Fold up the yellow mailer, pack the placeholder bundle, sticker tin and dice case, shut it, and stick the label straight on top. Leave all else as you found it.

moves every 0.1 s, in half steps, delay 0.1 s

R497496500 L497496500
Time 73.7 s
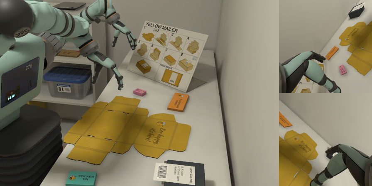C526 R473605479500600500594500466081t513490603i518589604m503590605e427538419 L482605582500600500406500534081t513510603i518411604m503411605e405600621

R496492499 L496490499e494492503
R494478500e491480506 L494478500e489466503
R494462500500500497500e484462510 L494464500500500497500e483444506
R493452499e483452511 L494452500e484434507
R494444500e482448510 L493442499e493428507
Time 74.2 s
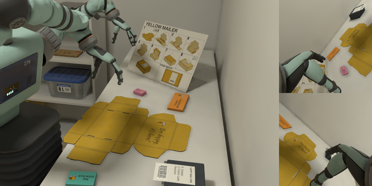C526 R472598479501600500594499466081t513490603i518589604m503590605e423530421 L481598583501600500406501534081t513510603i518411604m503411605e402589622

R497448500e484452510 L496448499e496436507
R500454497e487456510 L500454497e497442506
R501460496e489460508 L500458497e497446506
R499462499e490462507 L499460499e499452504
R496462499e491464508 L499462499e499456504
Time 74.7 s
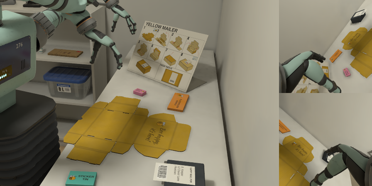C526 R472585479501600500594499466081t513490603i518589604m503590605e419517423 L481586583501600500406501534081t513510603i518411604m503411605e401573623

R497464497e493464507 L497462497e499456504
R499462499e493462507 L496460499e500454503
R499460499e493460510 L499458499e501452504
R500468497e496464510 L500466497500500500500e500454503
R500482497501500501500e500476508 L500480497e500468503
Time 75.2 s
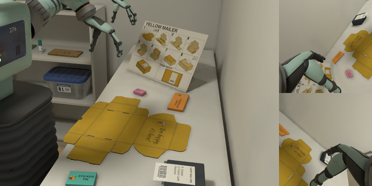C526 R473575479501600500594499466081t513490603i518589604m503590605e416506425 L481576583501600500406501534081t513510603i518411604m503411605e401560625

R500496497 L499494499501500501500e501490501
L499498499
hold
hold
hold
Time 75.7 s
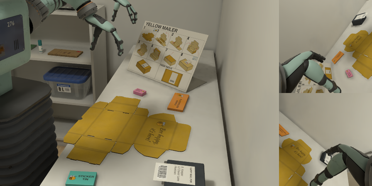C526 R473576479500600500594500466081t513490603i518589604m503590605e416505425 L482576583500600500406500534081t513510603i518411604m503411605e401559625

hold
L497504506500498500500
L500520520499492501500e496532501
L500542531499488501500e494558500
L503566534499484504500e497578494
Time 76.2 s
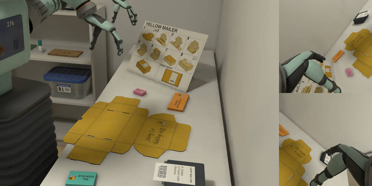C526 R473575479500600500594500466081t513490603i518589604m503590605e416505425 L482581587499600500404499529081t513510603i518411604m503411605e400565625

L506590525496484507500e501598487
L511610503494486508500e516618473
L519624465494492511500e534630455
L527628420494500511500e554638432
L536614374494510508500e573630411
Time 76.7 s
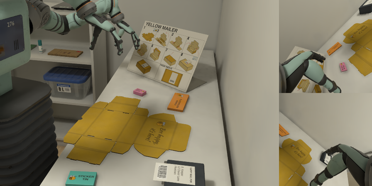C526 R473575479500600500594500466081t513490603i518589604m503590605e416505425 L487613582490599494402491520081t513510603i518411604m503411605e407598614

L539592332496520504500e585618390
L535560302500526500500e594596376
L525526289501530493500e592570369
L514496295501532487500e583546370
L501476319503530486500e571524382
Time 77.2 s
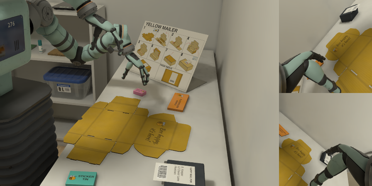C526 R473575479500600500594500466081t513490603i518589604m503590605e416505425 L496628529490599497410492544081t513510603i518411604m503411605e432621581

L491466351504526484500e554510401
L486468392501520484500e537504427
L489476438499512490500e519502456
L494488475
hold
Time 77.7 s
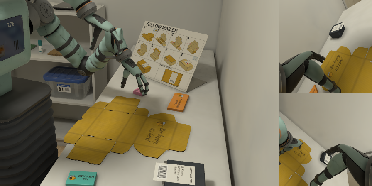C526 R473575479500600500594500466081t513490603i518589604m503590605e416505425 L495622503500600500418500557081t513510603i518411604m503411605e441623564

L496498501500500500500
hold
hold
R497496500500498500500 L499496499
R497496508503494500500
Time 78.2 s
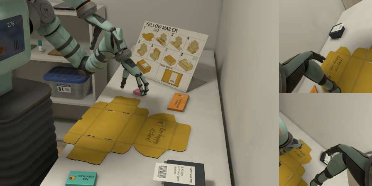C526 R473575479500600500594500466081t513490603i518589604m503590605e416505425 L494622503500600500418500557081t513510603i518411604m503411605e441623564

R494494523510490501500
R494490537516484501500e503504494
R493486549523476500500e503504494
R488482562528470500500e506510489 L497496500
R484474572534466500500e507514484
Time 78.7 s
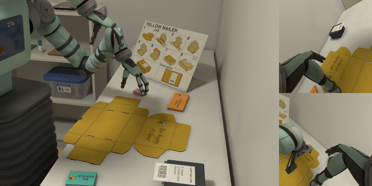C526 R472573492497599517599505485081t513490603i518589604m503590605e417506424 L494622504500600500418500557081t513510603i518411604m503411605e441623564

R481466581541464499500e510518482
R476460581549462502500e513524473
R471460571557464509500e514530466
R471466556566472516500e520544458
R481468538576482523500e523560446
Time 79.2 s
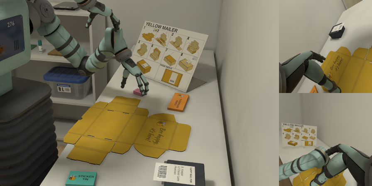C526 R465563514480579558597509521081t513490603i518589604m503590605e420513417 L494622504500600500418500557081t513510603i518411604m503411605e441623564

R496464518585492529500e521570442
R510454501595506536500e520584438
R527442487604522546500
R543436469613536560500e521616451
R561446442620544575500e516624456
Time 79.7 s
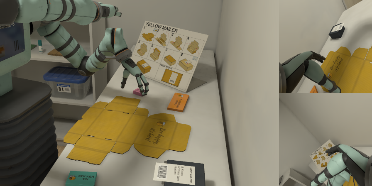C526 R470547515477492597594524524081t513490603i518589604m503590605e426535402 L495622503500600500418500557081t513510603i518411604m503411605e441623564

R582476404621554585500e507634462
R594516367620562592500e496642465
R594554336630564605500e485648473
R574578322647558611500e473644482
R545584332655548600500e463630489
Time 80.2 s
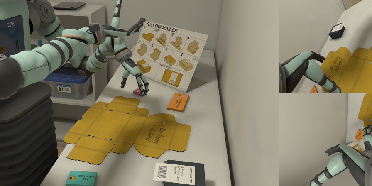C526 R497552475567428519561568540081t513490603i518589604m503590605e423571394 L495622503500600500418500557081t513510603i518411604m503411605e441623564

R518590347655544583500e459616496
R495598361648548570500e455604500
R476608374640552561500e449596503
R461610390631554556500e445588504
R447608404621558549500e442580507
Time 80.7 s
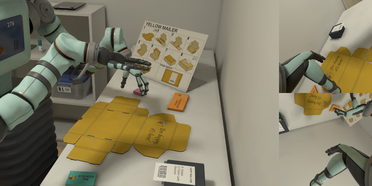C526 R496583435575524439560513579081t513490603i518589604m503590605e409599392 L494622503500600500418500557081t513510603i518411604m503411605e441623564

R437602416610560543500e441574508
R431592428596560540500e442564510
R430582437583558536500e443556511
R431570447572556530500e443548511
R434560456562552526500e449540511
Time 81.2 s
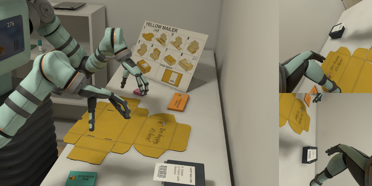C526 R476610417525590464594487533081t513490603i518589604m503590605e393615394 L494622503500600500418500557081t513510603i518411604m503411605e441623564

R438548463552546524500
R446540469542538520500
R456530476532532516500
R465520481523526511500
R476512487516518507500
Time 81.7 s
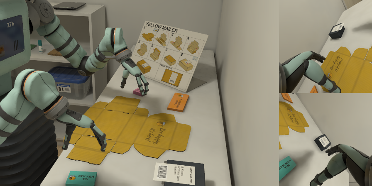C526 R462621410502600496600498496081t513490603i518589604m503590605e382622396 L494622503500600500418500557081t513510603i518411604m503411605e441623564

R486506494507510504500
hold
R499498501501500501500
hold
hold
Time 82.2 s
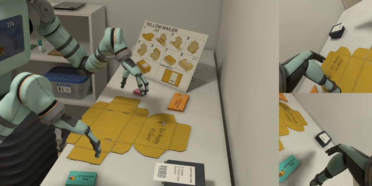C526 R461622409500600500600500492081t513490603i518589604m503590605e381623396 L494622503500600500418500557081t513510603i518411604m503411605e441623564

hold
hold
R497496500
R496494501
hold
R497496500
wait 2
B497503502
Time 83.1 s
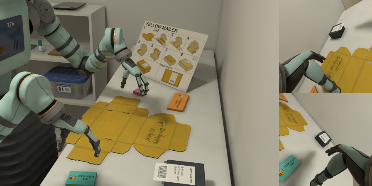C526 R460622409500600500600500492081t513490603i518589604m503590605e381623396 L494622503500600500418500557081t513510603i518411604m503411605e441623564

B487509508
B475517516
B465525523
B458531528
B454533530
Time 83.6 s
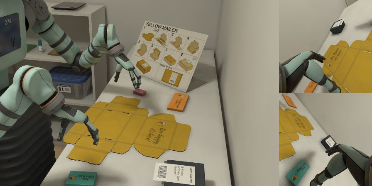C526 R455622431500600500600500499081t513490603i518589604m503590605e377623412 L483622527500600500414500551081t513510603i518411604m503411605e425623584

B454533530
B458530528
B465525523
B475518517
B486510509
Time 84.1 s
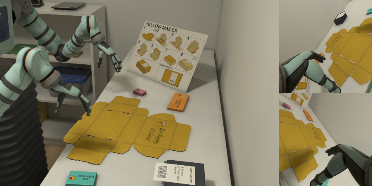C526 R446621461500600500600500508081t513490603i518589604m503590605e370622435 L464622560500600500410500543081t513510603i518411604m503411605e402623609

hold
hold
hold
hold
hold
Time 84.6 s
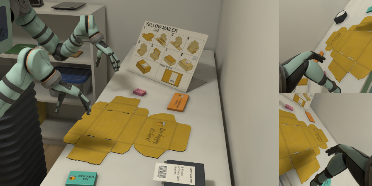C526 R446622461499600501600501509081t513490603i518589604m503590605e370623436 L464622560500600500409500542081t513510603i518411604m503411605e401623611

hold
hold
hold
hold
hold
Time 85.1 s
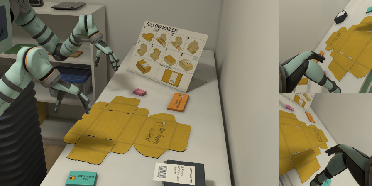C526 R446622462500600500600500509081t513490603i518589604m503590605e370623436 L463622560500600500409500542081t513510603i518411604m503411605e400623611

R518522493494498503500 L530522496506508500500
R538548485489496506500 L562548489513516501500
R548558480487496507500 L575556488514520500500
R548558480487496507500 L576556486514520500500
R547556482487494507500 L575556488514520500500
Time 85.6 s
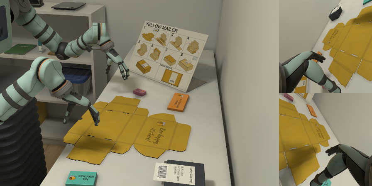C526 R456634458494599491599507511081t513490603i518589604m503590605e373621437 L479634558499599510416493554081t513510603i518411604m503410605e408619607

R545554480489494506500 L572554488514520500500
R544556482489496506500 L572554488513518499500
R542552483487496504500 L568550489513518499500
R527530490492496503500 L541530493508512497500
R507508499497498500500
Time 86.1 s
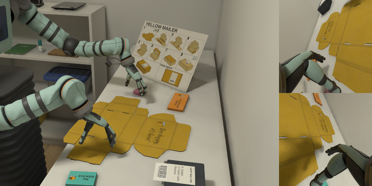C526 R467648453488597481598515515081t513490603i518589604m503590605e380618438 L497648556500598522426485565081t513510603i518411604m503410605e418612599

L497496500
hold
hold
L500498500
R500498500
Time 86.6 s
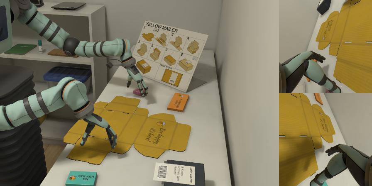C526 R467648453489597481598514515081t513490603i518589604m503590605e380618438 L497648556501598522426486566081t513510603i518411604m503410605e418612599

R500498500
hold
R499496501
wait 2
R497530508 L494532494
R496560516 L489560491
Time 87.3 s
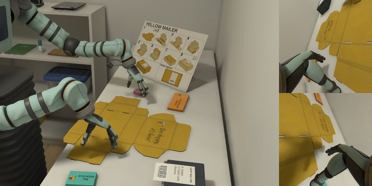C526 R467649453489597481598514515081t513490603i518589604m503590605e380619439 L497649555502598522426486566081t513510603i518411604m503410605e417612598

R496552513 L487550493
R494528508 L490528496500500500500
R493518507 L492520497
R494516506 L492516497
R496516504 L493514499
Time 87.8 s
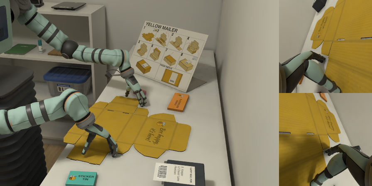C526 R466660456490598480598513515081t513490603i518589604m502590605e378621441 L495660554502598522426487565081t513510603i518411604m502410605e415615597

hold
hold
R496504507m504498502 L493502496m503501501
R489496514 L480496494m504501501
R479494515500496506500i502499501 L466494500501498504500m504502502
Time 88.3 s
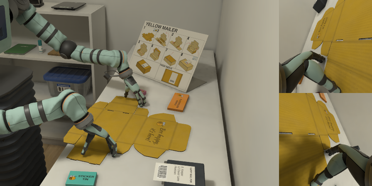C526 R466660457491598480598512514081t513490603i517590604m501591605e377622441 L494660553503598521425488565081t513510603i517410604m501409604e414616598

R469496511501494504500m505497501 L450494510501496504500m504503502
R465498510501492504500m504496501 L443496514503494503500i501501500
R465498510500492503500m503496501 L442498515501494501500m502504501
R466500508500492503500m501496501 L443500514500494503500i502500500
R469500508500492503500i501503499 L446500514500494503500i502499500m500502500
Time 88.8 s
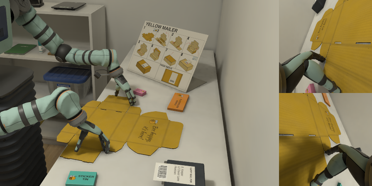C526 R458659460491598480597513520081t513490603i518587605m506590606e370624440 L480659555501598522422487562081t513510603i517412604m505411606e403623604

R469500508500494503500m500497500 L448500513501494501500
R469500508500494503500i501504499m500497500 L449498511501494501500i501499500m499502500
R476500507500494503500m499497500 L460498508500496503500m499501500
R483500506 L475498506500498503500
L486498503i502499499m499499499
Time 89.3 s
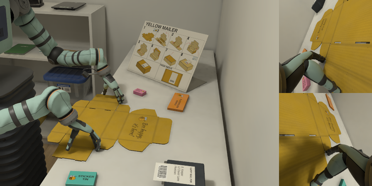C526 R451659462492598479596513525081t513489603i517590604m505588605e365626438 L468659558500598522419487557081t513510603i517412604m505412606e394627608

R497498500m499499501 L496496501501500501500
R501488496 L504488501i502498499m499499499
R507478490501500501500m499500500 L507474501
R511476489514506503500i500499500m500502499 L494452486500502497500i500497499m500499500
R514480492527514507500 L476440465501504493500i499497499
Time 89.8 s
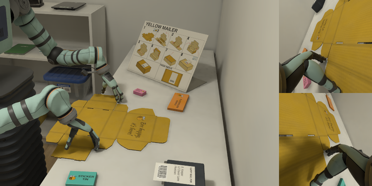C526 R452657461491598482596514525081t513489603i519590604m503588606e367625437 L468655558499598522419486557081t513510603i519413605m503411605e396627607

R514482492531518509500 L463460452504512484500
R514482492530518507500i499500500 L461488449506518477500
R514484492530518507500 L459502448506520475500
R514486494531518509500 L458504446507522473500
R516488496531518506500 L458504446507522473500
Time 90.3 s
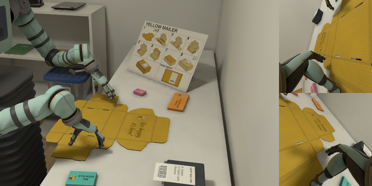C526 R456653459482598513598516512081t513489603i518589604m504589605e371623438 L459650545521595525426498568081t513510603i518411604m504410605e391630605

R514492497530518504500 L459504448506522472500
R513498501531518503500 L459504450506522472500
R513502504531518503500 L459504450507522473500
R513502507531520503500 L459506448507522473500
R513502507531520503500 L459506448507522473500
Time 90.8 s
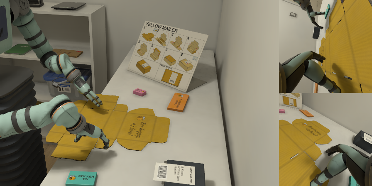C526 R461652460483588545598519500081t513489603i518589604m504589605e373623440 L449651530550583524444510582081t513510603i518411604m504410605e387632604

R511504506531518503500 L461506449507522473500
R513504507531518503500 L463504455504520476500
R513504507530520502500 L476500473501512484500
R513504507530520502500
R511506509531518503500 L500498500
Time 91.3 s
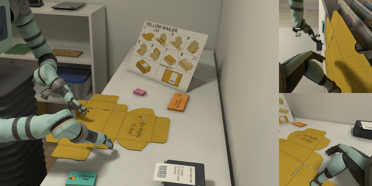C526 R465653463491570571597523489081t513489603i518589604m504589605e373625443 L442652518569570519460516590081t513510603i518411604m504410605e385632602

R510504507528518503500
R506500506516512501500 L499498501
R500498503506504500500
hold
hold
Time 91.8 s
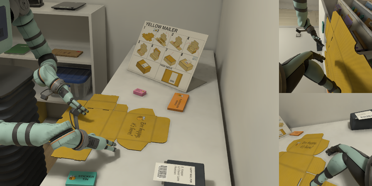C526 R467654464498556583595528483081t513489603i518589604m504589605e373625445 L442652518569570519460516590081t513510603i518411604m504410605e385632602

hold
hold
L499496501
R497496503
L499496501
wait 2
R500502506 L500520503497500486500
R500508511 L500540503496500476500e491500514
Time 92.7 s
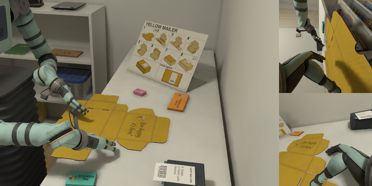C526 R467655465498556583595528483081t513489603i518589604m504589605e373626446 L442654519572567518460518590081t513510603i518411604m504410605e385632603

R499504510 L500534503497500480500e497500508
R499500504 L501520501499500490500
L501514501499500496500
R500498506 L501514501499500496500
R506498531e507504521 L501508501
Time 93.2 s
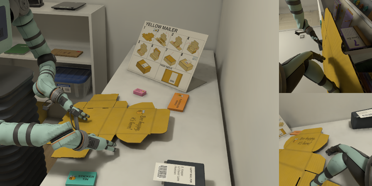C526 R467656466498556583595527483081t513489603i518589604m504589605e373626446 L443660519579559517462524590081t511511603i518411604m504410605e384633604

R510496558e508506534 L501502501t503499500
R510496569e508504528
R510496567e507500513 L501498501500502503500t503498501
R505496540e506498503 L504498501503500514500
R501496513e504498499 L506498500504500527500i500501500
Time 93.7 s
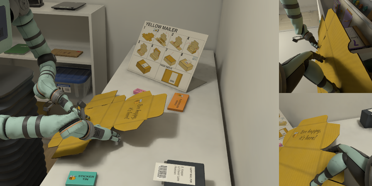C526 R470656482498557582595528483081t513489603i518589604m504589605e375627452 L443661519576563518461521590081t512511603i518410604m504410605e385632603

L506500497508500528500
R497498500500498497500 L504502499513498521500
R487500499507486482500 L501504499515498518500t502498501i502502501
R479502496516474468500i501500500 L501506499515498516500
R480498494519468468500i502500500 L500508497514498500500i505504502
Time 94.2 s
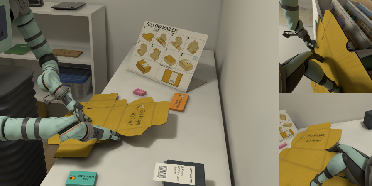C526 R468656481497552585599516494081t513489603i516592603m504589605e373627452 L444661518562574526458504590081t514510604i513409603m503410605e388632599

R483490494517460472500 L499508499514500486500t501500500i507504502
R480482497506454477500i503494503 L500508503511500489500t499501500i508504502
R479476501489452483500i503490504 Li509504502
R475474506477450486500i503487505
R472474508470452487500i504485505 Li509502501
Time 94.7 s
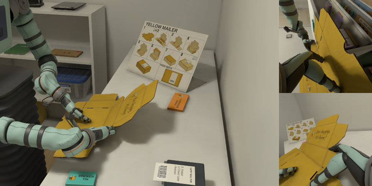C526 R462652479472555579594498534081t513489603i516594602m504589605e382621447 L444661518568567529458504591081t513510603i514413604m503411605e387632598

R467476510466456486500i504487504 Li509501501
R465482507465458484500 L501508501i510499500
R462490510463460483500i504487504 Li511498499
R459498510462462479500i504485504 Li511496499
R459506510463462474500i504485504 Li510495498
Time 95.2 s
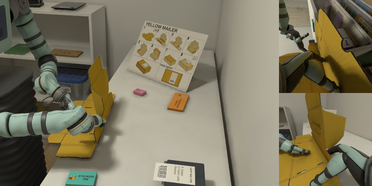C526 R453650479461581544576501565081t513490603i518585605m504589605e381620442 L444661518568567529458504591081t512511603i516416606m504410605e387633598

R465512507466466474500i503489502e482514501 Lt501500500i511494498
R476514504473476479500 Li511494497
R487512501482486484500i501493501 Li511494497
R490512501489492491500 Lt501501500i511493497
Ri501492502 Li511492497
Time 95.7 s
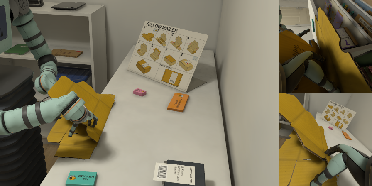C526 R448652479473594519563502577081t513490603i519583606m504589605e376622442 L444661518568567529457504590081t512510603i517415605m504410605e387633598

Ri501491502
Li512492496
R496510501499498507500
R508502506510500518500i501491501
R521492510521502530500 Lt502500500
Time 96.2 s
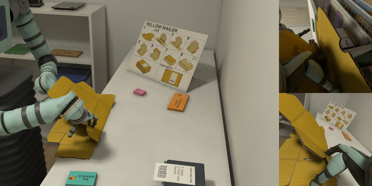C526 R449652480469592524564502577081t513489603i518580606m504589605e379621443 L444661518568567529457504590081t512511603i518410604m504410605e387633598

R530488507525512531500 Li511496498
R533486502527524527500i500497501
R533492499527530524500
R533500499528532523500i499500500
R530506499530532519500i499502499 Li510497498
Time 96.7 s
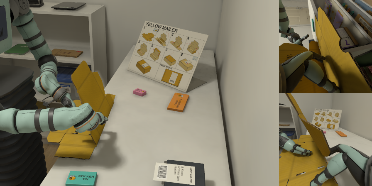C526 R457649482456572554578500563080t513489603i518575607m504589605e387616445 L444661518568567529457503590081t512511603i518410604m504410605e387633598

R524510496525534514500i499504499 Lt502499500
R504514482503542503500
R483514463479546493500 Li510497499
R472514443477534491500i500507499e419540478
R469514432484518493500i500508498e445520479 Li509498499
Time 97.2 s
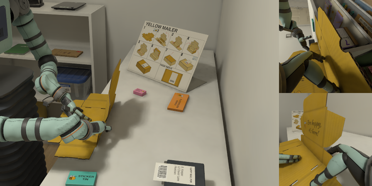C526 R458653475478572565595500532081t513489603i517581606m504589605e374624443 L444661518568567529457503590081t512510603i518409603m504410605e387633598

R461510455482496490500i500508497e456510479 Lt502499500
R448500487473476487500i500506497e460506480 Lt503498500i509500500
R446498514468464481500i501504498
R453498527465460479500i501499501 Lt504496501
R470500530465460476500i501495502 Lt504496501i508501500
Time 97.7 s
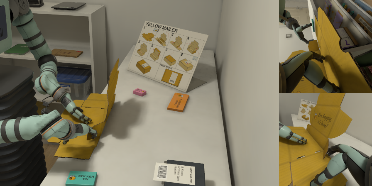C526 R445655471480590539586497551081t513489603i517592602m504589605e363627439 L444661518568567530457503590081t512510603i518409604m504410605e387633598

R484500527465460473500i501493503 Lt504495501
R494500525466462472500i501492502 Lt504496501
R500502525468462470500i501494502 Li508502501
R506502528470462467500i500495501
R510504530473462465500i500498501e500510523
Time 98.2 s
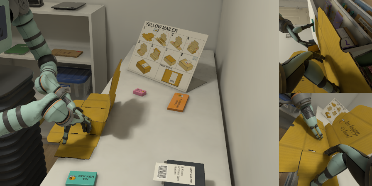C526 R444656477501600504560496580081t513489603i518582606m503589605e363628440 L444661518568567530457503590081t512508603i518409604m504410605e387633597

R518506533476462465500i500505499 Li508503500
R530504535478462463500i500508498m500501500
R541506533480460463500 Li507503501
R545506528485462465500i500504499 Li507504501
R535504519489474474500
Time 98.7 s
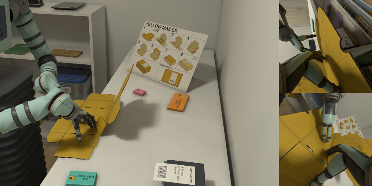C526 R454658485536593491526499597081t513489603i518589604m503589605e367628446 L444661518568567529457503590081t512508603i518409603m504410605e387633597

R521502507494486486500m500502500 Lt505497500i507506501
R511500503499494493500 Li506507502
R501498499501502501500 Lt505498501i506509503
R475492489507518518500 Li505512504
R449488477513534533500 Li505513504
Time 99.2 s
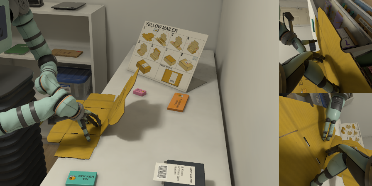C526 R455658486537592491525499597081t513489603i518589604m504591605e368628446 L444661518568567529458503591081t512508603i518410603m504410605e387632597

R448488467518542538500e470508487 Lt506498500i505515504
R458490463522544540500 Lt506498500i505515503
R472492466525542540500 Li505515503
R483492469528540540500m500499500 L500506506501500504500
R492490472531538537500 L504488513494498517500
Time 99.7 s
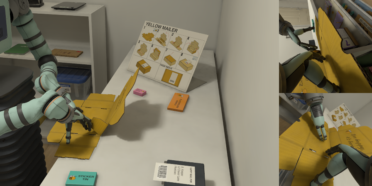C526 R444657477499600506562496578081t513489603i518589604m504591605e363628441 L444660518567568528458504591081t513508603i518413604m504410605e387633598

R493490476528536528500 L510470518490500530500i504515503
R473486484514526500500 L524474518491514537500t499501501i502509502
R449480494497516469500e404530519 L535486513493530538500t496503500i497493499e575456539
R439478512492516455500e382538546 L540492511494536537500i496487498e589440541
R442480535495518455500e381532570 L540494511494536537500t497502500i496487497
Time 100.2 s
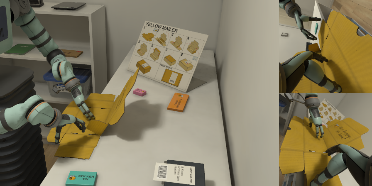C526 R436653474510598516577482561081t513489603i518589604m504590605e345633444 L451657521545588513474499597081t514509603i520419606m504410605e401624606

R449486556502518462500e392524584 L542496511493536538500t498502500
R457492571507520468500e404510570 L544496510493532535500i499497499
R461496578509520469500e411496549 L528494506494518523500
R460496579509518469500e416488541 L510494501497506508500
R459494580511518469500e422484544
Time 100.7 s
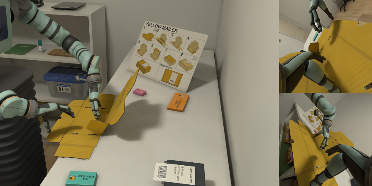C526 R425651493544588516577454544081t513489603i518589604m504590605e318635461 L459657522524597501497500600081t513511603i518411604m504410605e415611609

R461494575511518472500e433484546
R476496547506510483500e463490528
R493498516501502493500
hold
R500498497
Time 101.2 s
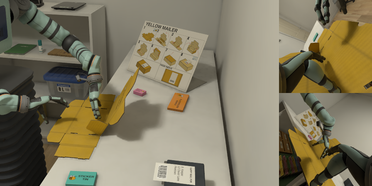C526 R420650504557580516573441535081t513489603i518589604m504590605e309632468 L459657522524597501497500600081t513511603i518411604m504410605e415612609

hold
hold
L496496501
R499498499
L497498500
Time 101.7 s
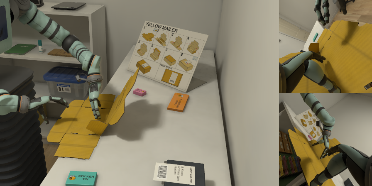C526 R420650503557580516573441535081t513489603i518589604m504590605e308632468 L458657522524597501497500600081t513511603i518411604m504410605e415612609

hold
R497498500
hold
R499510507 L499502499
R501532516 L499508499
R511540517 L499514501500502500500
R527532513 L499516501
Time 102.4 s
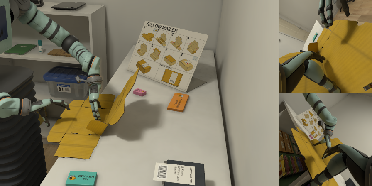C526 R421656506557580516573441535081t513489603i518589604m504590605e310633469 L458659522524597501497500600081t513511603i518411604m504410605e414612609

R527518507 L499516499
R513506501 L499518499
R504484499501502499500 L497518500503500500500
R506458497503504494500 L499518501
R514442494504504493500 Lm501500501
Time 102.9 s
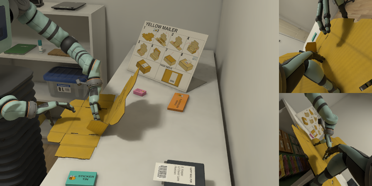C526 R425654507559579516572439534081t514486602i518589604m504590605e314634471 L458661522525597499497501600081t511511603i516410604m502410604e414613608

R525442492506504492500t499504501 Lt502500500
R541448490509502492500t497507503 Lm502500501
R551458489510500496500t499503501 Lt503499500i503501500m503500501
R557472489508498497500t499500500 Lt503499501
R561486490507498499500t500499500
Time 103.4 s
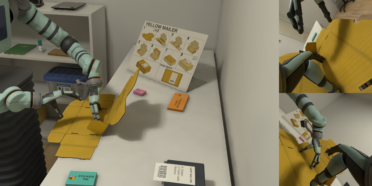C526 R436642505563575521569433528081t513490603i518589604m504590605e324637470 L458661522525597499497501600081t512512603i517410604m502410605e414613608

R561500490504498501500e565508472 Lt503498501i503502501m503500501
R558514490504498501500e564504465 Lt503498501
R547520490503498500500
R528516494 Lt503498501m503500502
R511508497 Li502502501
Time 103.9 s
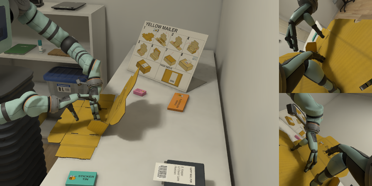C526 R450646503562574525569433527081t513489603i518589604m504590605e338638463 L458661522525597499497502600081t513511603i518410604m503410605e414613609

hold
Lt503498501i502502501
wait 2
Lm503500501
R501498499 Lt503497501i501502500
R504500499 Lm503500500
hold
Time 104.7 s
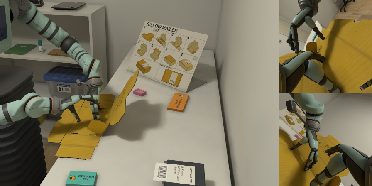C526 R450646503563574524569433527081t513489603i518589604m504590605e339638463 L458661522525597499497502600081t513511603i519411604m503411606e414613609

Li500502501
Li500503501
hold
Li500504501
Li500506502
Li500507502
Lt503496501i500508502
Li500510502
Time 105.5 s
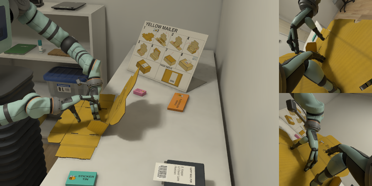C526 R451646503563574524569433527081t513489603i518589604m504590605e339638463 L458661522525597499498502600081t512512603i518411604m504411605e414613609

Li500511503
Li500513503
Li499515504
Lt504494501
hold
Lt504493502i500514503
Lt504493502m502499501
hold
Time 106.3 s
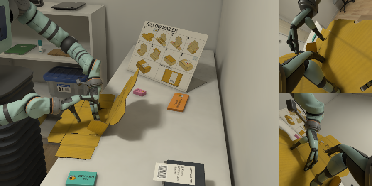C526 R451646503563574524569433527081t513489603i518589604m504590605e339638463 L458661522525597499498502600081t513511603i517413605m504411606e414613608

hold
R475480503 Lt504494501m502499500
R448466504497500500500 Lt503495501
R434476507494502500500 Lt503496500i501513502
R434496501494504500500 Lm501499500
R453508464
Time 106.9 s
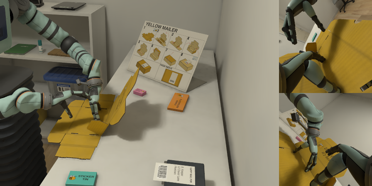C526 R439642504563575522569434528081t513489603i518589604m504590605e325637467 L458661522525597499498502600081t513510603i517413604m504410606e414613608

R475516426506498500500
R489520412524496502500
R498522412542496503500 Li502515504
R500520421551494503500 Li502513503m501499500
R507518431549494504500 Li502513503
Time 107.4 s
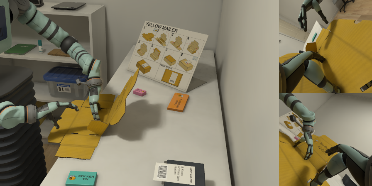C526 R433646485561569539569430515081t513489603i518589604m504590605e324627433 L458661522525597499498501600081t513509602i517413605m504410606e414613608

R528508449531494503500
R550496476511490497500 Lm500500499
R558492507503476492500 Li503513502m499500499
R555492524500464489500 Lm499500500
R547494533499462490500 Lm499500500
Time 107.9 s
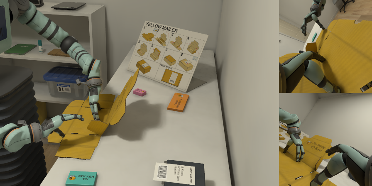C526 R443647478555558561566426511081t513489603i518589604m504590605e352610413 L458661522524597499498501600081t513509602i517413605m504410605e414613608

R537496543497462492500 Li503513503
R524498550496462493500 Li503514503
R515498555494464491500
R505500557494466491500 Li503513502
R494502557496464493500
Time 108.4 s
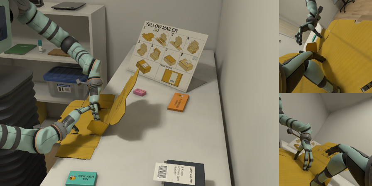C526 R450647492536555575551421534081t513489603i518589604m504590605e376602416 L458661522524597499498502600081t514509602i517414605m504410605e414613608

R484502555496460496500
R477504551493454499500
R472504545490450499500 Li503513503
R467504538490452499500
R472504525494464500500 Lt502497501i504513503
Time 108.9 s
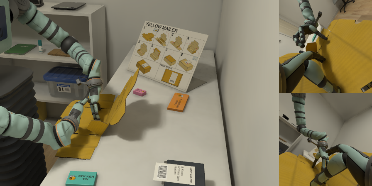C526 R443649505505559580528422556081t513489603i518589604m504590605e392596426 L458661522524597499498502600081t514509602i517413605m504410605e414613608

R482502513497478500500
R490500507
R499498501500500500500 Lt501497500
R518494487504520501500
R535492473506540503500
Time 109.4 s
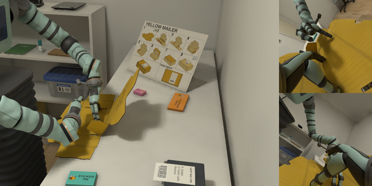C526 R440649508495561579521423560081t513489603i518589604m504590605e393596426 L458661522524597499497502600081t514509602i518414605m504410605e414613608

R537490463507548501500
R531492455508550500500 L499514507
R526492444507550504500 L499486518506494503500
R517486438504548507500e435512463 L498458538504486504500t500498501
R504452451503532506500 L497458565500476506500t499502501i500503500
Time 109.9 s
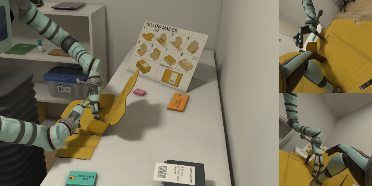C526 R450647495529556577547421539081t513489603i518589604m504590605e377601416 L458658524523597501494500600078t514507602i521423607m504410605e414612612

R496422470500516503500 L491476588497468508500t498503501i498489498
R499424490484502501500 L490488598497464511500t499503500i497487497
R506444506469492500500 L494492599496464513500i498489497e454490568
R510470518458486500500 L498494595493464516500
R513492527449482500500 L500496588490462518500
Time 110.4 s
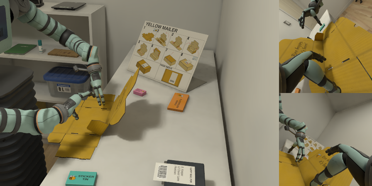C526 R451632490534568565552429548081t513489603i518589604m504590605e377585408 L456653549512599503463502593081t513510603i518412604m504410605e402608632

R513504530448480498500 L501498572484460524500i499499500
R510506533449480500500 L505498554479460530500
R510508533448480501500 L511498542476462532500
R510510533448480501500 L514500537474464531500
R510512533446480500500 L523502528472464531500
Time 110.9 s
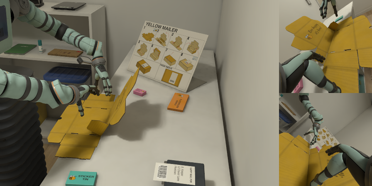C526 R454635497525592530539462584081t513489603i518589604m504590605e399560420 L458653565487598484431503572081t513510603i518410604m504410605e396604641

R510520533446480500500 L534502520469466531500
R508540525455484500500 L555500504465470530500
R507562518466488500500 L568500492466474525500
R503580508480492500500 L545500489479484515500
R499584501
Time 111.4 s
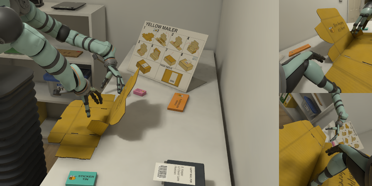C526 R457647504524597495524499597081t513489603i518589604m504590605e414552445 L471653567471582450413499549081t513510603i517411604m504410605e400607635

R494552500
R493514499
hold
hold
hold
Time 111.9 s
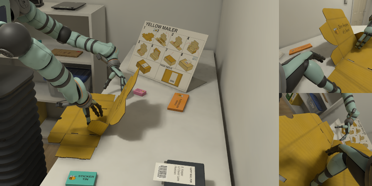C526 R457657503524597494524500597081t513489603i518589604m504590605e414559445 L471653566471581449412499548081t513510603i517411604m504410605e400607635

hold
L500496497
L500496497
hold
hold
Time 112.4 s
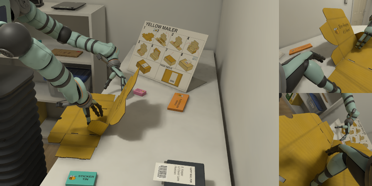C526 R457657503524597494524500597081t513489603i518589604m504590605e414559445 L472653566471581449413499548081t513510603i517411604m504410605e400607634

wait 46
R499500499 L497498494499500499500
R499512499 L496508476494500503500
R496524499 L492516458491498506500
R496526499 L490520450489498506500
R497522497 L489516455490498504500
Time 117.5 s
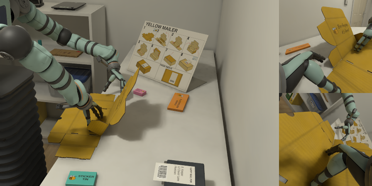C526 R457661504524597494524500597081t513489603i518589604m504589605e414563445 L471656560469578445412499548081t513510603i517411604m504410605e401611630

R497520497 L475500480499504499500
L460484505507514493500
L452476508517524486500e486486531
Rt502501500 L451476498526532477500i501501500
Rt502501501i501499501 L458480486527536473500
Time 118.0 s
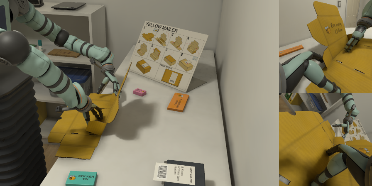C526 R457661504525597496524498597081t511488603i517590604m503590604e414564444 L461654557469583454419502559081t513510603i517410604m504410605e398610634

Ri502499501m501500502 L468486479528538472500
Rt503502501m502500502 L480490477527538470500
L489494477526536469500
L494498477523534466500
L496498476520534463500
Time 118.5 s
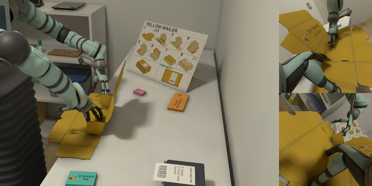C526 R457661504525597496524498597081t512488603i518589604m503589605e414564443 L455652552486598487445503584081t513510603i518411604m504410605e402607633

Rt503503501m501501501 L499500473520534463500i501500500
L504504470517536463500
Rt503504501 L513506465514536463500
L520508460513536462500i500499500
L528514461510538462500i499499500
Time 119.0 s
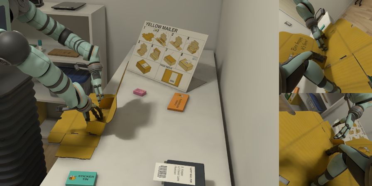C526 R457661504525597496524498597081t512488602i518589604m503589605e414564444 L457654545521598503478502597081t513510603i518412604m503411605e406610626

Rt503505502m501502501 L533516465507536465500m500499500
Ri501500500 L526512477504524476500
Rt503505502 L517506489501514487500
L510504496500506494500
Rt503505502 L501500501499498501500
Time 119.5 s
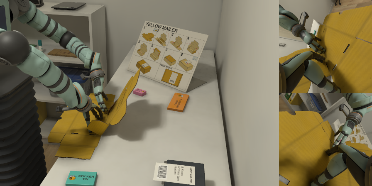C526 R457661503525597496524498597081t512489603i518589604m503590605e414564444 L465657538543590499502500600081t513510603i518410604m503411605e409611622

L482488515497482517500
L465476532494464534500
Ri501500500 L463478542490458544500m500500501
L472484545487458544500
Rt504505502 L484488541484458544500e483492528
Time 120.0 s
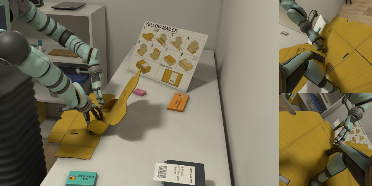C526 R457661503525597496524498597081t512489603i518589604m503590605e414564444 L457654545519598502476503597081t513510603i518411604m503410605e405609629

L494492534481460544500e484494521
L501494530480462542500m500500499e487494518
L498496527479464535500
L474496525486474503500
L445496521494482469500
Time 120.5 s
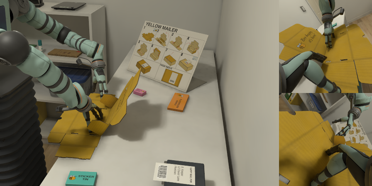C526 R457661503525597496524498597081t513489603i518589604m504590605e414564443 L454652554486598484441505581081t513510603i518411604m503410605e397608636

L429494503496484456500
L429492483493484453500
L435494457486482458500
L441496440480480463500
L444496432478480466500
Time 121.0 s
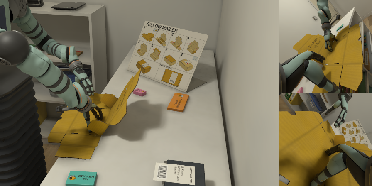C526 R457661503525597496524498597081t513489603i518589604m503590605e414564444 L437651549527593476436536568081t513510603i518411604m503410605e362625630

Ri500500499 L445496430479480467500
L445496430479480467500
L448496436480482469500
L470496462489488480500
Rt504505501 L493498487
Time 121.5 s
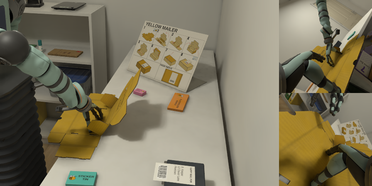C526 R457661503525597496524498597081t512490603i517589604m503590605e414564444 L422650531557575468441565547081t513510603i518411604m503410605e327630601

Ri501501499
Ri501501499
Ri501501499
Ri501501499m502501501
Ri501501499 L504500501
Ri501501499 L506500503
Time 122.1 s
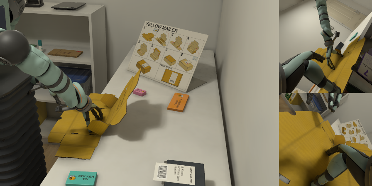C526 R457661503525597495524499597081t512489603i517589604m503590605e414564444 L422649530559574468441567546081t513510603i518411604m503410605e327630601

Rt504505502i501502499m502500501
Ri501502498
Ri501503498
Rt505505502
Ri501503498
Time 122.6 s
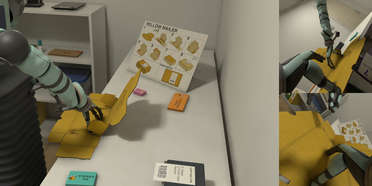C526 R457661503525597495524498597081t513490603i518590604m503590605e414564444 L423650530559574468441566546081t513510603i518411604m503410605e327630601

Ri501503498
Ri502504498
hold
Ri501504498m502499501
Ri501504498
Ri501504498
Ri501504498
Ri501504498
Ri501504497
Rt505504501i501504497
Ri501504497
Ri501504497m502498501
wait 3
Ri500503498 L503532486
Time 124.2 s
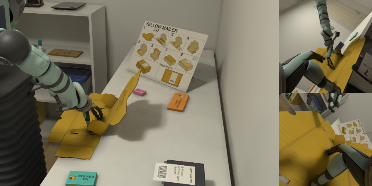C526 R457661503525597495524499597081t513489603i518591603m503590605e414564444 L423650530559574468441566546081t513510603i518411604m503410605e327630601

Ri500503498 L506562472
Ri500503498 L518546479
Ri500503498 L531512492
Ri500503498 L527484499500500500500
Ri500503498 L517464500500498500500
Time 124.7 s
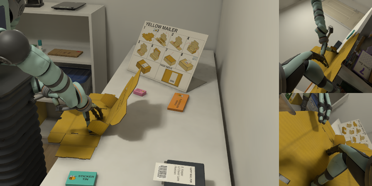C526 R457661503525597495524499597081t513489603i518591603m503590605e414564444 L427658526559574468441567546081t513511603i518411604m503410605e332633596

Ri500503498m502498502 L514458500
L517456497500496500500t497498501
Rt505506502i501503498 L527452496500496503500
Ri501503498m503497502 L537450497500498506500t496495501
Ri501503498 L547458499496500504500t496491503
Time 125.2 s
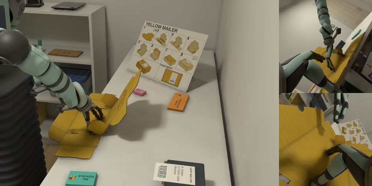C526 R457661503525597495524499597081t513490603i518591603m503590605e414564444 L432647526558575470439566544081t514517601i518411604m503410605e337634595

Rt505506501i501503498 L557468497492502503500t497491503
Rt505507501i501503498 L561480496493502501500t497491502
Ri501503498 L562494495494502500500t497490502
Ri501503498 L561510496497504500500t497490502
Ri500502498m503496501 L557522497499504501500
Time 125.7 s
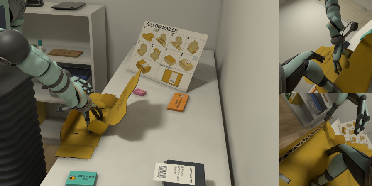C526 R457661503525597495524499597081t513490603i518591603m503591605e414564444 L446642524556575464438567542081t512512602i518411604m503410605e354637596

Rt505505501i500502498 L541520496t498492502
Rt505504500m503495501 L524514499
Rt505503500 L513510501499500499500t498491502
Rm503494502 Lt497489502
Rt508503500i501502499m504494502 L511510500
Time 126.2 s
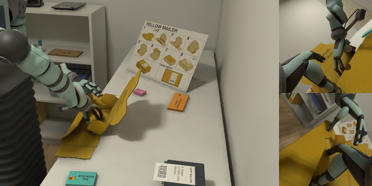C526 R457661503525597494524499597081t512490603i518591603m503591605e414564445 L452645524555575463437566542081t514511603i518411604m503410605e359638596

hold
Rt507504501 Lt496492501
Rm504494502 Lt496494500
Ri501502499 Lt495495500
Rt506505501
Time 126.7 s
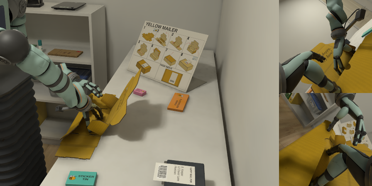C526 R457661503525597495524499597081t513489602i518591603m503590605e414564444 L452645524554576464437565542081t514510603i518411604m503410605e359638596

Rm505494502 Lt494495500
Ri501502498m505494501 Lt493494500
Ri501502498m505493501 Lt494494500
Ri501502498
Rt505505501
Ri501502498
Ri501502498
Ri501502498
Ri501502498m505492502
Rt504505501i501502498 Lt493494500
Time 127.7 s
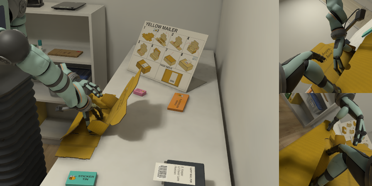C526 R457661503525597494525499597081t513490602i518591603m503591605e414564445 L452645524554576464437565542081t513511602i518411604m503410605e359638596

Ri501503498
Ri501503498
Lt493494501
Ri501502498
Ri501502498m505491502 Lt493493501
Ri501502498
Ri501502498
hold
Rm506490502
Ri500502498
Ri500502498
Ri500502498
Ri500502498
Ri500502498
Ri501503498 Lt493494500
Ri501503498
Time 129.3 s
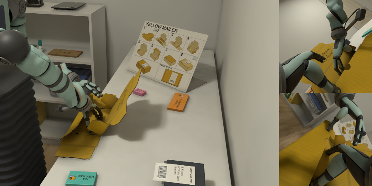C526 R457661503525597495524499597081t513490602i518590604m505589605e414564444 L452645524554576464437565542081t513511602i518411604m503410605e359638596

Ri501503498m503492503
Ri501503498
Ri501503498m503493503
Ri500502499m502494502
Ri499500500
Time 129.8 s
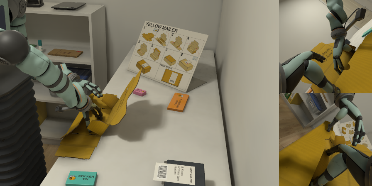C526 R457661503525597495524498597081t513491602i518590604m504588606e414564444 L452645524555575464437566542081t511510602i518411604m503410605e359638596

Ri499499500 Lt495495500
Rm502495501
Lt496495500
Rm502496501 Lt496495501
Ri501502499
Lt497496501
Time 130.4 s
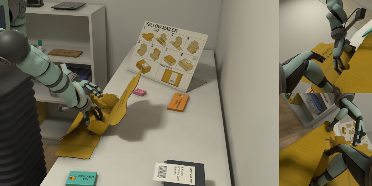C526 R457661503525597495524499597081t513491602i517588605m504588606e414564444 L453645524555575463437566542081t511510602i518411604m503410605e359638596

Rm502497501 Lt498495501
Ri501503499
hold
Ri502503499m502498501 Lt499496500
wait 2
Rm502498501
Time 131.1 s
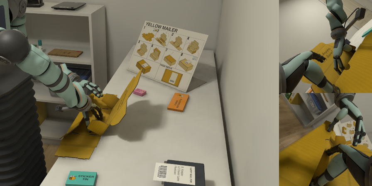C526 R457661503525597495524499597081t513491602i518590604m504589605e414564444 L453645524555575464437566542081t512510602i518411604m503410605e359638596

Lt500496501
Rm502499501
Ri501501500
Rm502499502 Lt500496501
Ri501500500
Rm502500502
Lt501496500
Ri500499500
hold
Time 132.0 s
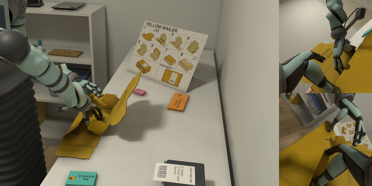C526 R457661503525597495524499597081t513491603i518590604m504589606e414564444 L453645524555575464437566542081t512509602i518411604m503410605e359638596

hold
Ri500499501m502501501 Lt502497501
Lt502496501
Rm502501500
hold
Rm503502500 Lt502496501
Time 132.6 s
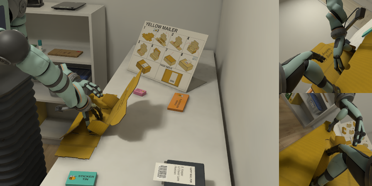C526 R457661503525597495524499597081t512491602i518590604m503589605e414564444 L453645524555575464438566542081t512509602i518411604m503410605e359638597

hold
Ri500498501 Lt502496501
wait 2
Rm503502501 Lt503496501
Rm503503501
L493496499
L466478503500500497500
L441476505503498494500t502498500
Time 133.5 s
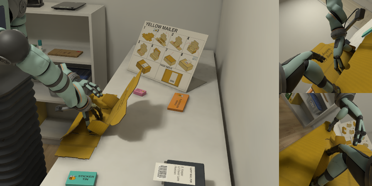C526 R457661503525597495524499597081t513491603i518589604m504589605e414563444 L451644524555575464438566542081t514507603i518411604m503410605e356637597

L426492508504498496500
Rm502504500 L442506529504498499500t499501500
L477514565500500500500t498504501
L504518586487502504500
L517522588467504510500
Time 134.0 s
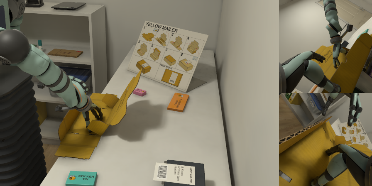C526 R457661503525597495524499597081t513492603i518589604m504589605e414563444 L437644534557575465438566543081t514509603i518411604m503410605e343634609

Ri499498501m502504500 L519522582453504515500t499501500
L521522575448504515500
L531514554459506513500
L547498524482508504500
L552490493494516497500
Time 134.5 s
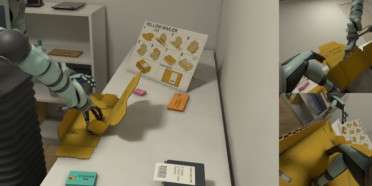C526 R457661503525597495524499597081t513491603i517589604m504589605e414563444 L444648553546562436432571519081t513511603i518411604m503410605e354625630

Ri500498501m501505500 L551490472497530492500
L545490461497538489500
L536492453499538490500
L523496449500538492500t500498501
L510498445503536492500t500497501
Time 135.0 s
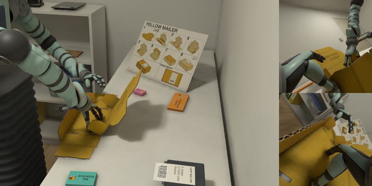C526 R457661503525597495524499597081t513491603i517589604m504589605e414563444 L454646543530556423447577536081t513512603i518411604m503410605e388615636

L499500445503534492500
Rm501506500 L489502446503534492500t500497501
Ri501499500 L479504448503538492500
L472506452504544496500
L465508459507548499500
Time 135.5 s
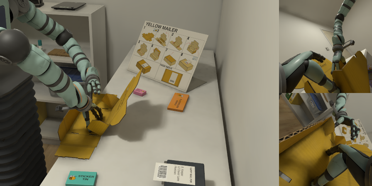C526 R457661503525597495524499597081t513491603i518588604m504589605e414563444 L451647528506557418470579552081t512510603i518411604m503410605e408607627

Rm501507500 L461508466508552497500
L465506476507544499500
L473504487504528499500
Rm501504500 L483502494503516500500
Ri501501500m501503500 L492502497t501500500
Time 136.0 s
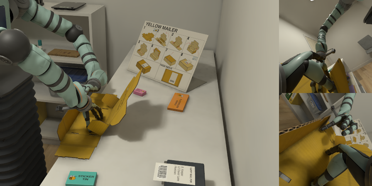C526 R457661503524597495524499597081t513491602i518588605m503593605e414563445 L441649521477561424493577564081t512510604i518411604m503410605e419601619

Rm501501500 L510498504499490501500
L532492513496468501500
Rm501499500 L542488523492454503500t502501500
Rm501498500 L541488533492450503500
R499512499 L538490544493450504500
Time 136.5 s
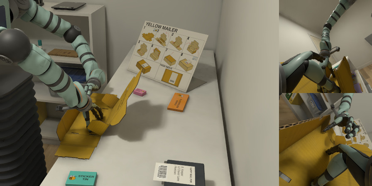C526 R457661503524597494524500597081t513491602i518589604m504594605e414563445 L447647525495558419477579558081t513510603i518411604m503410605e410606626

R500496500499502501500m501497500 L537492557496450507500
R499466493m501496500 L527472555499458507500t500501500
R494426483t501500501m500497500 L513434541499474504500t499501500
R485406470504506501500t498497501i499500500 L503420523507490499500
R480412455513516504500t497497500m499500500 L500432503523502494500t499500500
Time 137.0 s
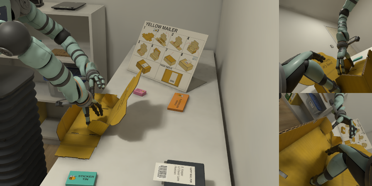C526 R457650501523597494525500597081t516493603i519589604m504590605e412550440 L456638537520557421456577545081t513511603i518411604m503410605e397606639

R482436442521528507500t497497500 L503456483537510492500
R483464435531540509500 L506484472547516490500
R482484431537546511500 L507502468550520490500
R479490428537546511500 L506508466551520489500
R476496431538546510500 L503508466551520489500
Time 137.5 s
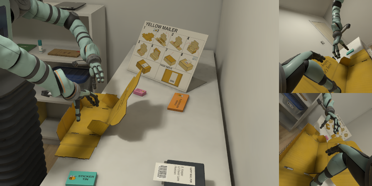C526 R452638485516598512556480580081t513489603i518589604m504590605e393556414 L457632532517582446470557577081t513511603i518411604m503410605e418581635

R471506433540548506500 L503508466551520489500
R463526440538544502500 L503512469551520489500
R455550449535538496500 L502514470550520490500
R456556459527530493500 L503524472547518490500
R475534474514518494500 L504546476540514492500
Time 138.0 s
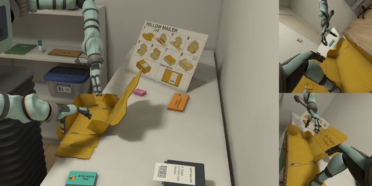C526 R443645470524590538582461542081t513489603i518589604m504590605e360586401 L459637525520597485490517598081t513511603i518411604m503410605e437552607

L503568483530510493500
L501584496516506496500
R500500506500500500500 L499580501
L497544503
hold
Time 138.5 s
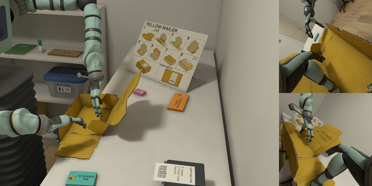C526 R441648468527588540583458536081t513490603i518589604m504590605e357589402 L460657522524597502497499600081t513511603i518411604m503410605e439561594

hold
hold
hold
hold
R499496504 L497498503
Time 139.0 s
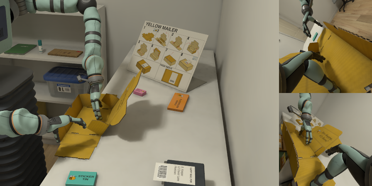C526 R441648468527588540583458536081t513489603i518589604m504590605e357589402 L460657522524597501497499600081t513511603i518411604m503410605e439561595

L494496503
hold
R497498503
hold
hold
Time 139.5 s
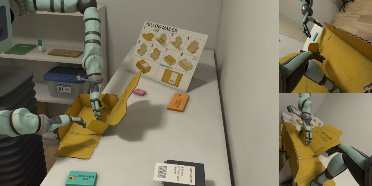C526 R441648469527588540583458536081t513489603i518589604m504590605e357590402 L459657522524597501497499600081t513511603i518411604m503410605e439561595

R484498507510508490500 L500508503500502500500
R466498508524518476500 L501522501
R455500505531526469500 L500526500500502500500
R453502507531528466500 L499522501
R469504525524524473500 L497520503m500500501
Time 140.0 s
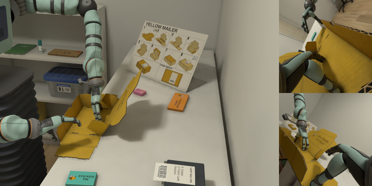C526 R434648471547573550578439516081t513489603i518589604m504590605e331613415 L460661522524597500499500600081t513511603i517410604m503410605e439565595

R493506549516516482500
R524502538509506489500 L500518503i503501501
R547496507504498496500 Lt502500500m502501501
R555492502503484494500 Lm503501501
R557492514501468490500 Lt503499501i503501501
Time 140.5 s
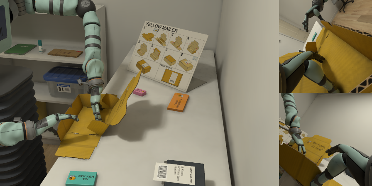C526 R438648478559560554570428504081t513489603i518589604m504590605e334622425 L459661522525597499498501600081t511511603i517411604m502410604e439566595

R552494527500460489500e606470465 L500518503
R545496537499460490500e599472483 Lm503500502
R532496547497462492500t499502501e589476493 Lt503498501
R521496552494466491500e579478500 Li503502501
R510500555494466491500e569482507
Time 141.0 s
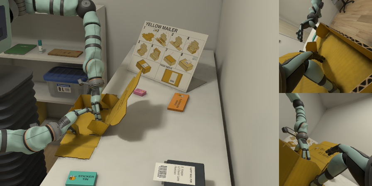C526 R449647488542556572556422527081t512488603i518589604m504590605e360616420 L460661522525597498499502600081t512512603i518410604m503410605e439567596

R500502557496466493500
R490502555494462494500t501502501
R481502552493454496500 Lt502497501m502500501
R473504547493450499500
R467506541493448499500
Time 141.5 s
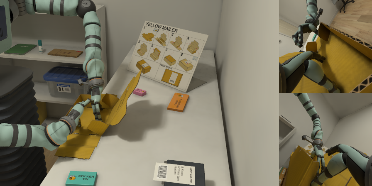C526 R446648503516558580536421550081t512490603i518589604m504590605e378610425 L460661522525597498498502600081t513512603i518411604m504410605e439567596

R470504530494458500500
R480502517496474501500t501500500 Li501502500
R487500507497488500500 Lt502496501
R494498503t502499500 Li501502501
R511494492503514500500
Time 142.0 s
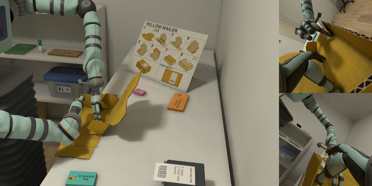C526 R439649509495561579521423561081t512491604i518589604m504590605e385606428 L460661522524597499498502600081t513512603i518410603m504410605e439566596

R533492476506536503500
R537492463507548501500 Li500503501m502501502
R533492456508550500500 Lt502495502
R526492446508550503500
R520492435507550507500t500499500
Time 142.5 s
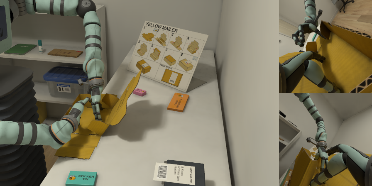C526 R448647501523557579541421545081t514490603i518589604m504590605e371612423 L460661522525597499499502600081t513511603i518411604m503410605e439567596

R500490424503544503500t499500500
R476490416499532496500 Lt503495501
R454494419496530490500t499500500
R439502430494534486500
R427514446492540483500
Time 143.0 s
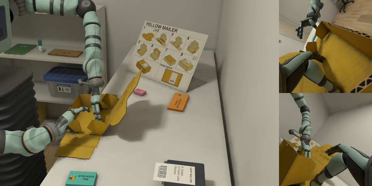C526 R443646479551556566552419528081t513490603i518589604m504590605e344616417 L460661522525597498499502600081t513511603i518411604m503410605e439567596

R420522459490544482500 Lt503494502m503501501
R415528466490546482500
R414532467492546483500 Lt503493502
R427544469492540486500 Li500503501
R446558471492532489500 Lt503492502i500504501
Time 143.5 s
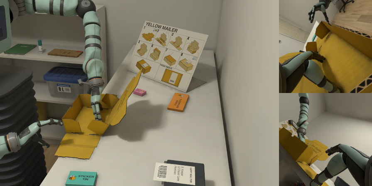C526 R421653467580550534548413515081t513490603i518589604m504590605e308625439 L460661522525597499499502600081t513511603i518411604m503410605e439566595

R469546483496520493500
R489520494 Lt503493501i500505501
Lt503494501i500506502
Lt503495501i500507502
Lt503496500i500509502m503502501
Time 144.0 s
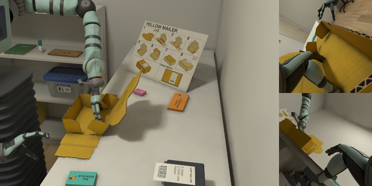C526 R415660463585547522545412512081t513489603i518589604m504590605e305626447 L460661522525597499498501600081t512510603i518410604m503410605e439566595

Li500509502
R504500499 Li500510503
R506500497 Lt504495501i500512503
Li500513503
Li500514503
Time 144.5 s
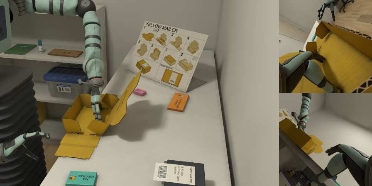C526 R416660463585547522545412512081t513489603i518589604m504590605e305627447 L460661522524597499498501600081t513510602i518411604m503411605e439566595

Li500514503
Lm503501500
hold
Lm503500500
Li501514503
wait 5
Li502514503m502500500
hold
hold
Lt504496501m501499501
hold
hold
Lm500499500
Lt505496501
hold
R503500500t500501500i500498500m500497500
R503526497t500507501i500493501m500492500 Lm499499500
R501556496t500510501i500493501m500494500 Li503514503
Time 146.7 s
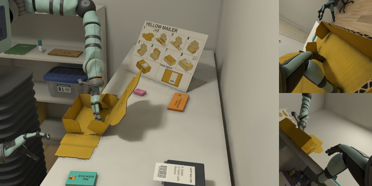C526 R416663463585547523545412512081t513492604i518586605m504587605e306627447 L460661522524597499499502600081t513510602i517412604m504411605e439566595

R503572494i500493501m500494501
R506572494t500503501i500498501m500498501
R523552494t500512501i500492501m500494500
R545526495t500501500i500498500m500497500
R544500496t500508500i500497500
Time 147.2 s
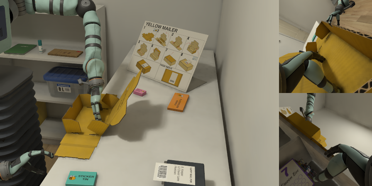C526 R421679461586546523545411512060t513504605i517576606m504579605e319632449 L460661522524597499499502600081t513510602i517412604m504410605e439566595

R528480497t500496499i500502499
R517458500499494504500
R513440507499484507500
R513432513496474513500t500497500 Li503514503
R514432517493466518500
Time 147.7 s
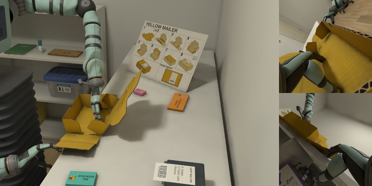C526 R426667463580552531548415519065t513501604i518578605m504578606e319628438 L460661522524597499499502600081t513510602i517412604m504410605e439566595

R517432523489462523500
R520434526484458524500
R527438530479456521500
R535444533474456517500
R545456531475460508500i501502500 Li504514503
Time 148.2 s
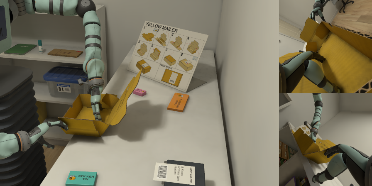C526 R431651471552572546550431552065t513500605i517577606m504579605e339606409 L460661522524597499499502600081t513510602i517413605m504410605e439566595

R554466529476462501500
R558474530479466496500i501503500
R559478531483468491500
R558484536489470486500
R555490536493476479500i500502499
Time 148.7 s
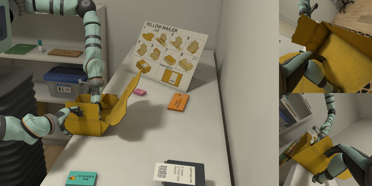C526 R446645479542578547525440576066t513500605i518577606m504579605e367594407 L460661522524597499499502600081t514510602i518413605m504410605e439566595

R534488500499484484500i500503499
R512486452501492496500i499504499 Lt503496501
R497494426503498503500
R489504421i499502500 L497520506
R486514424501500504500 L499508504
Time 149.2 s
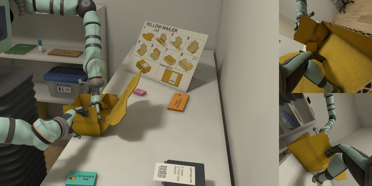C526 R449643467543575551516439577067t513500605i517580605m504579605e368592406 L460661522524597499499502600081t514510603i518413605m504410605e439566595

R485522428501500507500i501500500 L499492504
R489514452i500498500 L496454507
R493502484 L491414511503500500500t498501501
Ri500499500 L490406516493492513500t497503500i498491498
L493424521484480530500t497503500i497486497
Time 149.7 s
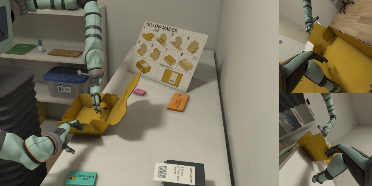C526 R447646456540576552518438577067t513500605i517579605m504579605e365591405 L459646523520598498496502600079t515508604i521424607m504410605e439551598

L498444521477472540500t498502499i497487497
L500462520474468542500
L500474520474466545500
L498480521474468545500
L496482521473468544500
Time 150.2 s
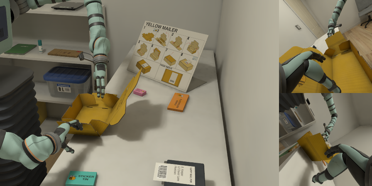C526 R447646456540576551518439577067t513500605i518579605m504579605e365592405 L458636528484596476463517591081t513511603i518411604m504410605e436545605

L497486523473468544500
L497488523473468544500
L498492521473468544500
L498494521473468544500
L496498521473468544500
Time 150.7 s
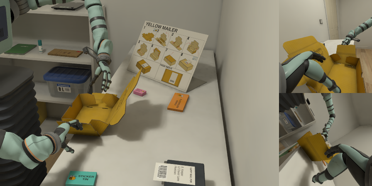C526 R447646456540576551518439577067t513500605i518579605m504579605e365592405 L457632532460572444430515570081t513511603i518411604m504410605e434550614

L497502523473468544500
L498504521473468544500
L498508521473468544500
L497512520473468544500
L497512520473466544500
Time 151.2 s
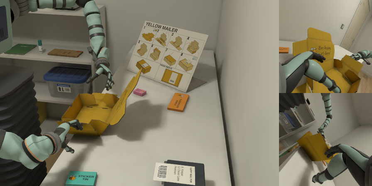C526 R447646456540576551518439577067t513500605i518579605m504579605e365592405 L457633537458535416410494542081t513511603i518411604m504410605e432560621

L497512520474468542500
L497508514483480528500
L499502504493492510500
L497498500499498501500
hold
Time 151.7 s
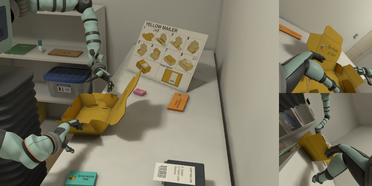C526 R447646456540576551518439577067t513500605i518579605m504579605e366592405 L457635540468515407407479529081t513511603i518411604m504410605e430565624

hold
hold
R496496501 L497498500
R494496503 L496498499
hold
hold
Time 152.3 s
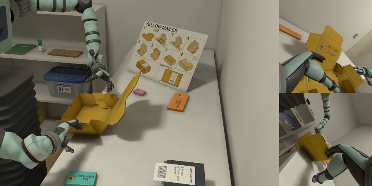C526 R447646456540576551518439577067t513500605i518579605m504579605e365591405 L457635539467516407407479529081t513511603i518411604m504410605e430566624

Lt500504499m500498500
Lt499515493i501486493m500485496
Li502487494m500483494
Lt499511494i502487493m500484494
Li502489493m500489496
Lm500493497
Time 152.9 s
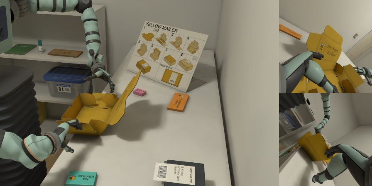C526 R447646456540576551518439577067t513500605i518579605m504579605e365591405 L457635539467516407407479529081t512525596i520398598m503392600e430566624

Lm500495498
hold
hold
hold
R491490508500502500500 L496516504500502497500
R486484517500504500500 L496534507499504493500
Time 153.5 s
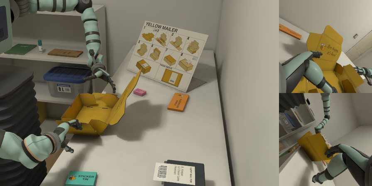C526 R447646457540576551518439577067t513500605i518579605m504579605e364591404 L457635539467516407407480529081t511526596i521391593m503385597e430567624

R490488513 L497532506
L497522503499500499500
L497510503
R499498501 Lm496501500
Lm492501501
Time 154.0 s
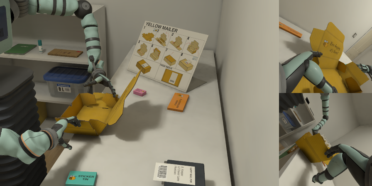C526 R445645459541576551519439577067t513500605i518579605m504579605e363591404 L456642540466516407406483531081t511526596i521391593m507385597e430572622

Lm489502501
Lm487503501
R500494506 L496502501m487504501
R501484527500502497500 L489504503500502500500m487504501
R503474548 L480504506500504500500
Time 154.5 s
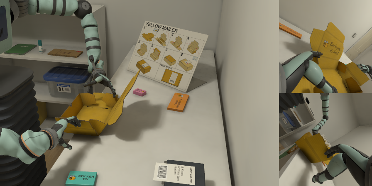C526 R445644460542576551519438576067t513500605i518579605m504579605e363591404 L456642540467516407406485531081t511526596i521391593m503386597e429572623

R504470558499502496500 L475506508499504501500m488502501
R510474561497502494500 L473508507497502500500m489501501
R514480562499500493500 L475508506500502500500m490500501
R515486558500498494500 L476510504499500501500m492499500
R508492537 L480510503499500501500m493498498
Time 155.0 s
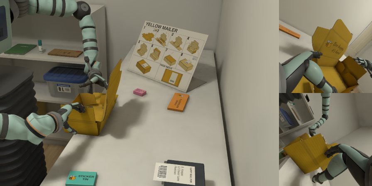C526 R448638476546574549517438577066t513500605i518578605m504579605e368592406 L450643542466517408406490533081t511525596i521391593m502386599e427575626

R501496513 L484508501m494497496
L486508503500502503500m495494493
L486508503499500499500m495494493
L492514503494500489500m495495493
L496520501490500479500m494498496e494536489
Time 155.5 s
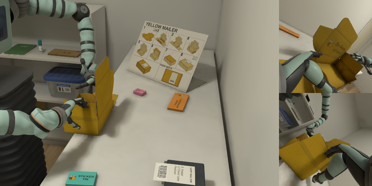C526 R449638479546574550516438577066t513500605i518578605m504579605e368592406 L446645542466516407406495533081t512525596i521391593m504382594e425579627

Ri500501501 L496522501490500473500m494501501
L497520500492500475500m492505506
L499512496494492486500m491506507
L497504492497484497500m490507506
L497502489500480503500m490509506
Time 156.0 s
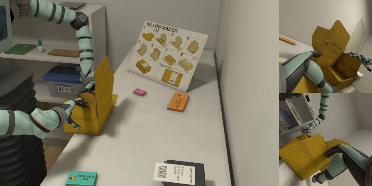C526 R449638479546574550516438577066t513500605i518578606m504579605e368592406 L446649542474516405406519529081t511526596i521391593m504384597e422588626

Ri500501499 L497500489501480504500m490509505
L496502493
L497504497500496506500m491504500
Lm491499497
L497502500m491496494
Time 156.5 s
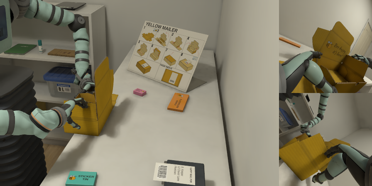C526 R449638479546574550516438577066t513500605i518579605m504579605e368592406 L446649540485516402404519518081t512525596i521391593m503388599e420590627

Lt500498502m492495494
Lt501491505m492496495
Lt502483508m494497498
Ri501501500 Lt503480506m498499501
Lt501481505m499506507
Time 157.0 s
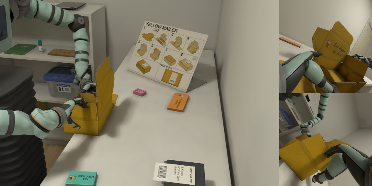C526 R449638479546574550516438577066t513500605i517579605m504579605e368592406 L446649540485516402403519518081t513515602i521391593m503381593e420590627

Lt499485502m498506507
Lt496489500m496508507
Lm494509507
Lm492510505
Lm489504500
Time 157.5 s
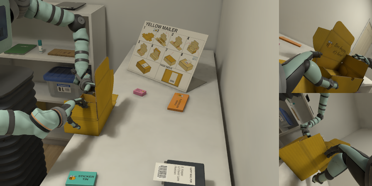C526 R449638479546574550516438577066t513500605i518579605m504579605e368592406 L446649540485516402403518518081t512498604i521391593m506387600e420590627

hold
hold
Ri499500500
hold
hold
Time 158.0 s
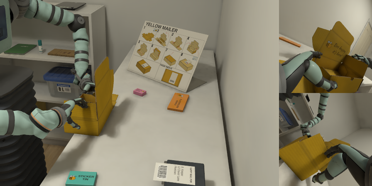C526 R449638479546574550516438577066t513500605i518579605m504579605e368592406 L446649539485516403403519518081t511498604i521391593m504388599e420590627

R508502525496502496500t500502500i500497500m500497500
R515508550494504491500t500507500i500492500m500492500
R515514550493504490500t500511500i501489500m500488500 Lt498496500m501497499
R514518542492504489500t500511500i501489500m500488500 Lt498496500m503495498
R510520533489504491500t500510500i500488500m500488500 Lt498496499m506497498
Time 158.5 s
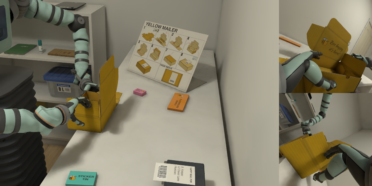C526 R452641487552573545514440579049t513507605i518569605m504569606e372597411 L446650540485516403403517518081t509494604i521391593m500386598e420590627

R504522524483504494500t500510500i500495500m500490500 Lt497494499m505499499
R500516520470502498500t500510500i500495500m500494500 Lt497494498m503501500
R500510517458502503500t500501500i500497500m500499500 Lm500501501
R500510511458502503500t501510498i500489498m500495499 Lt498495498m497502501
R500512508460502503500t502520494i500484496m500492498 Lt498495498m496502501
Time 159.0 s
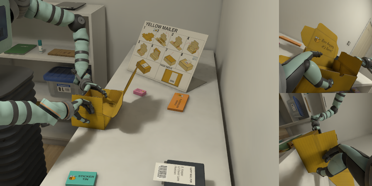C526 R454646492555580524515463592027t513518605i518558605m504558605e386583413 L446649539485516403403517518081t506487602i521391593m506385597e420590627

R500514506465502501500t502522493i500485495m500492497 Lt499496498m498501500
R499512501476500501500t499496502i500507502m500504501 Lt499496498m500499500
R496504501489500503500t498488504i500512503m500508502
R496500501496500501500m500509503
R499498501m500507502
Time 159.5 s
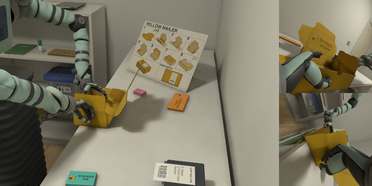C526 R454649492554584505516483597017t513525604i518555605m503556605e396571418 L446650540484516403403517518081t504482600i521391593m503385597e420590627

hold
Rm500503500
hold
Rm501501499
Rm501500500
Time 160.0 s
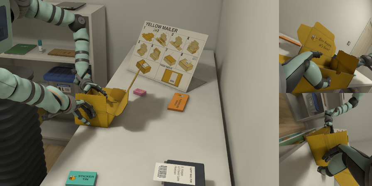C526 R454649493554584505516484597023t512522605i518557605m503560606e397571419 L446650540484516403403517518081t504481600i521391593m504385597e420590627

hold
R497498500496500499500m500499500
R496504499493500499500
R497510497490500499500
R497514497487500499500
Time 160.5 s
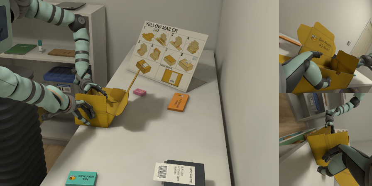C526 R454650492555584502516487598023t512522605i518557605m504558605e398569420 L446650540484516403403517518081t504481599i521391593m504385597e420590627

R497516494489500497500
R497512494494502497500m500500499
hold
R499498499499500499500
hold
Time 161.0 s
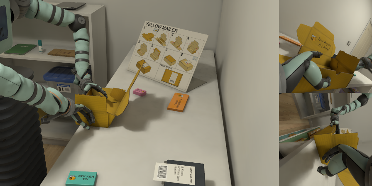C526 R453654491556583497517492598022t512522605i518557605m504557604e399570421 L446650540484516403403517518081t504481599i521391593m504385597e420590627

Rm500500501
hold
Rt500502500i500499500 L497496500t503507503i498511506m500513505
R497502497t500505500i500496500m500495500 L494488503t510530503i497524512m500528508
R496508496500500497500t500505500 L491476506t507529502i497518510m500520507
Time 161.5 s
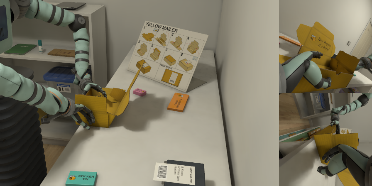C526 R453654491556583497516493598019t512524605i518556605m504556605e399570421 L446649540484516402403517518079t507491603i519401599m504398603e420590628

R496508493499500496500t500505500i500496500m500495500 L489460511t505520500m500513503
R496506493497500494500t500505500i500496500m500495500 L487446518t502507499
R497504494t500505500i500496500m500495500 L487442530m500502500
R497502494499502496500t500505500i500496500m500495500 L487446538
R499494496499504493500t500505500i500495500m500495500 L491466528
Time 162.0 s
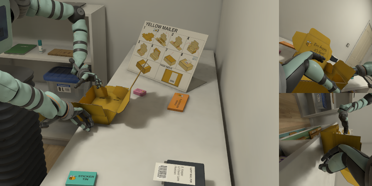C526 R453656489560580495517493598005t513531605i518550605m504548605e397573420 L443636547485516403403517518081t512511603i517411604m504410606e417578637

R503486497496506493500t500505500i500495500m500495500 L496486510
R503486497496506496500t500505500i500495500m500496500
Ri500495500m500497500
R499494499t501507498i500496499m500497499
Rt501514495i499491497m500495498
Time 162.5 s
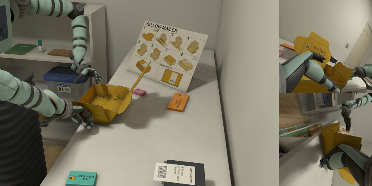C526 R454654488562578492520495598000t513536605i518544606m504542606e398572420 L443634548484516402403517518081t512511603i517411604m504410606e417577638

Rt501509497i499495498m500497499
Rt500503499i500498499m500499499
Rt501502499
hold
Rt501504499
Ri499497499 L499498499
hold
hold
Ri500497499
hold
Rt500503498
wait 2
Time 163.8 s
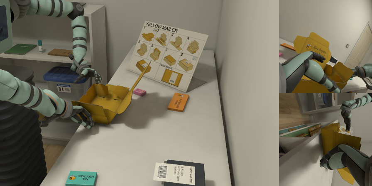C526 R454654488562578492520495598000t512537604i518544606m503542605e398572420 L443634548484516402403517518081t512511603i517411604m504410606e417577638

R489490460t501504499 L508492497514512483500
R481484424503500500500t500499500i500502500m500504501 L521486496530524468500
R478482415514498503500t500483502i501517502m500516502 L523484494536528462500e524444487
R476482416524498507500t501472502i502530501m499531502 L521484493536530459500
R478484424537496511500t500467500i499526500m500531500 L523486492534530461500
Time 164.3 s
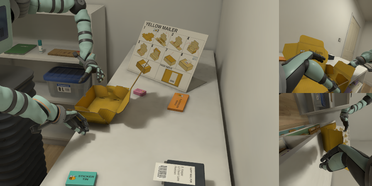C526 R449651471560580500519486597021t512524606i519559607m503557607e380573406 L447633547474545414417535543081t512511603i517411604m504410606e421567636

R480488432544496516500i499520498 L523486494536528462500
R480490435547496516500t500487498m501510498 L523488494536528462500
R482488445551496514500 L523490494536530462500
R485490448551496514500 L524494493536530462500
R487492453548496514500 L525496492534528461500
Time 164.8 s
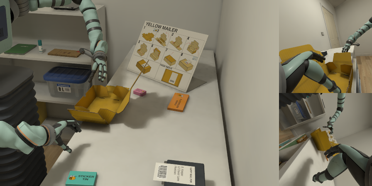C526 R444648455546580538520449583065t513501605i518579606m504578605e359590403 L454632546477579443448539576081t512511603i517411604m504410606e426554629

R493492473531498509500 L524500490533528462500
R496494493 L525504492534528463500
L525506492536530462500
L525508492536530462500
L527512490534528461500
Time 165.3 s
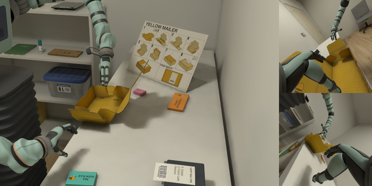C526 R443647452543576549522438576065t513500605i518579606m504578605e359593404 L463635545498597477485523596081t512511603i517411604m504410606e432544616

R499498501 L525518492534528461500
L521540493531524466500
L516564496524520473500
L510582499513512484500
L501588501
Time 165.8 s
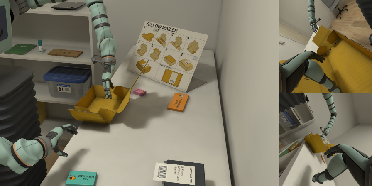C526 R443648452543576549522438576065t513500605i518579606m504578605e359593404 L470650543523597498509499600081t512511603i517411604m504410606e437549604

L496564504
L496532504
L496518501
L494516497
L489510477501498499500
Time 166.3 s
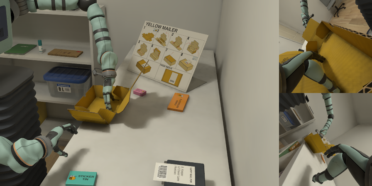C526 R443647452543576549522438576065t513500605i518579606m504578605e359593404 L469660543523597498509500600081t512511603i517411604m503411605e438560603

L480508457501496499500
L475508446i501499500m501497500
L475506443501498501500m502496500
L473506445503498503500i502499500
L473506445504496501500m502495500
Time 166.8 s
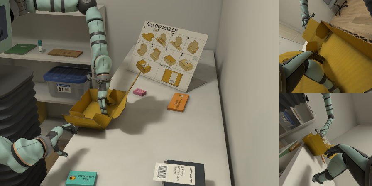C526 R443648452543576549522439576065t513500605i518579606m504578605e359593404 L464661530524597498506501600081t512511603i517411604m502413605e439562597

L473506445m503495500
L472506449503498500500i502499500m503494500
L482506467
Lm503494500
Li502500500
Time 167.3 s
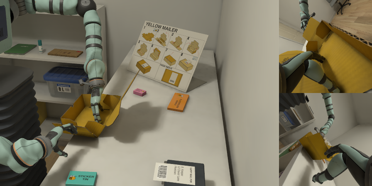C526 R443648452543576549522438576065t513500605i518579606m504578605e359593404 L460661519525597499503501600081t512511603i518410604m503411605e440564591

hold
hold
L496506501t501499500
hold
R496492510500502500500 L496510501i501500500m502499500
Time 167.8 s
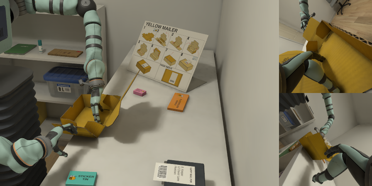C526 R443648452543576549522438576065t513500605i518579606m504578605e359593404 L460661519525597498503501600081t513511603i518411604m504408605e440564591

R487484527500508500500 L496516501
R490478541 L497520503m501500501
R505470548500502497500 L497518503506500503500
R517468551499500496500 L497518503m502501501
R520470554499500496500 Lt502500499m502501501
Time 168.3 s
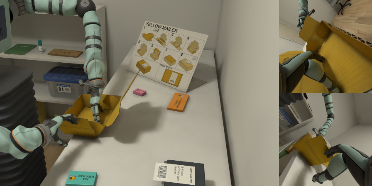C526 R443641463546575547524439575065t513500605i518579606m504578605e358592403 L460661519524597497504502600081t512511602i517411604m503408605e439565591

R520476557500498494500 Lt502502499i502500500m502501501
R522482559500498494500m500501500 Lt502503498m502502501
R522492559496500493500 Lt501504498
R521504561494502491500 Lm502502502
R517506545496502493500
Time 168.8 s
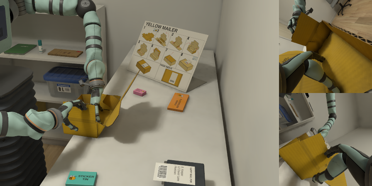C526 R449639479551573545520439577065t513500605i518578606m504579605e366595407 L460661519524597497504503600081t513514600i517411604m503408605e439566592

R507502521 Lt501501500i503500500m502503502
R503498506
Ri500503499 Lm502504502
hold
R504506507497500497500 Lt499500500m502504502
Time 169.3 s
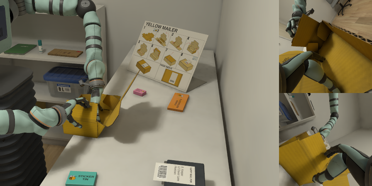C526 R450639482552573544519440577065t513500605i518577605m504579605e367596408 L460661519524597496504503600081t513515600i518411604m504409605e439566592

R511516520496502493500i500503500 Lm502505502
R514524526492504491500
R513528524487506493500
R510526521480506497500
R506522514473504501500 Li503499499m501506502
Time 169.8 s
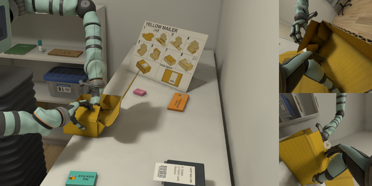C526 R453645487558574535518447583067t513500605i517581605m504579605e371599412 L460661519524597496504503600081t513515600i518411604m504409605e439566592

R503516506476502501500i500499500
R501508499487500501500i501496501
R501504499i501493501 Lm502507502
Ri501491502
Ri501490502
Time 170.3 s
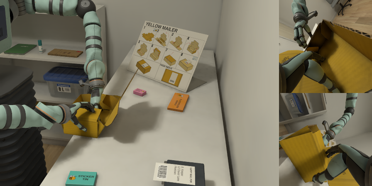C526 R453647488558577527518455587069t513500605i517585604m504579605e375594411 L460661519524597496504503600081t512515600i518412604m503409605e439566592

R499492493508500503500i502489502 Lm501508502
R494474480527496504500i502488502
R489464463533494504500 Li502498499
R480466443521496507500i501495500 Lm501508503
R476480431511498509500e459486476 Lm501509503
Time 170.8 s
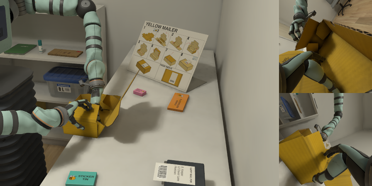C526 R450640480553573543518441578063t513500605i518573606m504579605e366597408 L460661519524597496504503600081t512516600i518412604m503409605e439566592

R478498426506498509500i500500499e459490481 Li503497498
R478510426504498507500i500503500e466492486 L497514506t500497502i503497498
R475514426506500509500i499505500 L499506507510504501500t500496503i503496498m502509502
R480512443504500507500i499505500 L500498508507506501500i503496498
R492504475 L500492508507506501500t500497502i502496498m502510502
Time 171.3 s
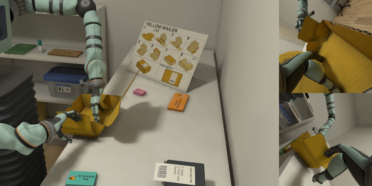C526 R444643461547574547522438575065t513500605i518576606m504579605e357594404 L460661519524597497506502600081t513512603i519411604m504411606e440564591

Ri500502500 L499466510i501496498
L494424511i499498499m500504500
L493406513499494510500i498500500m499496499
L494418517489482525500m498493498
L497440520481474538500
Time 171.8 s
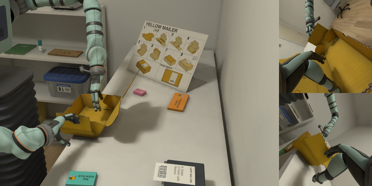C526 R444643460547574547522438575066t513500605i518578606m504579605e357594404 L459643522516599496501504600081t513510603i518412605m504414606e439546593

L500458523479470547500m499496499
L500472523477468548500
L500478520477466548500
R497496503 L498482521479466547500
L498482521477468545500
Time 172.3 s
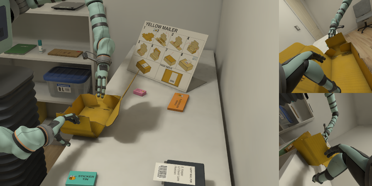C526 R444643460547574547522438576066t513500605i518578606m504579605e357594404 L458635527476593474465517592081t513510603i518412604m503411605e437543600

L498486521476468547500
L497490523476468547500e496530535
L497494523477468545500e493538544
L498496521479468547500e491542542
L500500523479468547500
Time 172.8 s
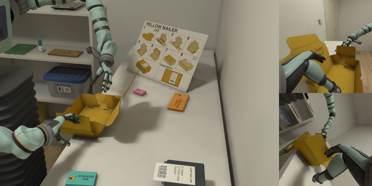C526 R444643461547575547522438576066t513500605i518578606m504579605e357594403 L457632532452567444432512572081t513510603i518412604m503411605e435552611

L498504521477466545500
L498506521477466545500
L498510521477468545500
L498512521477468545500
L497512520477468545500
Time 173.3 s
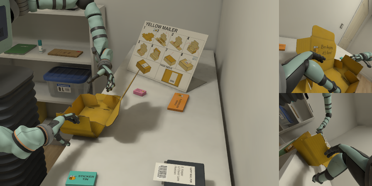C526 R444643461547575547522438576066t513500605i518578606m504579605e357594403 L458633536453530417412490546081t513510603i518412604m503411605e432562619

L497510514481474535500
L499502507491488517500
hold
L497498500
hold
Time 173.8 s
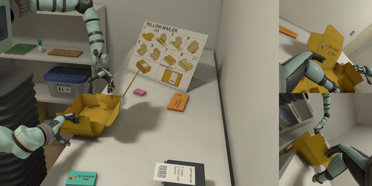C526 R444643461547575547522438576066t513500605i518578606m504579605e357594404 L458635538459515410410478537081t513510603i518412604m503411605e431565621

hold
hold
R499498501
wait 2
Lt500503499i501492497m500491499
Lt499511495i501491496m500482494
Lt499515493i501491496m500483494
Li501492496m500486495
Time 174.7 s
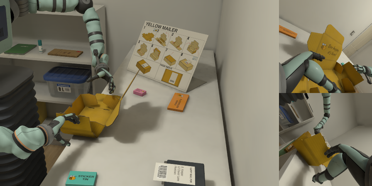C526 R444643461547575547522438576066t513500605i518578606m504579605e357594404 L458635538459516410410478538081t512519600i519405602m503396601e431565621

Li501492495m500492497
Lt500503498i501492495m500493497
Li501492495
hold
Li501494495
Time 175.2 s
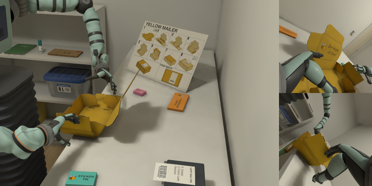C526 R444643461547575547522438576066t513500605i518578606m504579605e357594404 L458635538459516410410478538081t512526596i520394595m503385597e431565621

hold
hold
R500492511 L496516501499500496500
R503486520499498499500 L494534503497500492500
R503490514 L494534503
R501494510 L496522501
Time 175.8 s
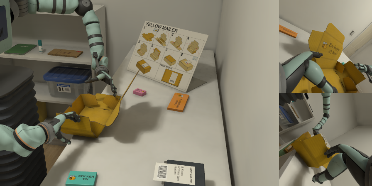C526 R444642463547575547521439576066t513500605i518578606m504579605e358593404 L457640538459516410409482538081t512526596i520393595m503385597e431571620

R506488525500500497500 L489512503499498499500e500510494
R514484545497500494500 L482506504499498496500m497501501e499508501
R515486555497500494500 L479504504m492502502e496508507
R517488559497502494500 L479504504499500499500m489503502
R517494559497502494500 L479506504497500497500m487504502
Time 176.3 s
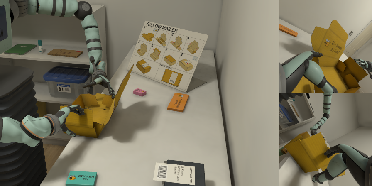C526 R448639473550574546519439577066t513500605i518578606m504579605e363595406 L454642539461516409408486537081t512526596i520393595m507385597e430574622

R515500555497502494500i500501499 L480508506499502499500m487503501
R510500533 L482508504500502500500m487501499
R503498511499500499500 L484508504500500500500m487497496
R499498501 L486508503500500500500m488493493
L487510501499500499500m490489490
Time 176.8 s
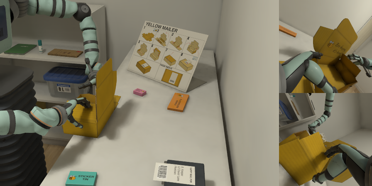C526 R450639482553573544518440578066t513500605i518578605m504579605e367597409 L449644540461516409408491538081t512526596i520393595m502389599e428576624

L492518503493500490500m491488490
L496524504487500482500m492490492
Ri500500501 L499526504485500479500m493495496
L499526501485500479500m492503502
L499518496489492489500m491506505
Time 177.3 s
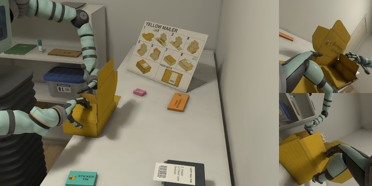C526 R450639482553573544518440578066t513500605i518579605m504579605e367597409 L448648540464514408408513538081t512526596i520393595m505377591e424588623

L497508489494484500500m490505504
L496504487497480506500
L497504489497482508500
L497504494499490507500
hold
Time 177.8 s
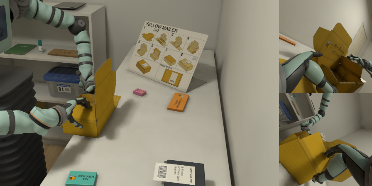C526 R450639482553573544518440578066t513500605i518579606m504579605e366597409 L448650537478509403405519524081t512526596i520393594m506382595e421594624

hold
Ri500500499
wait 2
R501498501
hold
R500500500
hold
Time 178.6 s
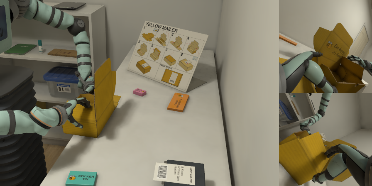C526 R450639482553573544518440578066t513500605i518579605m504579605e367597409 L448650537478509403405520523081t512526596i521392594m506382595e420594624

R500498500i500499501
hold
Lt500494504
Lt501486507
Lt502482507
Lt503479506
Lt501481504
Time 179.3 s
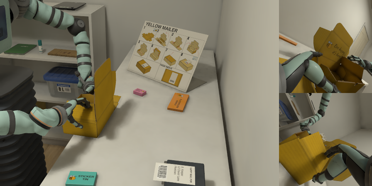C526 R450639482553573544518440578065t513500605i517578606m504579605e367597409 L448650537478509403405520523081t513513602i521392594m506382595e420594624

Lt500490502
Ri501501500 Lt499499500
Lt499503500m488500500
Ri501501499 Lt500503500m489499499
Lt504491501m490501500
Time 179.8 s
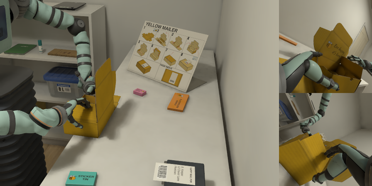C526 R451639482553573544518440578066t513500605i518578606m504579605e367597409 L448650537478509403405520523081t513503605i521392594m506381595e420594624

Lt505487501
Ri500501500
Lt502494501m489501500
Lt499497501
Lt499498501
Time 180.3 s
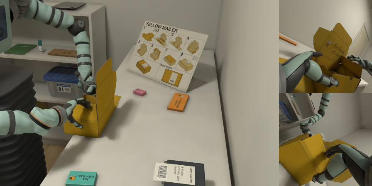C526 R451639482553573544518440578066t513500605i518579605m504579605e367597409 L448650537478510403405520523081t516496605i521392594m506380594e420594624

R503500506499500499500t500506500i500494500m500495500 Lm489501501
R508502514t500510500m500489500 Lm489501500
R513508518497500497500t500505500i500494500
R510512518496500496500t500504500i500494500m500495500
R507514518493502496500t500501500i500498500m499500500
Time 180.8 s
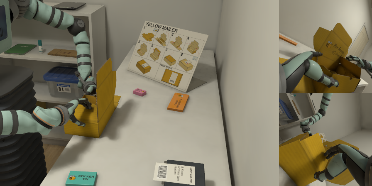C526 R452641485554572543517441579051t513507605i518573605m504569605e369599411 L448650537478510403405519523081t515497606i521392594m506380594e420594624

R507518518490504496500t500509499i500494500m500498499
R507516518479504498500t501519498i500487500m500494499
R504512518462502504500t502528494i499480498m500489498
R500506511465502504500t500497500i500499500m500501500 Lt500497500
R500502503482502501500m500504501 Lt500496501m491504503
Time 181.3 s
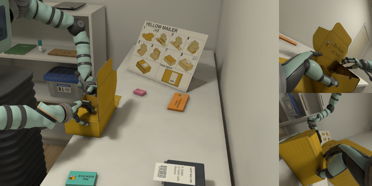C526 R454645489556579526518458589030t512519604i517561605m503562604e380588411 L448650537478510403405519523081t515496606i521392594m506379593e420594624

Rt501490501i501508500
Ri501505500
Rt500499500i501503500
hold
Ri501501501 L500502500
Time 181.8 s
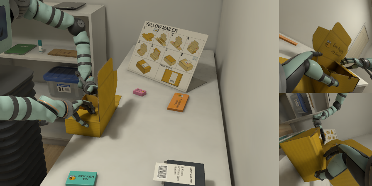C526 R454646489556580522519462591046t513510604i518570605m503567605e382586411 L448650537478510403405519523081t515496606i521392594m506379593e420594624

hold
R503502506490500501500t500506500i500494500m500494500
R508508514477500503500t500511500i500489500m500490500
R510514513469500503500i500489500m500495500
R506518509469500503500t500499500i500495500m500495500
R501520504473500501500t501501500i500498500m500499500
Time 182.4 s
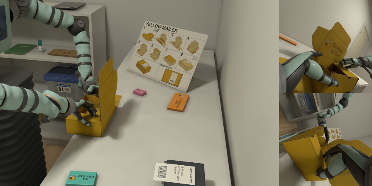C526 R455648490555583508519478596036t511514605i518564606m503560605e395571417 L448650537478510403405519523081t515496606i521392594m506379593e421594624

R500520500479500501500t503513498i500494499m500496499
R499518496486500500500t502515498
R496516493490500499500t502512498i500494499m500496499
R496512496494500497500t502511498i500493498m500496499
Rt502510498i500492498m500496499
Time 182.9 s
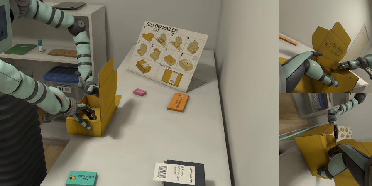C526 R455653489556583495519493598025t512520604i517559605m503556604e400568422 L448650537478509403405519523081t515496606i521392594m506379593e420594624

R499502501t502510498m500496499
Rt502511498i500494499m500496500
Rt502512498i500494499
Rt502514497i500493499m500496499
Rt503515496i500493498m500495498
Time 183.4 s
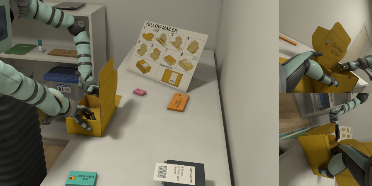C526 R455654488556582495519493598018t511523604i518554604m503552604e400568422 L448650537478509403405519523081t515496606i521392594m506379593e420594624

R500498506t503511497i500495499m500496499
Rt502507499i500499500m500498500
Rt502505499i500502501m501500500 Li500499499m495503503
R499502504t503514496i500496499m500497499 L496492501t500499500m497501501
R499508499500500497500t504521493i499491497m500495498 L490476504t500501500i500499500m500501500
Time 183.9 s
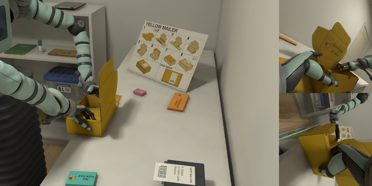C526 R455654488556582495519493598017t511523604i518553605m504551604e400568422 L448650537478510403405519523081t515496606i521392594m506379593e420593625

R497510497500500494500t504521493i499490497m500494498 L489458511m501500500e503464523
R496508496t503517494i499490497m501491497 L489444520500500503500t499507499i499504503m501507504e501452530
R494508494500500497500m501490496 L487440530t499510498i498511507m499517509
R496508493499502496500t504515494i500488495m501489495 L489446537t498511498i498514509m498519510
R499504493497504494500t504516494i500487495m500487495 L493464527t499509498i498513507m498520507
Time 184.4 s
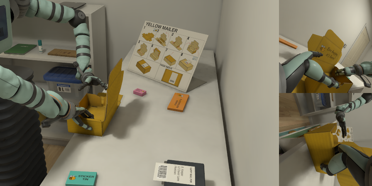C526 R455655488560580494519493598004t511533602i517549604m504549604e398571421 L445637543479510403404517523081t514503605i519398598m505391600e419581634

R501496493496508493500t505517493i500486494m500487494 L496484510i499509504m499514504
R501494493t504518492 Lm500510502
R501494496i500489495 Li500502501
Rt502512496i500494498m500492496 Lt499501499
R496494501 Lm500501500
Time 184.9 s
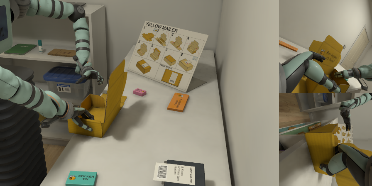C526 R456654486562578490522495597004t512531602i517547604m504548604e399570421 L445634545478509403404517523081t513509604i518410604m504409605e418580635

hold
Rt502514495i500491497m500489495 Lt500501500i500501500
hold
hold
hold
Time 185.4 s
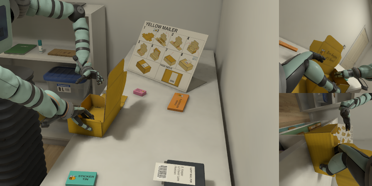C526 R456654486562578490522495597004t512530603i518547604m503547605e399570421 L445634546478509403404517523081t513511603i518411604m504410605e418580635

R497496500
hold
hold
R497508503497508494500t502515494i499493497e510508513 L491504514513490482500
R496518504493514490500t502512496i500495498m501491495e513522518 L484510530526480463500
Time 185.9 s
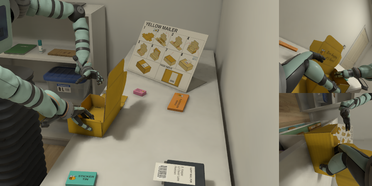C526 R456655486563577488525495597004t511530603i518547604m503547605e399570422 L444635547482514403405521521081t513510603i518411604m504410605e417580637

R496520504496510493500t503511497i500496499e507526513 L480510537530478459500
R499522501499504499500i500497499e503524508 L481512535530478459500
R500520500i500498500 L483512531531478458500
R499518499t505511497i499500500m499493497 L483514531531478458500
R499518499i500497499m499498500 L481516532531478458500
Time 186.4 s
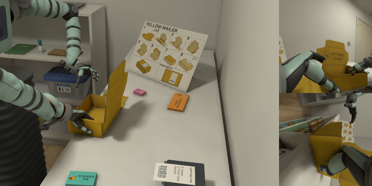C526 R455658487565574483529496596005t509528604i518546604m504545603e400574423 L440640557515544411416553512081t513510603i518411604m504410605e406581646

R500520497t504511497 L480514531531476458500e469518514
R500522497i500498499 L483514531531476458500
R500522497t504510497 L483516528531478458500
L483518528531478458500
L484518530531478458500
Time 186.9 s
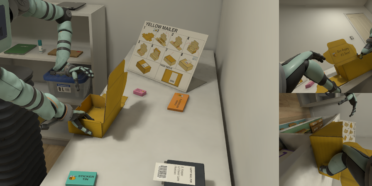C526 R455659487562576483530497595005t509527604i517545603m503545604e401574424 L436645567553553434440579516081t513510603i518411604m504410605e397588650

Ri500499500 L484518530531478458500
L484516527530478462500
L491510514517486477500
L499502501506496492500
hold
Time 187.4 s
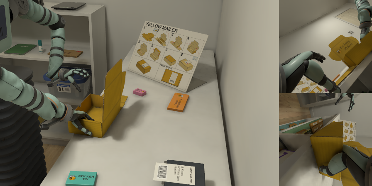C526 R455659487562576483530497595006t509527604i517545604m503545604e401574424 L434649573575547453460588525081t513510603i518411604m504410605e389596650

hold
hold
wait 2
L503496497
hold
hold
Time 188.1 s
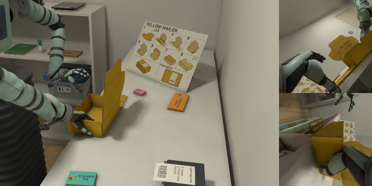C526 R455659487562576483530497595005t509527604i517545604m503545604e401574424 L434649573575547453460588525081t513510603i518411604m504410605e389595650

hold
R501502496
R499492496
R492490500500490492500t504509498 L500498497
R482492504500482494500
R483496503t502505499i500500499m500498499
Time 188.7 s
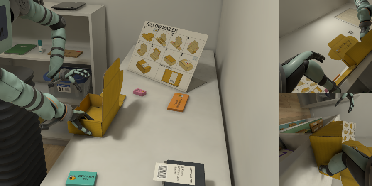C526 R454658487565575486525497597006t510528604i517546604m503546605e399574422 L435649573575548453460588526081t513510603i518411604m504410605e389595650

R490498501500496497500
hold
Rt502506499i500499500m500497499
hold
hold
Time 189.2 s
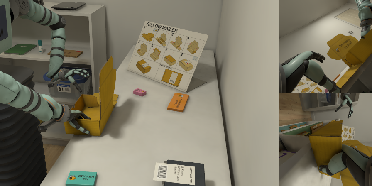C526 R453658488566574488521497598006t511528604i518546604m503547605e399574422 L434649573575547453460588525081t513510603i518411604m504410605e389595650

R499496499t500503499m500498499
Rt500500499i500500499m500500499
Rt500499500i500501500m500501500
Rt500498500i500502500m500502500
Rt500498500i500503500m500503500
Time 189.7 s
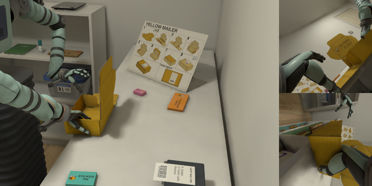C526 R453658488566574488521497598009t510526604i518547604m503548605e399574422 L434649573575547453460588526081t513510603i518411604m504410605e389595650

Rt500497500i500504500m500503500
Rt501492500i500510501m500511500
Rt502487500i500516501m500515500
Rt502484500i500520501m500518500
Rt501482500i500521501m501518500
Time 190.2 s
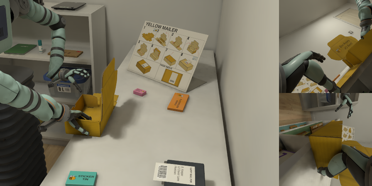C526 R453658488566574488521497598032t512516604i518560605m503561605e399574422 L434649573575547453460588526081t513510603i518411604m504410605e389595650

Rt501482500i500519501m501519500
Rm500514500
hold
hold
hold
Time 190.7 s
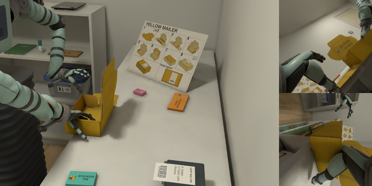C526 R453658488566574488521497598074t513496604i518583606m503582605e399574422 L434649573575547453460588526081t513510603i518411604m504410605e389595650

R499496501
R499484501
R499468499
R499444501500500503500e508446497 L499510499
R496416510501500507500e514414503 L496530499
R503418528504502521500e530402530 L496546499
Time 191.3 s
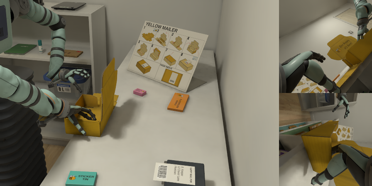C526 R453649488565575488521497598074t513496604i518583606m503583605e400562421 L435651573575547453460588525081t513510603i518411604m504410605e389598649

R515442555507504544500 L496550499
R524478569508506554500 L497538500499500501500
R525512568508508551500 L499516501
R517546548507506535500
R506576520503502514500
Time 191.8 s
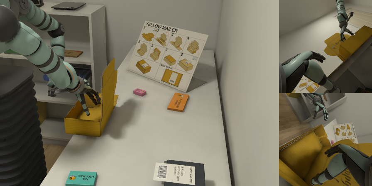C526 R457643504530595492527500596074t513496604i518583606m503583605e414548444 L434661573574547453460588525081t513510603i518411604m504410605e388604645

R497572500
R496534496
hold
hold
R497498500
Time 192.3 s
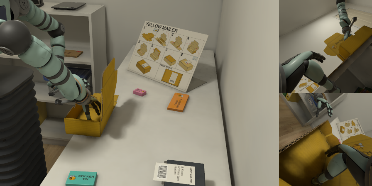C526 R457655505527596492527500596074t513496604i518583606m503583605e415557445 L434660572574547453460588525081t513510603i518411604m504410605e388604645

hold
hold
R499498496 L496498499
hold
hold
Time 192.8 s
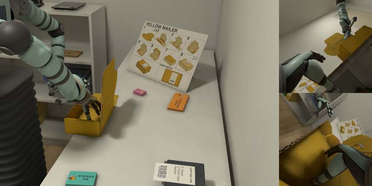C526 R457655505527596492527500596074t513496604i518583606m503583605e414557445 L434661573574547453460588525081t513510603i518411604m504410605e388604645

hold
R497508497 L497530500500498500500t500495501i500510501m500506500e503522483
R497518497500498500500 L496562501t500490501m500512500e497544466
R499520499 L494572500500496500500t500492501i500508501m500510500e492550460
R499520499500498500500 L499568499t500494500m500504500
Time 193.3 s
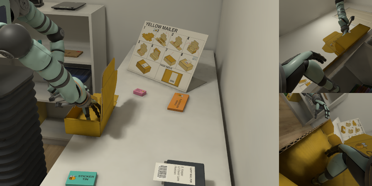C526 R457659505527596492526500596074t513496604i518583606m503583605e414561445 L433672573575547454460588524070t513502605i518420605m504420605e387611639

R497518497 L520546494i500503501
R499516496 L541518493t500494501i500505501m500501500
R500516497500500500500i501500500 L540494495t500499500i500500499
Ri502499500 L524478496t500501500i500498500
R501514499 L511460494503506503500
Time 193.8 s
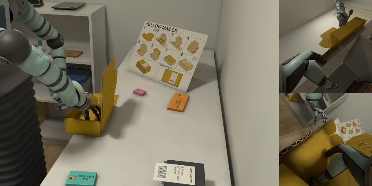C526 R457660505527596494526499597075t512495604i516583605m503583605e414564444 L441676572576547454459588524064t513499605i518423605m504421605e390614634

Ri503499500 L501446490506514506500i500499500
L500440486507522510500e535434538
L503440483510528513500e544424533
Rt501502501i504499500 L507440482514532514500m499499500
L509440477515536516500
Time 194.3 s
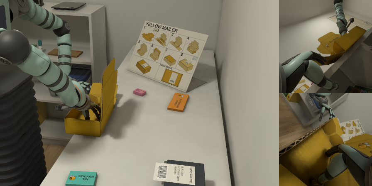C526 R457660505527596494526498597076t513494604i516583605m503583605e414564444 L441662568560558445458581540065t513500605i518422605m504422606e399596644

L513444473518536516500
L517448469521538513500
Rt500503500i504500501 L521450465524538507500i500498500
L527456465525536503500m501500500
L537466472520532494500
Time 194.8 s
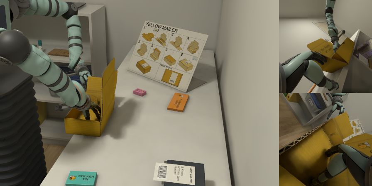C526 R457660505527596494526498597076t513495604i517583605m503583605e414564444 L445649560533575443470566569065t513500605i518423606m503421606e410575645

Rt500503501 L545474480510530487500
L548478483506528486500i500497500
Rt500503501i504499501 L550478485504526484500i500497499
L551478483504528484500e541474459
Rt499504500i504499500 L547476479504526484500e540476458
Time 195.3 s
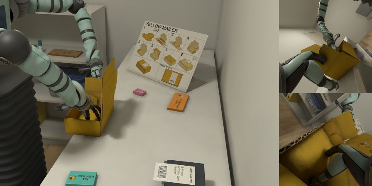C526 R457660505527596494526498597075t513495605i517583606m503583605e414564444 L458643555528575440499563578066t513500605i518422605m504421606e421568636

L528472469503516489500
L509472463501504493500
Rt499504501 L500482475
L499492490
hold
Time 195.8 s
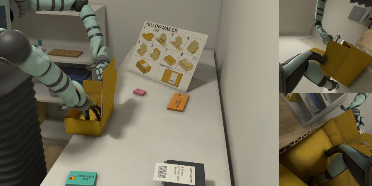C526 R457660505527596494526498596076t513495604i518584605m503583605e414564444 L462638549528574439508561578066t513500605i518421605m504421606e424566632

Rt499505501 L500498500
Li500499500
hold
Ri504498501
L501500499
Li500499501
Rt499505501 Li500500501
hold
R499516499496498501500
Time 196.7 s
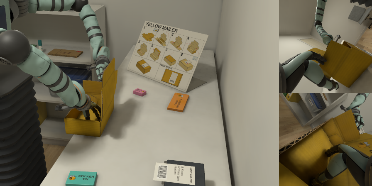C526 R457660505527596494526498597074t512496605i518583605m503583605e414564444 L462638549528574439508562578067t513500605i518421606m504421606e424566632

L500500486500500497500t500495500i500502500m500505500
Rt501503500 L502504465501500493500
Ri504497500 L502512453504498490500i500502499m500505500
Rt502502500 L502518456503496489500t500496500i500502499m500505500
L502522465506496489500t500496500i500502500m500505500
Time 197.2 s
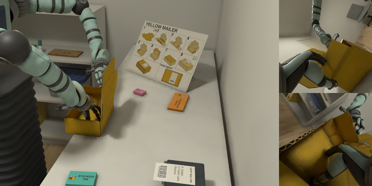C526 R457660505527596495526498597074t511497604i518584605m503583605e414564444 L462641540534573440511560579057t513495605i517425605m504427606e426571629

Rt502502501 L503524472510494490500t500496500i500505500m500505500
L502522476520494489500t500496500i500505500m500505500
Rt503502501 L500516483535496487500t500496500m500505500
Ri503497501 L497512486544498487500t500496500i500505500m500505500
L494512486541500490500t500496500i500505500m500506500
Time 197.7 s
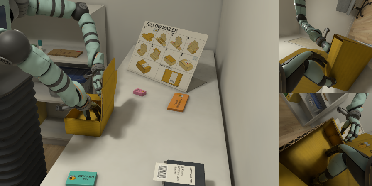C526 R457660505527596494526498597074t511496605i518583605m503583605e414564444 L463646535545580461514537592045t513489605i517429605m504435606e424578629

Rt503501500 L494514491534500492500t500496500i501505500m500506500e460582508
L499518499530498490500t500501500i501505500m500506500e467572498
Rt504501500i503497502 L500520500524498490500i501505500m500506500e484546490
L501520501518498493500t501500500i500501500m500501500e493528490
L501518504513498493500t501492499i500503500m500502499
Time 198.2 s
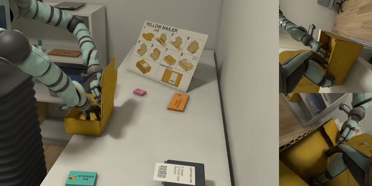C526 R457660505528596495525498597074t512497604i518584606m503583605e414564444 L462651535551584482515511598039t512490605i518435605m504442605e418593628

Rt504500501i503496501 L503518506507500493500m500501499
L501518510504500496500
Rt505499500i503496500 L501516510501500496500
L501514510501500496500
L501512507501498496500t500496500i500503500m500504500
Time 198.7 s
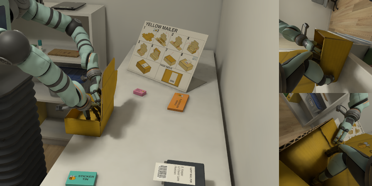C526 R457660505528596495525498597074t512496605i518583605m503583605e414564444 L462655537555582485516507599030t513482604i518437605m504442605e415597629

Rt505499500 L501508507499498496500t500496500i500504500m500505500
L501506507499500496500t500495499i500505499m500506499
Lt500494499i500505499m500507499
Lt500493499i500506499m500507499
R500498500500500500500t506499500 L500498500t500494499i500506499m500508499
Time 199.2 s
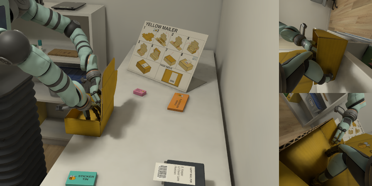C526 R457660505528596495525498597074t512496605i518583605m503583605e414564444 L463656537558580485515507599020t513476603i518441605m503444605e414598629

Lt500494499i500506499m500508498
Rt504499500i501498501 Lt501491498i500507499m501509498
Lt501489497i499507498
Rt501499500i499500500 Lt501487496i499508498m501509497
Ri499500500 Lt501486496
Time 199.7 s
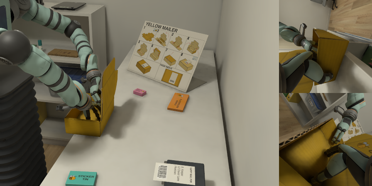C526 R458660505528596495525498597074t516495605i520581606m503583605e414564444 L463656537558580485515507599018t513476603i517444605m504446606e414598630

Rt499500499i498501499 Lt501485496i500508498m500509497
Lt501484495
Rt498500499 Lt502483495i500509498m500510497
Rt498501500i499501500 L497500503t502482494i500509497m500510496
Rt498501501 L499500504
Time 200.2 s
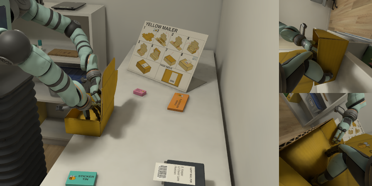C526 R458660505527596495525498597075t514495604i518583605m503583605e414563444 L463656538558580485515507599017t513475604i518444605m503447606e413598630

Rt498501501 L499500504500498497500t502481493i500511497m501511496
L500496503501494493500t502480492
Rt499501500 L503490503503492492500t502479491i499512496m501511495
L503488500t502479492
L500488500t502477491i499513496m500512495
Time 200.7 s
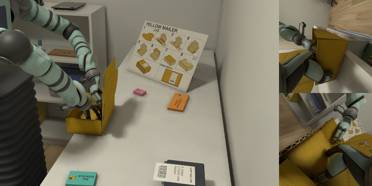C526 R458660505528596495525498597075t512496605i516585605m503583605e414563444 L463655539562578488512505599017t513475604i517445604m503447606e411601630

Lt502476490i500513496
Ri502497501 L499492499t503473488i500515495m501515494
hold
Ri502496501 L499492499
Ri503496501
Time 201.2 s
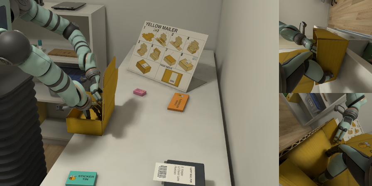C526 R458660505528596495525497597075t512496604i516585605m503583605e414564443 L464654539562578488512505599014t514475604i518448604m504449606e411601630

Ri503495501 L499492499
Lt502473488i499510496m500512495
hold
Lt501474488i499508497m500512495
Ri503497501 Lt501476489m500512495
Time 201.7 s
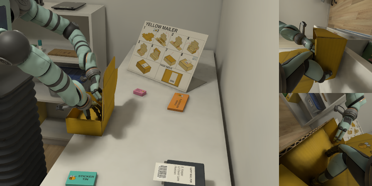C526 R458659505528596496525497597074t512496604i517582605m503583605e413564443 L464654539562578489512505599004t514470603i517453603m504453605e411601630

L497496497t502473487i499509497m500513494
Ri504498501 L497504500t502471485i500511496m500514493
L497510500500498500500t502469483i500513495m500516492
L497502500
L497494500
L497490500
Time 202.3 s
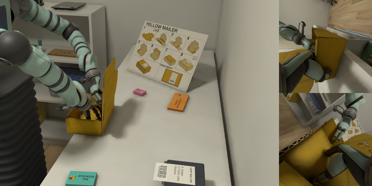C526 R458660505528596495525497597073t512496604i519582606m503583605e414564443 L464655539562578489511505599003t515469603i520454604m505453606e410602630

Ri501499500 L500490500i497512494
L500490500
Ri501499500
L499492499
hold
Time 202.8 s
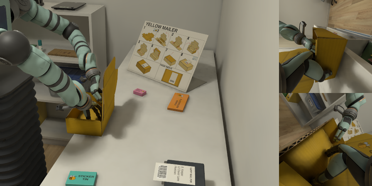C526 R458660505528596496525497597074t512496604i518583605m503583605e414564443 L464654539562578489511505599004t514469603i518454604m505453606e411601631

Lm499517491
hold
L497498500500498497500t502473486i499510496m499516491
L497508500501498493500t501477489i500507497m500515492
L496518499501498490500t500480491i500504498m499513493
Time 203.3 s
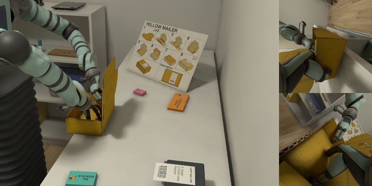C526 R458660505528596495525497597074t512496604i518583605m503583605e414564443 L464655539564576489511505599004t514470603i517453604m504453606e409603630

L497520500501500493500t500483493i500503499m500512494
Rt501499500 L497518500t502484494i500501500m503511495
L500520500t503486495i500500501m504510495
Ri499500500 L500522500
L500522500t505487496m502510495
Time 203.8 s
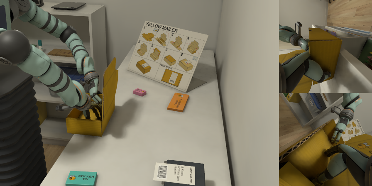C526 R457660505528596495525498597075t513495604i519582605m503583605e414564444 L463658539566574489511504599005t509470603i518452605m503453606e407606629

L500522500t505488497i499505498m501508497
L500522500
Lt505488496
hold
Li500502499
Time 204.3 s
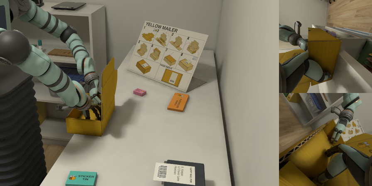C526 R457660505528596495525498597075t513495604i518583605m503583605e414564444 L463659539565576490511504599005t509472604i517454604m504454606e408605629

Ri499500500
hold
R503492500t500497500i499503500m500504500
R506464503t500494499i500506499m500507500
R507436504i500506499 L501514504
R504424501 L501504504
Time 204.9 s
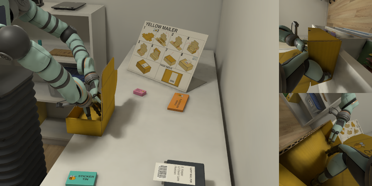C526 R458653505528596495525498597081t513490603i517588604m503588605e414557445 L463659539565576490511504599005t509472603i517454604m504454606e408605629

R501422499i500501500 L506496500
R500420500 L523494486
R496426493503504500500 L537496472
R482452465513522496500 L540498466
R471476436524540490500 L541496468500502497500
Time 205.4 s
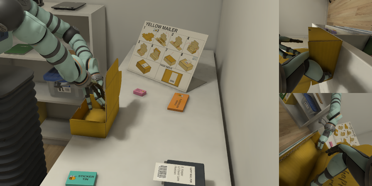C526 R457634503529596496532494595081t512489603i517589604m503589605e410542438 L471658534565575490511504599005t510472603i517454604m504454606e414604623

R468484422527548487500 L541496465t503488497
R469486418527548487500e413578386 L543498463
R471486422527548487500e406572405 L543498469
R469484426527548487500e403568422 L537498475499502499500
R469486426527550487500e403558436 L521498485
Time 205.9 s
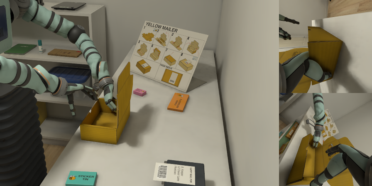C526 R450630482540592505567467566081t512489603i517589604m503589605e385560408 L482658525566575489513504599005t510472604i517454604m504454606e423599612

R469488426527550487500e410548452
R468486425528548486500e412538463
R472488432524544487500
R483492460514526492500
hold
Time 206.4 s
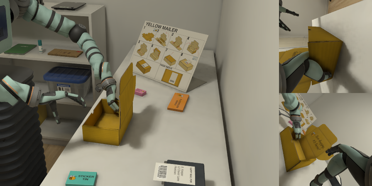C526 R443626464551586507582449527081t512489603i517589604m503589605e365568399 L483658525566574488513504599005t510472604i517454604m504454606e424599611

R500500500500502500500 L500498503
Lt502488496
hold
Lt502490497i500501500m500507497
Lt502492498i500499500m500506497
R497498503 L497496503
R499498504
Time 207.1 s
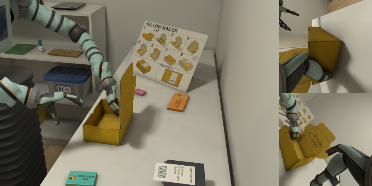C526 R443627464551586507582449526081t512489603i517589604m503589605e365569399 L483658525566574489513504599006t510472604i517453604m504454606e424599611

Lt501494498
Lt501495499i500499501m500505498
hold
hold
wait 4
Lt501496499m500503499
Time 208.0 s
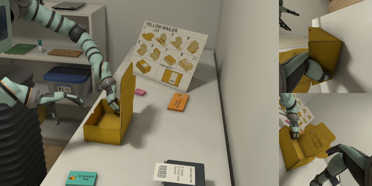C526 R443627464551586507582449526081t512489603i517589604m503589605e365569399 L483658525566574489513504599008t509473604i517452605m504453607e424599611

Lt500499500m500501500
L496496501t500501500i500499500m500499500
Lt500502500i500498500m500499500
L499496501t500502500i500497500m500498499
L499496501500500500500t500502499i500497500m500497499
Lt501505499i500493500m500492499
Lt502510500i500488501m500486500
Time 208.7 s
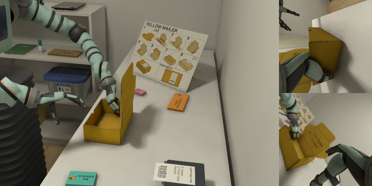C526 R443627464551586507582449526081t512489603i517589604m503589605e365569399 L483658525566574489513504599015t509476604i517448605m503449606e424599611

Lt503514501i500484501m500483500
Lt502517500i500482500m500482499
Lt501518500i501481500m500482499
Lt501514500i501486500m500486500
Lt501508500m500491500
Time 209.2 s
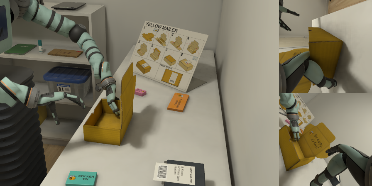C526 R443627464551586507582449526081t512489603i517589604m503589605e365569399 L483658525566574489513504599064t512499605i518422606m503423605e424599611

hold
hold
hold
L499492501
L499474501
L494454503
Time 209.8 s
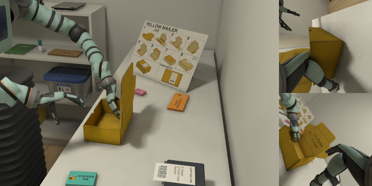C526 R443627464551586507582449526081t512489603i517589604m503589605e365569399 L483656525566574489513504599070t513502605i518419606m503419605e424598612

L479432510499498501500
L463418517493494504500
L456428524482480510500
L453448530472466517500
L456464532466460520500
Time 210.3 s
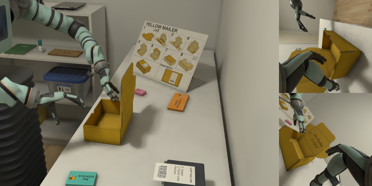C526 R443627464551586507582449526081t512489603i517589604m503589605e365569399 L474638530561578488498517599070t513502605i518419606m503419605e417600624

L462472532465458518500
L463476534465458518500
L462478532465458521500
L462478532465456521500
L462476532466456520500
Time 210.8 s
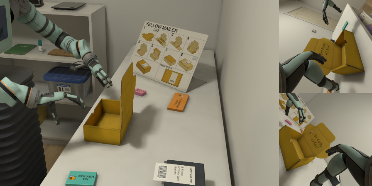C526 R443627465551586507582449526081t512489603i517589604m503589605e365569399 L463632538551584483455542579070t513502605i518419606m503419605e396617628

L463478534466456520500
L466480531467462518500
L479488518482478510500
L493496507494492503500
R499498501
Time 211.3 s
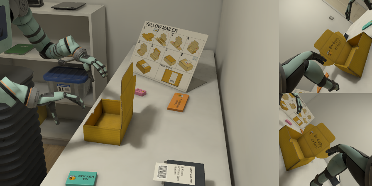C526 R443627465551586507582449526081t512489603i517589604m503589605e365569399 L456628544545586477432550553070t513502605i518419606m503419605e381626624

hold
hold
hold
hold
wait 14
R487496465503514494500 L503494531490496493500
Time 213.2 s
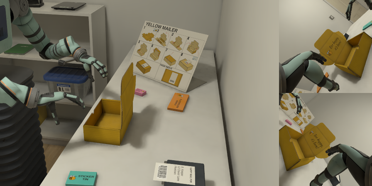C526 R443627465551586507582449526081t512489603i517589604m503589605e365569399 L456628544545586478432550553070t513502605i518419606m503419605e380626624

R476494425509526489500 L507490561480490489500
R471494414509530486500e439488484 L505488571479490487500
R469496415506530486500e448484487 L505488568480490486500
R472496415506530486500e456486493 L505492542
R476496419507528487500 L503498514496498499500
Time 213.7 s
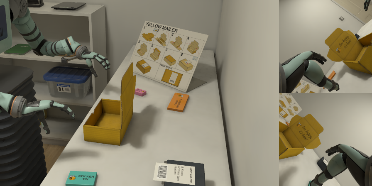C526 R437626444561579499579439503081t512489603i517589604m503589605e350566395 L458626559556577468434564539070t513502605i518419606m503419605e368623633

R487498450504518493500
R494498486
hold
hold
hold
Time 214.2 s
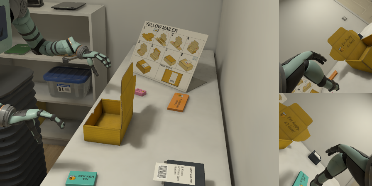C526 R435626435564577494576436493081t512489603i517589604m503589605e347565395 L459626560556577468434564538070t513502605i518419606m503419605e367623633

hold
hold
hold
B503500500
B513500500
B528500500
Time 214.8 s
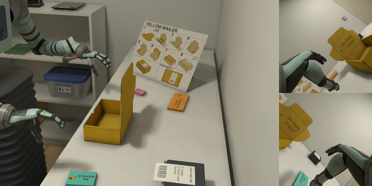C526 R436625435564576494576435493081t512489603i517589604m503589605e350565394 L460625560556576468434565538070t513502605i518419606m503419605e370623632

B542500500
B548500501
B547500501
B539500500
L487492501500500497500 B525500500
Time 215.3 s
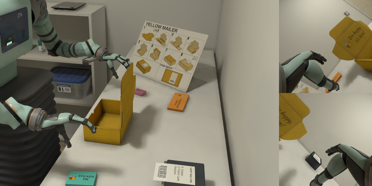C526 R463627430563577494577437493081t512489603i517589604m503589605e373565390 L487627555555577468433564538070t513502605i518419606m503419605e393623628

L482488504
hold
hold
hold
hold
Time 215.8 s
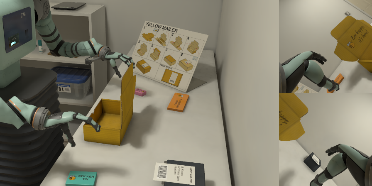C526 R461625430564576494576435493081t512489603i517589604m503589605e375565390 L485625555557576468434565538070t513502605i518419606m503419605e395623628

hold
L500498500
hold
hold
hold
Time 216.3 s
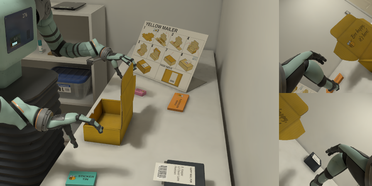C526 R462626430564577494576436493081t512489603i517589604m503589605e375564390 L486626555556576468434565538070t513502605i518419606m503419605e395623628

hold
hold
hold
hold
hold
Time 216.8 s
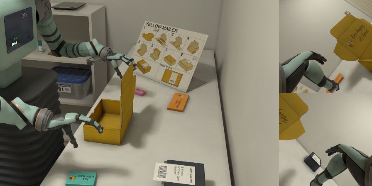C526 R463626430564577494576436493081t512489603i517589604m503589605e375565390 L487626555556576468434565538070t513502605i518419606m503419605e395623628

L537502500507496507500t500504500i500496500m500496500
L579510498515492516500t500508499i500492499m500491500
L593512498518490518500
L593510498518488518500
L592508499518488518500
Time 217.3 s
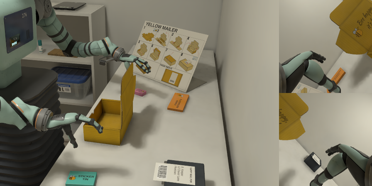C526 R463626430564577494577436493081t512489603i517589604m503589605e375565390 L506629555547586482424550540081t513509604i518412605m503411605e416621622

L589508499518490518500t500501500
L589508499520490520500
L592510499520488520500
L592510499518488518500
L591512498518490518500
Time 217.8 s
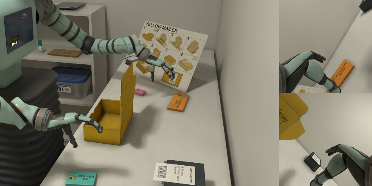C526 R463626430564577494576436493081t512489603i517589604m503589605e375565390 L531634555531595502412528539081t513510603i518412605m503410605e440612609

L585526498520488520500
L574542497523488520500
L544562499521488518500
L516572499518490516500
L501548499513494510500
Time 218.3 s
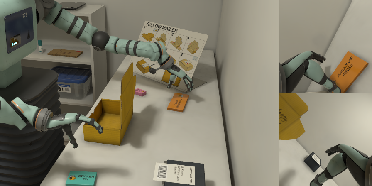C526 R463626430564577494576436493081t512489603i517589604m503589605e375564390 L547648555511597522405504532081t513510603i518412605m503410605e455601588

hold
hold
hold
L497498503
hold
hold
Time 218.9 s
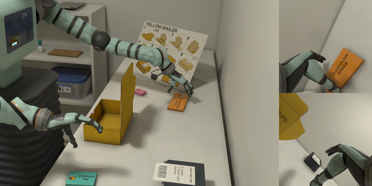C526 R463626430564577494576436493081t512489603i517589604m503589605e375564390 L546650555510596525405501532081t513510603i518412605m503410605e455600586

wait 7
L497520506
L496542507
L496544504
L497536503
L499520501
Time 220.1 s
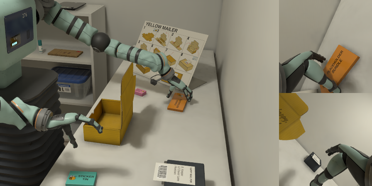C526 R463626430564577494576436493081t512489603i517589604m503589605e375564390 L546659555509596525405501532081t513510603i518412605m503410605e455601583

hold
L496496501
hold
hold
hold
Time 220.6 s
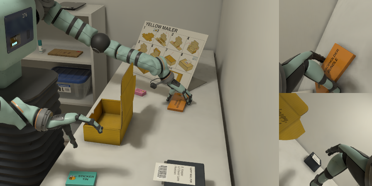C526 R463626430564577494576436493081t512489603i517589604m503589605e375564390 L546661555510596525405501532081t513510603i518412605m503410605e455601582

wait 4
Lt500494501i500505501m500505500
Li500505501
Li500504500m500505500
Li500495499m500505500
Lt500503500m500505500
Lm500505500
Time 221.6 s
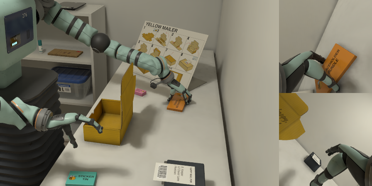C526 R463626430564577494576436493081t512489603i517589604m503589605e375564390 L546661555510596525405501532076t513505604i518417606m503417605e455601583

Lm500505500
Lm500505500
Lm500505500
Lm500505500
Lm500505500
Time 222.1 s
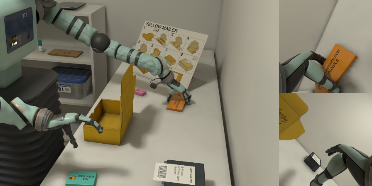C526 R463626430564577494576436493081t512489603i517589604m503589605e375564390 L546661555510596525405501532077t513509604i518414605m503424605e455601583

Lm500505500
Lt500494502i500501500m500501500
Lt500485503i500506501m500502499
Lt500477503i500510502m500505499
Lt500477503i500509502m500509499
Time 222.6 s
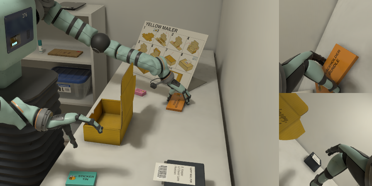C526 R463626430564577494576436493081t512489603i517589604m503589605e375564390 L546661555510596525405501532069t513504605i518420607m503425605e455601583

L499492501t500481502i500505501m500512499
L497482503
L497462503
L499434501
L499432501
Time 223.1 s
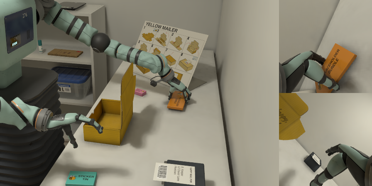C526 R463626430564577494576436493081t512489603i517589604m503589605e375564390 L546655555510596525405501532067t513502606i517422607m503424605e455601586

L497462503
hold
hold
Lt498482501
hold
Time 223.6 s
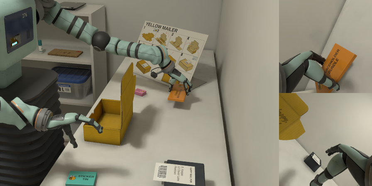C526 R463626430564577494576436493081t512489603i517589604m503589605e375564390 L546648555510596525405501532067t513502606i517422607m503424605e455601587

hold
hold
hold
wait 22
Lt499484502m501513499
hold
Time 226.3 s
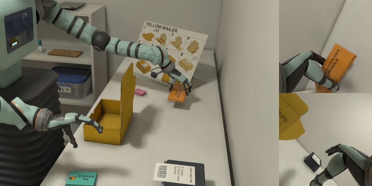C526 R463626430564577494576436493081t512489603i517589604m503589605e375564390 L546648555510596525405501532067t512502605i517422607m503424605e455601587

hold
hold
hold
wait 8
L490450501
L479412504499498501500e501492533
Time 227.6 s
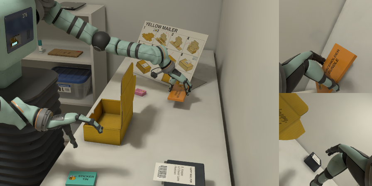C526 R463626430564577494576436493081t512489603i517589604m503589605e375564390 L546644555510596524405501532067t512503605i518422607m504425606e455601588

L446428514500496500500t500483502i500503501m500512499
L411462521500496500500
L395482525500496500500
L392494525500496500500
L394498524500494503500
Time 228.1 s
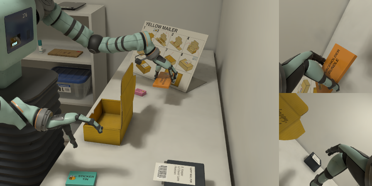C526 R463626430564577494576436493081t512489603i517589604m503589605e375564390 L523634560510597524404503528067t512503605i518422607m504425606e443611604

L392498522500494503500
L391498524501496501500
L391498524501496501500e433534532
L392498517501494501500e435530522
L397498504
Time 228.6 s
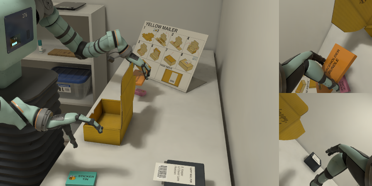C526 R463626430564577494576436493081t512489603i517589604m503589605e375564390 L494634565509597525403503524067t512503605i518422607m504425606e425622612

L418498466500496503500
L444498426500496503500
L465498402
L475498395501498501500
L478496395500498500500e512510404
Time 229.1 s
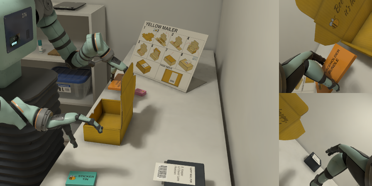C526 R463626430564577494576436493081t512489603i517589604m503589605e375565390 L480635545507596525402501521067t512503605i518422607m504425606e420630593

L478496395e513502411
L478496398e507496411
L478496398499498501500e505490414
L479498397e507484419
L479504400499498499500e521476436
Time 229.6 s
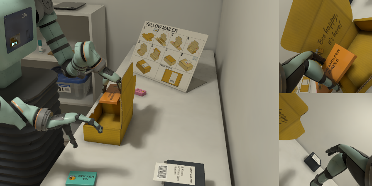C526 R463626430564577494576436493081t512489603i517589604m503589605e375565390 L474635515506596526402501520067t513503605i518422607m504425606e422628568

L482530416e537472469
L488560439e534478492
L493584470e524490513
L497592494e517498526
L500568506e511500523
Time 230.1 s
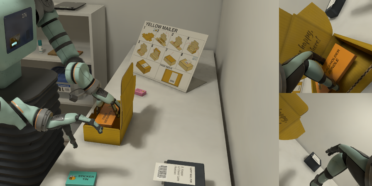C526 R463626430564577494576436493081t512489603i517589604m503589605e375565390 L471652501507596526402502519067t513503605i518422607m504425606e429624566

L500536506e507498513
L499522504
L499518504
L500510503
hold
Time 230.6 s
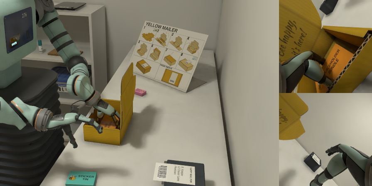C526 R463626430564577494576436493081t512489603i517589604m503589605e375565390 L471660501506597525402502519067t512503605i518422607m504425606e430624568

hold
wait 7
Lt501484502i500502501m500512499
hold
hold
hold
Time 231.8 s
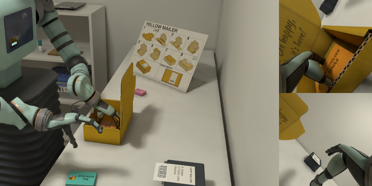C526 R463626430564577494576436493081t512489603i517589604m503589605e375565390 L471660501506597525402501519067t513502606i518422607m503424606e430624568

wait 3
Rt500505501i500495501m500495500 Lt499491501i500502500m500508499
Rt500508502m500498500 Lt500498500i500501500m500501500
Rt500504501 Lt500501500i500499500m500499500
Rm500498500 L497498503t500501500i500498500m500498500
Lt500502500i500498500m500498500
Li500498500m500498500
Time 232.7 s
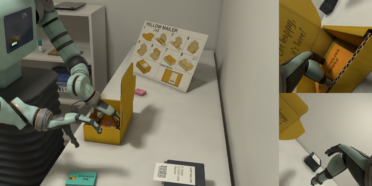C526 R463626430564577494576436493077t513494604i517584605m503585605e375565390 L471660501506597525402502519072t514505605i518419607m503421606e430624568

hold
hold
Lt500499500
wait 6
Re486516500
Re472530500
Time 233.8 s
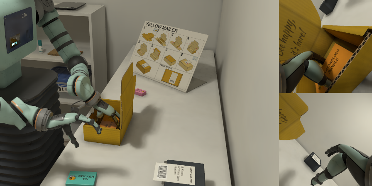C526 R463626430564577494577436493077t513494604i517584605m503585605e374566390 L471660501506597525402502519072t514504605i518419607m503421606e430624568

Re472534503
Re470536504
Re469540506 Lm500499500
Re469544508 Lt499502500i500497500m500493500
R497502500497490503500e470522504 L500476503t499503499i500497499m500493499
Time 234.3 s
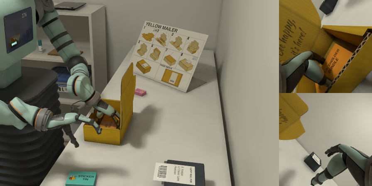C526 R463626430564577494577436493077t513494604i517584605m503585605e365576391 L471660501506597525402502519074t513505605i518418606m503419606e430624568

R489514494490470510500 L499432501497500497500
R483524491484456515500 L497404506496502493500i500498499e496500490
R483526489484450518500 L499396516494504491500t500501500i500496499m500499500e497500497
R486526491484450518500 L501410538492506486500t500501500i500495499e501504527
R489526497483450520500 L505442574486508477500t500501500e512506586
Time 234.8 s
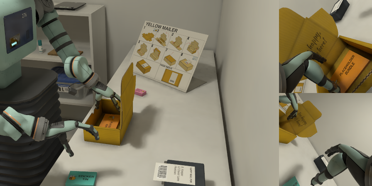C526 R459633428552585507579448532077t513494604i517584605m503585605e362569390 L472638505514597519403510522081t513508604i518416606m503413605e429625569

R492526497483450520500 L508468599482510470500i500497499e521498637
R493524496482452521500 L507484609479512467500e521478666
R493522496483452520500 L507490612479512467500e511456675
R499520501486450520500 L507494612480512469500e498434674
R500520503484450521500 L508496610480512469500e481418665
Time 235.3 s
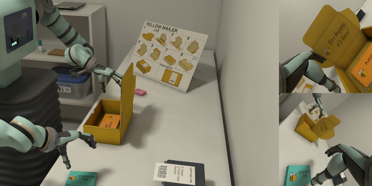C526 R457641427531594512561471573077t513494604i517584605m503585605e364582392 L475632533544590498414543527081t513508604i518415606m503413606e432616614

R500520503483450520500 L508494610480512469500e463408650
R500520503483450520500 L508494610479512470500e449404630
R500518503483450520500 L507494609478512469500e440406607
R501518504483450520500 L505496588483512474500
R501520504483450520500 L501498544493506487500
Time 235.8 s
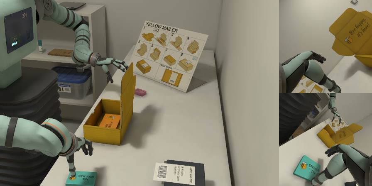C526 R457648427508599506522493597077t513494604i517584605m503585605e383583394 L478631560565572476432569525081t513508604i518415605m503413606e419592646

R501516501486460517500
R500506500493482510500
hold
hold
hold
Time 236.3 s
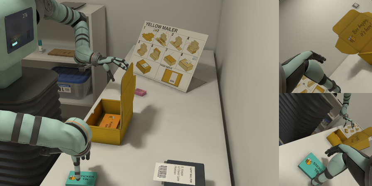C526 R457650427500600500505500600077t513494604i517584605m503585605e391583396 L478631561566571475434571525081t513508604i518415605m503413606e418591647

L499498501
hold
L501500501
hold
hold
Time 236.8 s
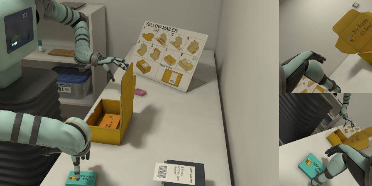C526 R457650427500600500505500600077t513494604i517584605m503585605e391583396 L478631562566571475434571525081t513508604i518415605m503413606e418591647

L497496500
hold
R499500501
R496518501
R494538500
R494536500
R496524501
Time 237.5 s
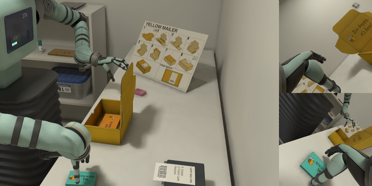C526 R457656427500600500505500600077t513494604i517584605m503585605e391586397 L478631562566571475434571525081t513508604i518415605m503413606e418591647

R499520501
R499518501
R497510500
hold
hold
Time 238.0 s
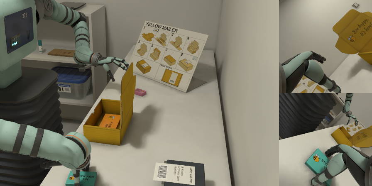C526 R457661427500600500505500600077t513494604i517584605m503585605e392589398 L478631562566571475434571525081t513508604i518415605m503413606e418591647

Rt500502500i500497500m501497500
Rt500505500i500494500m500495500
Rt500505500m500494500
Rt500505500i500495500m500494500
Rt500505500i500495500m500494500
Rt500505500i500494500m500495500
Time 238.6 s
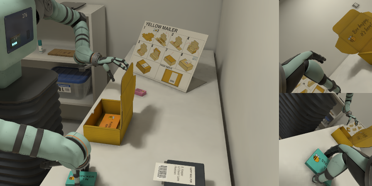C526 R457661427500600500505500600063t513501605i517576605m503578605e392589398 L478631562566571475434571525081t513508604i518415605m503413606e418591647

Rt500505500i500495500m500495500
Rt500505500i500495500m500495500
Rt500499500i500499500m500495500
Rt500499500m500495500
Rt500503500i500498500m500499500
Rt501513500i500493500m500498500
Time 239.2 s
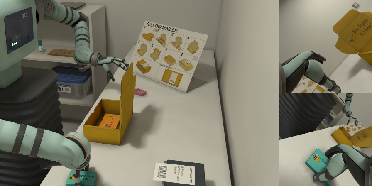C526 R457661427500600500505500600055t513504605i517571605m503572605e392589398 L478631562566571475434571525081t513508604i518415605m503413606e418591647

Rt501521498i500488499m500496499
Rt501523498i500486499m500494500
R499496501t501522497i500485498m500493499
R499486501m500492499
R500472500
R500446500
R499428501500498500500
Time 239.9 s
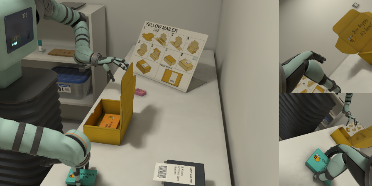C526 R457657427500600500505500600053t513506604i518571605m503571605e391585397 L478631561566571475434571525081t513508604i518415605m503413606e418591647

R496446501
R497478500
hold
hold
hold
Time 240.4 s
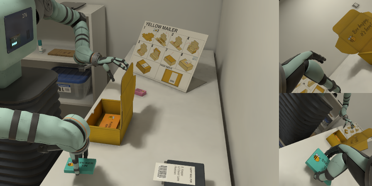C526 R457648427500600500504500600053t513506604i518571605m503571605e390581395 L478631562566571475434571525081t513508604i518415605m503413606e418591647

hold
R499464501
R499432501
R497422500
R499422501
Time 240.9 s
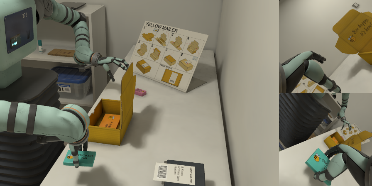C526 R457637427500600500504500600053t513506604i518571605m503571605e389575393 L478631561566571475434571525081t513508604i518415605m503413606e418591647

R499422501
R499428501
R499456501
hold
hold
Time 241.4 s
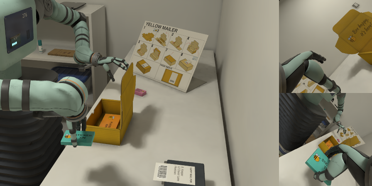C526 R457623427500600500504500600053t513506604i518571605m503571605e388568392 L478631562566571475434571525081t513508604i518415605m503413606e418591647

R497498500
R500496506503500497500
R521486533513500482500
R542478562523498466500
R552470575528500461500
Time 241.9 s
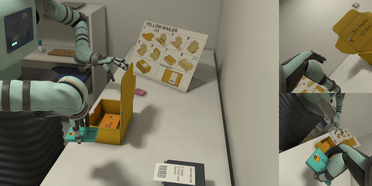C526 R462621434513599509503490599053t513506604i518571605m503571605e388572393 L478631561566571475434571525081t513508604i518415605m503413606e418591647

R555466575531502461500
R553460571531504461500
R553454568531508461500
R549446561533514462500
R546440553533518465500
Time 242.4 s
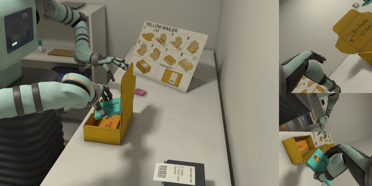C526 R478609454547581534500461592053t513506604i518571605m503571605e391585396 L478631562566571475434570525081t513508604i518415605m503413606e418591647

R545436543534520466500
R542434537534522469500
R541434530534524472500
R540432520535528473500
R535434507534532478500e506550534
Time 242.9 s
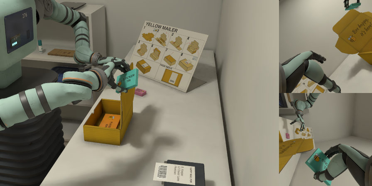C526 R492591463574552542505434575053t513506604i518571605m503571605e393598403 L478631562566571475434570525081t513508604i518415605m503413606e418591647

R531438497534534480500e506542531
R528444486534534486500
R526454477534536492500
R521462470533538496500
R517468466533538499500
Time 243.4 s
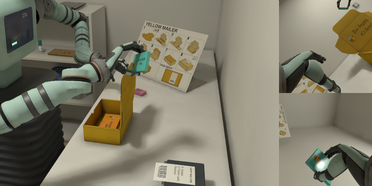C526 R501577458591533527518413546053t513506604i518571605m503571605e393599404 L478631562566571475434571525081t513508604i518415605m503413606e418591647

R511478458531538503500
R509490452528538509500
R504502451528538514500
R500512449527538518500
R495524452524536524500
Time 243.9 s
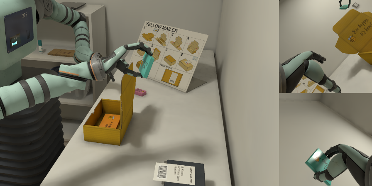C526 R503576444592538503538408510053t513506604i518571605m503571605e393586398 L478631562566571475434571525081t513508604i518415605m503413606e418591647

R489534455523532528500
R482544459522530531500e493488493
R473552465521526535500
R465560473518522541500
R456564479518518544500
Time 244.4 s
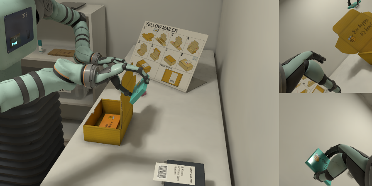C526 R497591433574566491564426479053t513506604i518571605m503571605e390583396 L478631562566571475434571525081t513508604i518415605m503413606e418591647

R448568487515512547500
R442568493513508547500e483474489
R435568500511504548500e480468486
R428564504510498550500e483462489
R421562505507492550500
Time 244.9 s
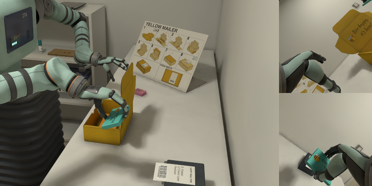C526 R479612432537593497588464468053t513506604i518571605m503571605e384576392 L478631562566571475434571525081t513508604i518415605m503413606e418591647

R415556508503488548500
R411552510501484547500
R415544508500480542500
R446524505500486525500
R480504503
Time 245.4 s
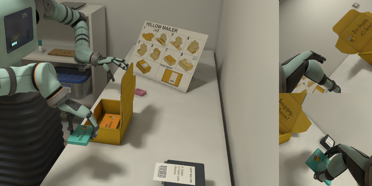C526 R457626433501600500598499481053t513506604i518571605m503571605e378567390 L478631562566571475434571525081t513508604i518415605m503413606e418591647

hold
hold
hold
hold
R500496500
hold
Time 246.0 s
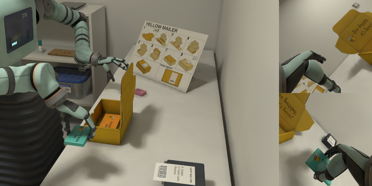C526 R457626433500600500598500481053t513506604i518571605m503571605e378566390 L478631562566571475434571525081t513508604i518415605m503413606e418591647

hold
hold
B497497500
B490490501
R494496497500500500500 B483484502
B483484503
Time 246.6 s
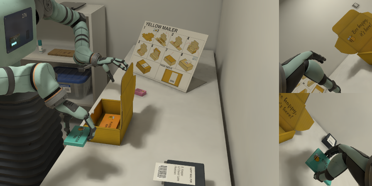C526 R455626432500600500598500481053t513506604i518571605m503571605e373566387 L476632560566571475433570524081t513508604i518415605m503413606e413591644

B490490502
hold
hold
hold
hold
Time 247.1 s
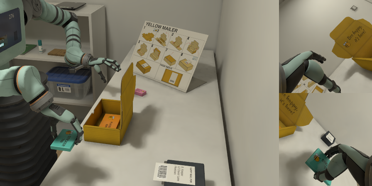C526 R450626429500600500598500481053t513506604i518571605m503571605e372567385 L471631557566571476433570524081t513508604i518415605m503413606e409591642

hold
hold
hold
hold
hold
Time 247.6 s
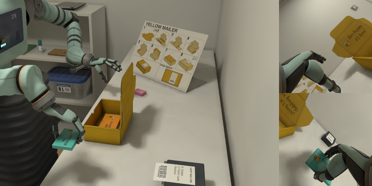C526 R450625428500600500598500481053t513506604i518571605m503571605e371566385 L470631557566571476434571524081t513508604i518415605m503413606e409591642

R511502542
R519506582
R525506596
R525506596
R525506596
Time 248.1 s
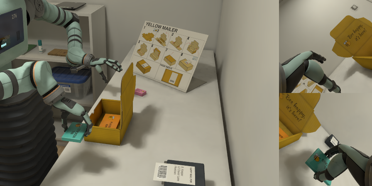C526 R455627446500600500598500481053t513506604i518571605m503571605e388582392 L471631557566571476433570524081t513508604i518415605m503413606e409591642

R526506595
R524508595
R524508595
R524506595
R524506592
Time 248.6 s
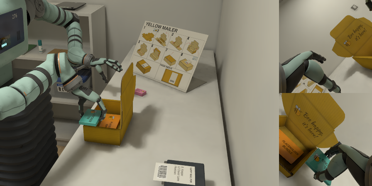C526 R462630472500600500598500481053t513506604i518571605m503571605e410594411 L471631557566571476433570524081t513508604i518415605m503413606e409591642

R524508592t500523498i499485499m501493499
R525508593e553514585
R525508593e548508585
R522512591e539508585
R519530579
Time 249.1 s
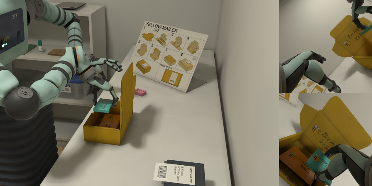C526 R470634499500600499598500481053t512506605i517570605m504571605e424598435 L471631557566571476433570524081t513508604i518415605m503413606e409591642

R515552561
R507572533
R503584508t502523497
R500564497e489516506
R497534494e494506500
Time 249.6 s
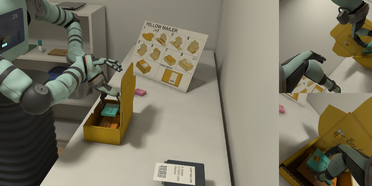C526 R473651511500600499598500481053t512506605i517570605m504571605e423604445 L471631557566571476433571524081t513508604i518415605m503413606e409591642

R497522494e497504500
R497518497
R499510499
hold
hold
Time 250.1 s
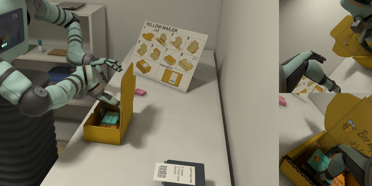C526 R473657510500600500598500481052t512506605i517571605m504571605e422605445 L471631557566571476433571524081t513508604i518415605m503413606e409591642

R497496497
Rt502517499i499489499m500494499 Lt500496501i500501500m500502500
Rt501506500i500496500m500498500 Li500499500m501500500
Rt500499500i500501500m500501500 Lt500490502i500503501m500502500
Rt499499500i500501500m500502500 Lt500498500i500500499m500503500
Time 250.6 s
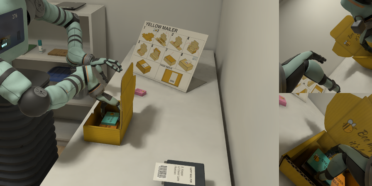C526 R473657510500600500598500481055t513504605i517571605m504572605e422605445 L471631557566571476433571524076t513504605i517417606m503414606e409591642

Rt499499500i500502500m500502500 Lt500495501i500501500m500502500
Rt500498500i500502500m500503500 Lt500503499i500497499
Rt500495500i500507500m500506500 Lt500501500i500496499
Rt500495500i500507500m500507500 Lt500492501i501500500m500503500
Rm500505500 Lt500502500i500499499m500501500
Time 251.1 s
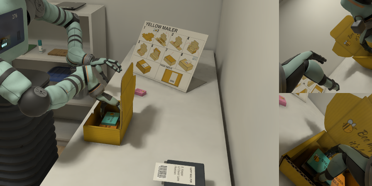C526 R473657510500600500598500481066t512499605i517578606m504578605e422605445 L471631557566571476433571524071t513501605i518418606m503417606e409591642

Lt500496500m500502500
Lt500490500i500503500m500504500
Rt501500500 Lt501481500i500507501m500506500
R499490499 L503498503501500501500t500507499i500493498m500499500
R499454499500502500500 L531502517508506514500i500494498
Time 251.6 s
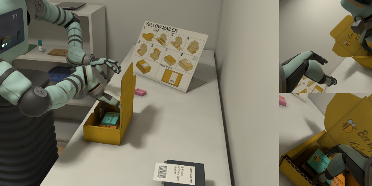C526 R473656510500600500598500481070t513498605i517580605m504580605e422605445 L471631558566571476433570525052t513489606i517427608m503422606e410591642

R497418497 L561504536515512527500i500494498
R494408486499498496500e513474479 L575504544518512533500i500494498
R489414469499498490500e507472462 L576506546518512535500
R479438442499496482500 L575506544518512535500
R472464418496494473500 L571508543520512534500
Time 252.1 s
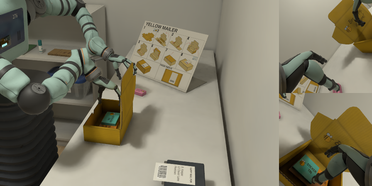C526 R471635503508600500598492483070t513498605i517580605m504580605e423600435 L490635570538591483420542542071t513503605i517421607m503418606e420570643

R469484404494494469500 L562520534520512537500
R468492402496494467500e442484399 L549536524520514540500
R469496404496494467500e438472401 L531556511521514538500
R469496404497494469500e430466406 L514564503520512534500
R469496404497494469500e423462413 L506538503514508520500
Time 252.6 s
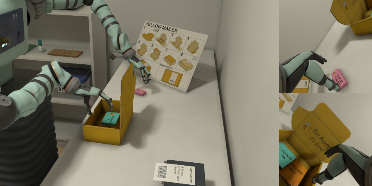C526 R464633477538592498592462489070t513498605i517580605m504580605e406594408 L501649576503600497418504557072t513504605i517421607m503418606e441555626

R469494404496494467500e420456422 L500508503
R468494405496494467500e418452432
R466494407494492469500e418450443
R469496407494492469500e418452454
R475496412497494469500e431458467
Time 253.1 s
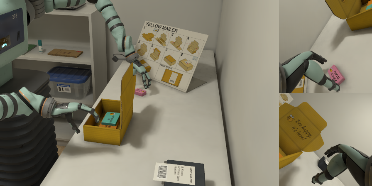C526 R457631450564577498577436497070t513498605i517580605m504581605e383581390 L501650577501600500419501558072t513504605i517420607m503418606e443553623

R485496445497496480500
hold
hold
hold
hold
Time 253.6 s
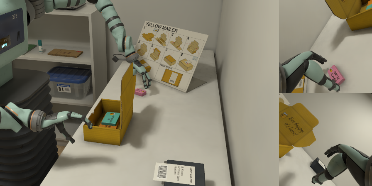C526 R455631443571571499571429499070t513498605i517580605m504581605e378578388 L501650576501600500419501558072t513504605i517420607m503418606e444553623

hold
L496496499
L494496500
hold
L497496500
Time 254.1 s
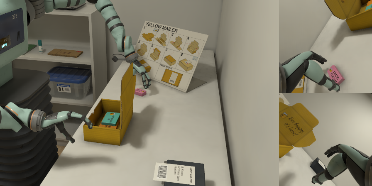C526 R455631443571571499571429499070t513498605i517580605m504581605e378578388 L501650576501600500419501558072t513504605i517420607m503418606e443553623

hold
hold
L500522503501500501500i501498499
L503544506i501498499
L501538504i500498499
L499524501i500497499
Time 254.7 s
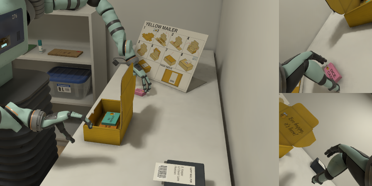C526 R455631443571571499571429499070t513498605i517580605m504581605e378578388 L501657577500600500419499558072t513504605i518421607m503418606e445559622

L497518500i500496498
L497516500i500496498
Li500496498
L497500500i500496498
Li500498499
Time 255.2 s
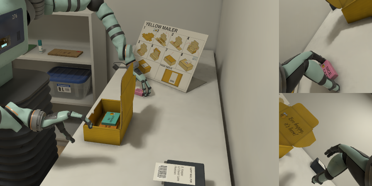C526 R455631443571571499571429499070t513498605i517580605m504581605e378578388 L501661577500600500419500558072t513504605i517421607m503418605e444563622

Li501497498
Li501496497m500499500
Li501495496
Lt500497500i500496498m500504500
Li500504500
Li500509501m500505500
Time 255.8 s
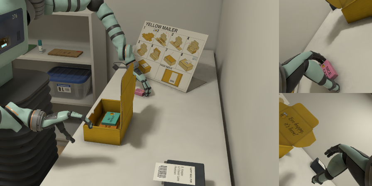C526 R455631443571571499571429499070t513498605i517580605m504581605e378578388 L501661577500600500419500558070t513501605i518418605m503420605e444563622

Lt500498499i500507500m500505500
Lt500498499i500505500m500505500
Lt500497500i500505500m500505500
Lt500495500i500506500m500505500
Lt500495500i500505500m500505500
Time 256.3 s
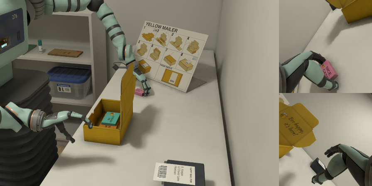C526 R455631443571571499571429499070t513498605i517580605m504581605e378578388 L501661577500600500419500558058t513497605i518429605m503426605e444563622

Lt500496500i500505500m500505500
Lt500499500i500505500m500505500
Lt500501500i499500500m500505500
Li500499500m500505500
Lm500505500
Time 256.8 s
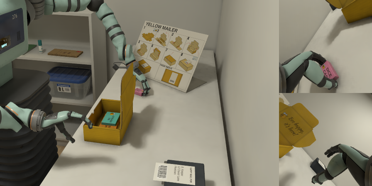C526 R455631443571571499571429499070t513498605i517580605m504581605e378578388 L501661577500600500419500558053t513497604i517431605m503432605e444563622

Lt500494500i500503500m500501500
Lt500486499i500509499m500502499
Lt501478498i500513498m500505498
L499492501t501478498i500513498m500507498
L500480500t501478498i499515498m500509499
L499458499
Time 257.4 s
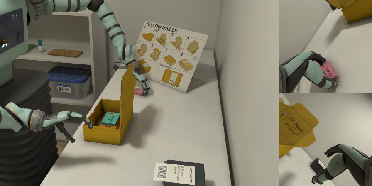C526 R455631443571571499571429499070t513498605i517580605m504581605e378578388 L501660577500600500419500558049t513494604i518433605m503432605e444561622

L497432500
L497436500t501477497
L497466500
hold
hold
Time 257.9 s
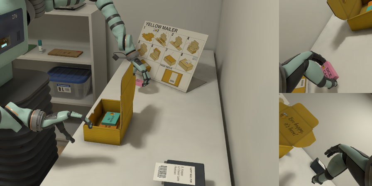C526 R455631443571571499571429499070t513498605i517580605m504581605e378578388 L501648577500600500419500558049t513494604i517433605m503433605e444551622

hold
hold
L494454497500496500500e499458493
Re500500500 L489418489500490500500e490430496
L465432464500488500500
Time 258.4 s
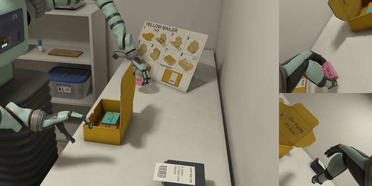C526 R456631443571571499571429499070t513498605i517580605m504581605e378578388 L501642576500600500418500557049t513494604i517433605m503433605e442543622

L444460443500486500500
L437480433500484500500
L437492428499486501500e511518492
L442496422499488501500e527516470
L448498416500486500500
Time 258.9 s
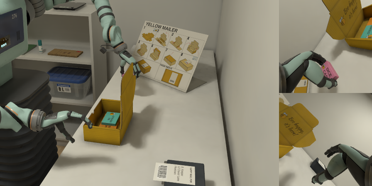C526 R455631443571571499571429499070t513498605i517580605m504581605e378578388 L486634559500600500411500545049t513494604i517433605m503433605e442546623

L459498411500488500500
L471496408500490500500
L476498405500490500500e548512413
L479498405500490500500
L481496404500490500500
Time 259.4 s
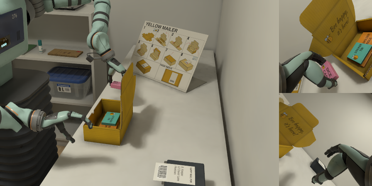C526 R455631443571571499571429499070t513498605i517580605m504581605e378578388 L477635534499600501406499535049t513494604i517433605m503433605e455551602

L481496404499490499500
L481498407499490499500
L481496407500490500500e512510395
L481496407500490500500e505506397
L481502407499492499500e498514401
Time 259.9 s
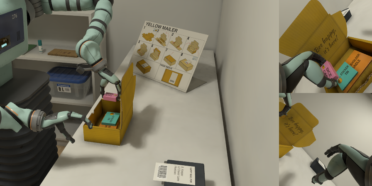C526 R455631443571571499571429499070t513498605i517580605m504581605e378578388 L472634507499600501403499525049t513494604i517433605m503433605e460554574

L482522419499492499500
L486544435497492500500
L492570463
L494582491499500499500
L499562504
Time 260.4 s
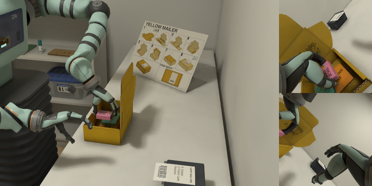C526 R455631443571571499571429499070t513498605i517580605m504581605e378578388 L469647489499600500402499519049t513494604i517433605m503433605e457568557

L499534504
L499522504
L497518503
L499510501
Lt500477497i500514498e499498496
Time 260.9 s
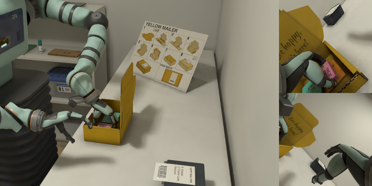C526 R455631443571571499571429499070t513498605i517580605m504581605e378578388 L469657489500600500402500519049t513494604i517433605m503433605e456574557

hold
L499496504
hold
Rt500503500i500498500m500497500 Lt500483499i500511499m500506499
Rt500505500i500496500m500495500 Lt500494500i500504500m500502500
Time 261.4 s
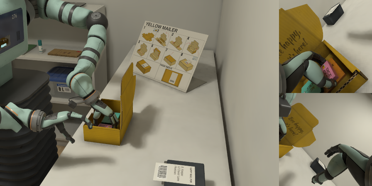C526 R455631443571571499571429499069t513499605i517580605m504580605e378578388 L469657489500600500402500519049t512494604i518433605m503433606e456573556

Ri500496500m500495500 Lt500501500i500499500m500499500
Rt500504500i500496500m500495500 Lt500501500m500499500
Rt500501500i500499500m500499500 L499498501t500501500i500498500m500498500
Rt500508500i500495500m500497500 Lt500502500i500498500m500498500
Rt500501500i501500500m500499500 Lt500505500i500493500m500492500
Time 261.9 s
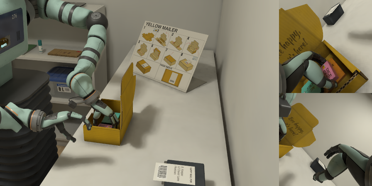C526 R455631443571571499571429499057t513504605i517575605m504574605e378578388 L469657489500600500402500519054t512497604i518431606m503431606e456573556

Rt500509500i500495500m500496500 Lt501506500i500490500m500488500
Rt500499500i501500500m499500500 Lt501503500m500488499
Lt501499500m500491499
Ri500501500m500501500 Lt500498500m500499499
Re479520501 Lm500503500
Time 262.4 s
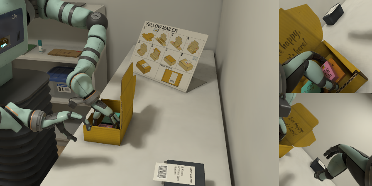C526 R455631443571571499571429499053t513507605i518573605m503573605e378578388 L469657489500600500402500519069t513501604i518421606m503418605e456573556

Re458538503
Rt500499500e449544505
Re448548510
Re449552514
Re449554520
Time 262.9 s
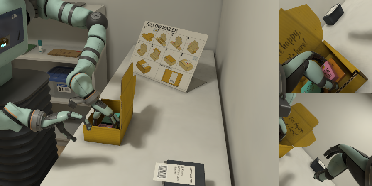C526 R455631443570571499571430499054t513506605i518573605m504573605e364590390 L469657489500600500402500519067t513500604i518421606m503421605e456573556

Re446556525
Re446560534
Re448564541
Re452562545
R517484511503484494500e484530521 L500480503
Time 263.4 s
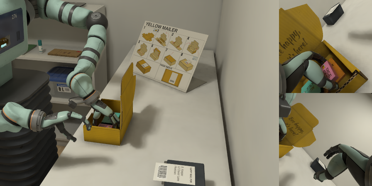C526 R455631443570571499571430499054t513506605i518573605m504573605e349606399 L469657489500600500402500519067t513500604i518421606m503421605e456573556

R544468524504460487500 L500456503
R561458530506448483500 L499444501
R564456530506444483500 L499442501
R566456530504446484500 L497436520497504489500
R573460529504452487500 L494426542493510476500e511446542
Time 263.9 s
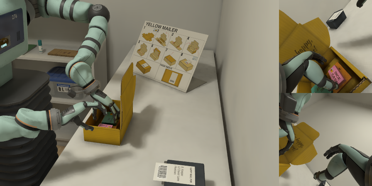C526 R471621451572560535555420525054t513506605i518573605m504573605e361608400 L469643490503600499402504520067t513500604i518421606m503421605e458563560

R585472526503466492500 L491420557489512469500e510444552
R592484522 L493420561489512466500
R585492534500496500500 L507440569486516466500
R572494553 L525464579483522466500
R545496545 L531480588482524467500e490516631
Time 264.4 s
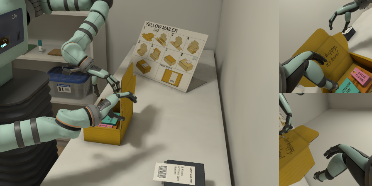C526 R495617460568557547547418532054t513506605i518573605m504573605e386612409 L472625507533593483413537532067t513500604i518421606m503421605e459553581

R514496523 L534484591482526467500e475520637
L534484591482526467500e460520638
L532484589482526467500e447520631
L535484589480526466500e437518619
L538486589480526466500e433518603
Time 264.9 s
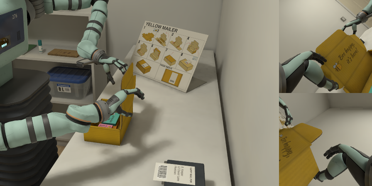C526 R496617463568557546547418532054t513506605i518573605m504573605e388611410 L482620531552574458438567541067t513500604i518421606m503421605e447558618

L545488579483524469500e442520578
L558492564486522474500e463524542
L568496526492514483500e490530510
L576496483497506492500e513542482
L565498449e523550469
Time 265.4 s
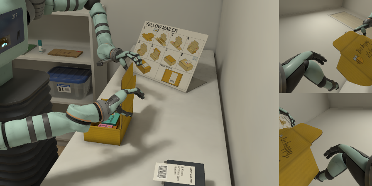C526 R497617463568557546548418532054t513506605i518573605m504573605e389611410 L500618541557558442460581542067t513500604i518421606m503421605e440565627

L544496428e527548459
L521496442e520534466
L503494475
hold
hold
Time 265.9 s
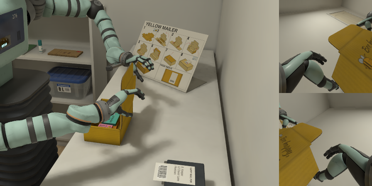C526 R497617463568557546547418532054t513506605i518573605m504573605e388611410 L506617531557558442460582541067t513500604i518421606m503421605e444572621

R477498503 L482498504500494500500t500498500m500501500
R458498503 L469498506500492500500t500494500i500504500m500505500
R450498501500506500500 L466498506500494500500
R452498503500514500500 L469498506m500504500
R453502504500526500500 L469502506500496500500t500499500i500499500m500501500
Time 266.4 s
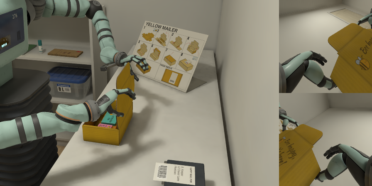C526 R487618463570557542549418530054t512506605i518573605m504573605e380610405 L500618532560558445458581540057t512495604i518425606m503426605e441573624

R456506504500534500500 L469504506500494500500t500494500i500502500m500502500
R470504501500522500500e484494490 L480502506t501489500i500506500m500504500
Re497498497 L493498501t502486499i500509500m500505500
R499498501 Lt501505500i500501500m500499500
Lt501510500i500497500m500498500
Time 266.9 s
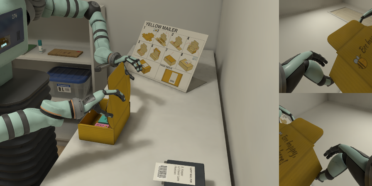C526 R481619463576557531553418521054t512506605i518573605m504573605e376608402 L496619533561558446456581539043t512486604i518431606m503429605e440574625

Rt502499500 Lt501513500
Lt502509500
Rt502499499 L497498500499498499500
Rt502499499 L499498501
L499498501500500500500t501501500
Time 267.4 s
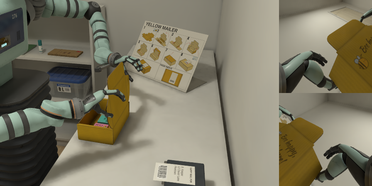C526 R481619463576557531553418522055t512506604i518573605m504573605e376608402 L496619533562558446457582538059t513499604i518427606m503427605e440574625

R497498500501504499500t502499500 L497498500t501499500
R490502499501512499500 L494502500t501498500e504498496
R482508499500520500500 L490510499500502500500t501497500
R479514501500520500500 L489514500500496500500t501497500
R479516504500516500500e486520514 L492516503500490500500t501497500
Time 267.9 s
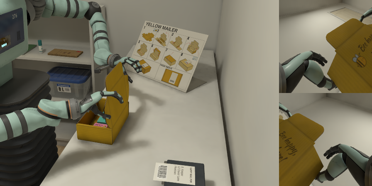C526 R479621463579557522555418515055t513505604i518573605m504573605e373611404 L495621533562558447456582538057t512496604i518427606m503427605e440575625

R480518506500514500500t502500501 L493516501499488499500
R484520504500514500500 L493516501500486500500
R492512503 L496510501
R496502501 L497502500
Lt503500500
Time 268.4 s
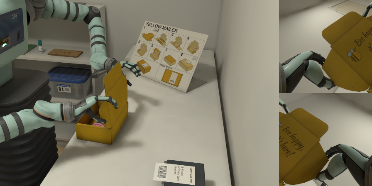C526 R475625463581557515557418510054t512506605i518573605m504573605e370615407 L494625534566558452453581534054t512494604i518427606m503427605e440580624

hold
R497498503500502500500
R490498501500512500500 L490498501500494500500t503501500
R483498503500520503500t503499500 L482498504500488503500
R480500508500522506500 L476500501501486504500
R479502513499520507500 L476502498503484506500t503502500
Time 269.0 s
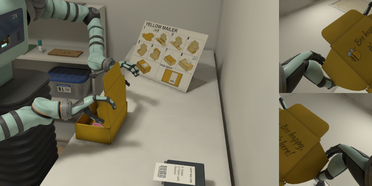C526 R473625463580559505559420503055t512505605i518573605m504573605e368619411 L491625534568560457449580532054t512494604i518427606m503427605e439582624

R482502515500518508500 L476502493504482507500t504502501
R486500520500514508500 L475502489506486509500e506516486
R489500523500508508500t503500500e510514521 L476500484504492510500t505501501e509508486
R489500523500504508500 L480500483503496508500t506500500
R494500514 L487500487
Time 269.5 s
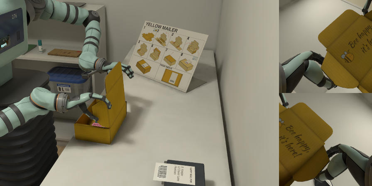C526 R469626468575566497566425498055t512505605i518573605m504573605e369623417 L485626532567567467440575530056t512496605i518427606m503427605e439585622

hold
R499498501t503500500 L497498497500500500500t505499500
Lt504499500
hold
Lt502499500
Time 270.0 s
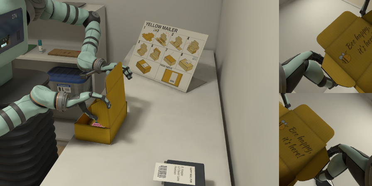C526 R468626469575566497566425498055t513505604i518573605m504573605e369624417 L485627532566567467440574530055t515495604i518427606m503427605e440585621

R500498500503500503500 L500496497499500501500
R497498503516494513500t503500500 L497498494491504517500
R497500506528486523500 L493500493486510534500t501499500
R496502507532484527500 L490500493484514541500
R496502507534484528500e520464460 L490500493484516541500e506456511
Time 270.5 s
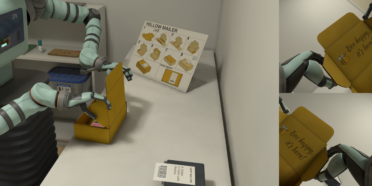C526 R468628470563576515577437491055t513505604i518573605m504573605e370620413 L483628530548576457427562529055t514494604i518427606m503427605e440580624

R500502508532478527500 L493502490484520538500t501500500e506458509
R506502509530474524500 L499502490484524535500
R507502510528474523500t502501500 L500502489486526534500
R506502511530474521500 L501502487484526532500t502500501
R504500510528474514500 L499500487483526525500
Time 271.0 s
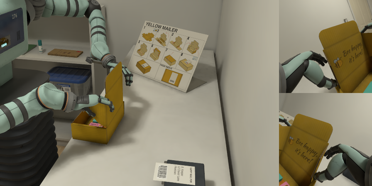C526 R469629474537578550591459497055t513505604i518573605m504573605e378606401 L482629526510578439417541539056t512495604i518427606m503427605e440572626

R501498510524474507500 L496498487483526517500
R500498511523474503500 L493498487482526513500
R500498511521474499500 L493500487482526510500t503498500
R496496510514476489500t502502500 L489500491482524499500
R490496510506478477500 L484498496482522484500
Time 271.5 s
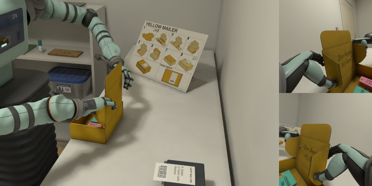C526 R469629478522567571590458512055t513505604i518573605m504573605e385595396 L480629523486567428425541553055t513495605i518427606m503427605e434588627

R487496513504480473500 L483496497483520477500t503498500
R484498513503480469500 L480498497483518474500
R473504513495486458500 L469504500483514460500
R460510514487492448500 L459510504485508448500
R456516515482496445500 L455514505490504442500t501499499e419578481
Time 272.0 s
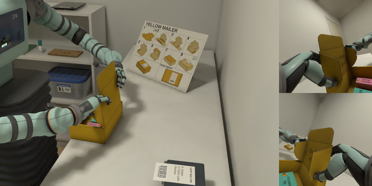C526 R463630480533560573567430527055t514506604i518573605m504573605e379602398 L474630523495560420453569555054t514494605i518427606m503427605e418610624

R460518514479498450500t500501501 L458516505495502446500
R476510510487500470500 L475510503497502466500t500499499
R493502504496500490500 Lt500499500
L499500496499500499500
Rt499502500 Lt499499500i500500499
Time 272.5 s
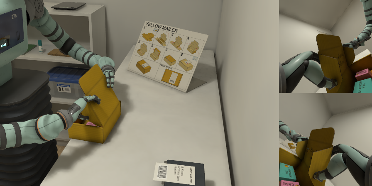C526 R458633482546557568548420535055t514505605i517573605m504573605e372609402 L469633524510558419473580554055t514494604i518427606m503427605e408618621

Ri500498500m500499500 Lt499499500
R499498501500502497500t499506500i500496500m500497500 L497496497500500497500t499499500
R497504503497500486500t500506500 L496502499497500486500t499499501
R494510503494500475500t500506500i500496500 L493510499493500476500
R496514501493502470500t500506500i500496500m500498500 L494512497492500472500
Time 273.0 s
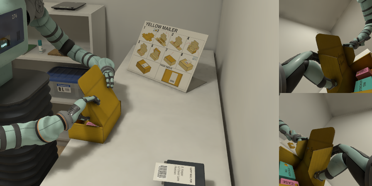C526 R458634482552554567540416537050t513508605i517570605m504570605e369612404 L469634524515555418481583552056t513495604i518427605m503427605e405621619

R499512501490500473500m500498500 L497510497496500473500i500501501
R497508500475498486500t500503500i500498500 L496506501514502475500
R493502499459498496500t500501500i501500500 L494502506535504476500
R489500497451498498500t499500500 L491500508544502476500
R486502497452498500500t499499500 L490500510543502478500
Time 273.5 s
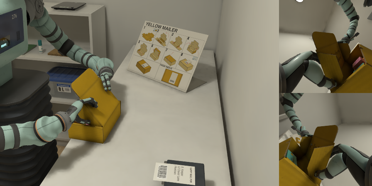C526 R457637481558564551529426560046t513510605i518569605m504569605e371607400 L468637526528565429502573568054t513494605i518427606m503427605e408616624

R483510500463498500500t499497500i500503500m500503500 L486510508531504483500t500500499
R482522501476498501500t500496500i500505500m500505500 L484522507520502492500t500501500
R484522501i500505500m500504500 L486522506510502496500t500501500
R493510501
L496500499500500500500
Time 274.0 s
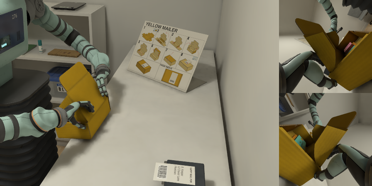C526 R453642481557573538529439574054t513506605i518574605m504573605e374601397 L465642528532574441509560579055t512495605i518427606m503427605e412609629

Ri500499500
hold
hold
R500492500 L499492501
R500492500497500500500
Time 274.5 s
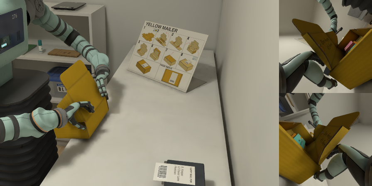C526 R454641481557573538529439574054t513506605i518573605m504573605e375601397 L465641528532574441509560579055t512495605i518427606m503427605e412609629

R496508501 L494508503
R490524501 L489524503
R490518501 L490518501i500499500
hold
hold
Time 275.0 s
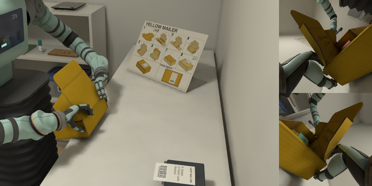C526 R452645481557574537529440575054t513506605i518573605m504573605e373603398 L464645528532574440509560579055t512495605i518427606m503427605e410611628

L500498500
R500498500
R504496499 L506496500
R510496496 L510496499i500500499
R514496494 L516496499
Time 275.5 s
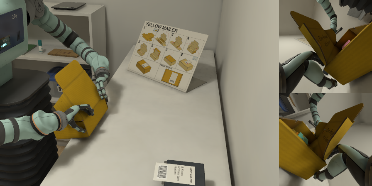C526 R454645480557574537529440575054t513506605i518573605m504573605e374603398 L465645528532574440509560579055t512495605i518427605m503427605e411611628

R518494493 L520494497
R521494490 L523494497
R521496490 L524494499i500500501
R521494490 L524494499
R521494487 L525494500
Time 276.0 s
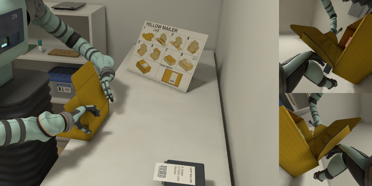C526 R460644478556574537529440575054t513506605i518573605m504573605e379601397 L472644527532574440509560579055t512495605i518426605m503427605e415611625

R521494485 L524494504
R517494486 L521494504
R509496492 L511496503
hold
hold
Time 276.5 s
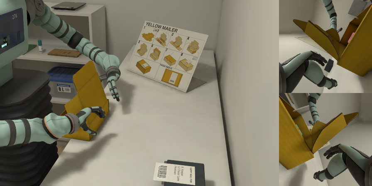C526 R464644475556574537529440575054t513506605i518573605m504573605e381599397 L477643528532574440509560579055t512495605i518427606m503427605e417611623

hold
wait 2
L500498500
L501498501
hold
hold
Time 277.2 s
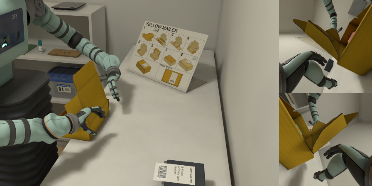C526 R464643475556574537529440575054t513506605i518573605m504573605e381599397 L477644528532574440509560579055t512495605i518427606m503427605e417611623

L497498500
hold
R496500499503504511500 L496500501503498511500
R493506499508508531500 L494506506508492531500
R490510499511510545500 L493508507513488544500
R489510497513512550500 L493510507513488550500
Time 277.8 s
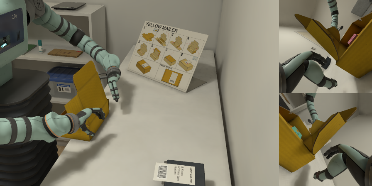C526 R462645475542582539545444569054t513506605i518573605m504573605e386593396 L476646529520582446492556583055t512495605i518427606m503427605e422605626

R489510497513514550500 L490510507513488550500
R489510500511512551500 L489510506513488550500
R486510503511512551500 L484510504513488550500e533466493
R483512506513512550500 L482510501513486550500
R482512510513512550500 L479512498513486550500
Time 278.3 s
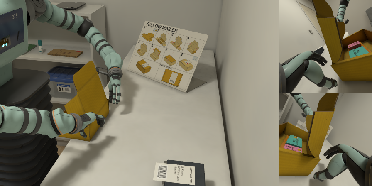C526 R458650475505588547575466556054t513506605i518573605m504573605e398580396 L471650530484589456459534585055t512495605i518427606m503427605e432593625

R482512513510512550500 L479512498513488550500
R487508513507510538500 L482508496511490540500
R496502516504504518500 L487502487
R499498518 L492498483501500504500
R501496516 L493496484
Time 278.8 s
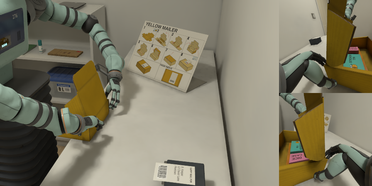C526 R455652479485584552586485549054t513506605i518573605m504573605e407573400 L467652528462584461447515583055t512495605i518427606m503427605e437590622

R500496511 L494496489
hold
Rt500500499
R499498501
hold
R500498503t500496500i500504500m500504500 L499498499t500504500i500496500m500496500
R500496506t500495500 L497498497t501505500
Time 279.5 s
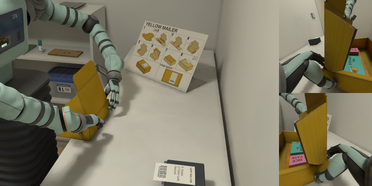C526 R455652481485584552586485549055t512505604i518573605m504573605e408574401 L467652527462584461447515583056t512495605i518427606m503427605e438590621

R500496506t501495500 L499496496m500496500
R504498501m500502500 L503496497t500501500
R516498499 L514496497
R530496496500498500500 L527498496499498499500
R545496495t500501501 L540498495499496499500
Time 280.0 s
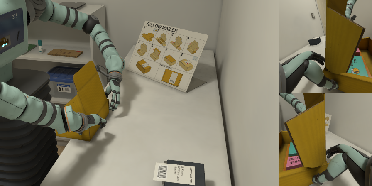C526 R458652481485584552586485549065t513499604i518577605m503577605e411572403 L469652526463584461447515583064t513499605i518423606m503423605e439591619

R558498493499496499500t500502501 L551498495500496500500
R565498492499496499500 L557496492500496500500
R569496490500496500500t500503500 L561496490500494500500
R565496492500496500500 L559496492501494499500
R559496492499496499500 L552496493501496499500
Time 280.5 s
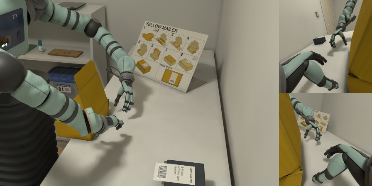C526 R476652479482584552583485553063t513501605i518577605m503577605e424568415 L485652523464584459443515581064t513499605i518423606m503423605e444593610

R545496492 L540496495
R528496494 L525496497500496497500
R513496490499500499500 L514496506
R499498479 L507496521
R496482473503494503500 L504482527499506504500
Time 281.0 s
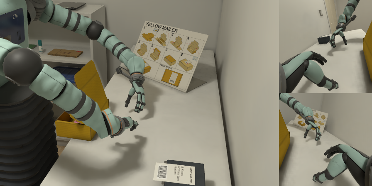C526 R485652476482584551582485555063t513502605i518577605m503577605e427568420 L494652524466584458442516580064t513499605i518423606m503423605e445593606

R499452476508482509500 L507454521496518513500
R503434480510474513500 L511436517496526516500
R503430483511472514500 L508430514494528517500
R497432494511472514500e514498520 L500430506493528518500
R489434514513472513500 L484432490494528517500
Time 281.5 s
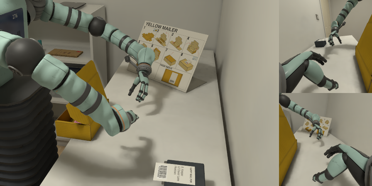C526 R485638470464577552572487569063t513502605i518577605m503577605e430562424 L496638529448577463456513589064t513499605i518423606m503423605e451585600

R482434524513472513500 L473434482494528517500
R480434528511472514500 L470434479494526517500
R484450524508480511500 L476448484496520513500
R490476513506492506500 L487476493497510506500
hold
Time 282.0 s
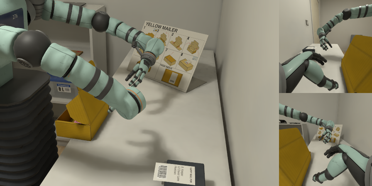C526 R481623476444567549556487582063t513502605i518577605m503577605e433559429 L490623525431567473476513596064t513499605i518423606m503423605e455579594

hold
hold
hold
hold
R494496500 L493496501
hold
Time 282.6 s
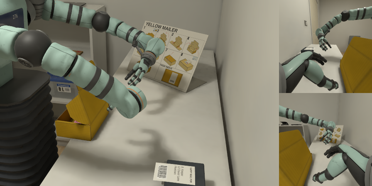C526 R481623476444567549556487582063t513502605i518577605m503577605e433559429 L490623525431567473476513596064t513499605i518423606m503423605e455580594

hold
hold
R473528498493516493500 L479530507504488490500
R448560498487532484500 L458560514507474482500
R439564498485538482500 L449564517507468479500
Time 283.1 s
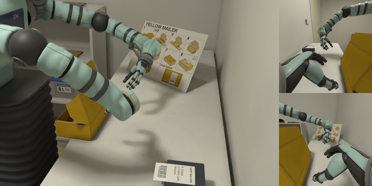C526 R476630476454572552565487575063t513502605i518577605m503577605e428556420 L486630527438572469468512594064t513499605i518423606m503423605e450583604

R439564498483538483500 L449564517506468477500
R441568500485538484500 L452566514506470477500
R443566503487534484500 L452566511506472480500e456528549
R438558511489524489500 L442556507504480487500e462524538
R436544521493514493500 L435542500501490493500
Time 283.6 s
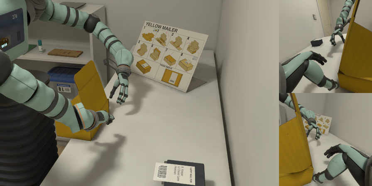C526 R460648477482583553584485552063t513502605i518577605m503577605e412567403 L472649530462583460446515583064t513499605i518423606m503423605e438589622

R460522522 L455522494
R490506518 L482506487
R503500517 L496500484
R504500516 L497498486
R501498510 L497496492
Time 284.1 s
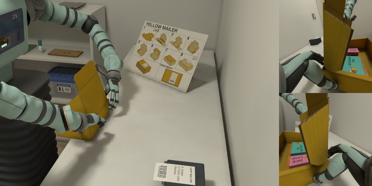C526 R456652482484584552585485551064t512501604i518577605m503577605e409574402 L466652527463584460446516582064t512499605i518423606m503423605e437590621

hold
R497496503500500500500 Lt501498500
R499498501
Lt502497500
R503498500t502503501 L501498499
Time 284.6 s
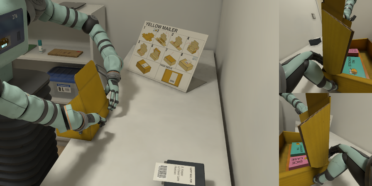C526 R456652483484584552585485551065t511500604i518577605m503577605e410574402 L466652526463584460446516583065t511500604i518423606m503423605e438590621

R508496500 L508498497t503497500
R523496497t502504501 L521496496500498500500t503496500
R537498494500498500500 L531496494
R548498495t502505500 L542496492500496500500t503496501
R558498493500498500500t502506500 L554496492
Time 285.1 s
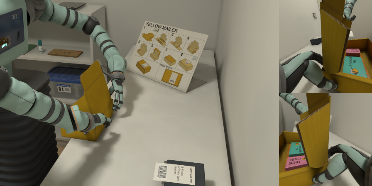C526 R464652482483584552584485552065t513499605i518577605m503577605e416571406 L474652525464584460445515582064t512499604i518423606m503423605e440591618

R565496492500498500500 L558498490500496500500
R567496490499496499500t502506500 L559496489
R561496490 L554496489501496499500t503495501
R552496493 L547496490
R537496497500500500500t502505501 L534496492499496499500t503494501
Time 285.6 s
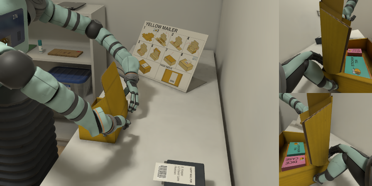C526 R481652479482584551583485554063t512501604i518577605m503577605e426568418 L489652523464584459443515581065t512500604i518423606m503423605e444593608

R521496499 L520496494
R508496500
Rt503506501 Lt503493500
hold
R499496501501500499500
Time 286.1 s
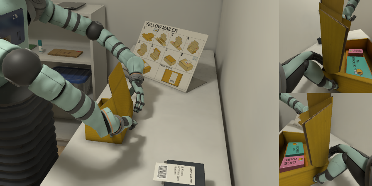C526 R484652478481584551582485555064t512501604i518577605m503577605e427568420 L492652523465584458442516580064t512499604i518423606m503423605e445594606

hold
Rt504506501
R497498500 L497496500
R496498490t504506500 L500496511t504494501
R493494479500500500500 L503492523501502501500
R493470476504490507500 L504470524499512507500
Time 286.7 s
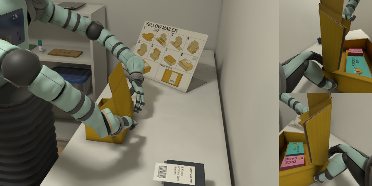C526 R484652477482584551582485555060t514505605i518577605m503577605e426568419 L493652524465584458442516580060t514495605i518423606m503423605e445593607

R496444479510478513500t499498500 L506444520496522516500t499503500
R499434482513472516500t498495500 L504434516494526520500t497505499
R499432487513472516500t497495500 L501432513493526518500
R494434503513472516500 L494432500493528518500
R489434517513472516500 L484434487494528520500
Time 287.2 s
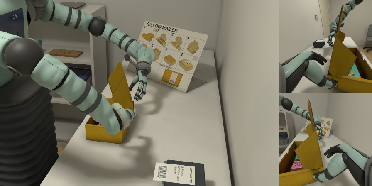C526 R483636472461575553570488570062t513502605i518577605m503577605e430561424 L493637529445575464458512590062t513498604i518423606m503423605e451585601

R486436525513472516500 L479436482494528520500
R487440524511476514500e513506527 L477440480494524517500
R487466518508488509500 L480466486496512510500
R486494511506500503500 L483494494
R486506508503504500500 L483506497499496501500
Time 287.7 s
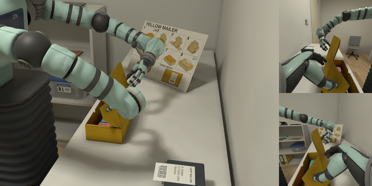C526 R480624477443565550557488581063t513502605i518577605m503577605e432560428 L489624525429565473475513596063t513498604i518423606m503423605e454581595

R487506507503506500500 L486504497499494501500
R491502506 L490502499
hold
hold
hold
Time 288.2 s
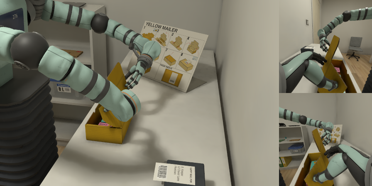C526 R478625479445564553560487579063t512501605i518577605m503577605e431560426 L487625524429564470472513595063t513498604i518423606m503423605e453582597

Lt500500501
R494498503503510500500t500505500i500495500m500494500 L493498499497488500500t500492500i500504499m500506500
R493498507507528499500t500510500i500489500m500489500 L489500497492468500500t500487500i500509499m500511500
R491498508511538497500t500511500i500488500m500488500 L484500496487458501500t500488500i500511500m500512500
R490498510511538497500t500499500i500488500m500488500 L486498494487462501500t500501500i500513500m500512500
R491498508510532499500i500502500m500488500 L490498493490468501500i500512500m500512500
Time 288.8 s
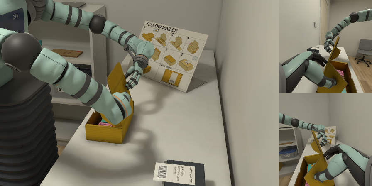C526 R478625481458561567575482564047t512507605i518567605m504567605e425559416 L485626523438561451451518585045t512490604i518432605m503433605e446587610

R496500507507528499500t501496500m500488500 L492498491492472503500i500497500m500512500
R497500508507526499500t501505500i500498499m500502499 L493498493492474503500t501495500i500499500m500498500
R497498508507524499500t502511500i500492499m500504499 L494498494493476501500t502489500i500501499m500496499
R496498507507522499500 L494498494493476501500
R497498506507522499500t501509500i500495500m500501500 L496498493493478501500t502490500i500505500m500500499
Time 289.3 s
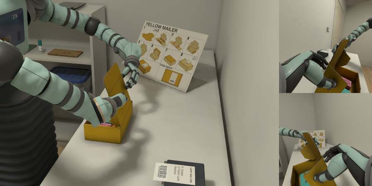C526 R478626483477556579588477541042t512507604i518562605m503561605e419563408 L484626521452556433431523568041t511492604i518438605m503439605e439592618

R500496506506520497500t501507500i500496500m500498500 L497498492494480500500t502492500i500504500m500502500
R500498506506518497500t501506500i500496500m500497500 L497498492494482500500t501493500i500504500m500503500
R500498506507518499500t501506500i500496500m500496500 L497498494494482500500t501494499m500503500
R501496507507518499500t501506500i500496500m500496500 L499498496494484500500t501494499i500503500m500504500
R501496507504516499500t501506499i500496499m500496500 L500498494494484500500t501494499i500504499
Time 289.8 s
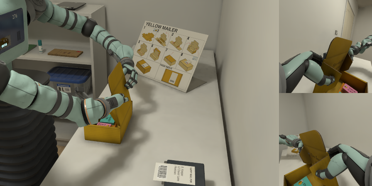C526 R479625485493552585594474523031t512513605i518557605m504558605e412571403 L485625519465552422419526553029t512484604i518443605m503442604e435594621

R501498504504516499500t501508499i500495499m500496500 L499496493496484501500t501493499i500505499m500503500
R501498504504516499500t501509499i500494499m500496500 L500496494496486501500t501492499i500505499m500503500
R501496504504514499500t501509499i500494499m500496499 L499496496494488500500t501492499i500505500m500504500
R500496503504510499500t501509499i499493499m500496499 L499496496497490500500t502492499i500505499m500504499
Rt501509498i499493498m500496499 L500496497499494499500t501492499i500506499m500504500
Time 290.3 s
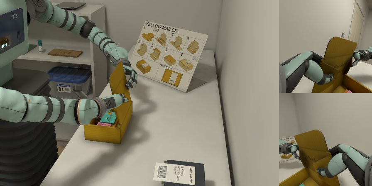C526 R480625486506549587596473509017t512521604i518550604m504552604e405582401 L486625518476548416413527541017t512478603i517448604m503447604e434596622

Rt500504499i500496499m500497500 Lt501494499
Rt501500500i500498500 Lt501498500i500502500
Rt500499501m500499501 Li500502500m500501500
Rt500501500i500498500 Lm500501500
Rt500503500i500497500m500499500 Lm500502500
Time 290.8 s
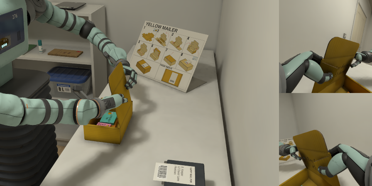C526 R480625486507548587596473508014t512522604i517548604m504548604e405583401 L486625517477548415412528539012t512476604i518451604m503451604e433596621

Rt500504499m500498500 Lt500497500i500503500
Ri500497500 L497498500
Rt500505499i500496499m500498500 Lt501496500m500501500
R496498501500502497500 L494498500500500497500t501495499i500503499m500501500
R493498501500502494500 L492498500500500494500t501495499m500502500
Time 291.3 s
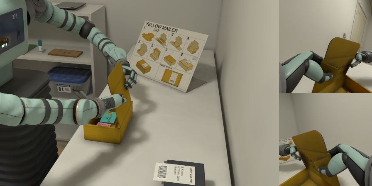C526 R480625486507548587596472507010t512523604i518547605m504546604e404584401 L486625518478548415412528539011t512476604i518452605m503453604e433597622

R489500503497500489500m500499500 L489500500497500489500i500504499
R482502504496500479500 L482502501494500480500
R475504506494500472500 L475504503494500472500t500494499
R469508506493500465500t501505499i500497499m500499500 L470508504493500465500i499504499m500501500
R469512506493500462500t501506499i500496499e463550508 L469512506492500460500t501493498i499505498m500502499
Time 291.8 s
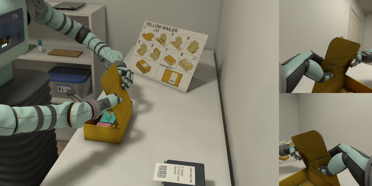C526 R476626486516549585589456508008t512524604i518546604m504545605e395596401 L482627518486548414419545538007t512474604i518454605m503454604e422609621

R469516506493500459500t501507499i500495499 L469516506492500460500t501493498i499506498
R470518507493500459500t500507498i499494498m500498499 L472520506492500460500t501492497
R473520507493500459500t500507498i499493497 L475522506492500460500i500506497m500502499
R476520507493500462500m500498499 L476522504492498463500t500492497i500508497m500503499
R482518504494500469500t500508498i499491497m500496499 L482520504493498467500t500492498
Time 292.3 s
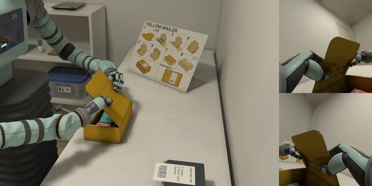C526 R469631488535545582566426512005t513527603i518545605m504544604e386607405 L475632520504543410442574533004t513471603i517454604m503455604e403627610

R487512504496498479500 L489514503496500479500
R493506501t500508498i500493498m500498499
R499500501499500499500t500507498i500494498 L499500501500500497500
Rt500506498m500499499
Ri499495498m500499500
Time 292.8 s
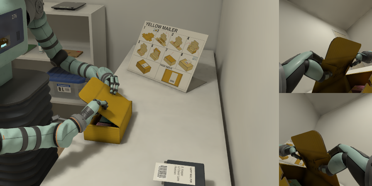C526 R467634488540542581556418515004t512526604i518544605m503543604e385609406 L473634520511540409452582531004t513472604i518455605m503456604e399630607

R496500501501500499500t500503499i500497499 L494500500t500496499i500504499m500501500
R489504500503502497500t500501500i501500500m500499500 L490502499500502497500t500500499i500501500m500501500
R487504501t500499500i500501500m500501500 L489502500503504497500t500501500i500499500m500499500
R490502501494498500500t500499500i500502500m500502500 L493500501507504499500t500501500i500498500m500498500
R493502499489496500500t500498500i500503500m500503500 L494500503511504497500t500502500i500497500m500497500
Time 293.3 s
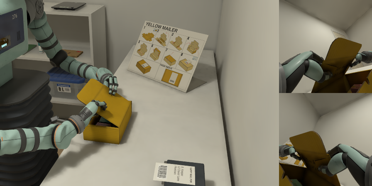C526 R465635488541541581555418514008t512524604i518545605m503544605e384610406 L471635520510542410454582533007t513474604i518454605m503455604e399629608

R496500499484496501500t500498500i500502500m500503500 L494500503513502496500t500502500i500497500m500497500
R496500499482498501500t501492500i500512500m500511500 L496500504516500493500t500508500i500489500m500489500
R494500497480500500500t501486499i500519498m500517499 L497498503518500493500t500514499i500482499m500483499
R494498497479502498500t501479499i500525497m501523498 L497498503518500493500t500521499i499475498m501479499
R496498499479502498500t501477498i499525496m501519499 L496498504520500492500t501523498i499476497m501482500
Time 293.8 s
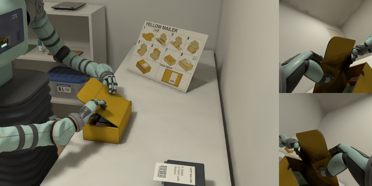C526 R464636487540554574555421528035t513513604i518562605m503559605e383606403 L471636521511554416458579545034t513485604i518438605m503440604e403625615

R496498499479500498500t500488500i499518497m500511501 L496498504521500490500t500513500i498482497m501490501
R496496499479498498500t500499500i499511498 L497498506520502492500t500502500i499489498m500496501
R496496496479498498500t499506501i500496502m500500501 L497496506520502492500t500494501i500503502m500499501
R496496496476498498500t500507501i501490503 L497496506523502489500t500493501i501509503
R496496496475496497500t500510501i500485503m500496499 L497496506523504489500t500491501i501514503m500504500e539454526
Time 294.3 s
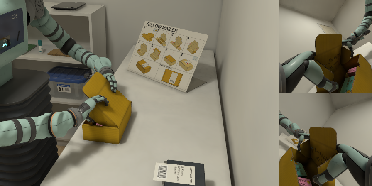C526 R464637486541568561554428544066t513500604i517582603m503575605e384602400 L471637523516568429465572560066t514499604i517418603m503425605e411614624

R497496494473494498500t499521500i500481502m500491499 L499496504523506489500t499481500i500519501m500509499
R497496494473494498500t501530497i500477499m500490499 L499496504524506487500t501475498i500521499m500509499
R497494494472494497500t501518498i500485499m500495499 L500494506524508487500t501485499i500512499m500504499
R494496491476490490500t501511498i500486498m500492499 L499496510520510483500t501490498i500512499m500508499
R492502489482486479500t499502499m500492500 L499502516510512473500t500497499m500508500
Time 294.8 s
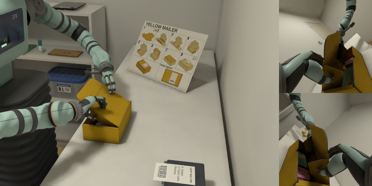C526 R463636484541580544549440564028t514523604i517562605m503565604e389594397 L471637525522580444477560577030t514478604i517437605m503434604e424598630

R490508484485484470500t499498500i500493499m500494500 L496506518503516466500t499504500i500504500m500506500
R489508486486484466500t499495501i500498500m500497501 L496508518500518463500t499504501m500503501
R486512489490488473500m500500501 L493512516500512472500t499507501i501494501m500497501
R483520494t499491501i501510501m500507501 L484520510t499511501i501487501m500491501
R483522500499498499500t500487501i501517501m500513501 L483524506500502497500t500514500i501483500m500487500
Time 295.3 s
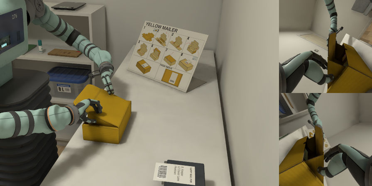C526 R461640480554573541525439576026t513520604i517558605m503559605e385595396 L470640529536574443504560580030t513482604i518439605m503439605e411610628

R484522501t500487500i501520499m500513500 L486522503t500511500
R489516503t500491500i501516499 L490514501i500492499m500494500
L493506501
Ri500501500 Li500499500
Ri500494501 Li500501500
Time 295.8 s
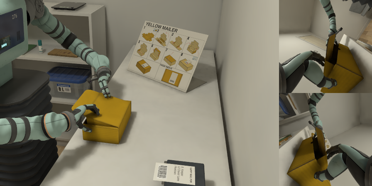C526 R458644480554574541525440576058t513506604i518581605m503573605e383597397 L468644530536573442504561579057t513494604i517422605m503427605e408613627

Ri499492501 Li500502501
Li501503501
Ri500495500 Li501504501
R500498500i500496500 L501498499i501504500
Li500504500
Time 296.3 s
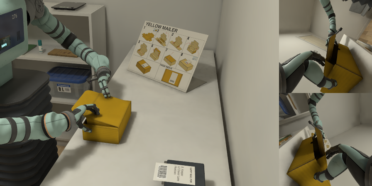C526 R459644480554574541525440576055t512505604i518574605m503573605e384597397 L468644530536573442504560580056t513495604i518424605m503427605e408613627

R500498500i500497500 Li500504500
hold
hold
R510466496 L511466497i500503500
R523438489500500503500i500499500 L527436496501500504500
R534438483504500524500 L540438506506500525500
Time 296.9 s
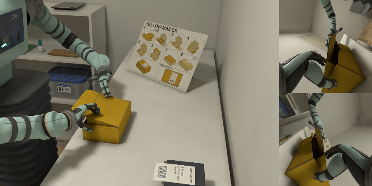C526 R461639479554574541525440576054t512505604i518572605m503573605e386591395 L470639529536574442504560580055t513495604i518428605m503427605e414608629

R541446476510502547500 L549450516511502548500i500501500
R541442476510510555500i500501500 L564462507525506548500i500499500
R534434483508520554500 L572472490538512536500i500498500e608422450
R520426497505534542500 L572486468547518513500
R507422510501546533500i500501500 L568500449551524495500
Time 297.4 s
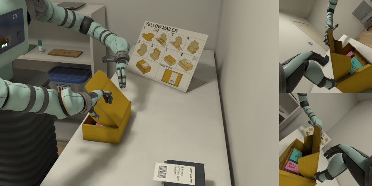C526 R470624475524587543557451566054t512505604i518572605m503573605e401561395 L486630529504592461492539592055t513495604i518428605m503427605e440587619

R497422517497550528500 L560510435554526486500
R494424520494552525500 L548522427550526485500
R497432525496552524500e531484520 L519538422531516489500
R498440538496554524500 L488554422513506493500
R496458561494554525500 L471560425
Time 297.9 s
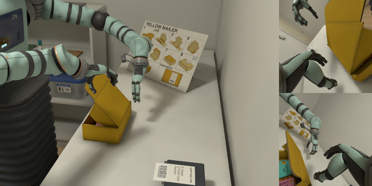C526 R470604480518593531592473530055t512505604i518573605m503573605e406557398 L498638511508600498512501599055t513495604i518427605m503427605e455580589

R488476579494554525500 L465558431499502499500
R487484586494554525500e606466609 L476536456499502499500
R488488582494550523500e590452614
R491490554496530513500e551468577
hold
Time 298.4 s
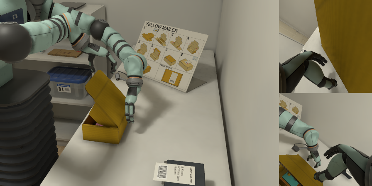C526 R467599500508598520599496484055t512505604i518573605m503573605e429548422 L494649500508600499513500599055t513495604i518427605m503427605e455585580

R496496499500502500500
hold
hold
R508530514483490511500t500497500i500503500m500503500 L487498501
R511560528466482520500 L477498506
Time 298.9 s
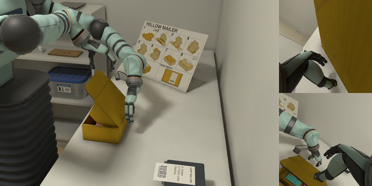C526 R467600500506598518598497483055t512505604i518573605m503573605e431549426 L493649499509600499513500599055t513495604i518427605m503427605e455585581

R493564527470486515500t500498500 L479498507
R469560520486492508500 L483496506
R455560511494496503500
R450560507
R452562505
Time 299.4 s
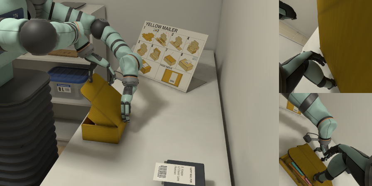C526 R462618506495600500600505492060t512503605i518576605m503576605e435556435 L489649501509600499513500599055t513495604i518427605m503427605e454585584

R456566507
R463570508
R469572506500500497500
R476566504500500483500t501499500
R482556501497500466500
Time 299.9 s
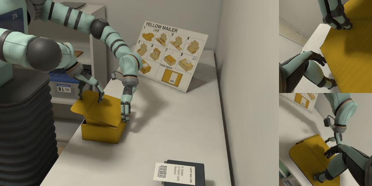C526 R452638507498600500600502492059t512504605i518576605m503576605e435571439 L489649501509600499514500599055t513495604i518427605m503427605e454585584

R486538500496500456500e483584514
R492524500497500452500e469602500
R499516499497500452500e459602496
R503514497496500456500e455590494
R507512496497500460500t501503500e460570497
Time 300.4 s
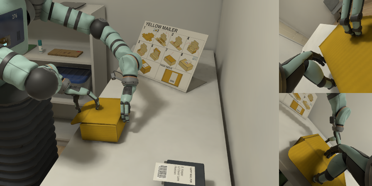C526 R451646508538592497592462493063t513500604i518576605m503576605e427596441 L489649501509600499514500599055t513495604i518427605m503427605e455585584

R509512494497500463500e467552498
R509512494497500466500t501504500e470542501 L497498500
R506506497497500472500t500505501m500499501e475534503
R496496499497500492500e480522494
R489484500500500514500t501505501e482514484
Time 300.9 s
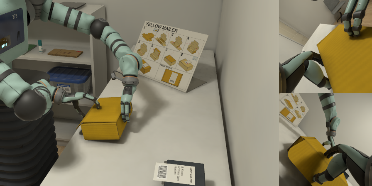C526 R452648507562578496578438494062t512501604i518576605m503576605e419608440 L489649500509600499513500599055t512494604i517427605m503427605e455586584

R492472500503502531500e485508479
R496464501503502540500t500504500m500500499e492500480
R497462500503500542500t500503500e500492486
R494458503504500544500e504490493 Lt501500500
R487442504503500540500e500502506 Li501500500
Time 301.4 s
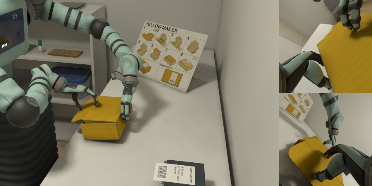C526 R450640508533595497594467492057t513506605i518576605m503575605e417608436 L489649500509600499513500599055t512494604i517427605m503427605e455585584

R480430503501498533500t499499500e496514518
R484454501501498518500
R493484501t499498499
Rt500498499
R497498500t500498500
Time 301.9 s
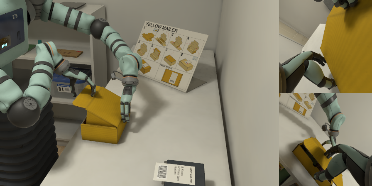C526 R446630508513599499599487493058t512505604i518576605m503576605e416611439 L489649501509600499513500599055t513494604i518427605m503427605e455585584

R500496500500502503500t500497500i500502500m500502500
R511492500501502516500t500492500i500507500m500508500 Li499500500
R520490500503502523500t500487499i500511499m500515500
R513504501501500507500t500488499i500510499
R506518500499500490500m500513500
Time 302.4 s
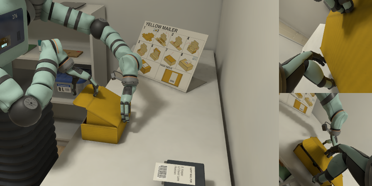C526 R449629508503600500600497491077t512494604i518584605m503582605e417610440 L489649501509600499513500599055t512494604i517427605m503427605e455585584

R506516497499500490500i500503500m500505500 Li501500500
R510508496500500497500i500501500m500501500
R514504497501500501500m500499500
R516504499
R514508497499500490500m500499500
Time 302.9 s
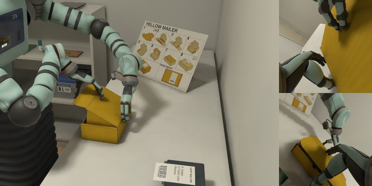C526 R453633508507600500599493491081t512489603i518589604m503591605e417609438 L489649500509600499513500599055t513494604i518427605m503427605e455585584

R513510496497500477500
R513510496497500472500t500502501
R514512494499500473500
R517514494499500476500t500506502
R521514493499500482500t500509503e510484490
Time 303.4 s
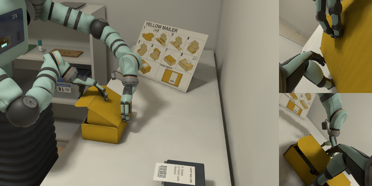C526 R457636507527596498596473492081t513483601i518590604m503590605e417608435 L489649501509600499513500599055t511494604i517427605m503427605e455585584

R524512493499500490500t499511504e514478492
R527510493t499512505i500498501 Lt503501501i502501501
R530508493501500507500t498512504m500498501
R530508493503500514500t499510503m500497501
R518506496i500495502m500496501 Lt503500500i502501500
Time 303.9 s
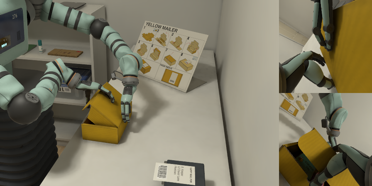C526 R464639505531595498595469492081t513489603i518592603m503592605e420603434 L489649500509600499513500599056t512495605i517427606m503427605e455585584

R507502499500500506500t499507502
Ri500495502m500496501 Lt503499500
R497502500t499504501i500494502m500496501 Li502501500
R497502500
R494500500t500507502i500493502m500496501
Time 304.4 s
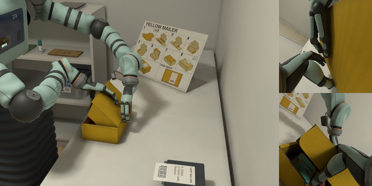C526 R466640505529596498595471492081t512492604i518591604m503591605e420603434 L489649500509600499513500599055t513495605i518427606m503427605e455585584

R477488506500502497500t501517503i500488503m500493501 Lt502499500
R458472511499504490500t501529502i499481504m500489501e489524514
R455462511499504484500t502539499i499473504m500484501e487524516 Lt499499500i499500500
R463460508497502480500t501530498i499474503m500486500 Lt498500500
R469460506497500477500t501524494i500475500m500490499
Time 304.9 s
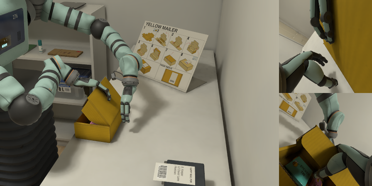C526 R459634507538593496592462490048t514517607i517576607m503578606e417608437 L489649501509600499513500599054t514494605i519428606m503427605e455585584

R473462504497500480500t501528487i500471492m500478496
R490476501499500504500t500516492i500481494m500483497
R507490499503500528500t499510496i500486495m500484498e507494501
R514494497504500538500t499504500i500498500m500495501e511490503
R516496499504500538500t500502500i500502501m500499501e510492504
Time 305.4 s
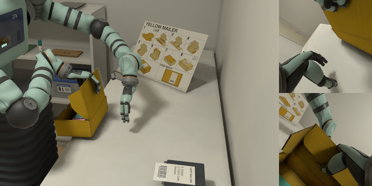C526 R456628507534594496593466490011t513530603i517551603m503555603e416610438 L489649501509600499514500599055t513494605i518427606m503427605e455585584

R516498499504500535500t500501500i500503501m500502501e511490506
R516500496503500528500t500501500m500502501
R510506496501500510500t500501500i501500500m500502501
R506512497499500490500t500501500i500499500
R506514497497500480500t500501500i500499500
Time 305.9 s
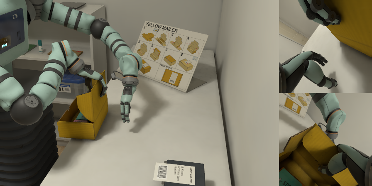C526 R460630507513599499599487489021t512525604i518558605m503558605e417608438 L489649501509600499514500599055t513494605i518427606m503427605e455585584

R508516497497500480500t501500500
R513518496i500501500
R517520494
R517520494
R511520494501500504500
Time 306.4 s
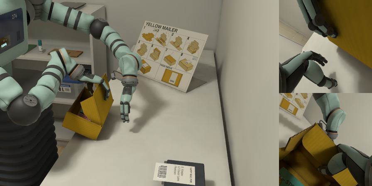C526 R464634506524597497596476490025t513523605i518561606m503561606e418607436 L489649501509600499514500599055t513494605i518427606m503427605e455586584

R503524497501500501500t500501500
R493530499500500494500
R486530500499500487500m500496499e492508497
R482524501497500486500e492508497
R476508504500500500500
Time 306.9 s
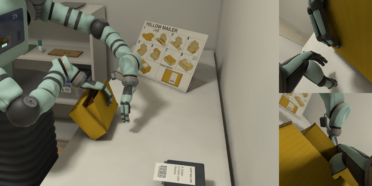C526 R465639506530595497595469490027t513522605i518562606m503562606e416608436 L489649501509600499514500599055t513494605i518427606m503427605e455585584

R473496504501500518500
R476486504503500534500
R477488506504500541500e503504514
R483508506503500534500
R489532503503500525500
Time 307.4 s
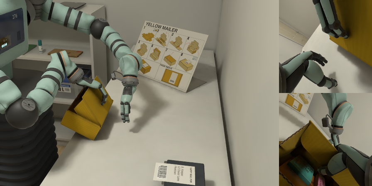C526 R459637507509600499599491489029t513522605i518564606m503564606e416610438 L489649500509600499514500599055t513494605i518427606m503427605e455585584

R492544503503500520500
R497534500501500513500
R497518500
R497506500500500503500
hold
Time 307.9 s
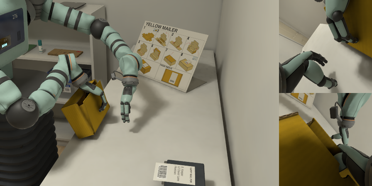C526 R458644507497600500599503489026t513522605i518561605m503560605e415611438 L489649500509600499513500599055t513494605i518427606m503427605e455585584

hold
R504496499497504489500t500504499i500496500 L514488542
R513488496497508477500t501510498i500494499m500497500 L529478584
R523482494497510475500t501514496i500491498m500495499 L526476601
R530482493496508476500t501516495i500490497m500495498 L518480603
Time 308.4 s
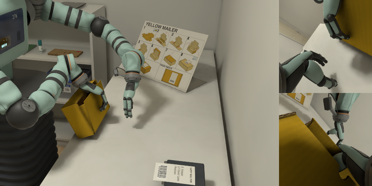C526 R460643506507600499599493485019t513525604i518556605m503558605e415612439 L493646512509600499513500599055t513494605i518427606m503427605e453583595

R528486494496504482500 L514484599
R516492496499502490500t501511496m500497499 L507488561
Rt501507498
Rt500501500i500501501m500500501
R497498497500500500500t500499501i500503501m500501501 L499496499
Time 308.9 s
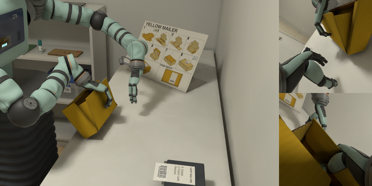C526 R466641506517599497597483482004t513534602i518549603m503552603e416611439 L496643529509600498514500599055t513494605i518427606m503427605e451581605

R500494497500500497500t500501500i500501501 L500494523
R504492496500500494500t500504499i500499500 L500490554
R513490496499500493500t501506498i500497500m500499500 L501486569
R523488494500498492500t501508497i499497499m500498499 L503486574
R520492494500498492500t501506498 L503492548
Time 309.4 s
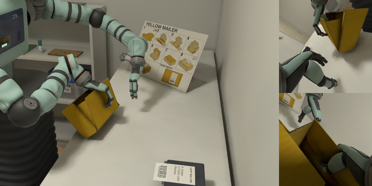C526 R468639505520598496596480483005t513534602i518549604m503553604e417609438 L497641541509600499513500599055t513494605i518427606m503427605e447578614

Rt500503499i500499499m501500500 L500496514
Rt500501500i500501500m500501501
Rt500503499i500499499
R497498500500500500500t500505498i500497499m500499500 L497496500
Rt501507497i500496499
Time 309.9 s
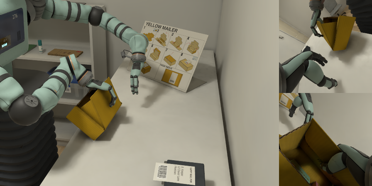C526 R470639504522597496596477483005t513534602i517550603m503553604e417608438 L497641546509600499514500599055t513494605i518427606m503427605e446578615

R504496499500500497500 L499496501
R516494496500500492500t501507498i500495499m500498499
R525492494499500487500t500505499i500496499
R528492492497500486500t500500501i500499500m500501500
R527492493497500486500t500499501i500501500m500502501
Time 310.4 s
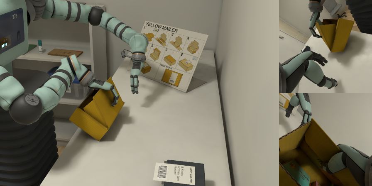C526 R475638504528596495594471483002t513535602i518549604m504550603e419606438 L497641546509600499514500599055t513494605i518427606m503427605e446578615

R525492494497500486500
R523492494499500484500t500502499e510486499
R517494494497500483500t500503499i500498500m500499500e508488497
R510496496497500483500i500498500e503496500
R503496497497500483500
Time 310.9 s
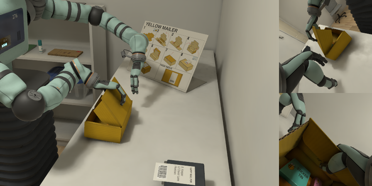C526 R482636502542591492589458484006t513533603i518551604m504552604e421604437 L497641546509600499514500599055t513494605i518427606m503427605e446578615

R496496499497500486500
R487496501499500487500
R483498503497500486500
R480500503497500486500
R479500501499500487500
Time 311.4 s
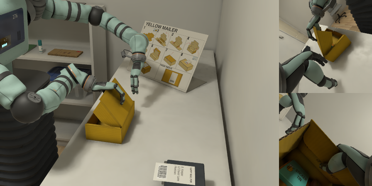C526 R480636503553584490583446485005t513533603i518549604m504551604e418607438 L497641546509600499514500599055t513494605i518427606m503427605e446578615

R480498500499500487500t500503499
R484498501499500490500t501505499i500498500m500499500e499504501
Rt501507498i500497499
Rt501508498i500496499m500498500
Rt501508497i500496498m500498499
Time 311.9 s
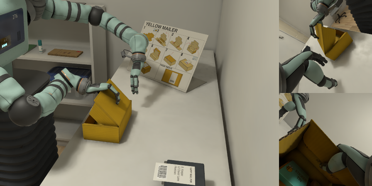C526 R477636503560580490578439486003t513534603i518548604m504550604e417609438 L497641546509600499514500599055t513494605i518427606m503427605e446578615

Rt501510496i499495498
hold
Rt501510496i499494498m500498500
L496496499
hold
Ri500494498m500498499
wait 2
R494496500501502504500t500506498i500497499m500499500 L502502479
R492496500501502510500t500501500i500499500m500500501 L507506459
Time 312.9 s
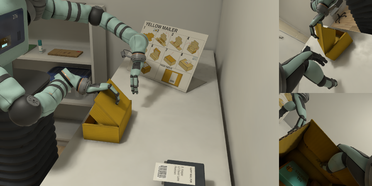C526 R477636503559580489579440486000t513535603i517548604m504549604e417609438 L497641545509600499513500599055t513494605i518427606m503427605e447578614

R493496499501502510500t500499500i500501500m500501500 L510508453
R493498499503502508500t500499500i500502500m500502500 L509510455
R494498500503500508500t500498500i500502500m500503500 L506508455
R493496501501500510500i500502500m500503500 L502506453
R492496500501500510500t500490500i500509500m500508500 L499506453
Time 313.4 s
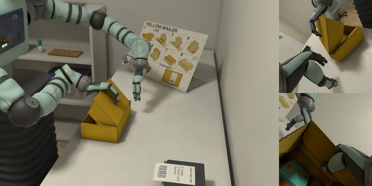C526 R476637504551585490584448484009t513531604i517552605m503552605e416610439 L500644533508600499514500599055t513494605i518427606m503427605e451581603

R492496500501500510500t500482500i500516500m500514500 L499504453
R493496499501500510500t500474499i500524499m500522499 L493502453
R494498500503500508500t500471498i500519500m500518500e504494499 L487502453
R494498500503500508500t500476497i500509500m500510500 L486502455
R494498500501500510500t501484497m500503501 L486502455
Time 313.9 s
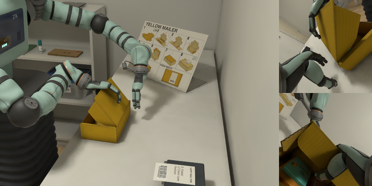C526 R474637504543590492588456483063t513500603i517576605m503575604e416610438 L499646520509600499514500599055t513494605i518427606m503427605e454583594

R493498501501500510500 L486502455
R493496501501500510500t501499500 L486500455
R492496500501500510500t500504501 L486500455
R493496499501500510500t499507502 L486502455
R494496500503500511500t499508501 L486502455
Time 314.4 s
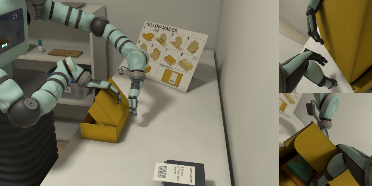C526 R472637504534594493592466482072t514492602i517576605m503576605e416611439 L495648508508600499513500599055t513494605i518427606m503427605e455585585

R493496501504500510500t499508501 L485500459
R493496501503500508500t499506501 L482498476
R490492501501498507500t499505501 L479498496
R479476504499488493500e504488484 L482498504
R467464510497480480500t499503500e504482473 L487498504
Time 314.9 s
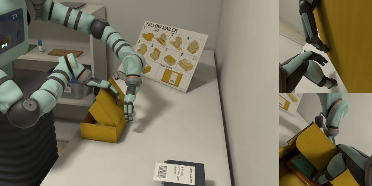C526 R470635505527596496595473484062t513501604i517576605m503576605e416610438 L491649501509600499514500599055t513494605i518427606m503427605e455585583

R470464507499486487500 L493496501
R480470503500494503500t500501501i501499501
R489476503501498521500
R494480503503500534500i500498501
R493478501503500534500t501501501i500497500e508502525
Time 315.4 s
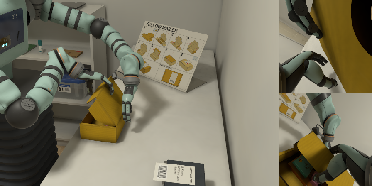C526 R464628506524597498597476492063t512502604i518578606m503577605e415611439 L490648501509600499513500599055t513494605i518427606m503427605e455585583

R492478503501500527500t501503501i500499500e508500523
R492484503500500514500t500510501i500496501m500497500e506500514
Rt500518500i500491501m500495500
Rt500525498i499484500m500491499
Rt501525497i499481500m500489499
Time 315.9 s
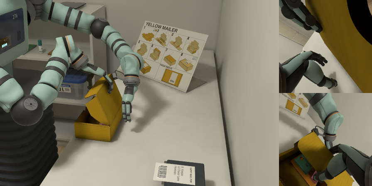C526 R463625507509600499599491492058t512506605i518578606m503577605e417611442 L490648501509600499514500599055t513494605i518427606m503427605e455585584

Rt501519497i499483499m500489499
R497500500500500503500t501509499i500490500m500495500
Rt501502500i500495500m500498500
Rt500498500i500499500m500502500
Rt500496500i500502500m500503500 L499496504
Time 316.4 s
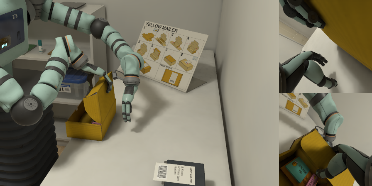C526 R463625506509600499599491492046t512513605i518572606m503571605e417611442 L490648501508600499514500599055t513494605i518427606m503427605e455585583

Rt500495500 L513492530
R500498500t500502500i500497500m500496500 L528488560
R503498500 L531488576
R506496500t501503500i500497500m500496500 L527488581
R514496497m500499500 L519486582
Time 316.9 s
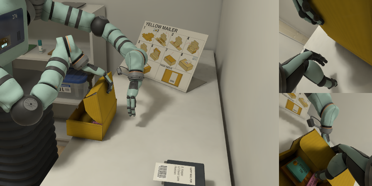C526 R463625506508600499599492492048t512510605i518571606m503570605e417611442 L496647514509600498513500599055t513494605i518427606m503427605e454583594

R524496493t500501500i500499500 L512484583
R534496492 L505482582
R542498492 L500482582
R544498490 L497480582
R542498489 L495480578
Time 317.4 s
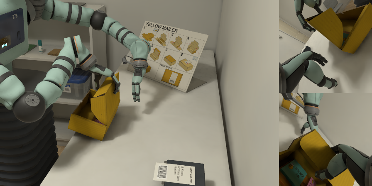C526 R473625505508600499599492492048t513510604i518571606m503570605e420606441 L499643538509600498513500599055t513494605i518427606m503427605e449579611

R534498492 L496486549
R524496493 L496494516
R511496494
R503498497
hold
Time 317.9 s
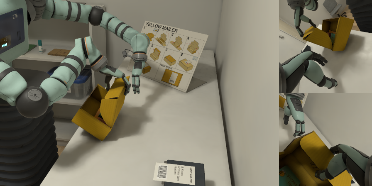C526 R480625503508600499599492492048t512510604i518571606m503570605e422603440 L499641547509600499514500599055t513494605i518427606m503427605e447578615

hold
hold
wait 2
R496498499t501500500
hold
hold
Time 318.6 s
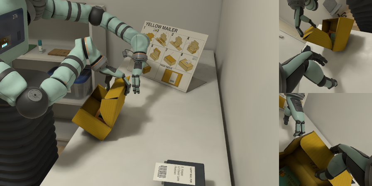C526 R480625504508600499599492492048t513510604i518571606m503570605e422604440 L498641547509600499514500599055t513494605i518427606m503427605e447578615

Rt500501500
hold
Rt500499500i500501500
Rm500502500
Rt500497500i500503500m500503500
Rt500497500i500503500m500504500
Rt500494500i500506500m500505500
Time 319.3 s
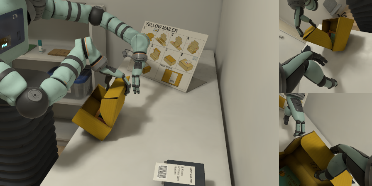C526 R480625504508600499599492492053t513507604i518573606m503572605e422604440 L498641547509600499514500599055t513494605i518427606m503427605e447578615

Rt500494500m500505500
Ri500502500
Rt500498500
hold
R496496499500502497500
R493494499
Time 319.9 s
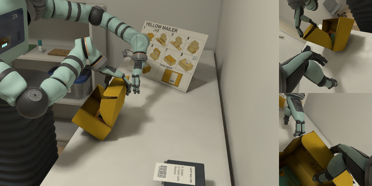C526 R480625504508600499599492492063t513501604i518577606m503577605e422604440 L498641547509600499514500599055t513494605i518427606m503427605e447578615

R489494500500502492500e499498496
R486492500497504486500
R480488500499504482500
R475488503497504477500
R475488503496506473500
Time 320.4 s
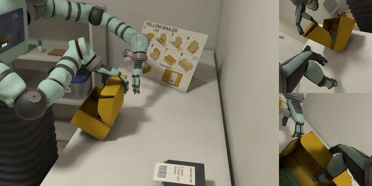C526 R477623504520598498597479489063t513501604i518577606m503577605e420606440 L498641547509600499514500599055t513494605i518427606m503427605e447578615

R472488503496508473500
R472486503497508475500
R475488503499506476500
R484492501499504484500
hold
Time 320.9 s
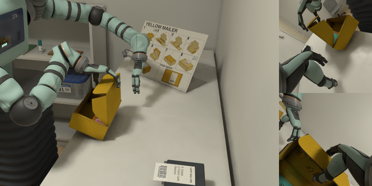C526 R471621505543590493589457484063t513501604i518577606m503577605e416611441 L498641547509600499514500599055t513494605i518427606m503427605e447578615

hold
hold
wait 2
R500498497
hold
hold
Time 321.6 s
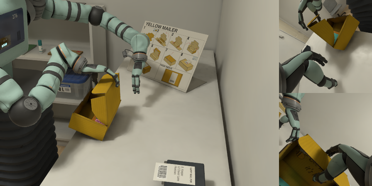C526 R471621505543590493588456484063t513501604i518577606m503577605e416611441 L498641547509600499514500599055t513494605i518427606m503427605e447578615

hold
R496492499501500513500e506498506
R493486499504500527500e506504517
R492484500506498531500t500501500e500510525
R493484501506498528500e497510531
R494490500504500518500e498504521
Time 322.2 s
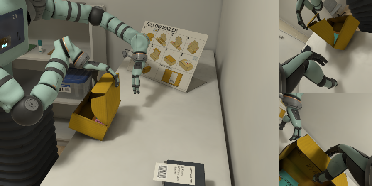C526 R470619505525597496595474484063t513501604i518577606m503577605e416613446 L499641547509600499514500599055t513494605i518427606m503427605e447578615

R496496499
hold
hold
Rt500505500i500496500m500495500
hold
Rt500505500m500495500
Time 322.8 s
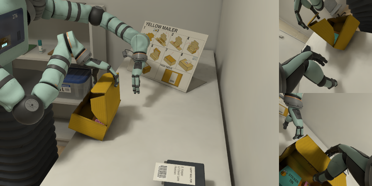C526 R469618505520598497596480483059t513504604i518575606m503575605e416613447 L499641547509600499514500599055t513494605i518427606m503427605e447578615

Rt500505500i500496500m500495500
Rt500505500i500496500m500495500
Rt500499500m500500501
Rt500502500i500500499m500499500
Rt500506500i500498500m500498500
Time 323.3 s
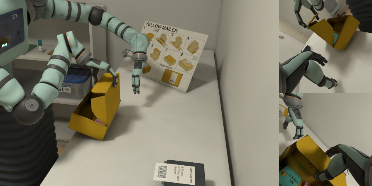C526 R469618505520598497596480483053t513506604i518571605m503572606e416613447 L498641547509600499514500599055t513494605i518427606m503427605e447578615

Rt500512500i500495500m500496499
Rt500512499i500494500
Rt500511499i500492499m500494499
hold
hold
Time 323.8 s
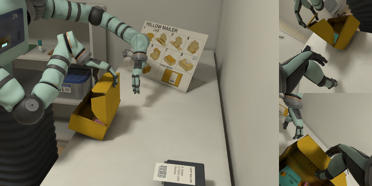C526 R469618505520598497596479483048t513511604i518571605m503571605e416613447 L498641547509600499514500599055t513494605i518427606m503427605e447578615

hold
hold
R500492497499500496500
R501486496499500490500
R504486496497500480500
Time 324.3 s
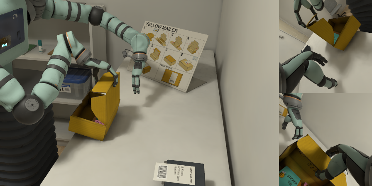C526 R470617505524597496596476483047t513511604i518571605m503571605e416613446 L499641547509600499514500599055t513494605i518427606m503427605e447578615

R508488497494500472500
R511494497494500466500
R513500496494500463500e514474469
R513504496493500465500e513474473
R513506496494500469500e507482482
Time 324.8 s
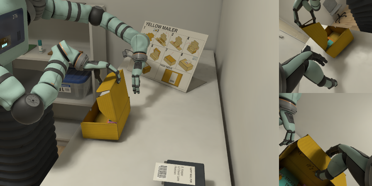C526 R475617504553584490583446485046t513511604i518570605m503570605e419608439 L499641547509600499514500599055t513494605i518427606m503427605e447578615

R510508496497500477500e504488487
R503510497499500484500
R500508497499500490500
R499506499500500494500
R499502499500500497500
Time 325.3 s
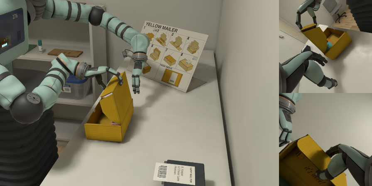C526 R477620503564576489575435487045t513511604i518569605m503569605e419607438 L499641547509600499514500599055t513494605i518427606m503427605e447578615

hold
hold
R496496499
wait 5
R489504500
R482512501
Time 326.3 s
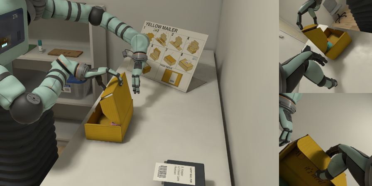C526 R477620503565576489574434487045t513511604i518569605m503569605e418607438 L499641547509600499514500599055t513494605i518427606m503427605e447578615

R473516504500500497500t501508500i499494500
R466516506499500496500
R463518506499500496500t501507500e486516503
R463520506i500494500e486516503
R465524504499500499500e483520503
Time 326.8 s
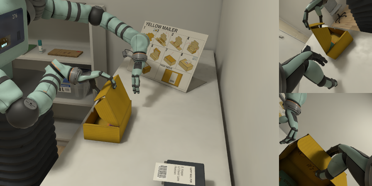C526 R469625505567573488572432487047t513511604i517570605m503571605e414612439 L498641547509600499514500599055t513494605i518427606m503427605e447578615

R466526506500500500500e482520504
R470526504
R473528504501500507500
R477528503501500510500
R482524501501500510500
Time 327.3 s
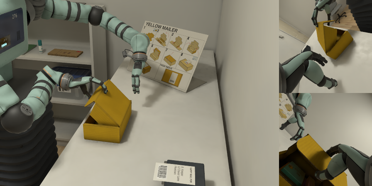C526 R460632506566574488573433487052t513509604i517573605m503573605e408618440 L498641547509600499514500599055t513494605i518427606m503427605e447578615

R489516500
R496508499501500504500
hold
hold
R497498497501502507500t500510500i500491500m501493500
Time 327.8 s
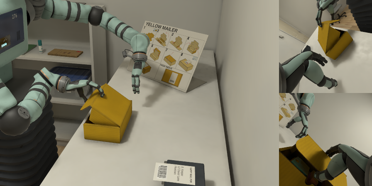C526 R458634507565575489574434487054t513507604i518574605m503574605e407619440 L498641547509600499514500599055t513494605i518427606m503427605e447578615

R493498499501502510500t500509500i500492500
R489502500503500514500t500508500i500493500m500494499
R486506500504500521500t500507500
R487510501504500521500t500506500i499493500m500493499e496504501
R489510500504500516500
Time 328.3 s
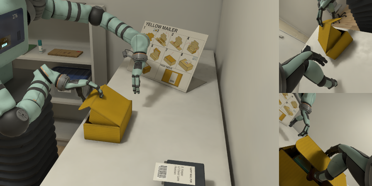C526 R456636507555583490582444485056t513506604i518575605m503575605e405621441 L499641547509600499514500599055t513494605i518427606m503427605e447578615

R493506499503500508500m500493500
hold
hold
Ri500493500
R499500499500500503500
R496504499501500507500
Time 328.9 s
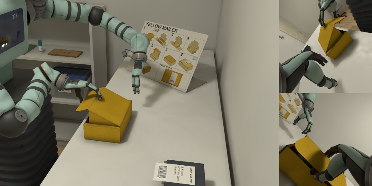C526 R455637507551585491584448485058t513505604i518575605m503575605e404621441 L498641547509600499514500599055t513494605i518427606m503427605e447578615

R492508500501500513500
R492510500503500517500
R493510499504502518500
R496506499504502513500
hold
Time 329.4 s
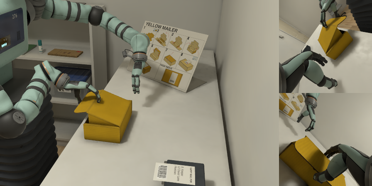C526 R452639508541591492589459483059t513504604i518575605m504577606e402623442 L498641547509600499514500599055t513494605i518427606m503427605e447578615

R500500497500500503500
hold
hold
Ri500495500
R499496499500500500500
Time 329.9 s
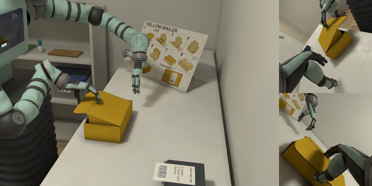C526 R452639508540591493590460484059t513504604i518574605m503576606e402623442 L498641547509600499514500599055t513494605i518427606m503427605e447578615

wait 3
Rt500507500m500494499
Rt500503500i500498500m500498500
Rt500499500i500501500m500501500
Rt500499500
R499500499t500498500i500502500m500502500
Rt500498500i500502500m500503500
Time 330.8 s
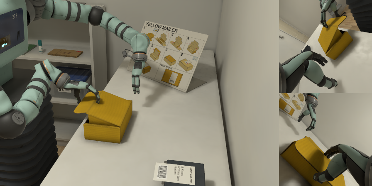C526 R452639508540591493590459484060t513503604i518575605m503576605e402623442 L498641547509600499514500599055t513494605i518427606m503427605e447578615

Rt500496500i500504500m500505500
Rt500496500i500504500
Rm500503500
hold
hold
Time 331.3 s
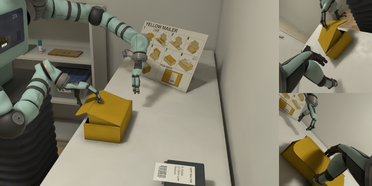C526 R452639508540591493590459484070t513498604i518580605m503582605e402623442 L498641547509600499514500599055t513494605i518427606m503427605e447578615

R499498499t500501500
Rm500499500
Ri500499500
hold
hold
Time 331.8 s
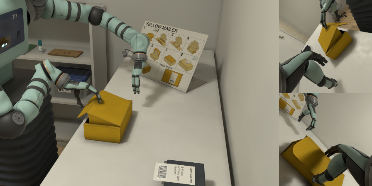C526 R452639508540591493590459484069t513499604i518580605m503582605e402623442 L498641547509600499514500599055t513494605i518427606m503427605e447578615

Ri500499500
R501490499501496507500t500504501i500497501m500496500 L500498492
R507470499504486527500m500495500 L502504473
R514456500505482540500m500495500e525482500 L504508459
R520456497506488537500t500504500i500496500m501500500 L507508453
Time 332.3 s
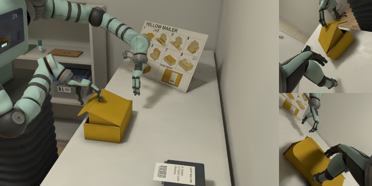C526 R454634508524597497597476491063t513502605i518578605m503578605e405621442 L499642542509600499514500599055t513494605i518427606m503427605e449579611

R523464494504496533500t500507500i500494500m500501500 L507508453
R521470496504498530500m500501500e518496533 L503508455
R516478499503498523500t500498500i500501500m500498500e523488520 L500506455
R507488499500500511500i500502500e516490507 L497504452
Ri500503500 L495504452
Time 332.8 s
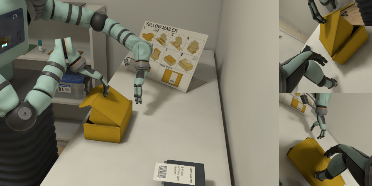C526 R459628507500600500600500493058t513505605i518575605m504577605e409619448 L501645529508600499514500599055t513494605i518427606m503427605e452582600

Rm500499500 L489504452
L487502453
L487500453
L486500455500498500500
L485502453
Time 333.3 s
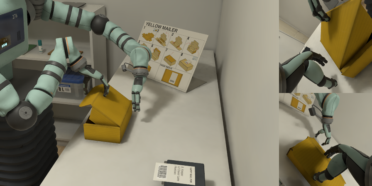C526 R459628507500600500600500492060t513503605i518577605m504576605e409619448 L498647516508600499513500599055t513494605i518427606m503427605e454583592

Ri500499500 L485502453
L486500455
L486500455
L486502455
L485500462
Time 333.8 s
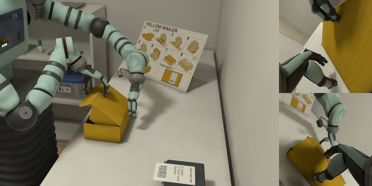C526 R459628507500600500600500492060t513503605i518576605m504576605e409619448 L495648503508600499513500599055t513494605i518427606m503427605e455585582

L480498483
Ri500499500 L479498498
L483496503
L489496503
hold
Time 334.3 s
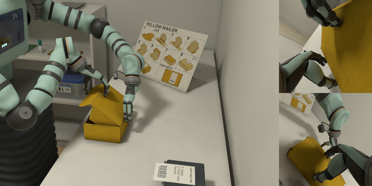C526 R459628507500600500600500492060t513503605i518576605m504576605e409619448 L491648501509600499513500599055t513494605i518427606m503427605e455585583

L496498501
Ri500498500 Li499499500
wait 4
L499496501
R499498501
hold
hold
R503500497499500493500i501500501 L494498500
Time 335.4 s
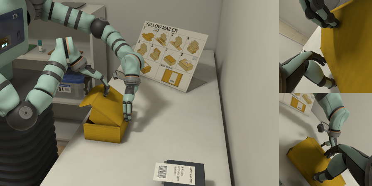C526 R459628507500600500600500492060t513503605i518575605m504576605e409619448 L491648501508600499513500599055t513494605i517426606m503427605e455585583

R506506497499500484500 L493498501
R507508499499500479500
R507508496499500476500 Li501501500
R507510496499500476500t500501500i499502500
R508514497500500480500t500505500i499499500m500498500
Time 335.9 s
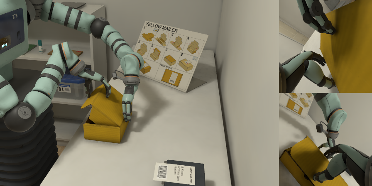C526 R461631507517598499598483492060t513503605i519575606m504576605e410617441 L491649502508600499513500599055t513494605i517426606m503427605e455585584

R514514497500500489500t500507500i499498500
R517512497t500507500m500498500
R514512497500500503500t499498500i500501499m500501500 Li501501499
R511512497500500506500t499496500e510486493
R507506499t500495500e509488494
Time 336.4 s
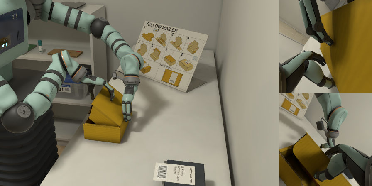C526 R466635506523597498597477492057t513505605i518575606m504575605e411615439 L491649502508600499513500599055t513494605i517427605m503427605e455585584

Re504496496 Li502500500
hold
R497498500
hold
Rt499502500 Li500500501
R497500500
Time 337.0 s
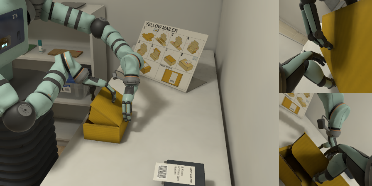C526 R466636506522598498597478492063t513501604i518576605m504576605e412614439 L491649502508600499513500599055t513494605i519427605m503427605e455585584

R497510500500500497500t499503500
R494522500500500492500
R487524501499500484500t500503500
R484520501499500482500t500503500 L497496500
R489512503499500487500t500503500
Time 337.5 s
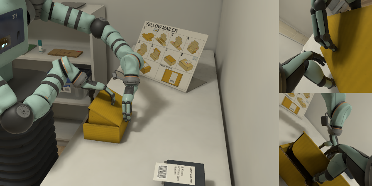C526 R465640506530595498595470493063t513502604i518577605m504577605e409616437 L490649502508600499513500599055t513494605i518427606m503427605e455585584

Rt500503500i500498501
Rt500503500i500497501m500498500
R497498500m500497500
R497498500501500501500t500499501i500500501m499500500
R497498500501500507500t500494501i500505500m499505500
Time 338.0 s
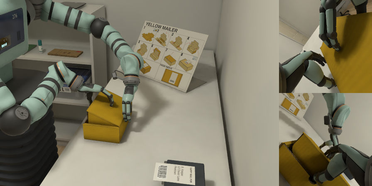C526 R464641506533594497594466493062t513503604i518578606m504577605e408616437 L490648502508600499513500599055t513494605i518427606m503427605e455585584

R496496499500502514500t500493500i500506500m500507500 Li500500499
R494496500501502521500t500494500m500506500e507498507
R493498501503500525500t500497500i500502500
R493500501501500524500t500499500
R492502500503500523500t500501500m500499500 Li499500500
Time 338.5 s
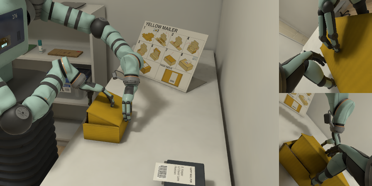C526 R463641506517599499598483492078t513494605i518585605m503585605e409617440 L490649502508600499513500599055t513494605i518427605m503427605e455585584

R493504501503500520500i500498500
R494504500501500516500m501497500
R497506500500500511500i500497500m501496500 Li500500501
R497508500500500508500m501495501
R497508500m500494501
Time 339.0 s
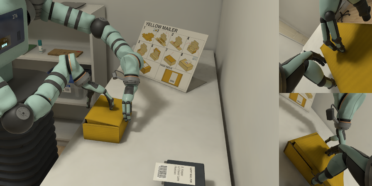C526 R462643506502600500600498491077t513495605i518583605m503587604e409618441 L490648502508600499513500599055t513494605i517427605m503427605e455585584

R497506500
R497504500m500493501
Ri500501500
R497500500501500501500m500493501
hold
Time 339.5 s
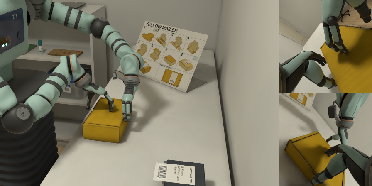C526 R462644506501600500600499491076t513495605i518583605m503584605e409618441 L490648502508600499513500599055t513494605i517427606m503427605e455585584

R497502500
R497504500
R499504499
R499498499
R497486500
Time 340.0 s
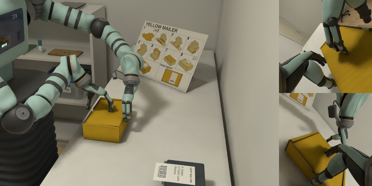C526 R462644506501600500600499491075t513495605i518583605m504582605e409618441 L490648502508600499513500599055t513494605i517427606m503427605e455585584

R497470500e510492501
R497460500m500503500
R499472499m500504499
hold
R497496500
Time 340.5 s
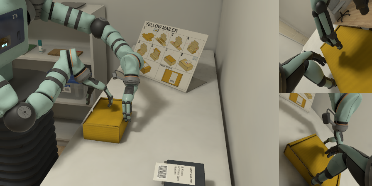C526 R461638506500600500600500491075t513495605i518583605m503582605e410617442 L490648502508600499513500599055t513494605i517427606m503427605e455585584

Rm500501500
R501494493499500499500t500502500i500497500m500497500 L500492500t500499500i500501500m500503500
R513488459496502484500t500508500i500491500m500491500 L508470506t500493500i500507500m500505500
R526482424493504470500t500511500i500488500m500488500 L517444511t500490500i500510500m500505500
R530480405490504465500t500510500i500488500m500488500e485468414 L511430517t500496500i501503500m500505500
R530480403490506465500t500510499i500488500m500488500e482462414 L497432525501500499500t500497500i501504500m500505500
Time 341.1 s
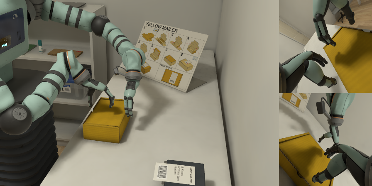C526 R466636495515599496598485490057t513504605i518573605m503573605e408613429 L493640503508600499513500599042t513488605i517434606m503432605e456579587

R532480404490506465500t500510500i500495500m500495500e476462419 L474452539499496496500t500501500m500501500
R532480407490506465500t500504500i500495500m500495500e472460426 L450476552497492494500t500491499i500508499m500502500
R532480407490506465500t500503500e471460433 L442484558499490493500t500499500i500502500m500502500
R532480407490506465500t500499500i500499500m500499500e469460440 L440486556499490493500t500495499i499504499m500503499
R533482405490506465500t500508499i500495499m500498500e469464449 L439488555497490494500t500501500i500498500m500501500
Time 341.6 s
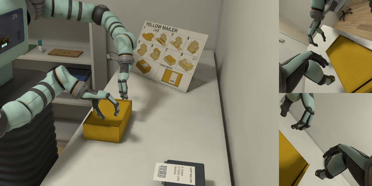C526 R477631468547587486587452488038t513513605i518564605m504564605e400602408 L483631516515599499506501600034t513484605i518439605m503436605e452572607

R534488404490506465500t500502500i500499500m500499500e469470457 L443486551499490496500i500498500
R533498405489506466500t500505500i500496500m500498500e472478469 L465492530
R533510405490506467500t500499500i500502500m500501500e475488480 L487498510
R534524407492506469500m500501500e480500491 L497498500500500500500
R533536408492504469500i500502500e489512500
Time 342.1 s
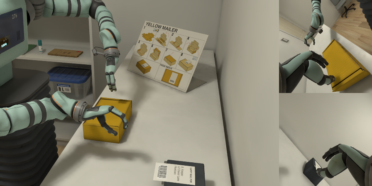C526 R487630441571566476566426489033t513517604i518562605m504563605e392597401 L474629524518598498501502600035t513484604i518437605m503436605e447570616

R534538412492504472500e499520510
R539540420492504475500e513526524 L499498501
R554544438494504480500e535530541
R564544459497502489500e554530554
R542524483
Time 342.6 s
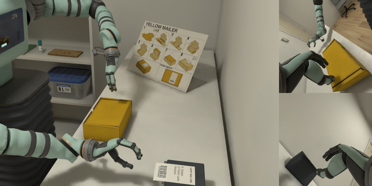C526 R501642419583547470547412493035t513516604i518563605m504563605e398603408 L474629524518598498501502600035t513484604i518437605m503436605e448570616

R513504499
hold
hold
hold
hold
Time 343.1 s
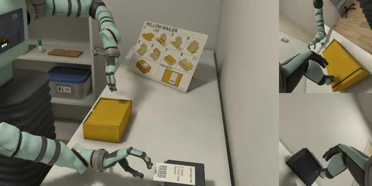C526 R504644417583547470547412493035t513516604i518563605m504563605e399604410 L474629524518598498501502600035t513484604i518437605m503436605e448570616

R501496501
L500500503
R499496501
hold
L497496500
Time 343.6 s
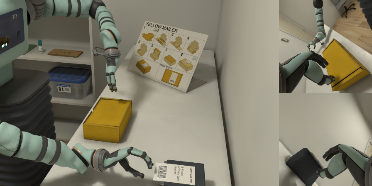C526 R505644418583547470547412493035t513516604i518563605m504563605e400604410 L475630524518598498501502600035t513484604i518437605m503436605e447570616

hold
R508496500
R523496497
R533496496
R538496496
R528496497
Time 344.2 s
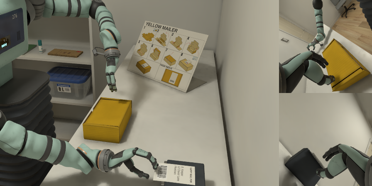C526 R511644417583546470547412493035t513516604i518563605m504563605e405604415 L475629524518598498501502600035t513484604i518437605m503436605e447570616

hold
hold
hold
hold
hold
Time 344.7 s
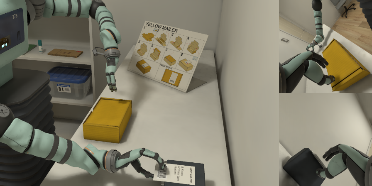C526 R513644416583547470547412493035t513516604i518563605m504563605e406604415 L475629524518598498501502600035t513484604i518437605m503436605e447570616

R497496500
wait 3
Rt500505500i500495500m500495500
hold
Rm500495500
Rt500504500i500495500m500495500
Rt500503500m500495500
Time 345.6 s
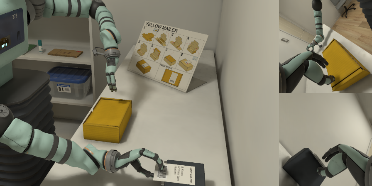C526 R513644416583547470547412493025t513520604i518558605m504558605e406604415 L475629524518598498501502600035t513484604i518437605m503436605e447570616

Rt500504500i500495500m500495500
Rt500504500i500495500m500495500
Rt500504500i500495500m500495500
Rt500504500i500495500m500495500
Rt500504500i500495500m500495500
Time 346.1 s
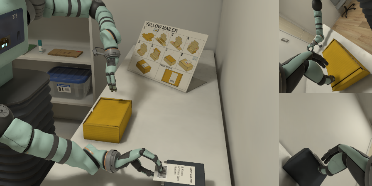C526 R513644416583547470547412493013t513525604i517551605m504551605e406604415 L475629524518598498501502600035t513484604i518437605m503436605e447570616

Rt500504500i500495500m500495500
Rt500504500i500495500m500495500
Rt500504500i500494500m500495500
Rt500504500i500498500
R501492499t499504500i500500499m500500499
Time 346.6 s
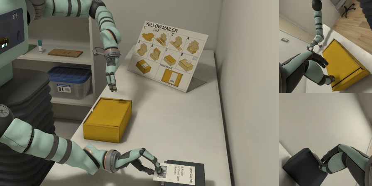C526 R513644416583547470547412493001t513531605i518545606m504544606e406604415 L475629524518598498501502600035t513484604i518437605m503436605e447570616

R510484499t500503499i500495498m500498499
R510476499t500508497i500494498m500497499
R500472500t502513495i499492497m500495498
R493470501t502515494
R487470501t502515494i499493497m500496498
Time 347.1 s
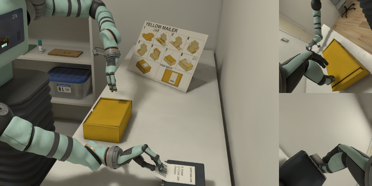C526 R515639416583547470547412493000t513532604i517540605m503541605e406601413 L475630524518598498501502600035t513484604i518437605m503436605e447570616

R486470503500500497500e494486483
R486468503t502514495m501496498
R483466503500500500500
R479460504
R473454504
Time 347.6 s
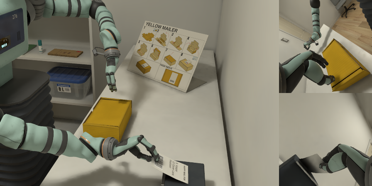C526 R511631417583546469546412493000t513532604i517540605m504541605e402597406 L475629524518598498501502600035t513484604i518437605m503436605e447570616

R470452504
R476462504
R489480503
hold
hold
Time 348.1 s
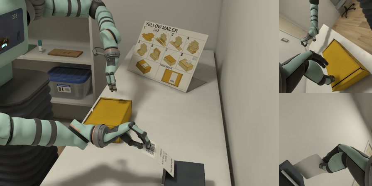C526 R506623417583546469546412493000t513532604i517540605m504541605e397594401 L474629524518598498501502600035t513484604i518437605m503436605e448570616

hold
R469496528e492502497
R439496555e476510493
R429496562500502500500e472520497 L497496500
R432496562i500495498m500495498e473524501
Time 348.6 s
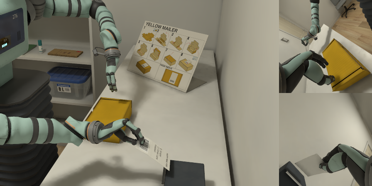C526 R497623425583546469546412492000t513532604i517540605m504541605e393596400 L475629524518598498501502600035t513484604i518437605m503436605e448570616

R433496561e476526504
R432498562e477528506
R432496562499502499500e479532510
R432496562e479536515
R430496563e479538518
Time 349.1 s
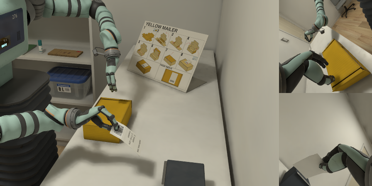C526 R479622442583546468546412492000t513532604i518540605m504541605e386604402 L475629524518598498501502600035t513484604i518437605m503436605e448570616

R432496565e482540524
R440496568e489544534 L499498501
R452498576500502500500e498546544
R470500583e512550558
R488500588e525548568
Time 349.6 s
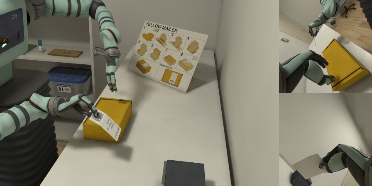C526 R463622461582546467546412491000t513532604i518540605m504541605e384616413 L475629524518598498501502600035t513484604i518437605m503436605e448570616

R500504591e531544574
R505502591e534536579
R507502589e532530581
R508502588e529524581
R508502591500500500500e528520585
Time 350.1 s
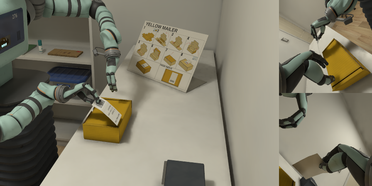C526 R464624486582546467546412491000t513532604i518540605m504541605e392626435 L475630524518598498501502600035t513484604i518437605m503436605e448570616

R507504583t503515494i500496498m500494496e522514579
R501514550e510508547
R496526516
R492530500
R489530497
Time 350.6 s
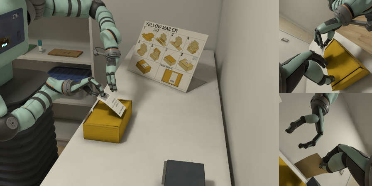C526 R465629501582546466546412491000t513532604i518540605m504540604e393629446 L475630525518598498501502600035t513484604i518437605m503436605e448570616

R484528499
R482528501 L499498493
R483528503 L502506462
R484528501 L505516425
R483526500 L507520408
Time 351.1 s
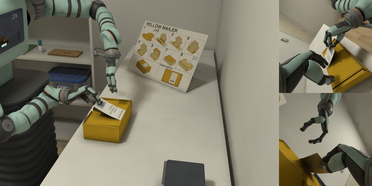C526 R461637501582546467546412491000t514532604i518540605m504540604e388631448 L475631519517598498501502600035t513484604i518437605m503436605e451574608

R484526499e493504504 L507522408
R490514501 L505536425
R496502501 L502548445
L502538470
L499522490
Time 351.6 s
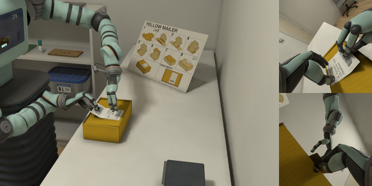C526 R459642501582546467546412491000t514532604i518540605m504540604e387632448 L477641499517599499501501600035t513484604i518437605m503436605e454582591

R497496500 L497514500
L499512501
L499512501
hold
hold
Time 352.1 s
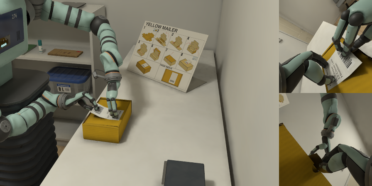C526 R459642502582546467546412491000t514532604i518540605m504540604e387632448 L477644498518598498501502600035t512484604i517438605m503436605e454584591

Rt501508498i499498500m500498499 Li500499500
Rt501500500i500501500m500499500
Rt500499500i500501500m500501500
Rt500498500i500501501m500502500 Li501499501
Rt500498500i500502501m500503500
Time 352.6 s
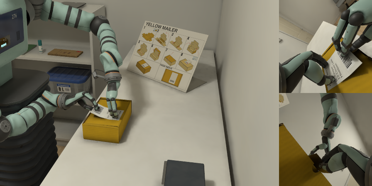C526 R459642502582546467546412491000t514531605i518542605m504541605e387632448 L477644498518598498501502600035t512484604i517437605m503436605e454584591

Rt500497500i500502501m500503500 Li501498501
Rt500491499i500510500m500509500
Rt499491499i500513501 Lt501500501
Rt499491499i500508499
Rt498493500m500503501 Lt501500500
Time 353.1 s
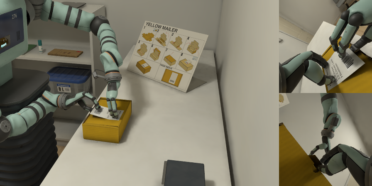C526 R459642501582546467546412491014t514525604i518552606m504550605e387632448 L477644498518598498501502600035t512484605i518438605m503436605e454584591

Rt498493501
R497496500t498493501 Lt501501500i501497500
R497492500t498493501
R494492500t498493501
R494494500i499500500
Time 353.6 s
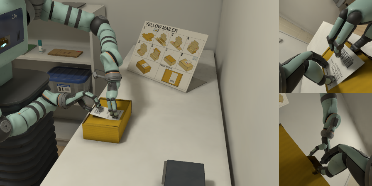C526 R459641502582546467546412491020t513520604i518553605m504552605e388632448 L477644498518598498501502600035t513484604i518437605m503436605e454584591

Rt498498500 Li500497501
R496496499
Rt499501500
Rt500505500
Rt501507500
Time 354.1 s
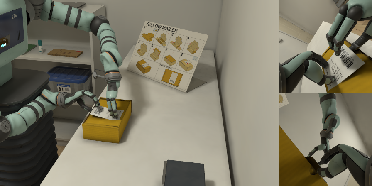C526 R459640502582546467546412491022t511518605i517553605m504552605e387632448 L477644498518598498501502600035t512484605i518437605m503436605e454584591

Rt501507500
R501500499
hold
R501498499
Li501496500
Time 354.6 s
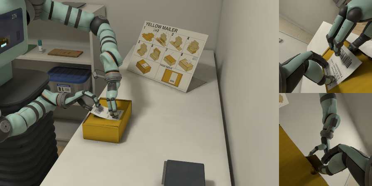C526 R459641502582546467546412491014t513526605i517553605m504552605e387632448 L477644498518598498501502600035t512484605i518437605m503436605e454584591

hold
R499498499
R494498500 Lt502502500
R490498501
R487498501
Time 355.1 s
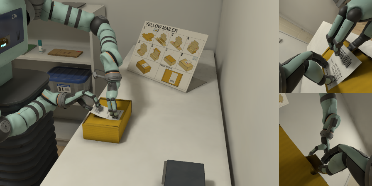C526 R458641502582546467546412491014t513526605i517553605m504552605e387632448 L477644498518598498501502600035t513484604i518437605m503436605e454584591

R483500503 Li500496501
R476500504
R470500504
R467498504
R466494500 L499506501
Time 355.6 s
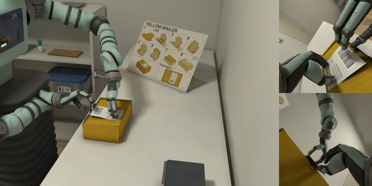C526 R452641503582546467546412491014t513526605i517553605m504552605e382634448 L477644498518598498501502600035t513484604i518437605m503436605e454584591

R468480476e487498470 L497496503i500496501e503490500
R471466448 L492484503
R478456435 L472482503t500500501
R482452433 L450490507t499499500i500502500e489520520
R483450435 L460504508i500503499e484536515
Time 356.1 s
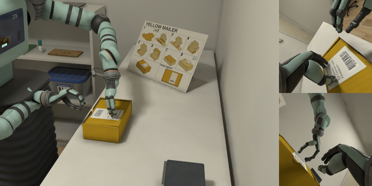C526 R445633492582547467547412491014t513526605i517553605m504552605e378631434 L473642499518598498501502600038t514486605i518433606m503436605e453584594

R486454441 L483516506i500503499e486532506
R493470465 L494518503t499500500e490524499
L497510500e493518499
R500498500 L496494501e497506500
L492482503t500499500e499498504
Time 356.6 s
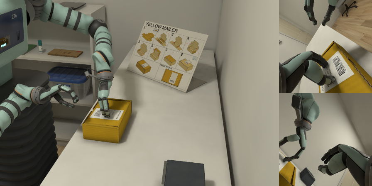C526 R443626482582546467546412491014t513526605i517553605m504552605e377628426 L469644500518598498501502600036t513485605i517437605m503436605e451589595

L469480506e490512513
L449492511e480534517
L460506508e479538513
L482516504e483530503
L494516500e490518499
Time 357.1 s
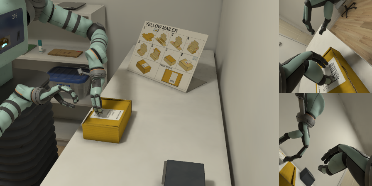C526 R443626482582546467546412491014t513526605i517553605m504552605e377628426 L461643501518598498501502600035t513484605i518437605m503436605e447596598

L499504499e496506499
L499470501e507486501
L499436507e517466509
R497498500 L501424524
L504430544
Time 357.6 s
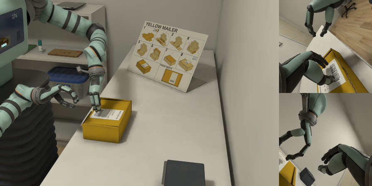C526 R443626482582546467546412491014t513526605i517553605m504552605e377628426 L461636503518598498501502600035t513484605i518437605m503436605e449591600

L507442561
L507450569
L510456572
L508462568e477458559
L504476541e486470537
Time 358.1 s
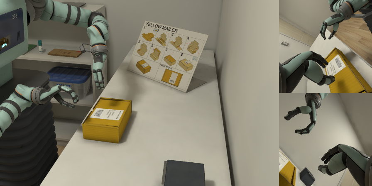C526 R443626482582546467546412491014t513526605i517553605m504552605e377628426 L464621520518598498501502600035t513484605i518437605m503436605e444580617

L501490513e496490510
hold
hold
hold
hold
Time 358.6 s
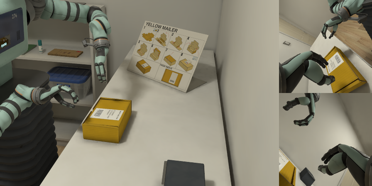C526 R443626482582546467546412491014t513526605i517553605m504552605e377627426 L465620524518598498501502600035t513484605i518437605m503436605e444579619

L496496499
R496496501
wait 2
R499498499
hold
R496492493t500494500i500505500m500506500 L493492510t500506500i500494500m500495500
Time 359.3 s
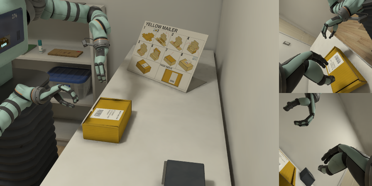C526 R443626482582546467546412491014t513526605i517553605m504552605e376627426 L464619524518598498501502600035t513484605i518437605m503436605e444579619

R490484482t500489500i500511500m500512500 L487482527t500511500i500489500m500489500
R485478473t500484500i500516500m500515500 L484476538t500516500i500484500m500484500
R483476472t500482500i500518500m500517500e496486470 L483476540t500513500
R485476473t500481500i500518500m500518500 L483476540
R486476472 L483474540
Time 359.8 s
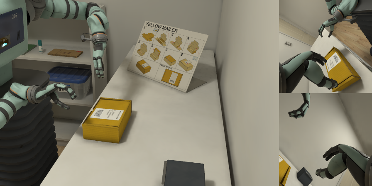C526 R440621476582546467546412491050t512508605i517571606m504570606e375624419 L461615532518598498501502600066t513500605i518421605m503421606e438574628

R489480477 L486480531
R493490490
hold
L500498500
hold
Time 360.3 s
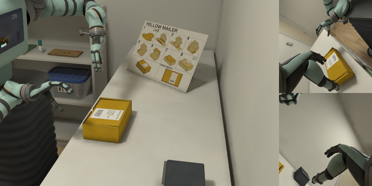C526 R438618472582546467546412491070t512498605i517580605m504580606e373623416 L459612537518598498501502600070t513502605i518420605m503420605e435571631

hold
R497496500
hold
hold
hold
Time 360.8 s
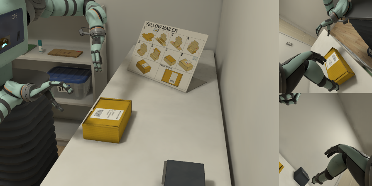C526 R438618472582546467546412491070t512498605i517580605m504580606e373623416 L459612537518598498501502600070t513502605i518420605m503420605e435571631

hold
hold
hold
hold
hold
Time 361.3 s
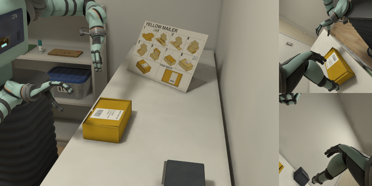C526 R438618472582546467546412491070t512498605i517580605m504580606e373623416 L459612537518598498501502600070t513502605i518420605m503420605e435571631

done
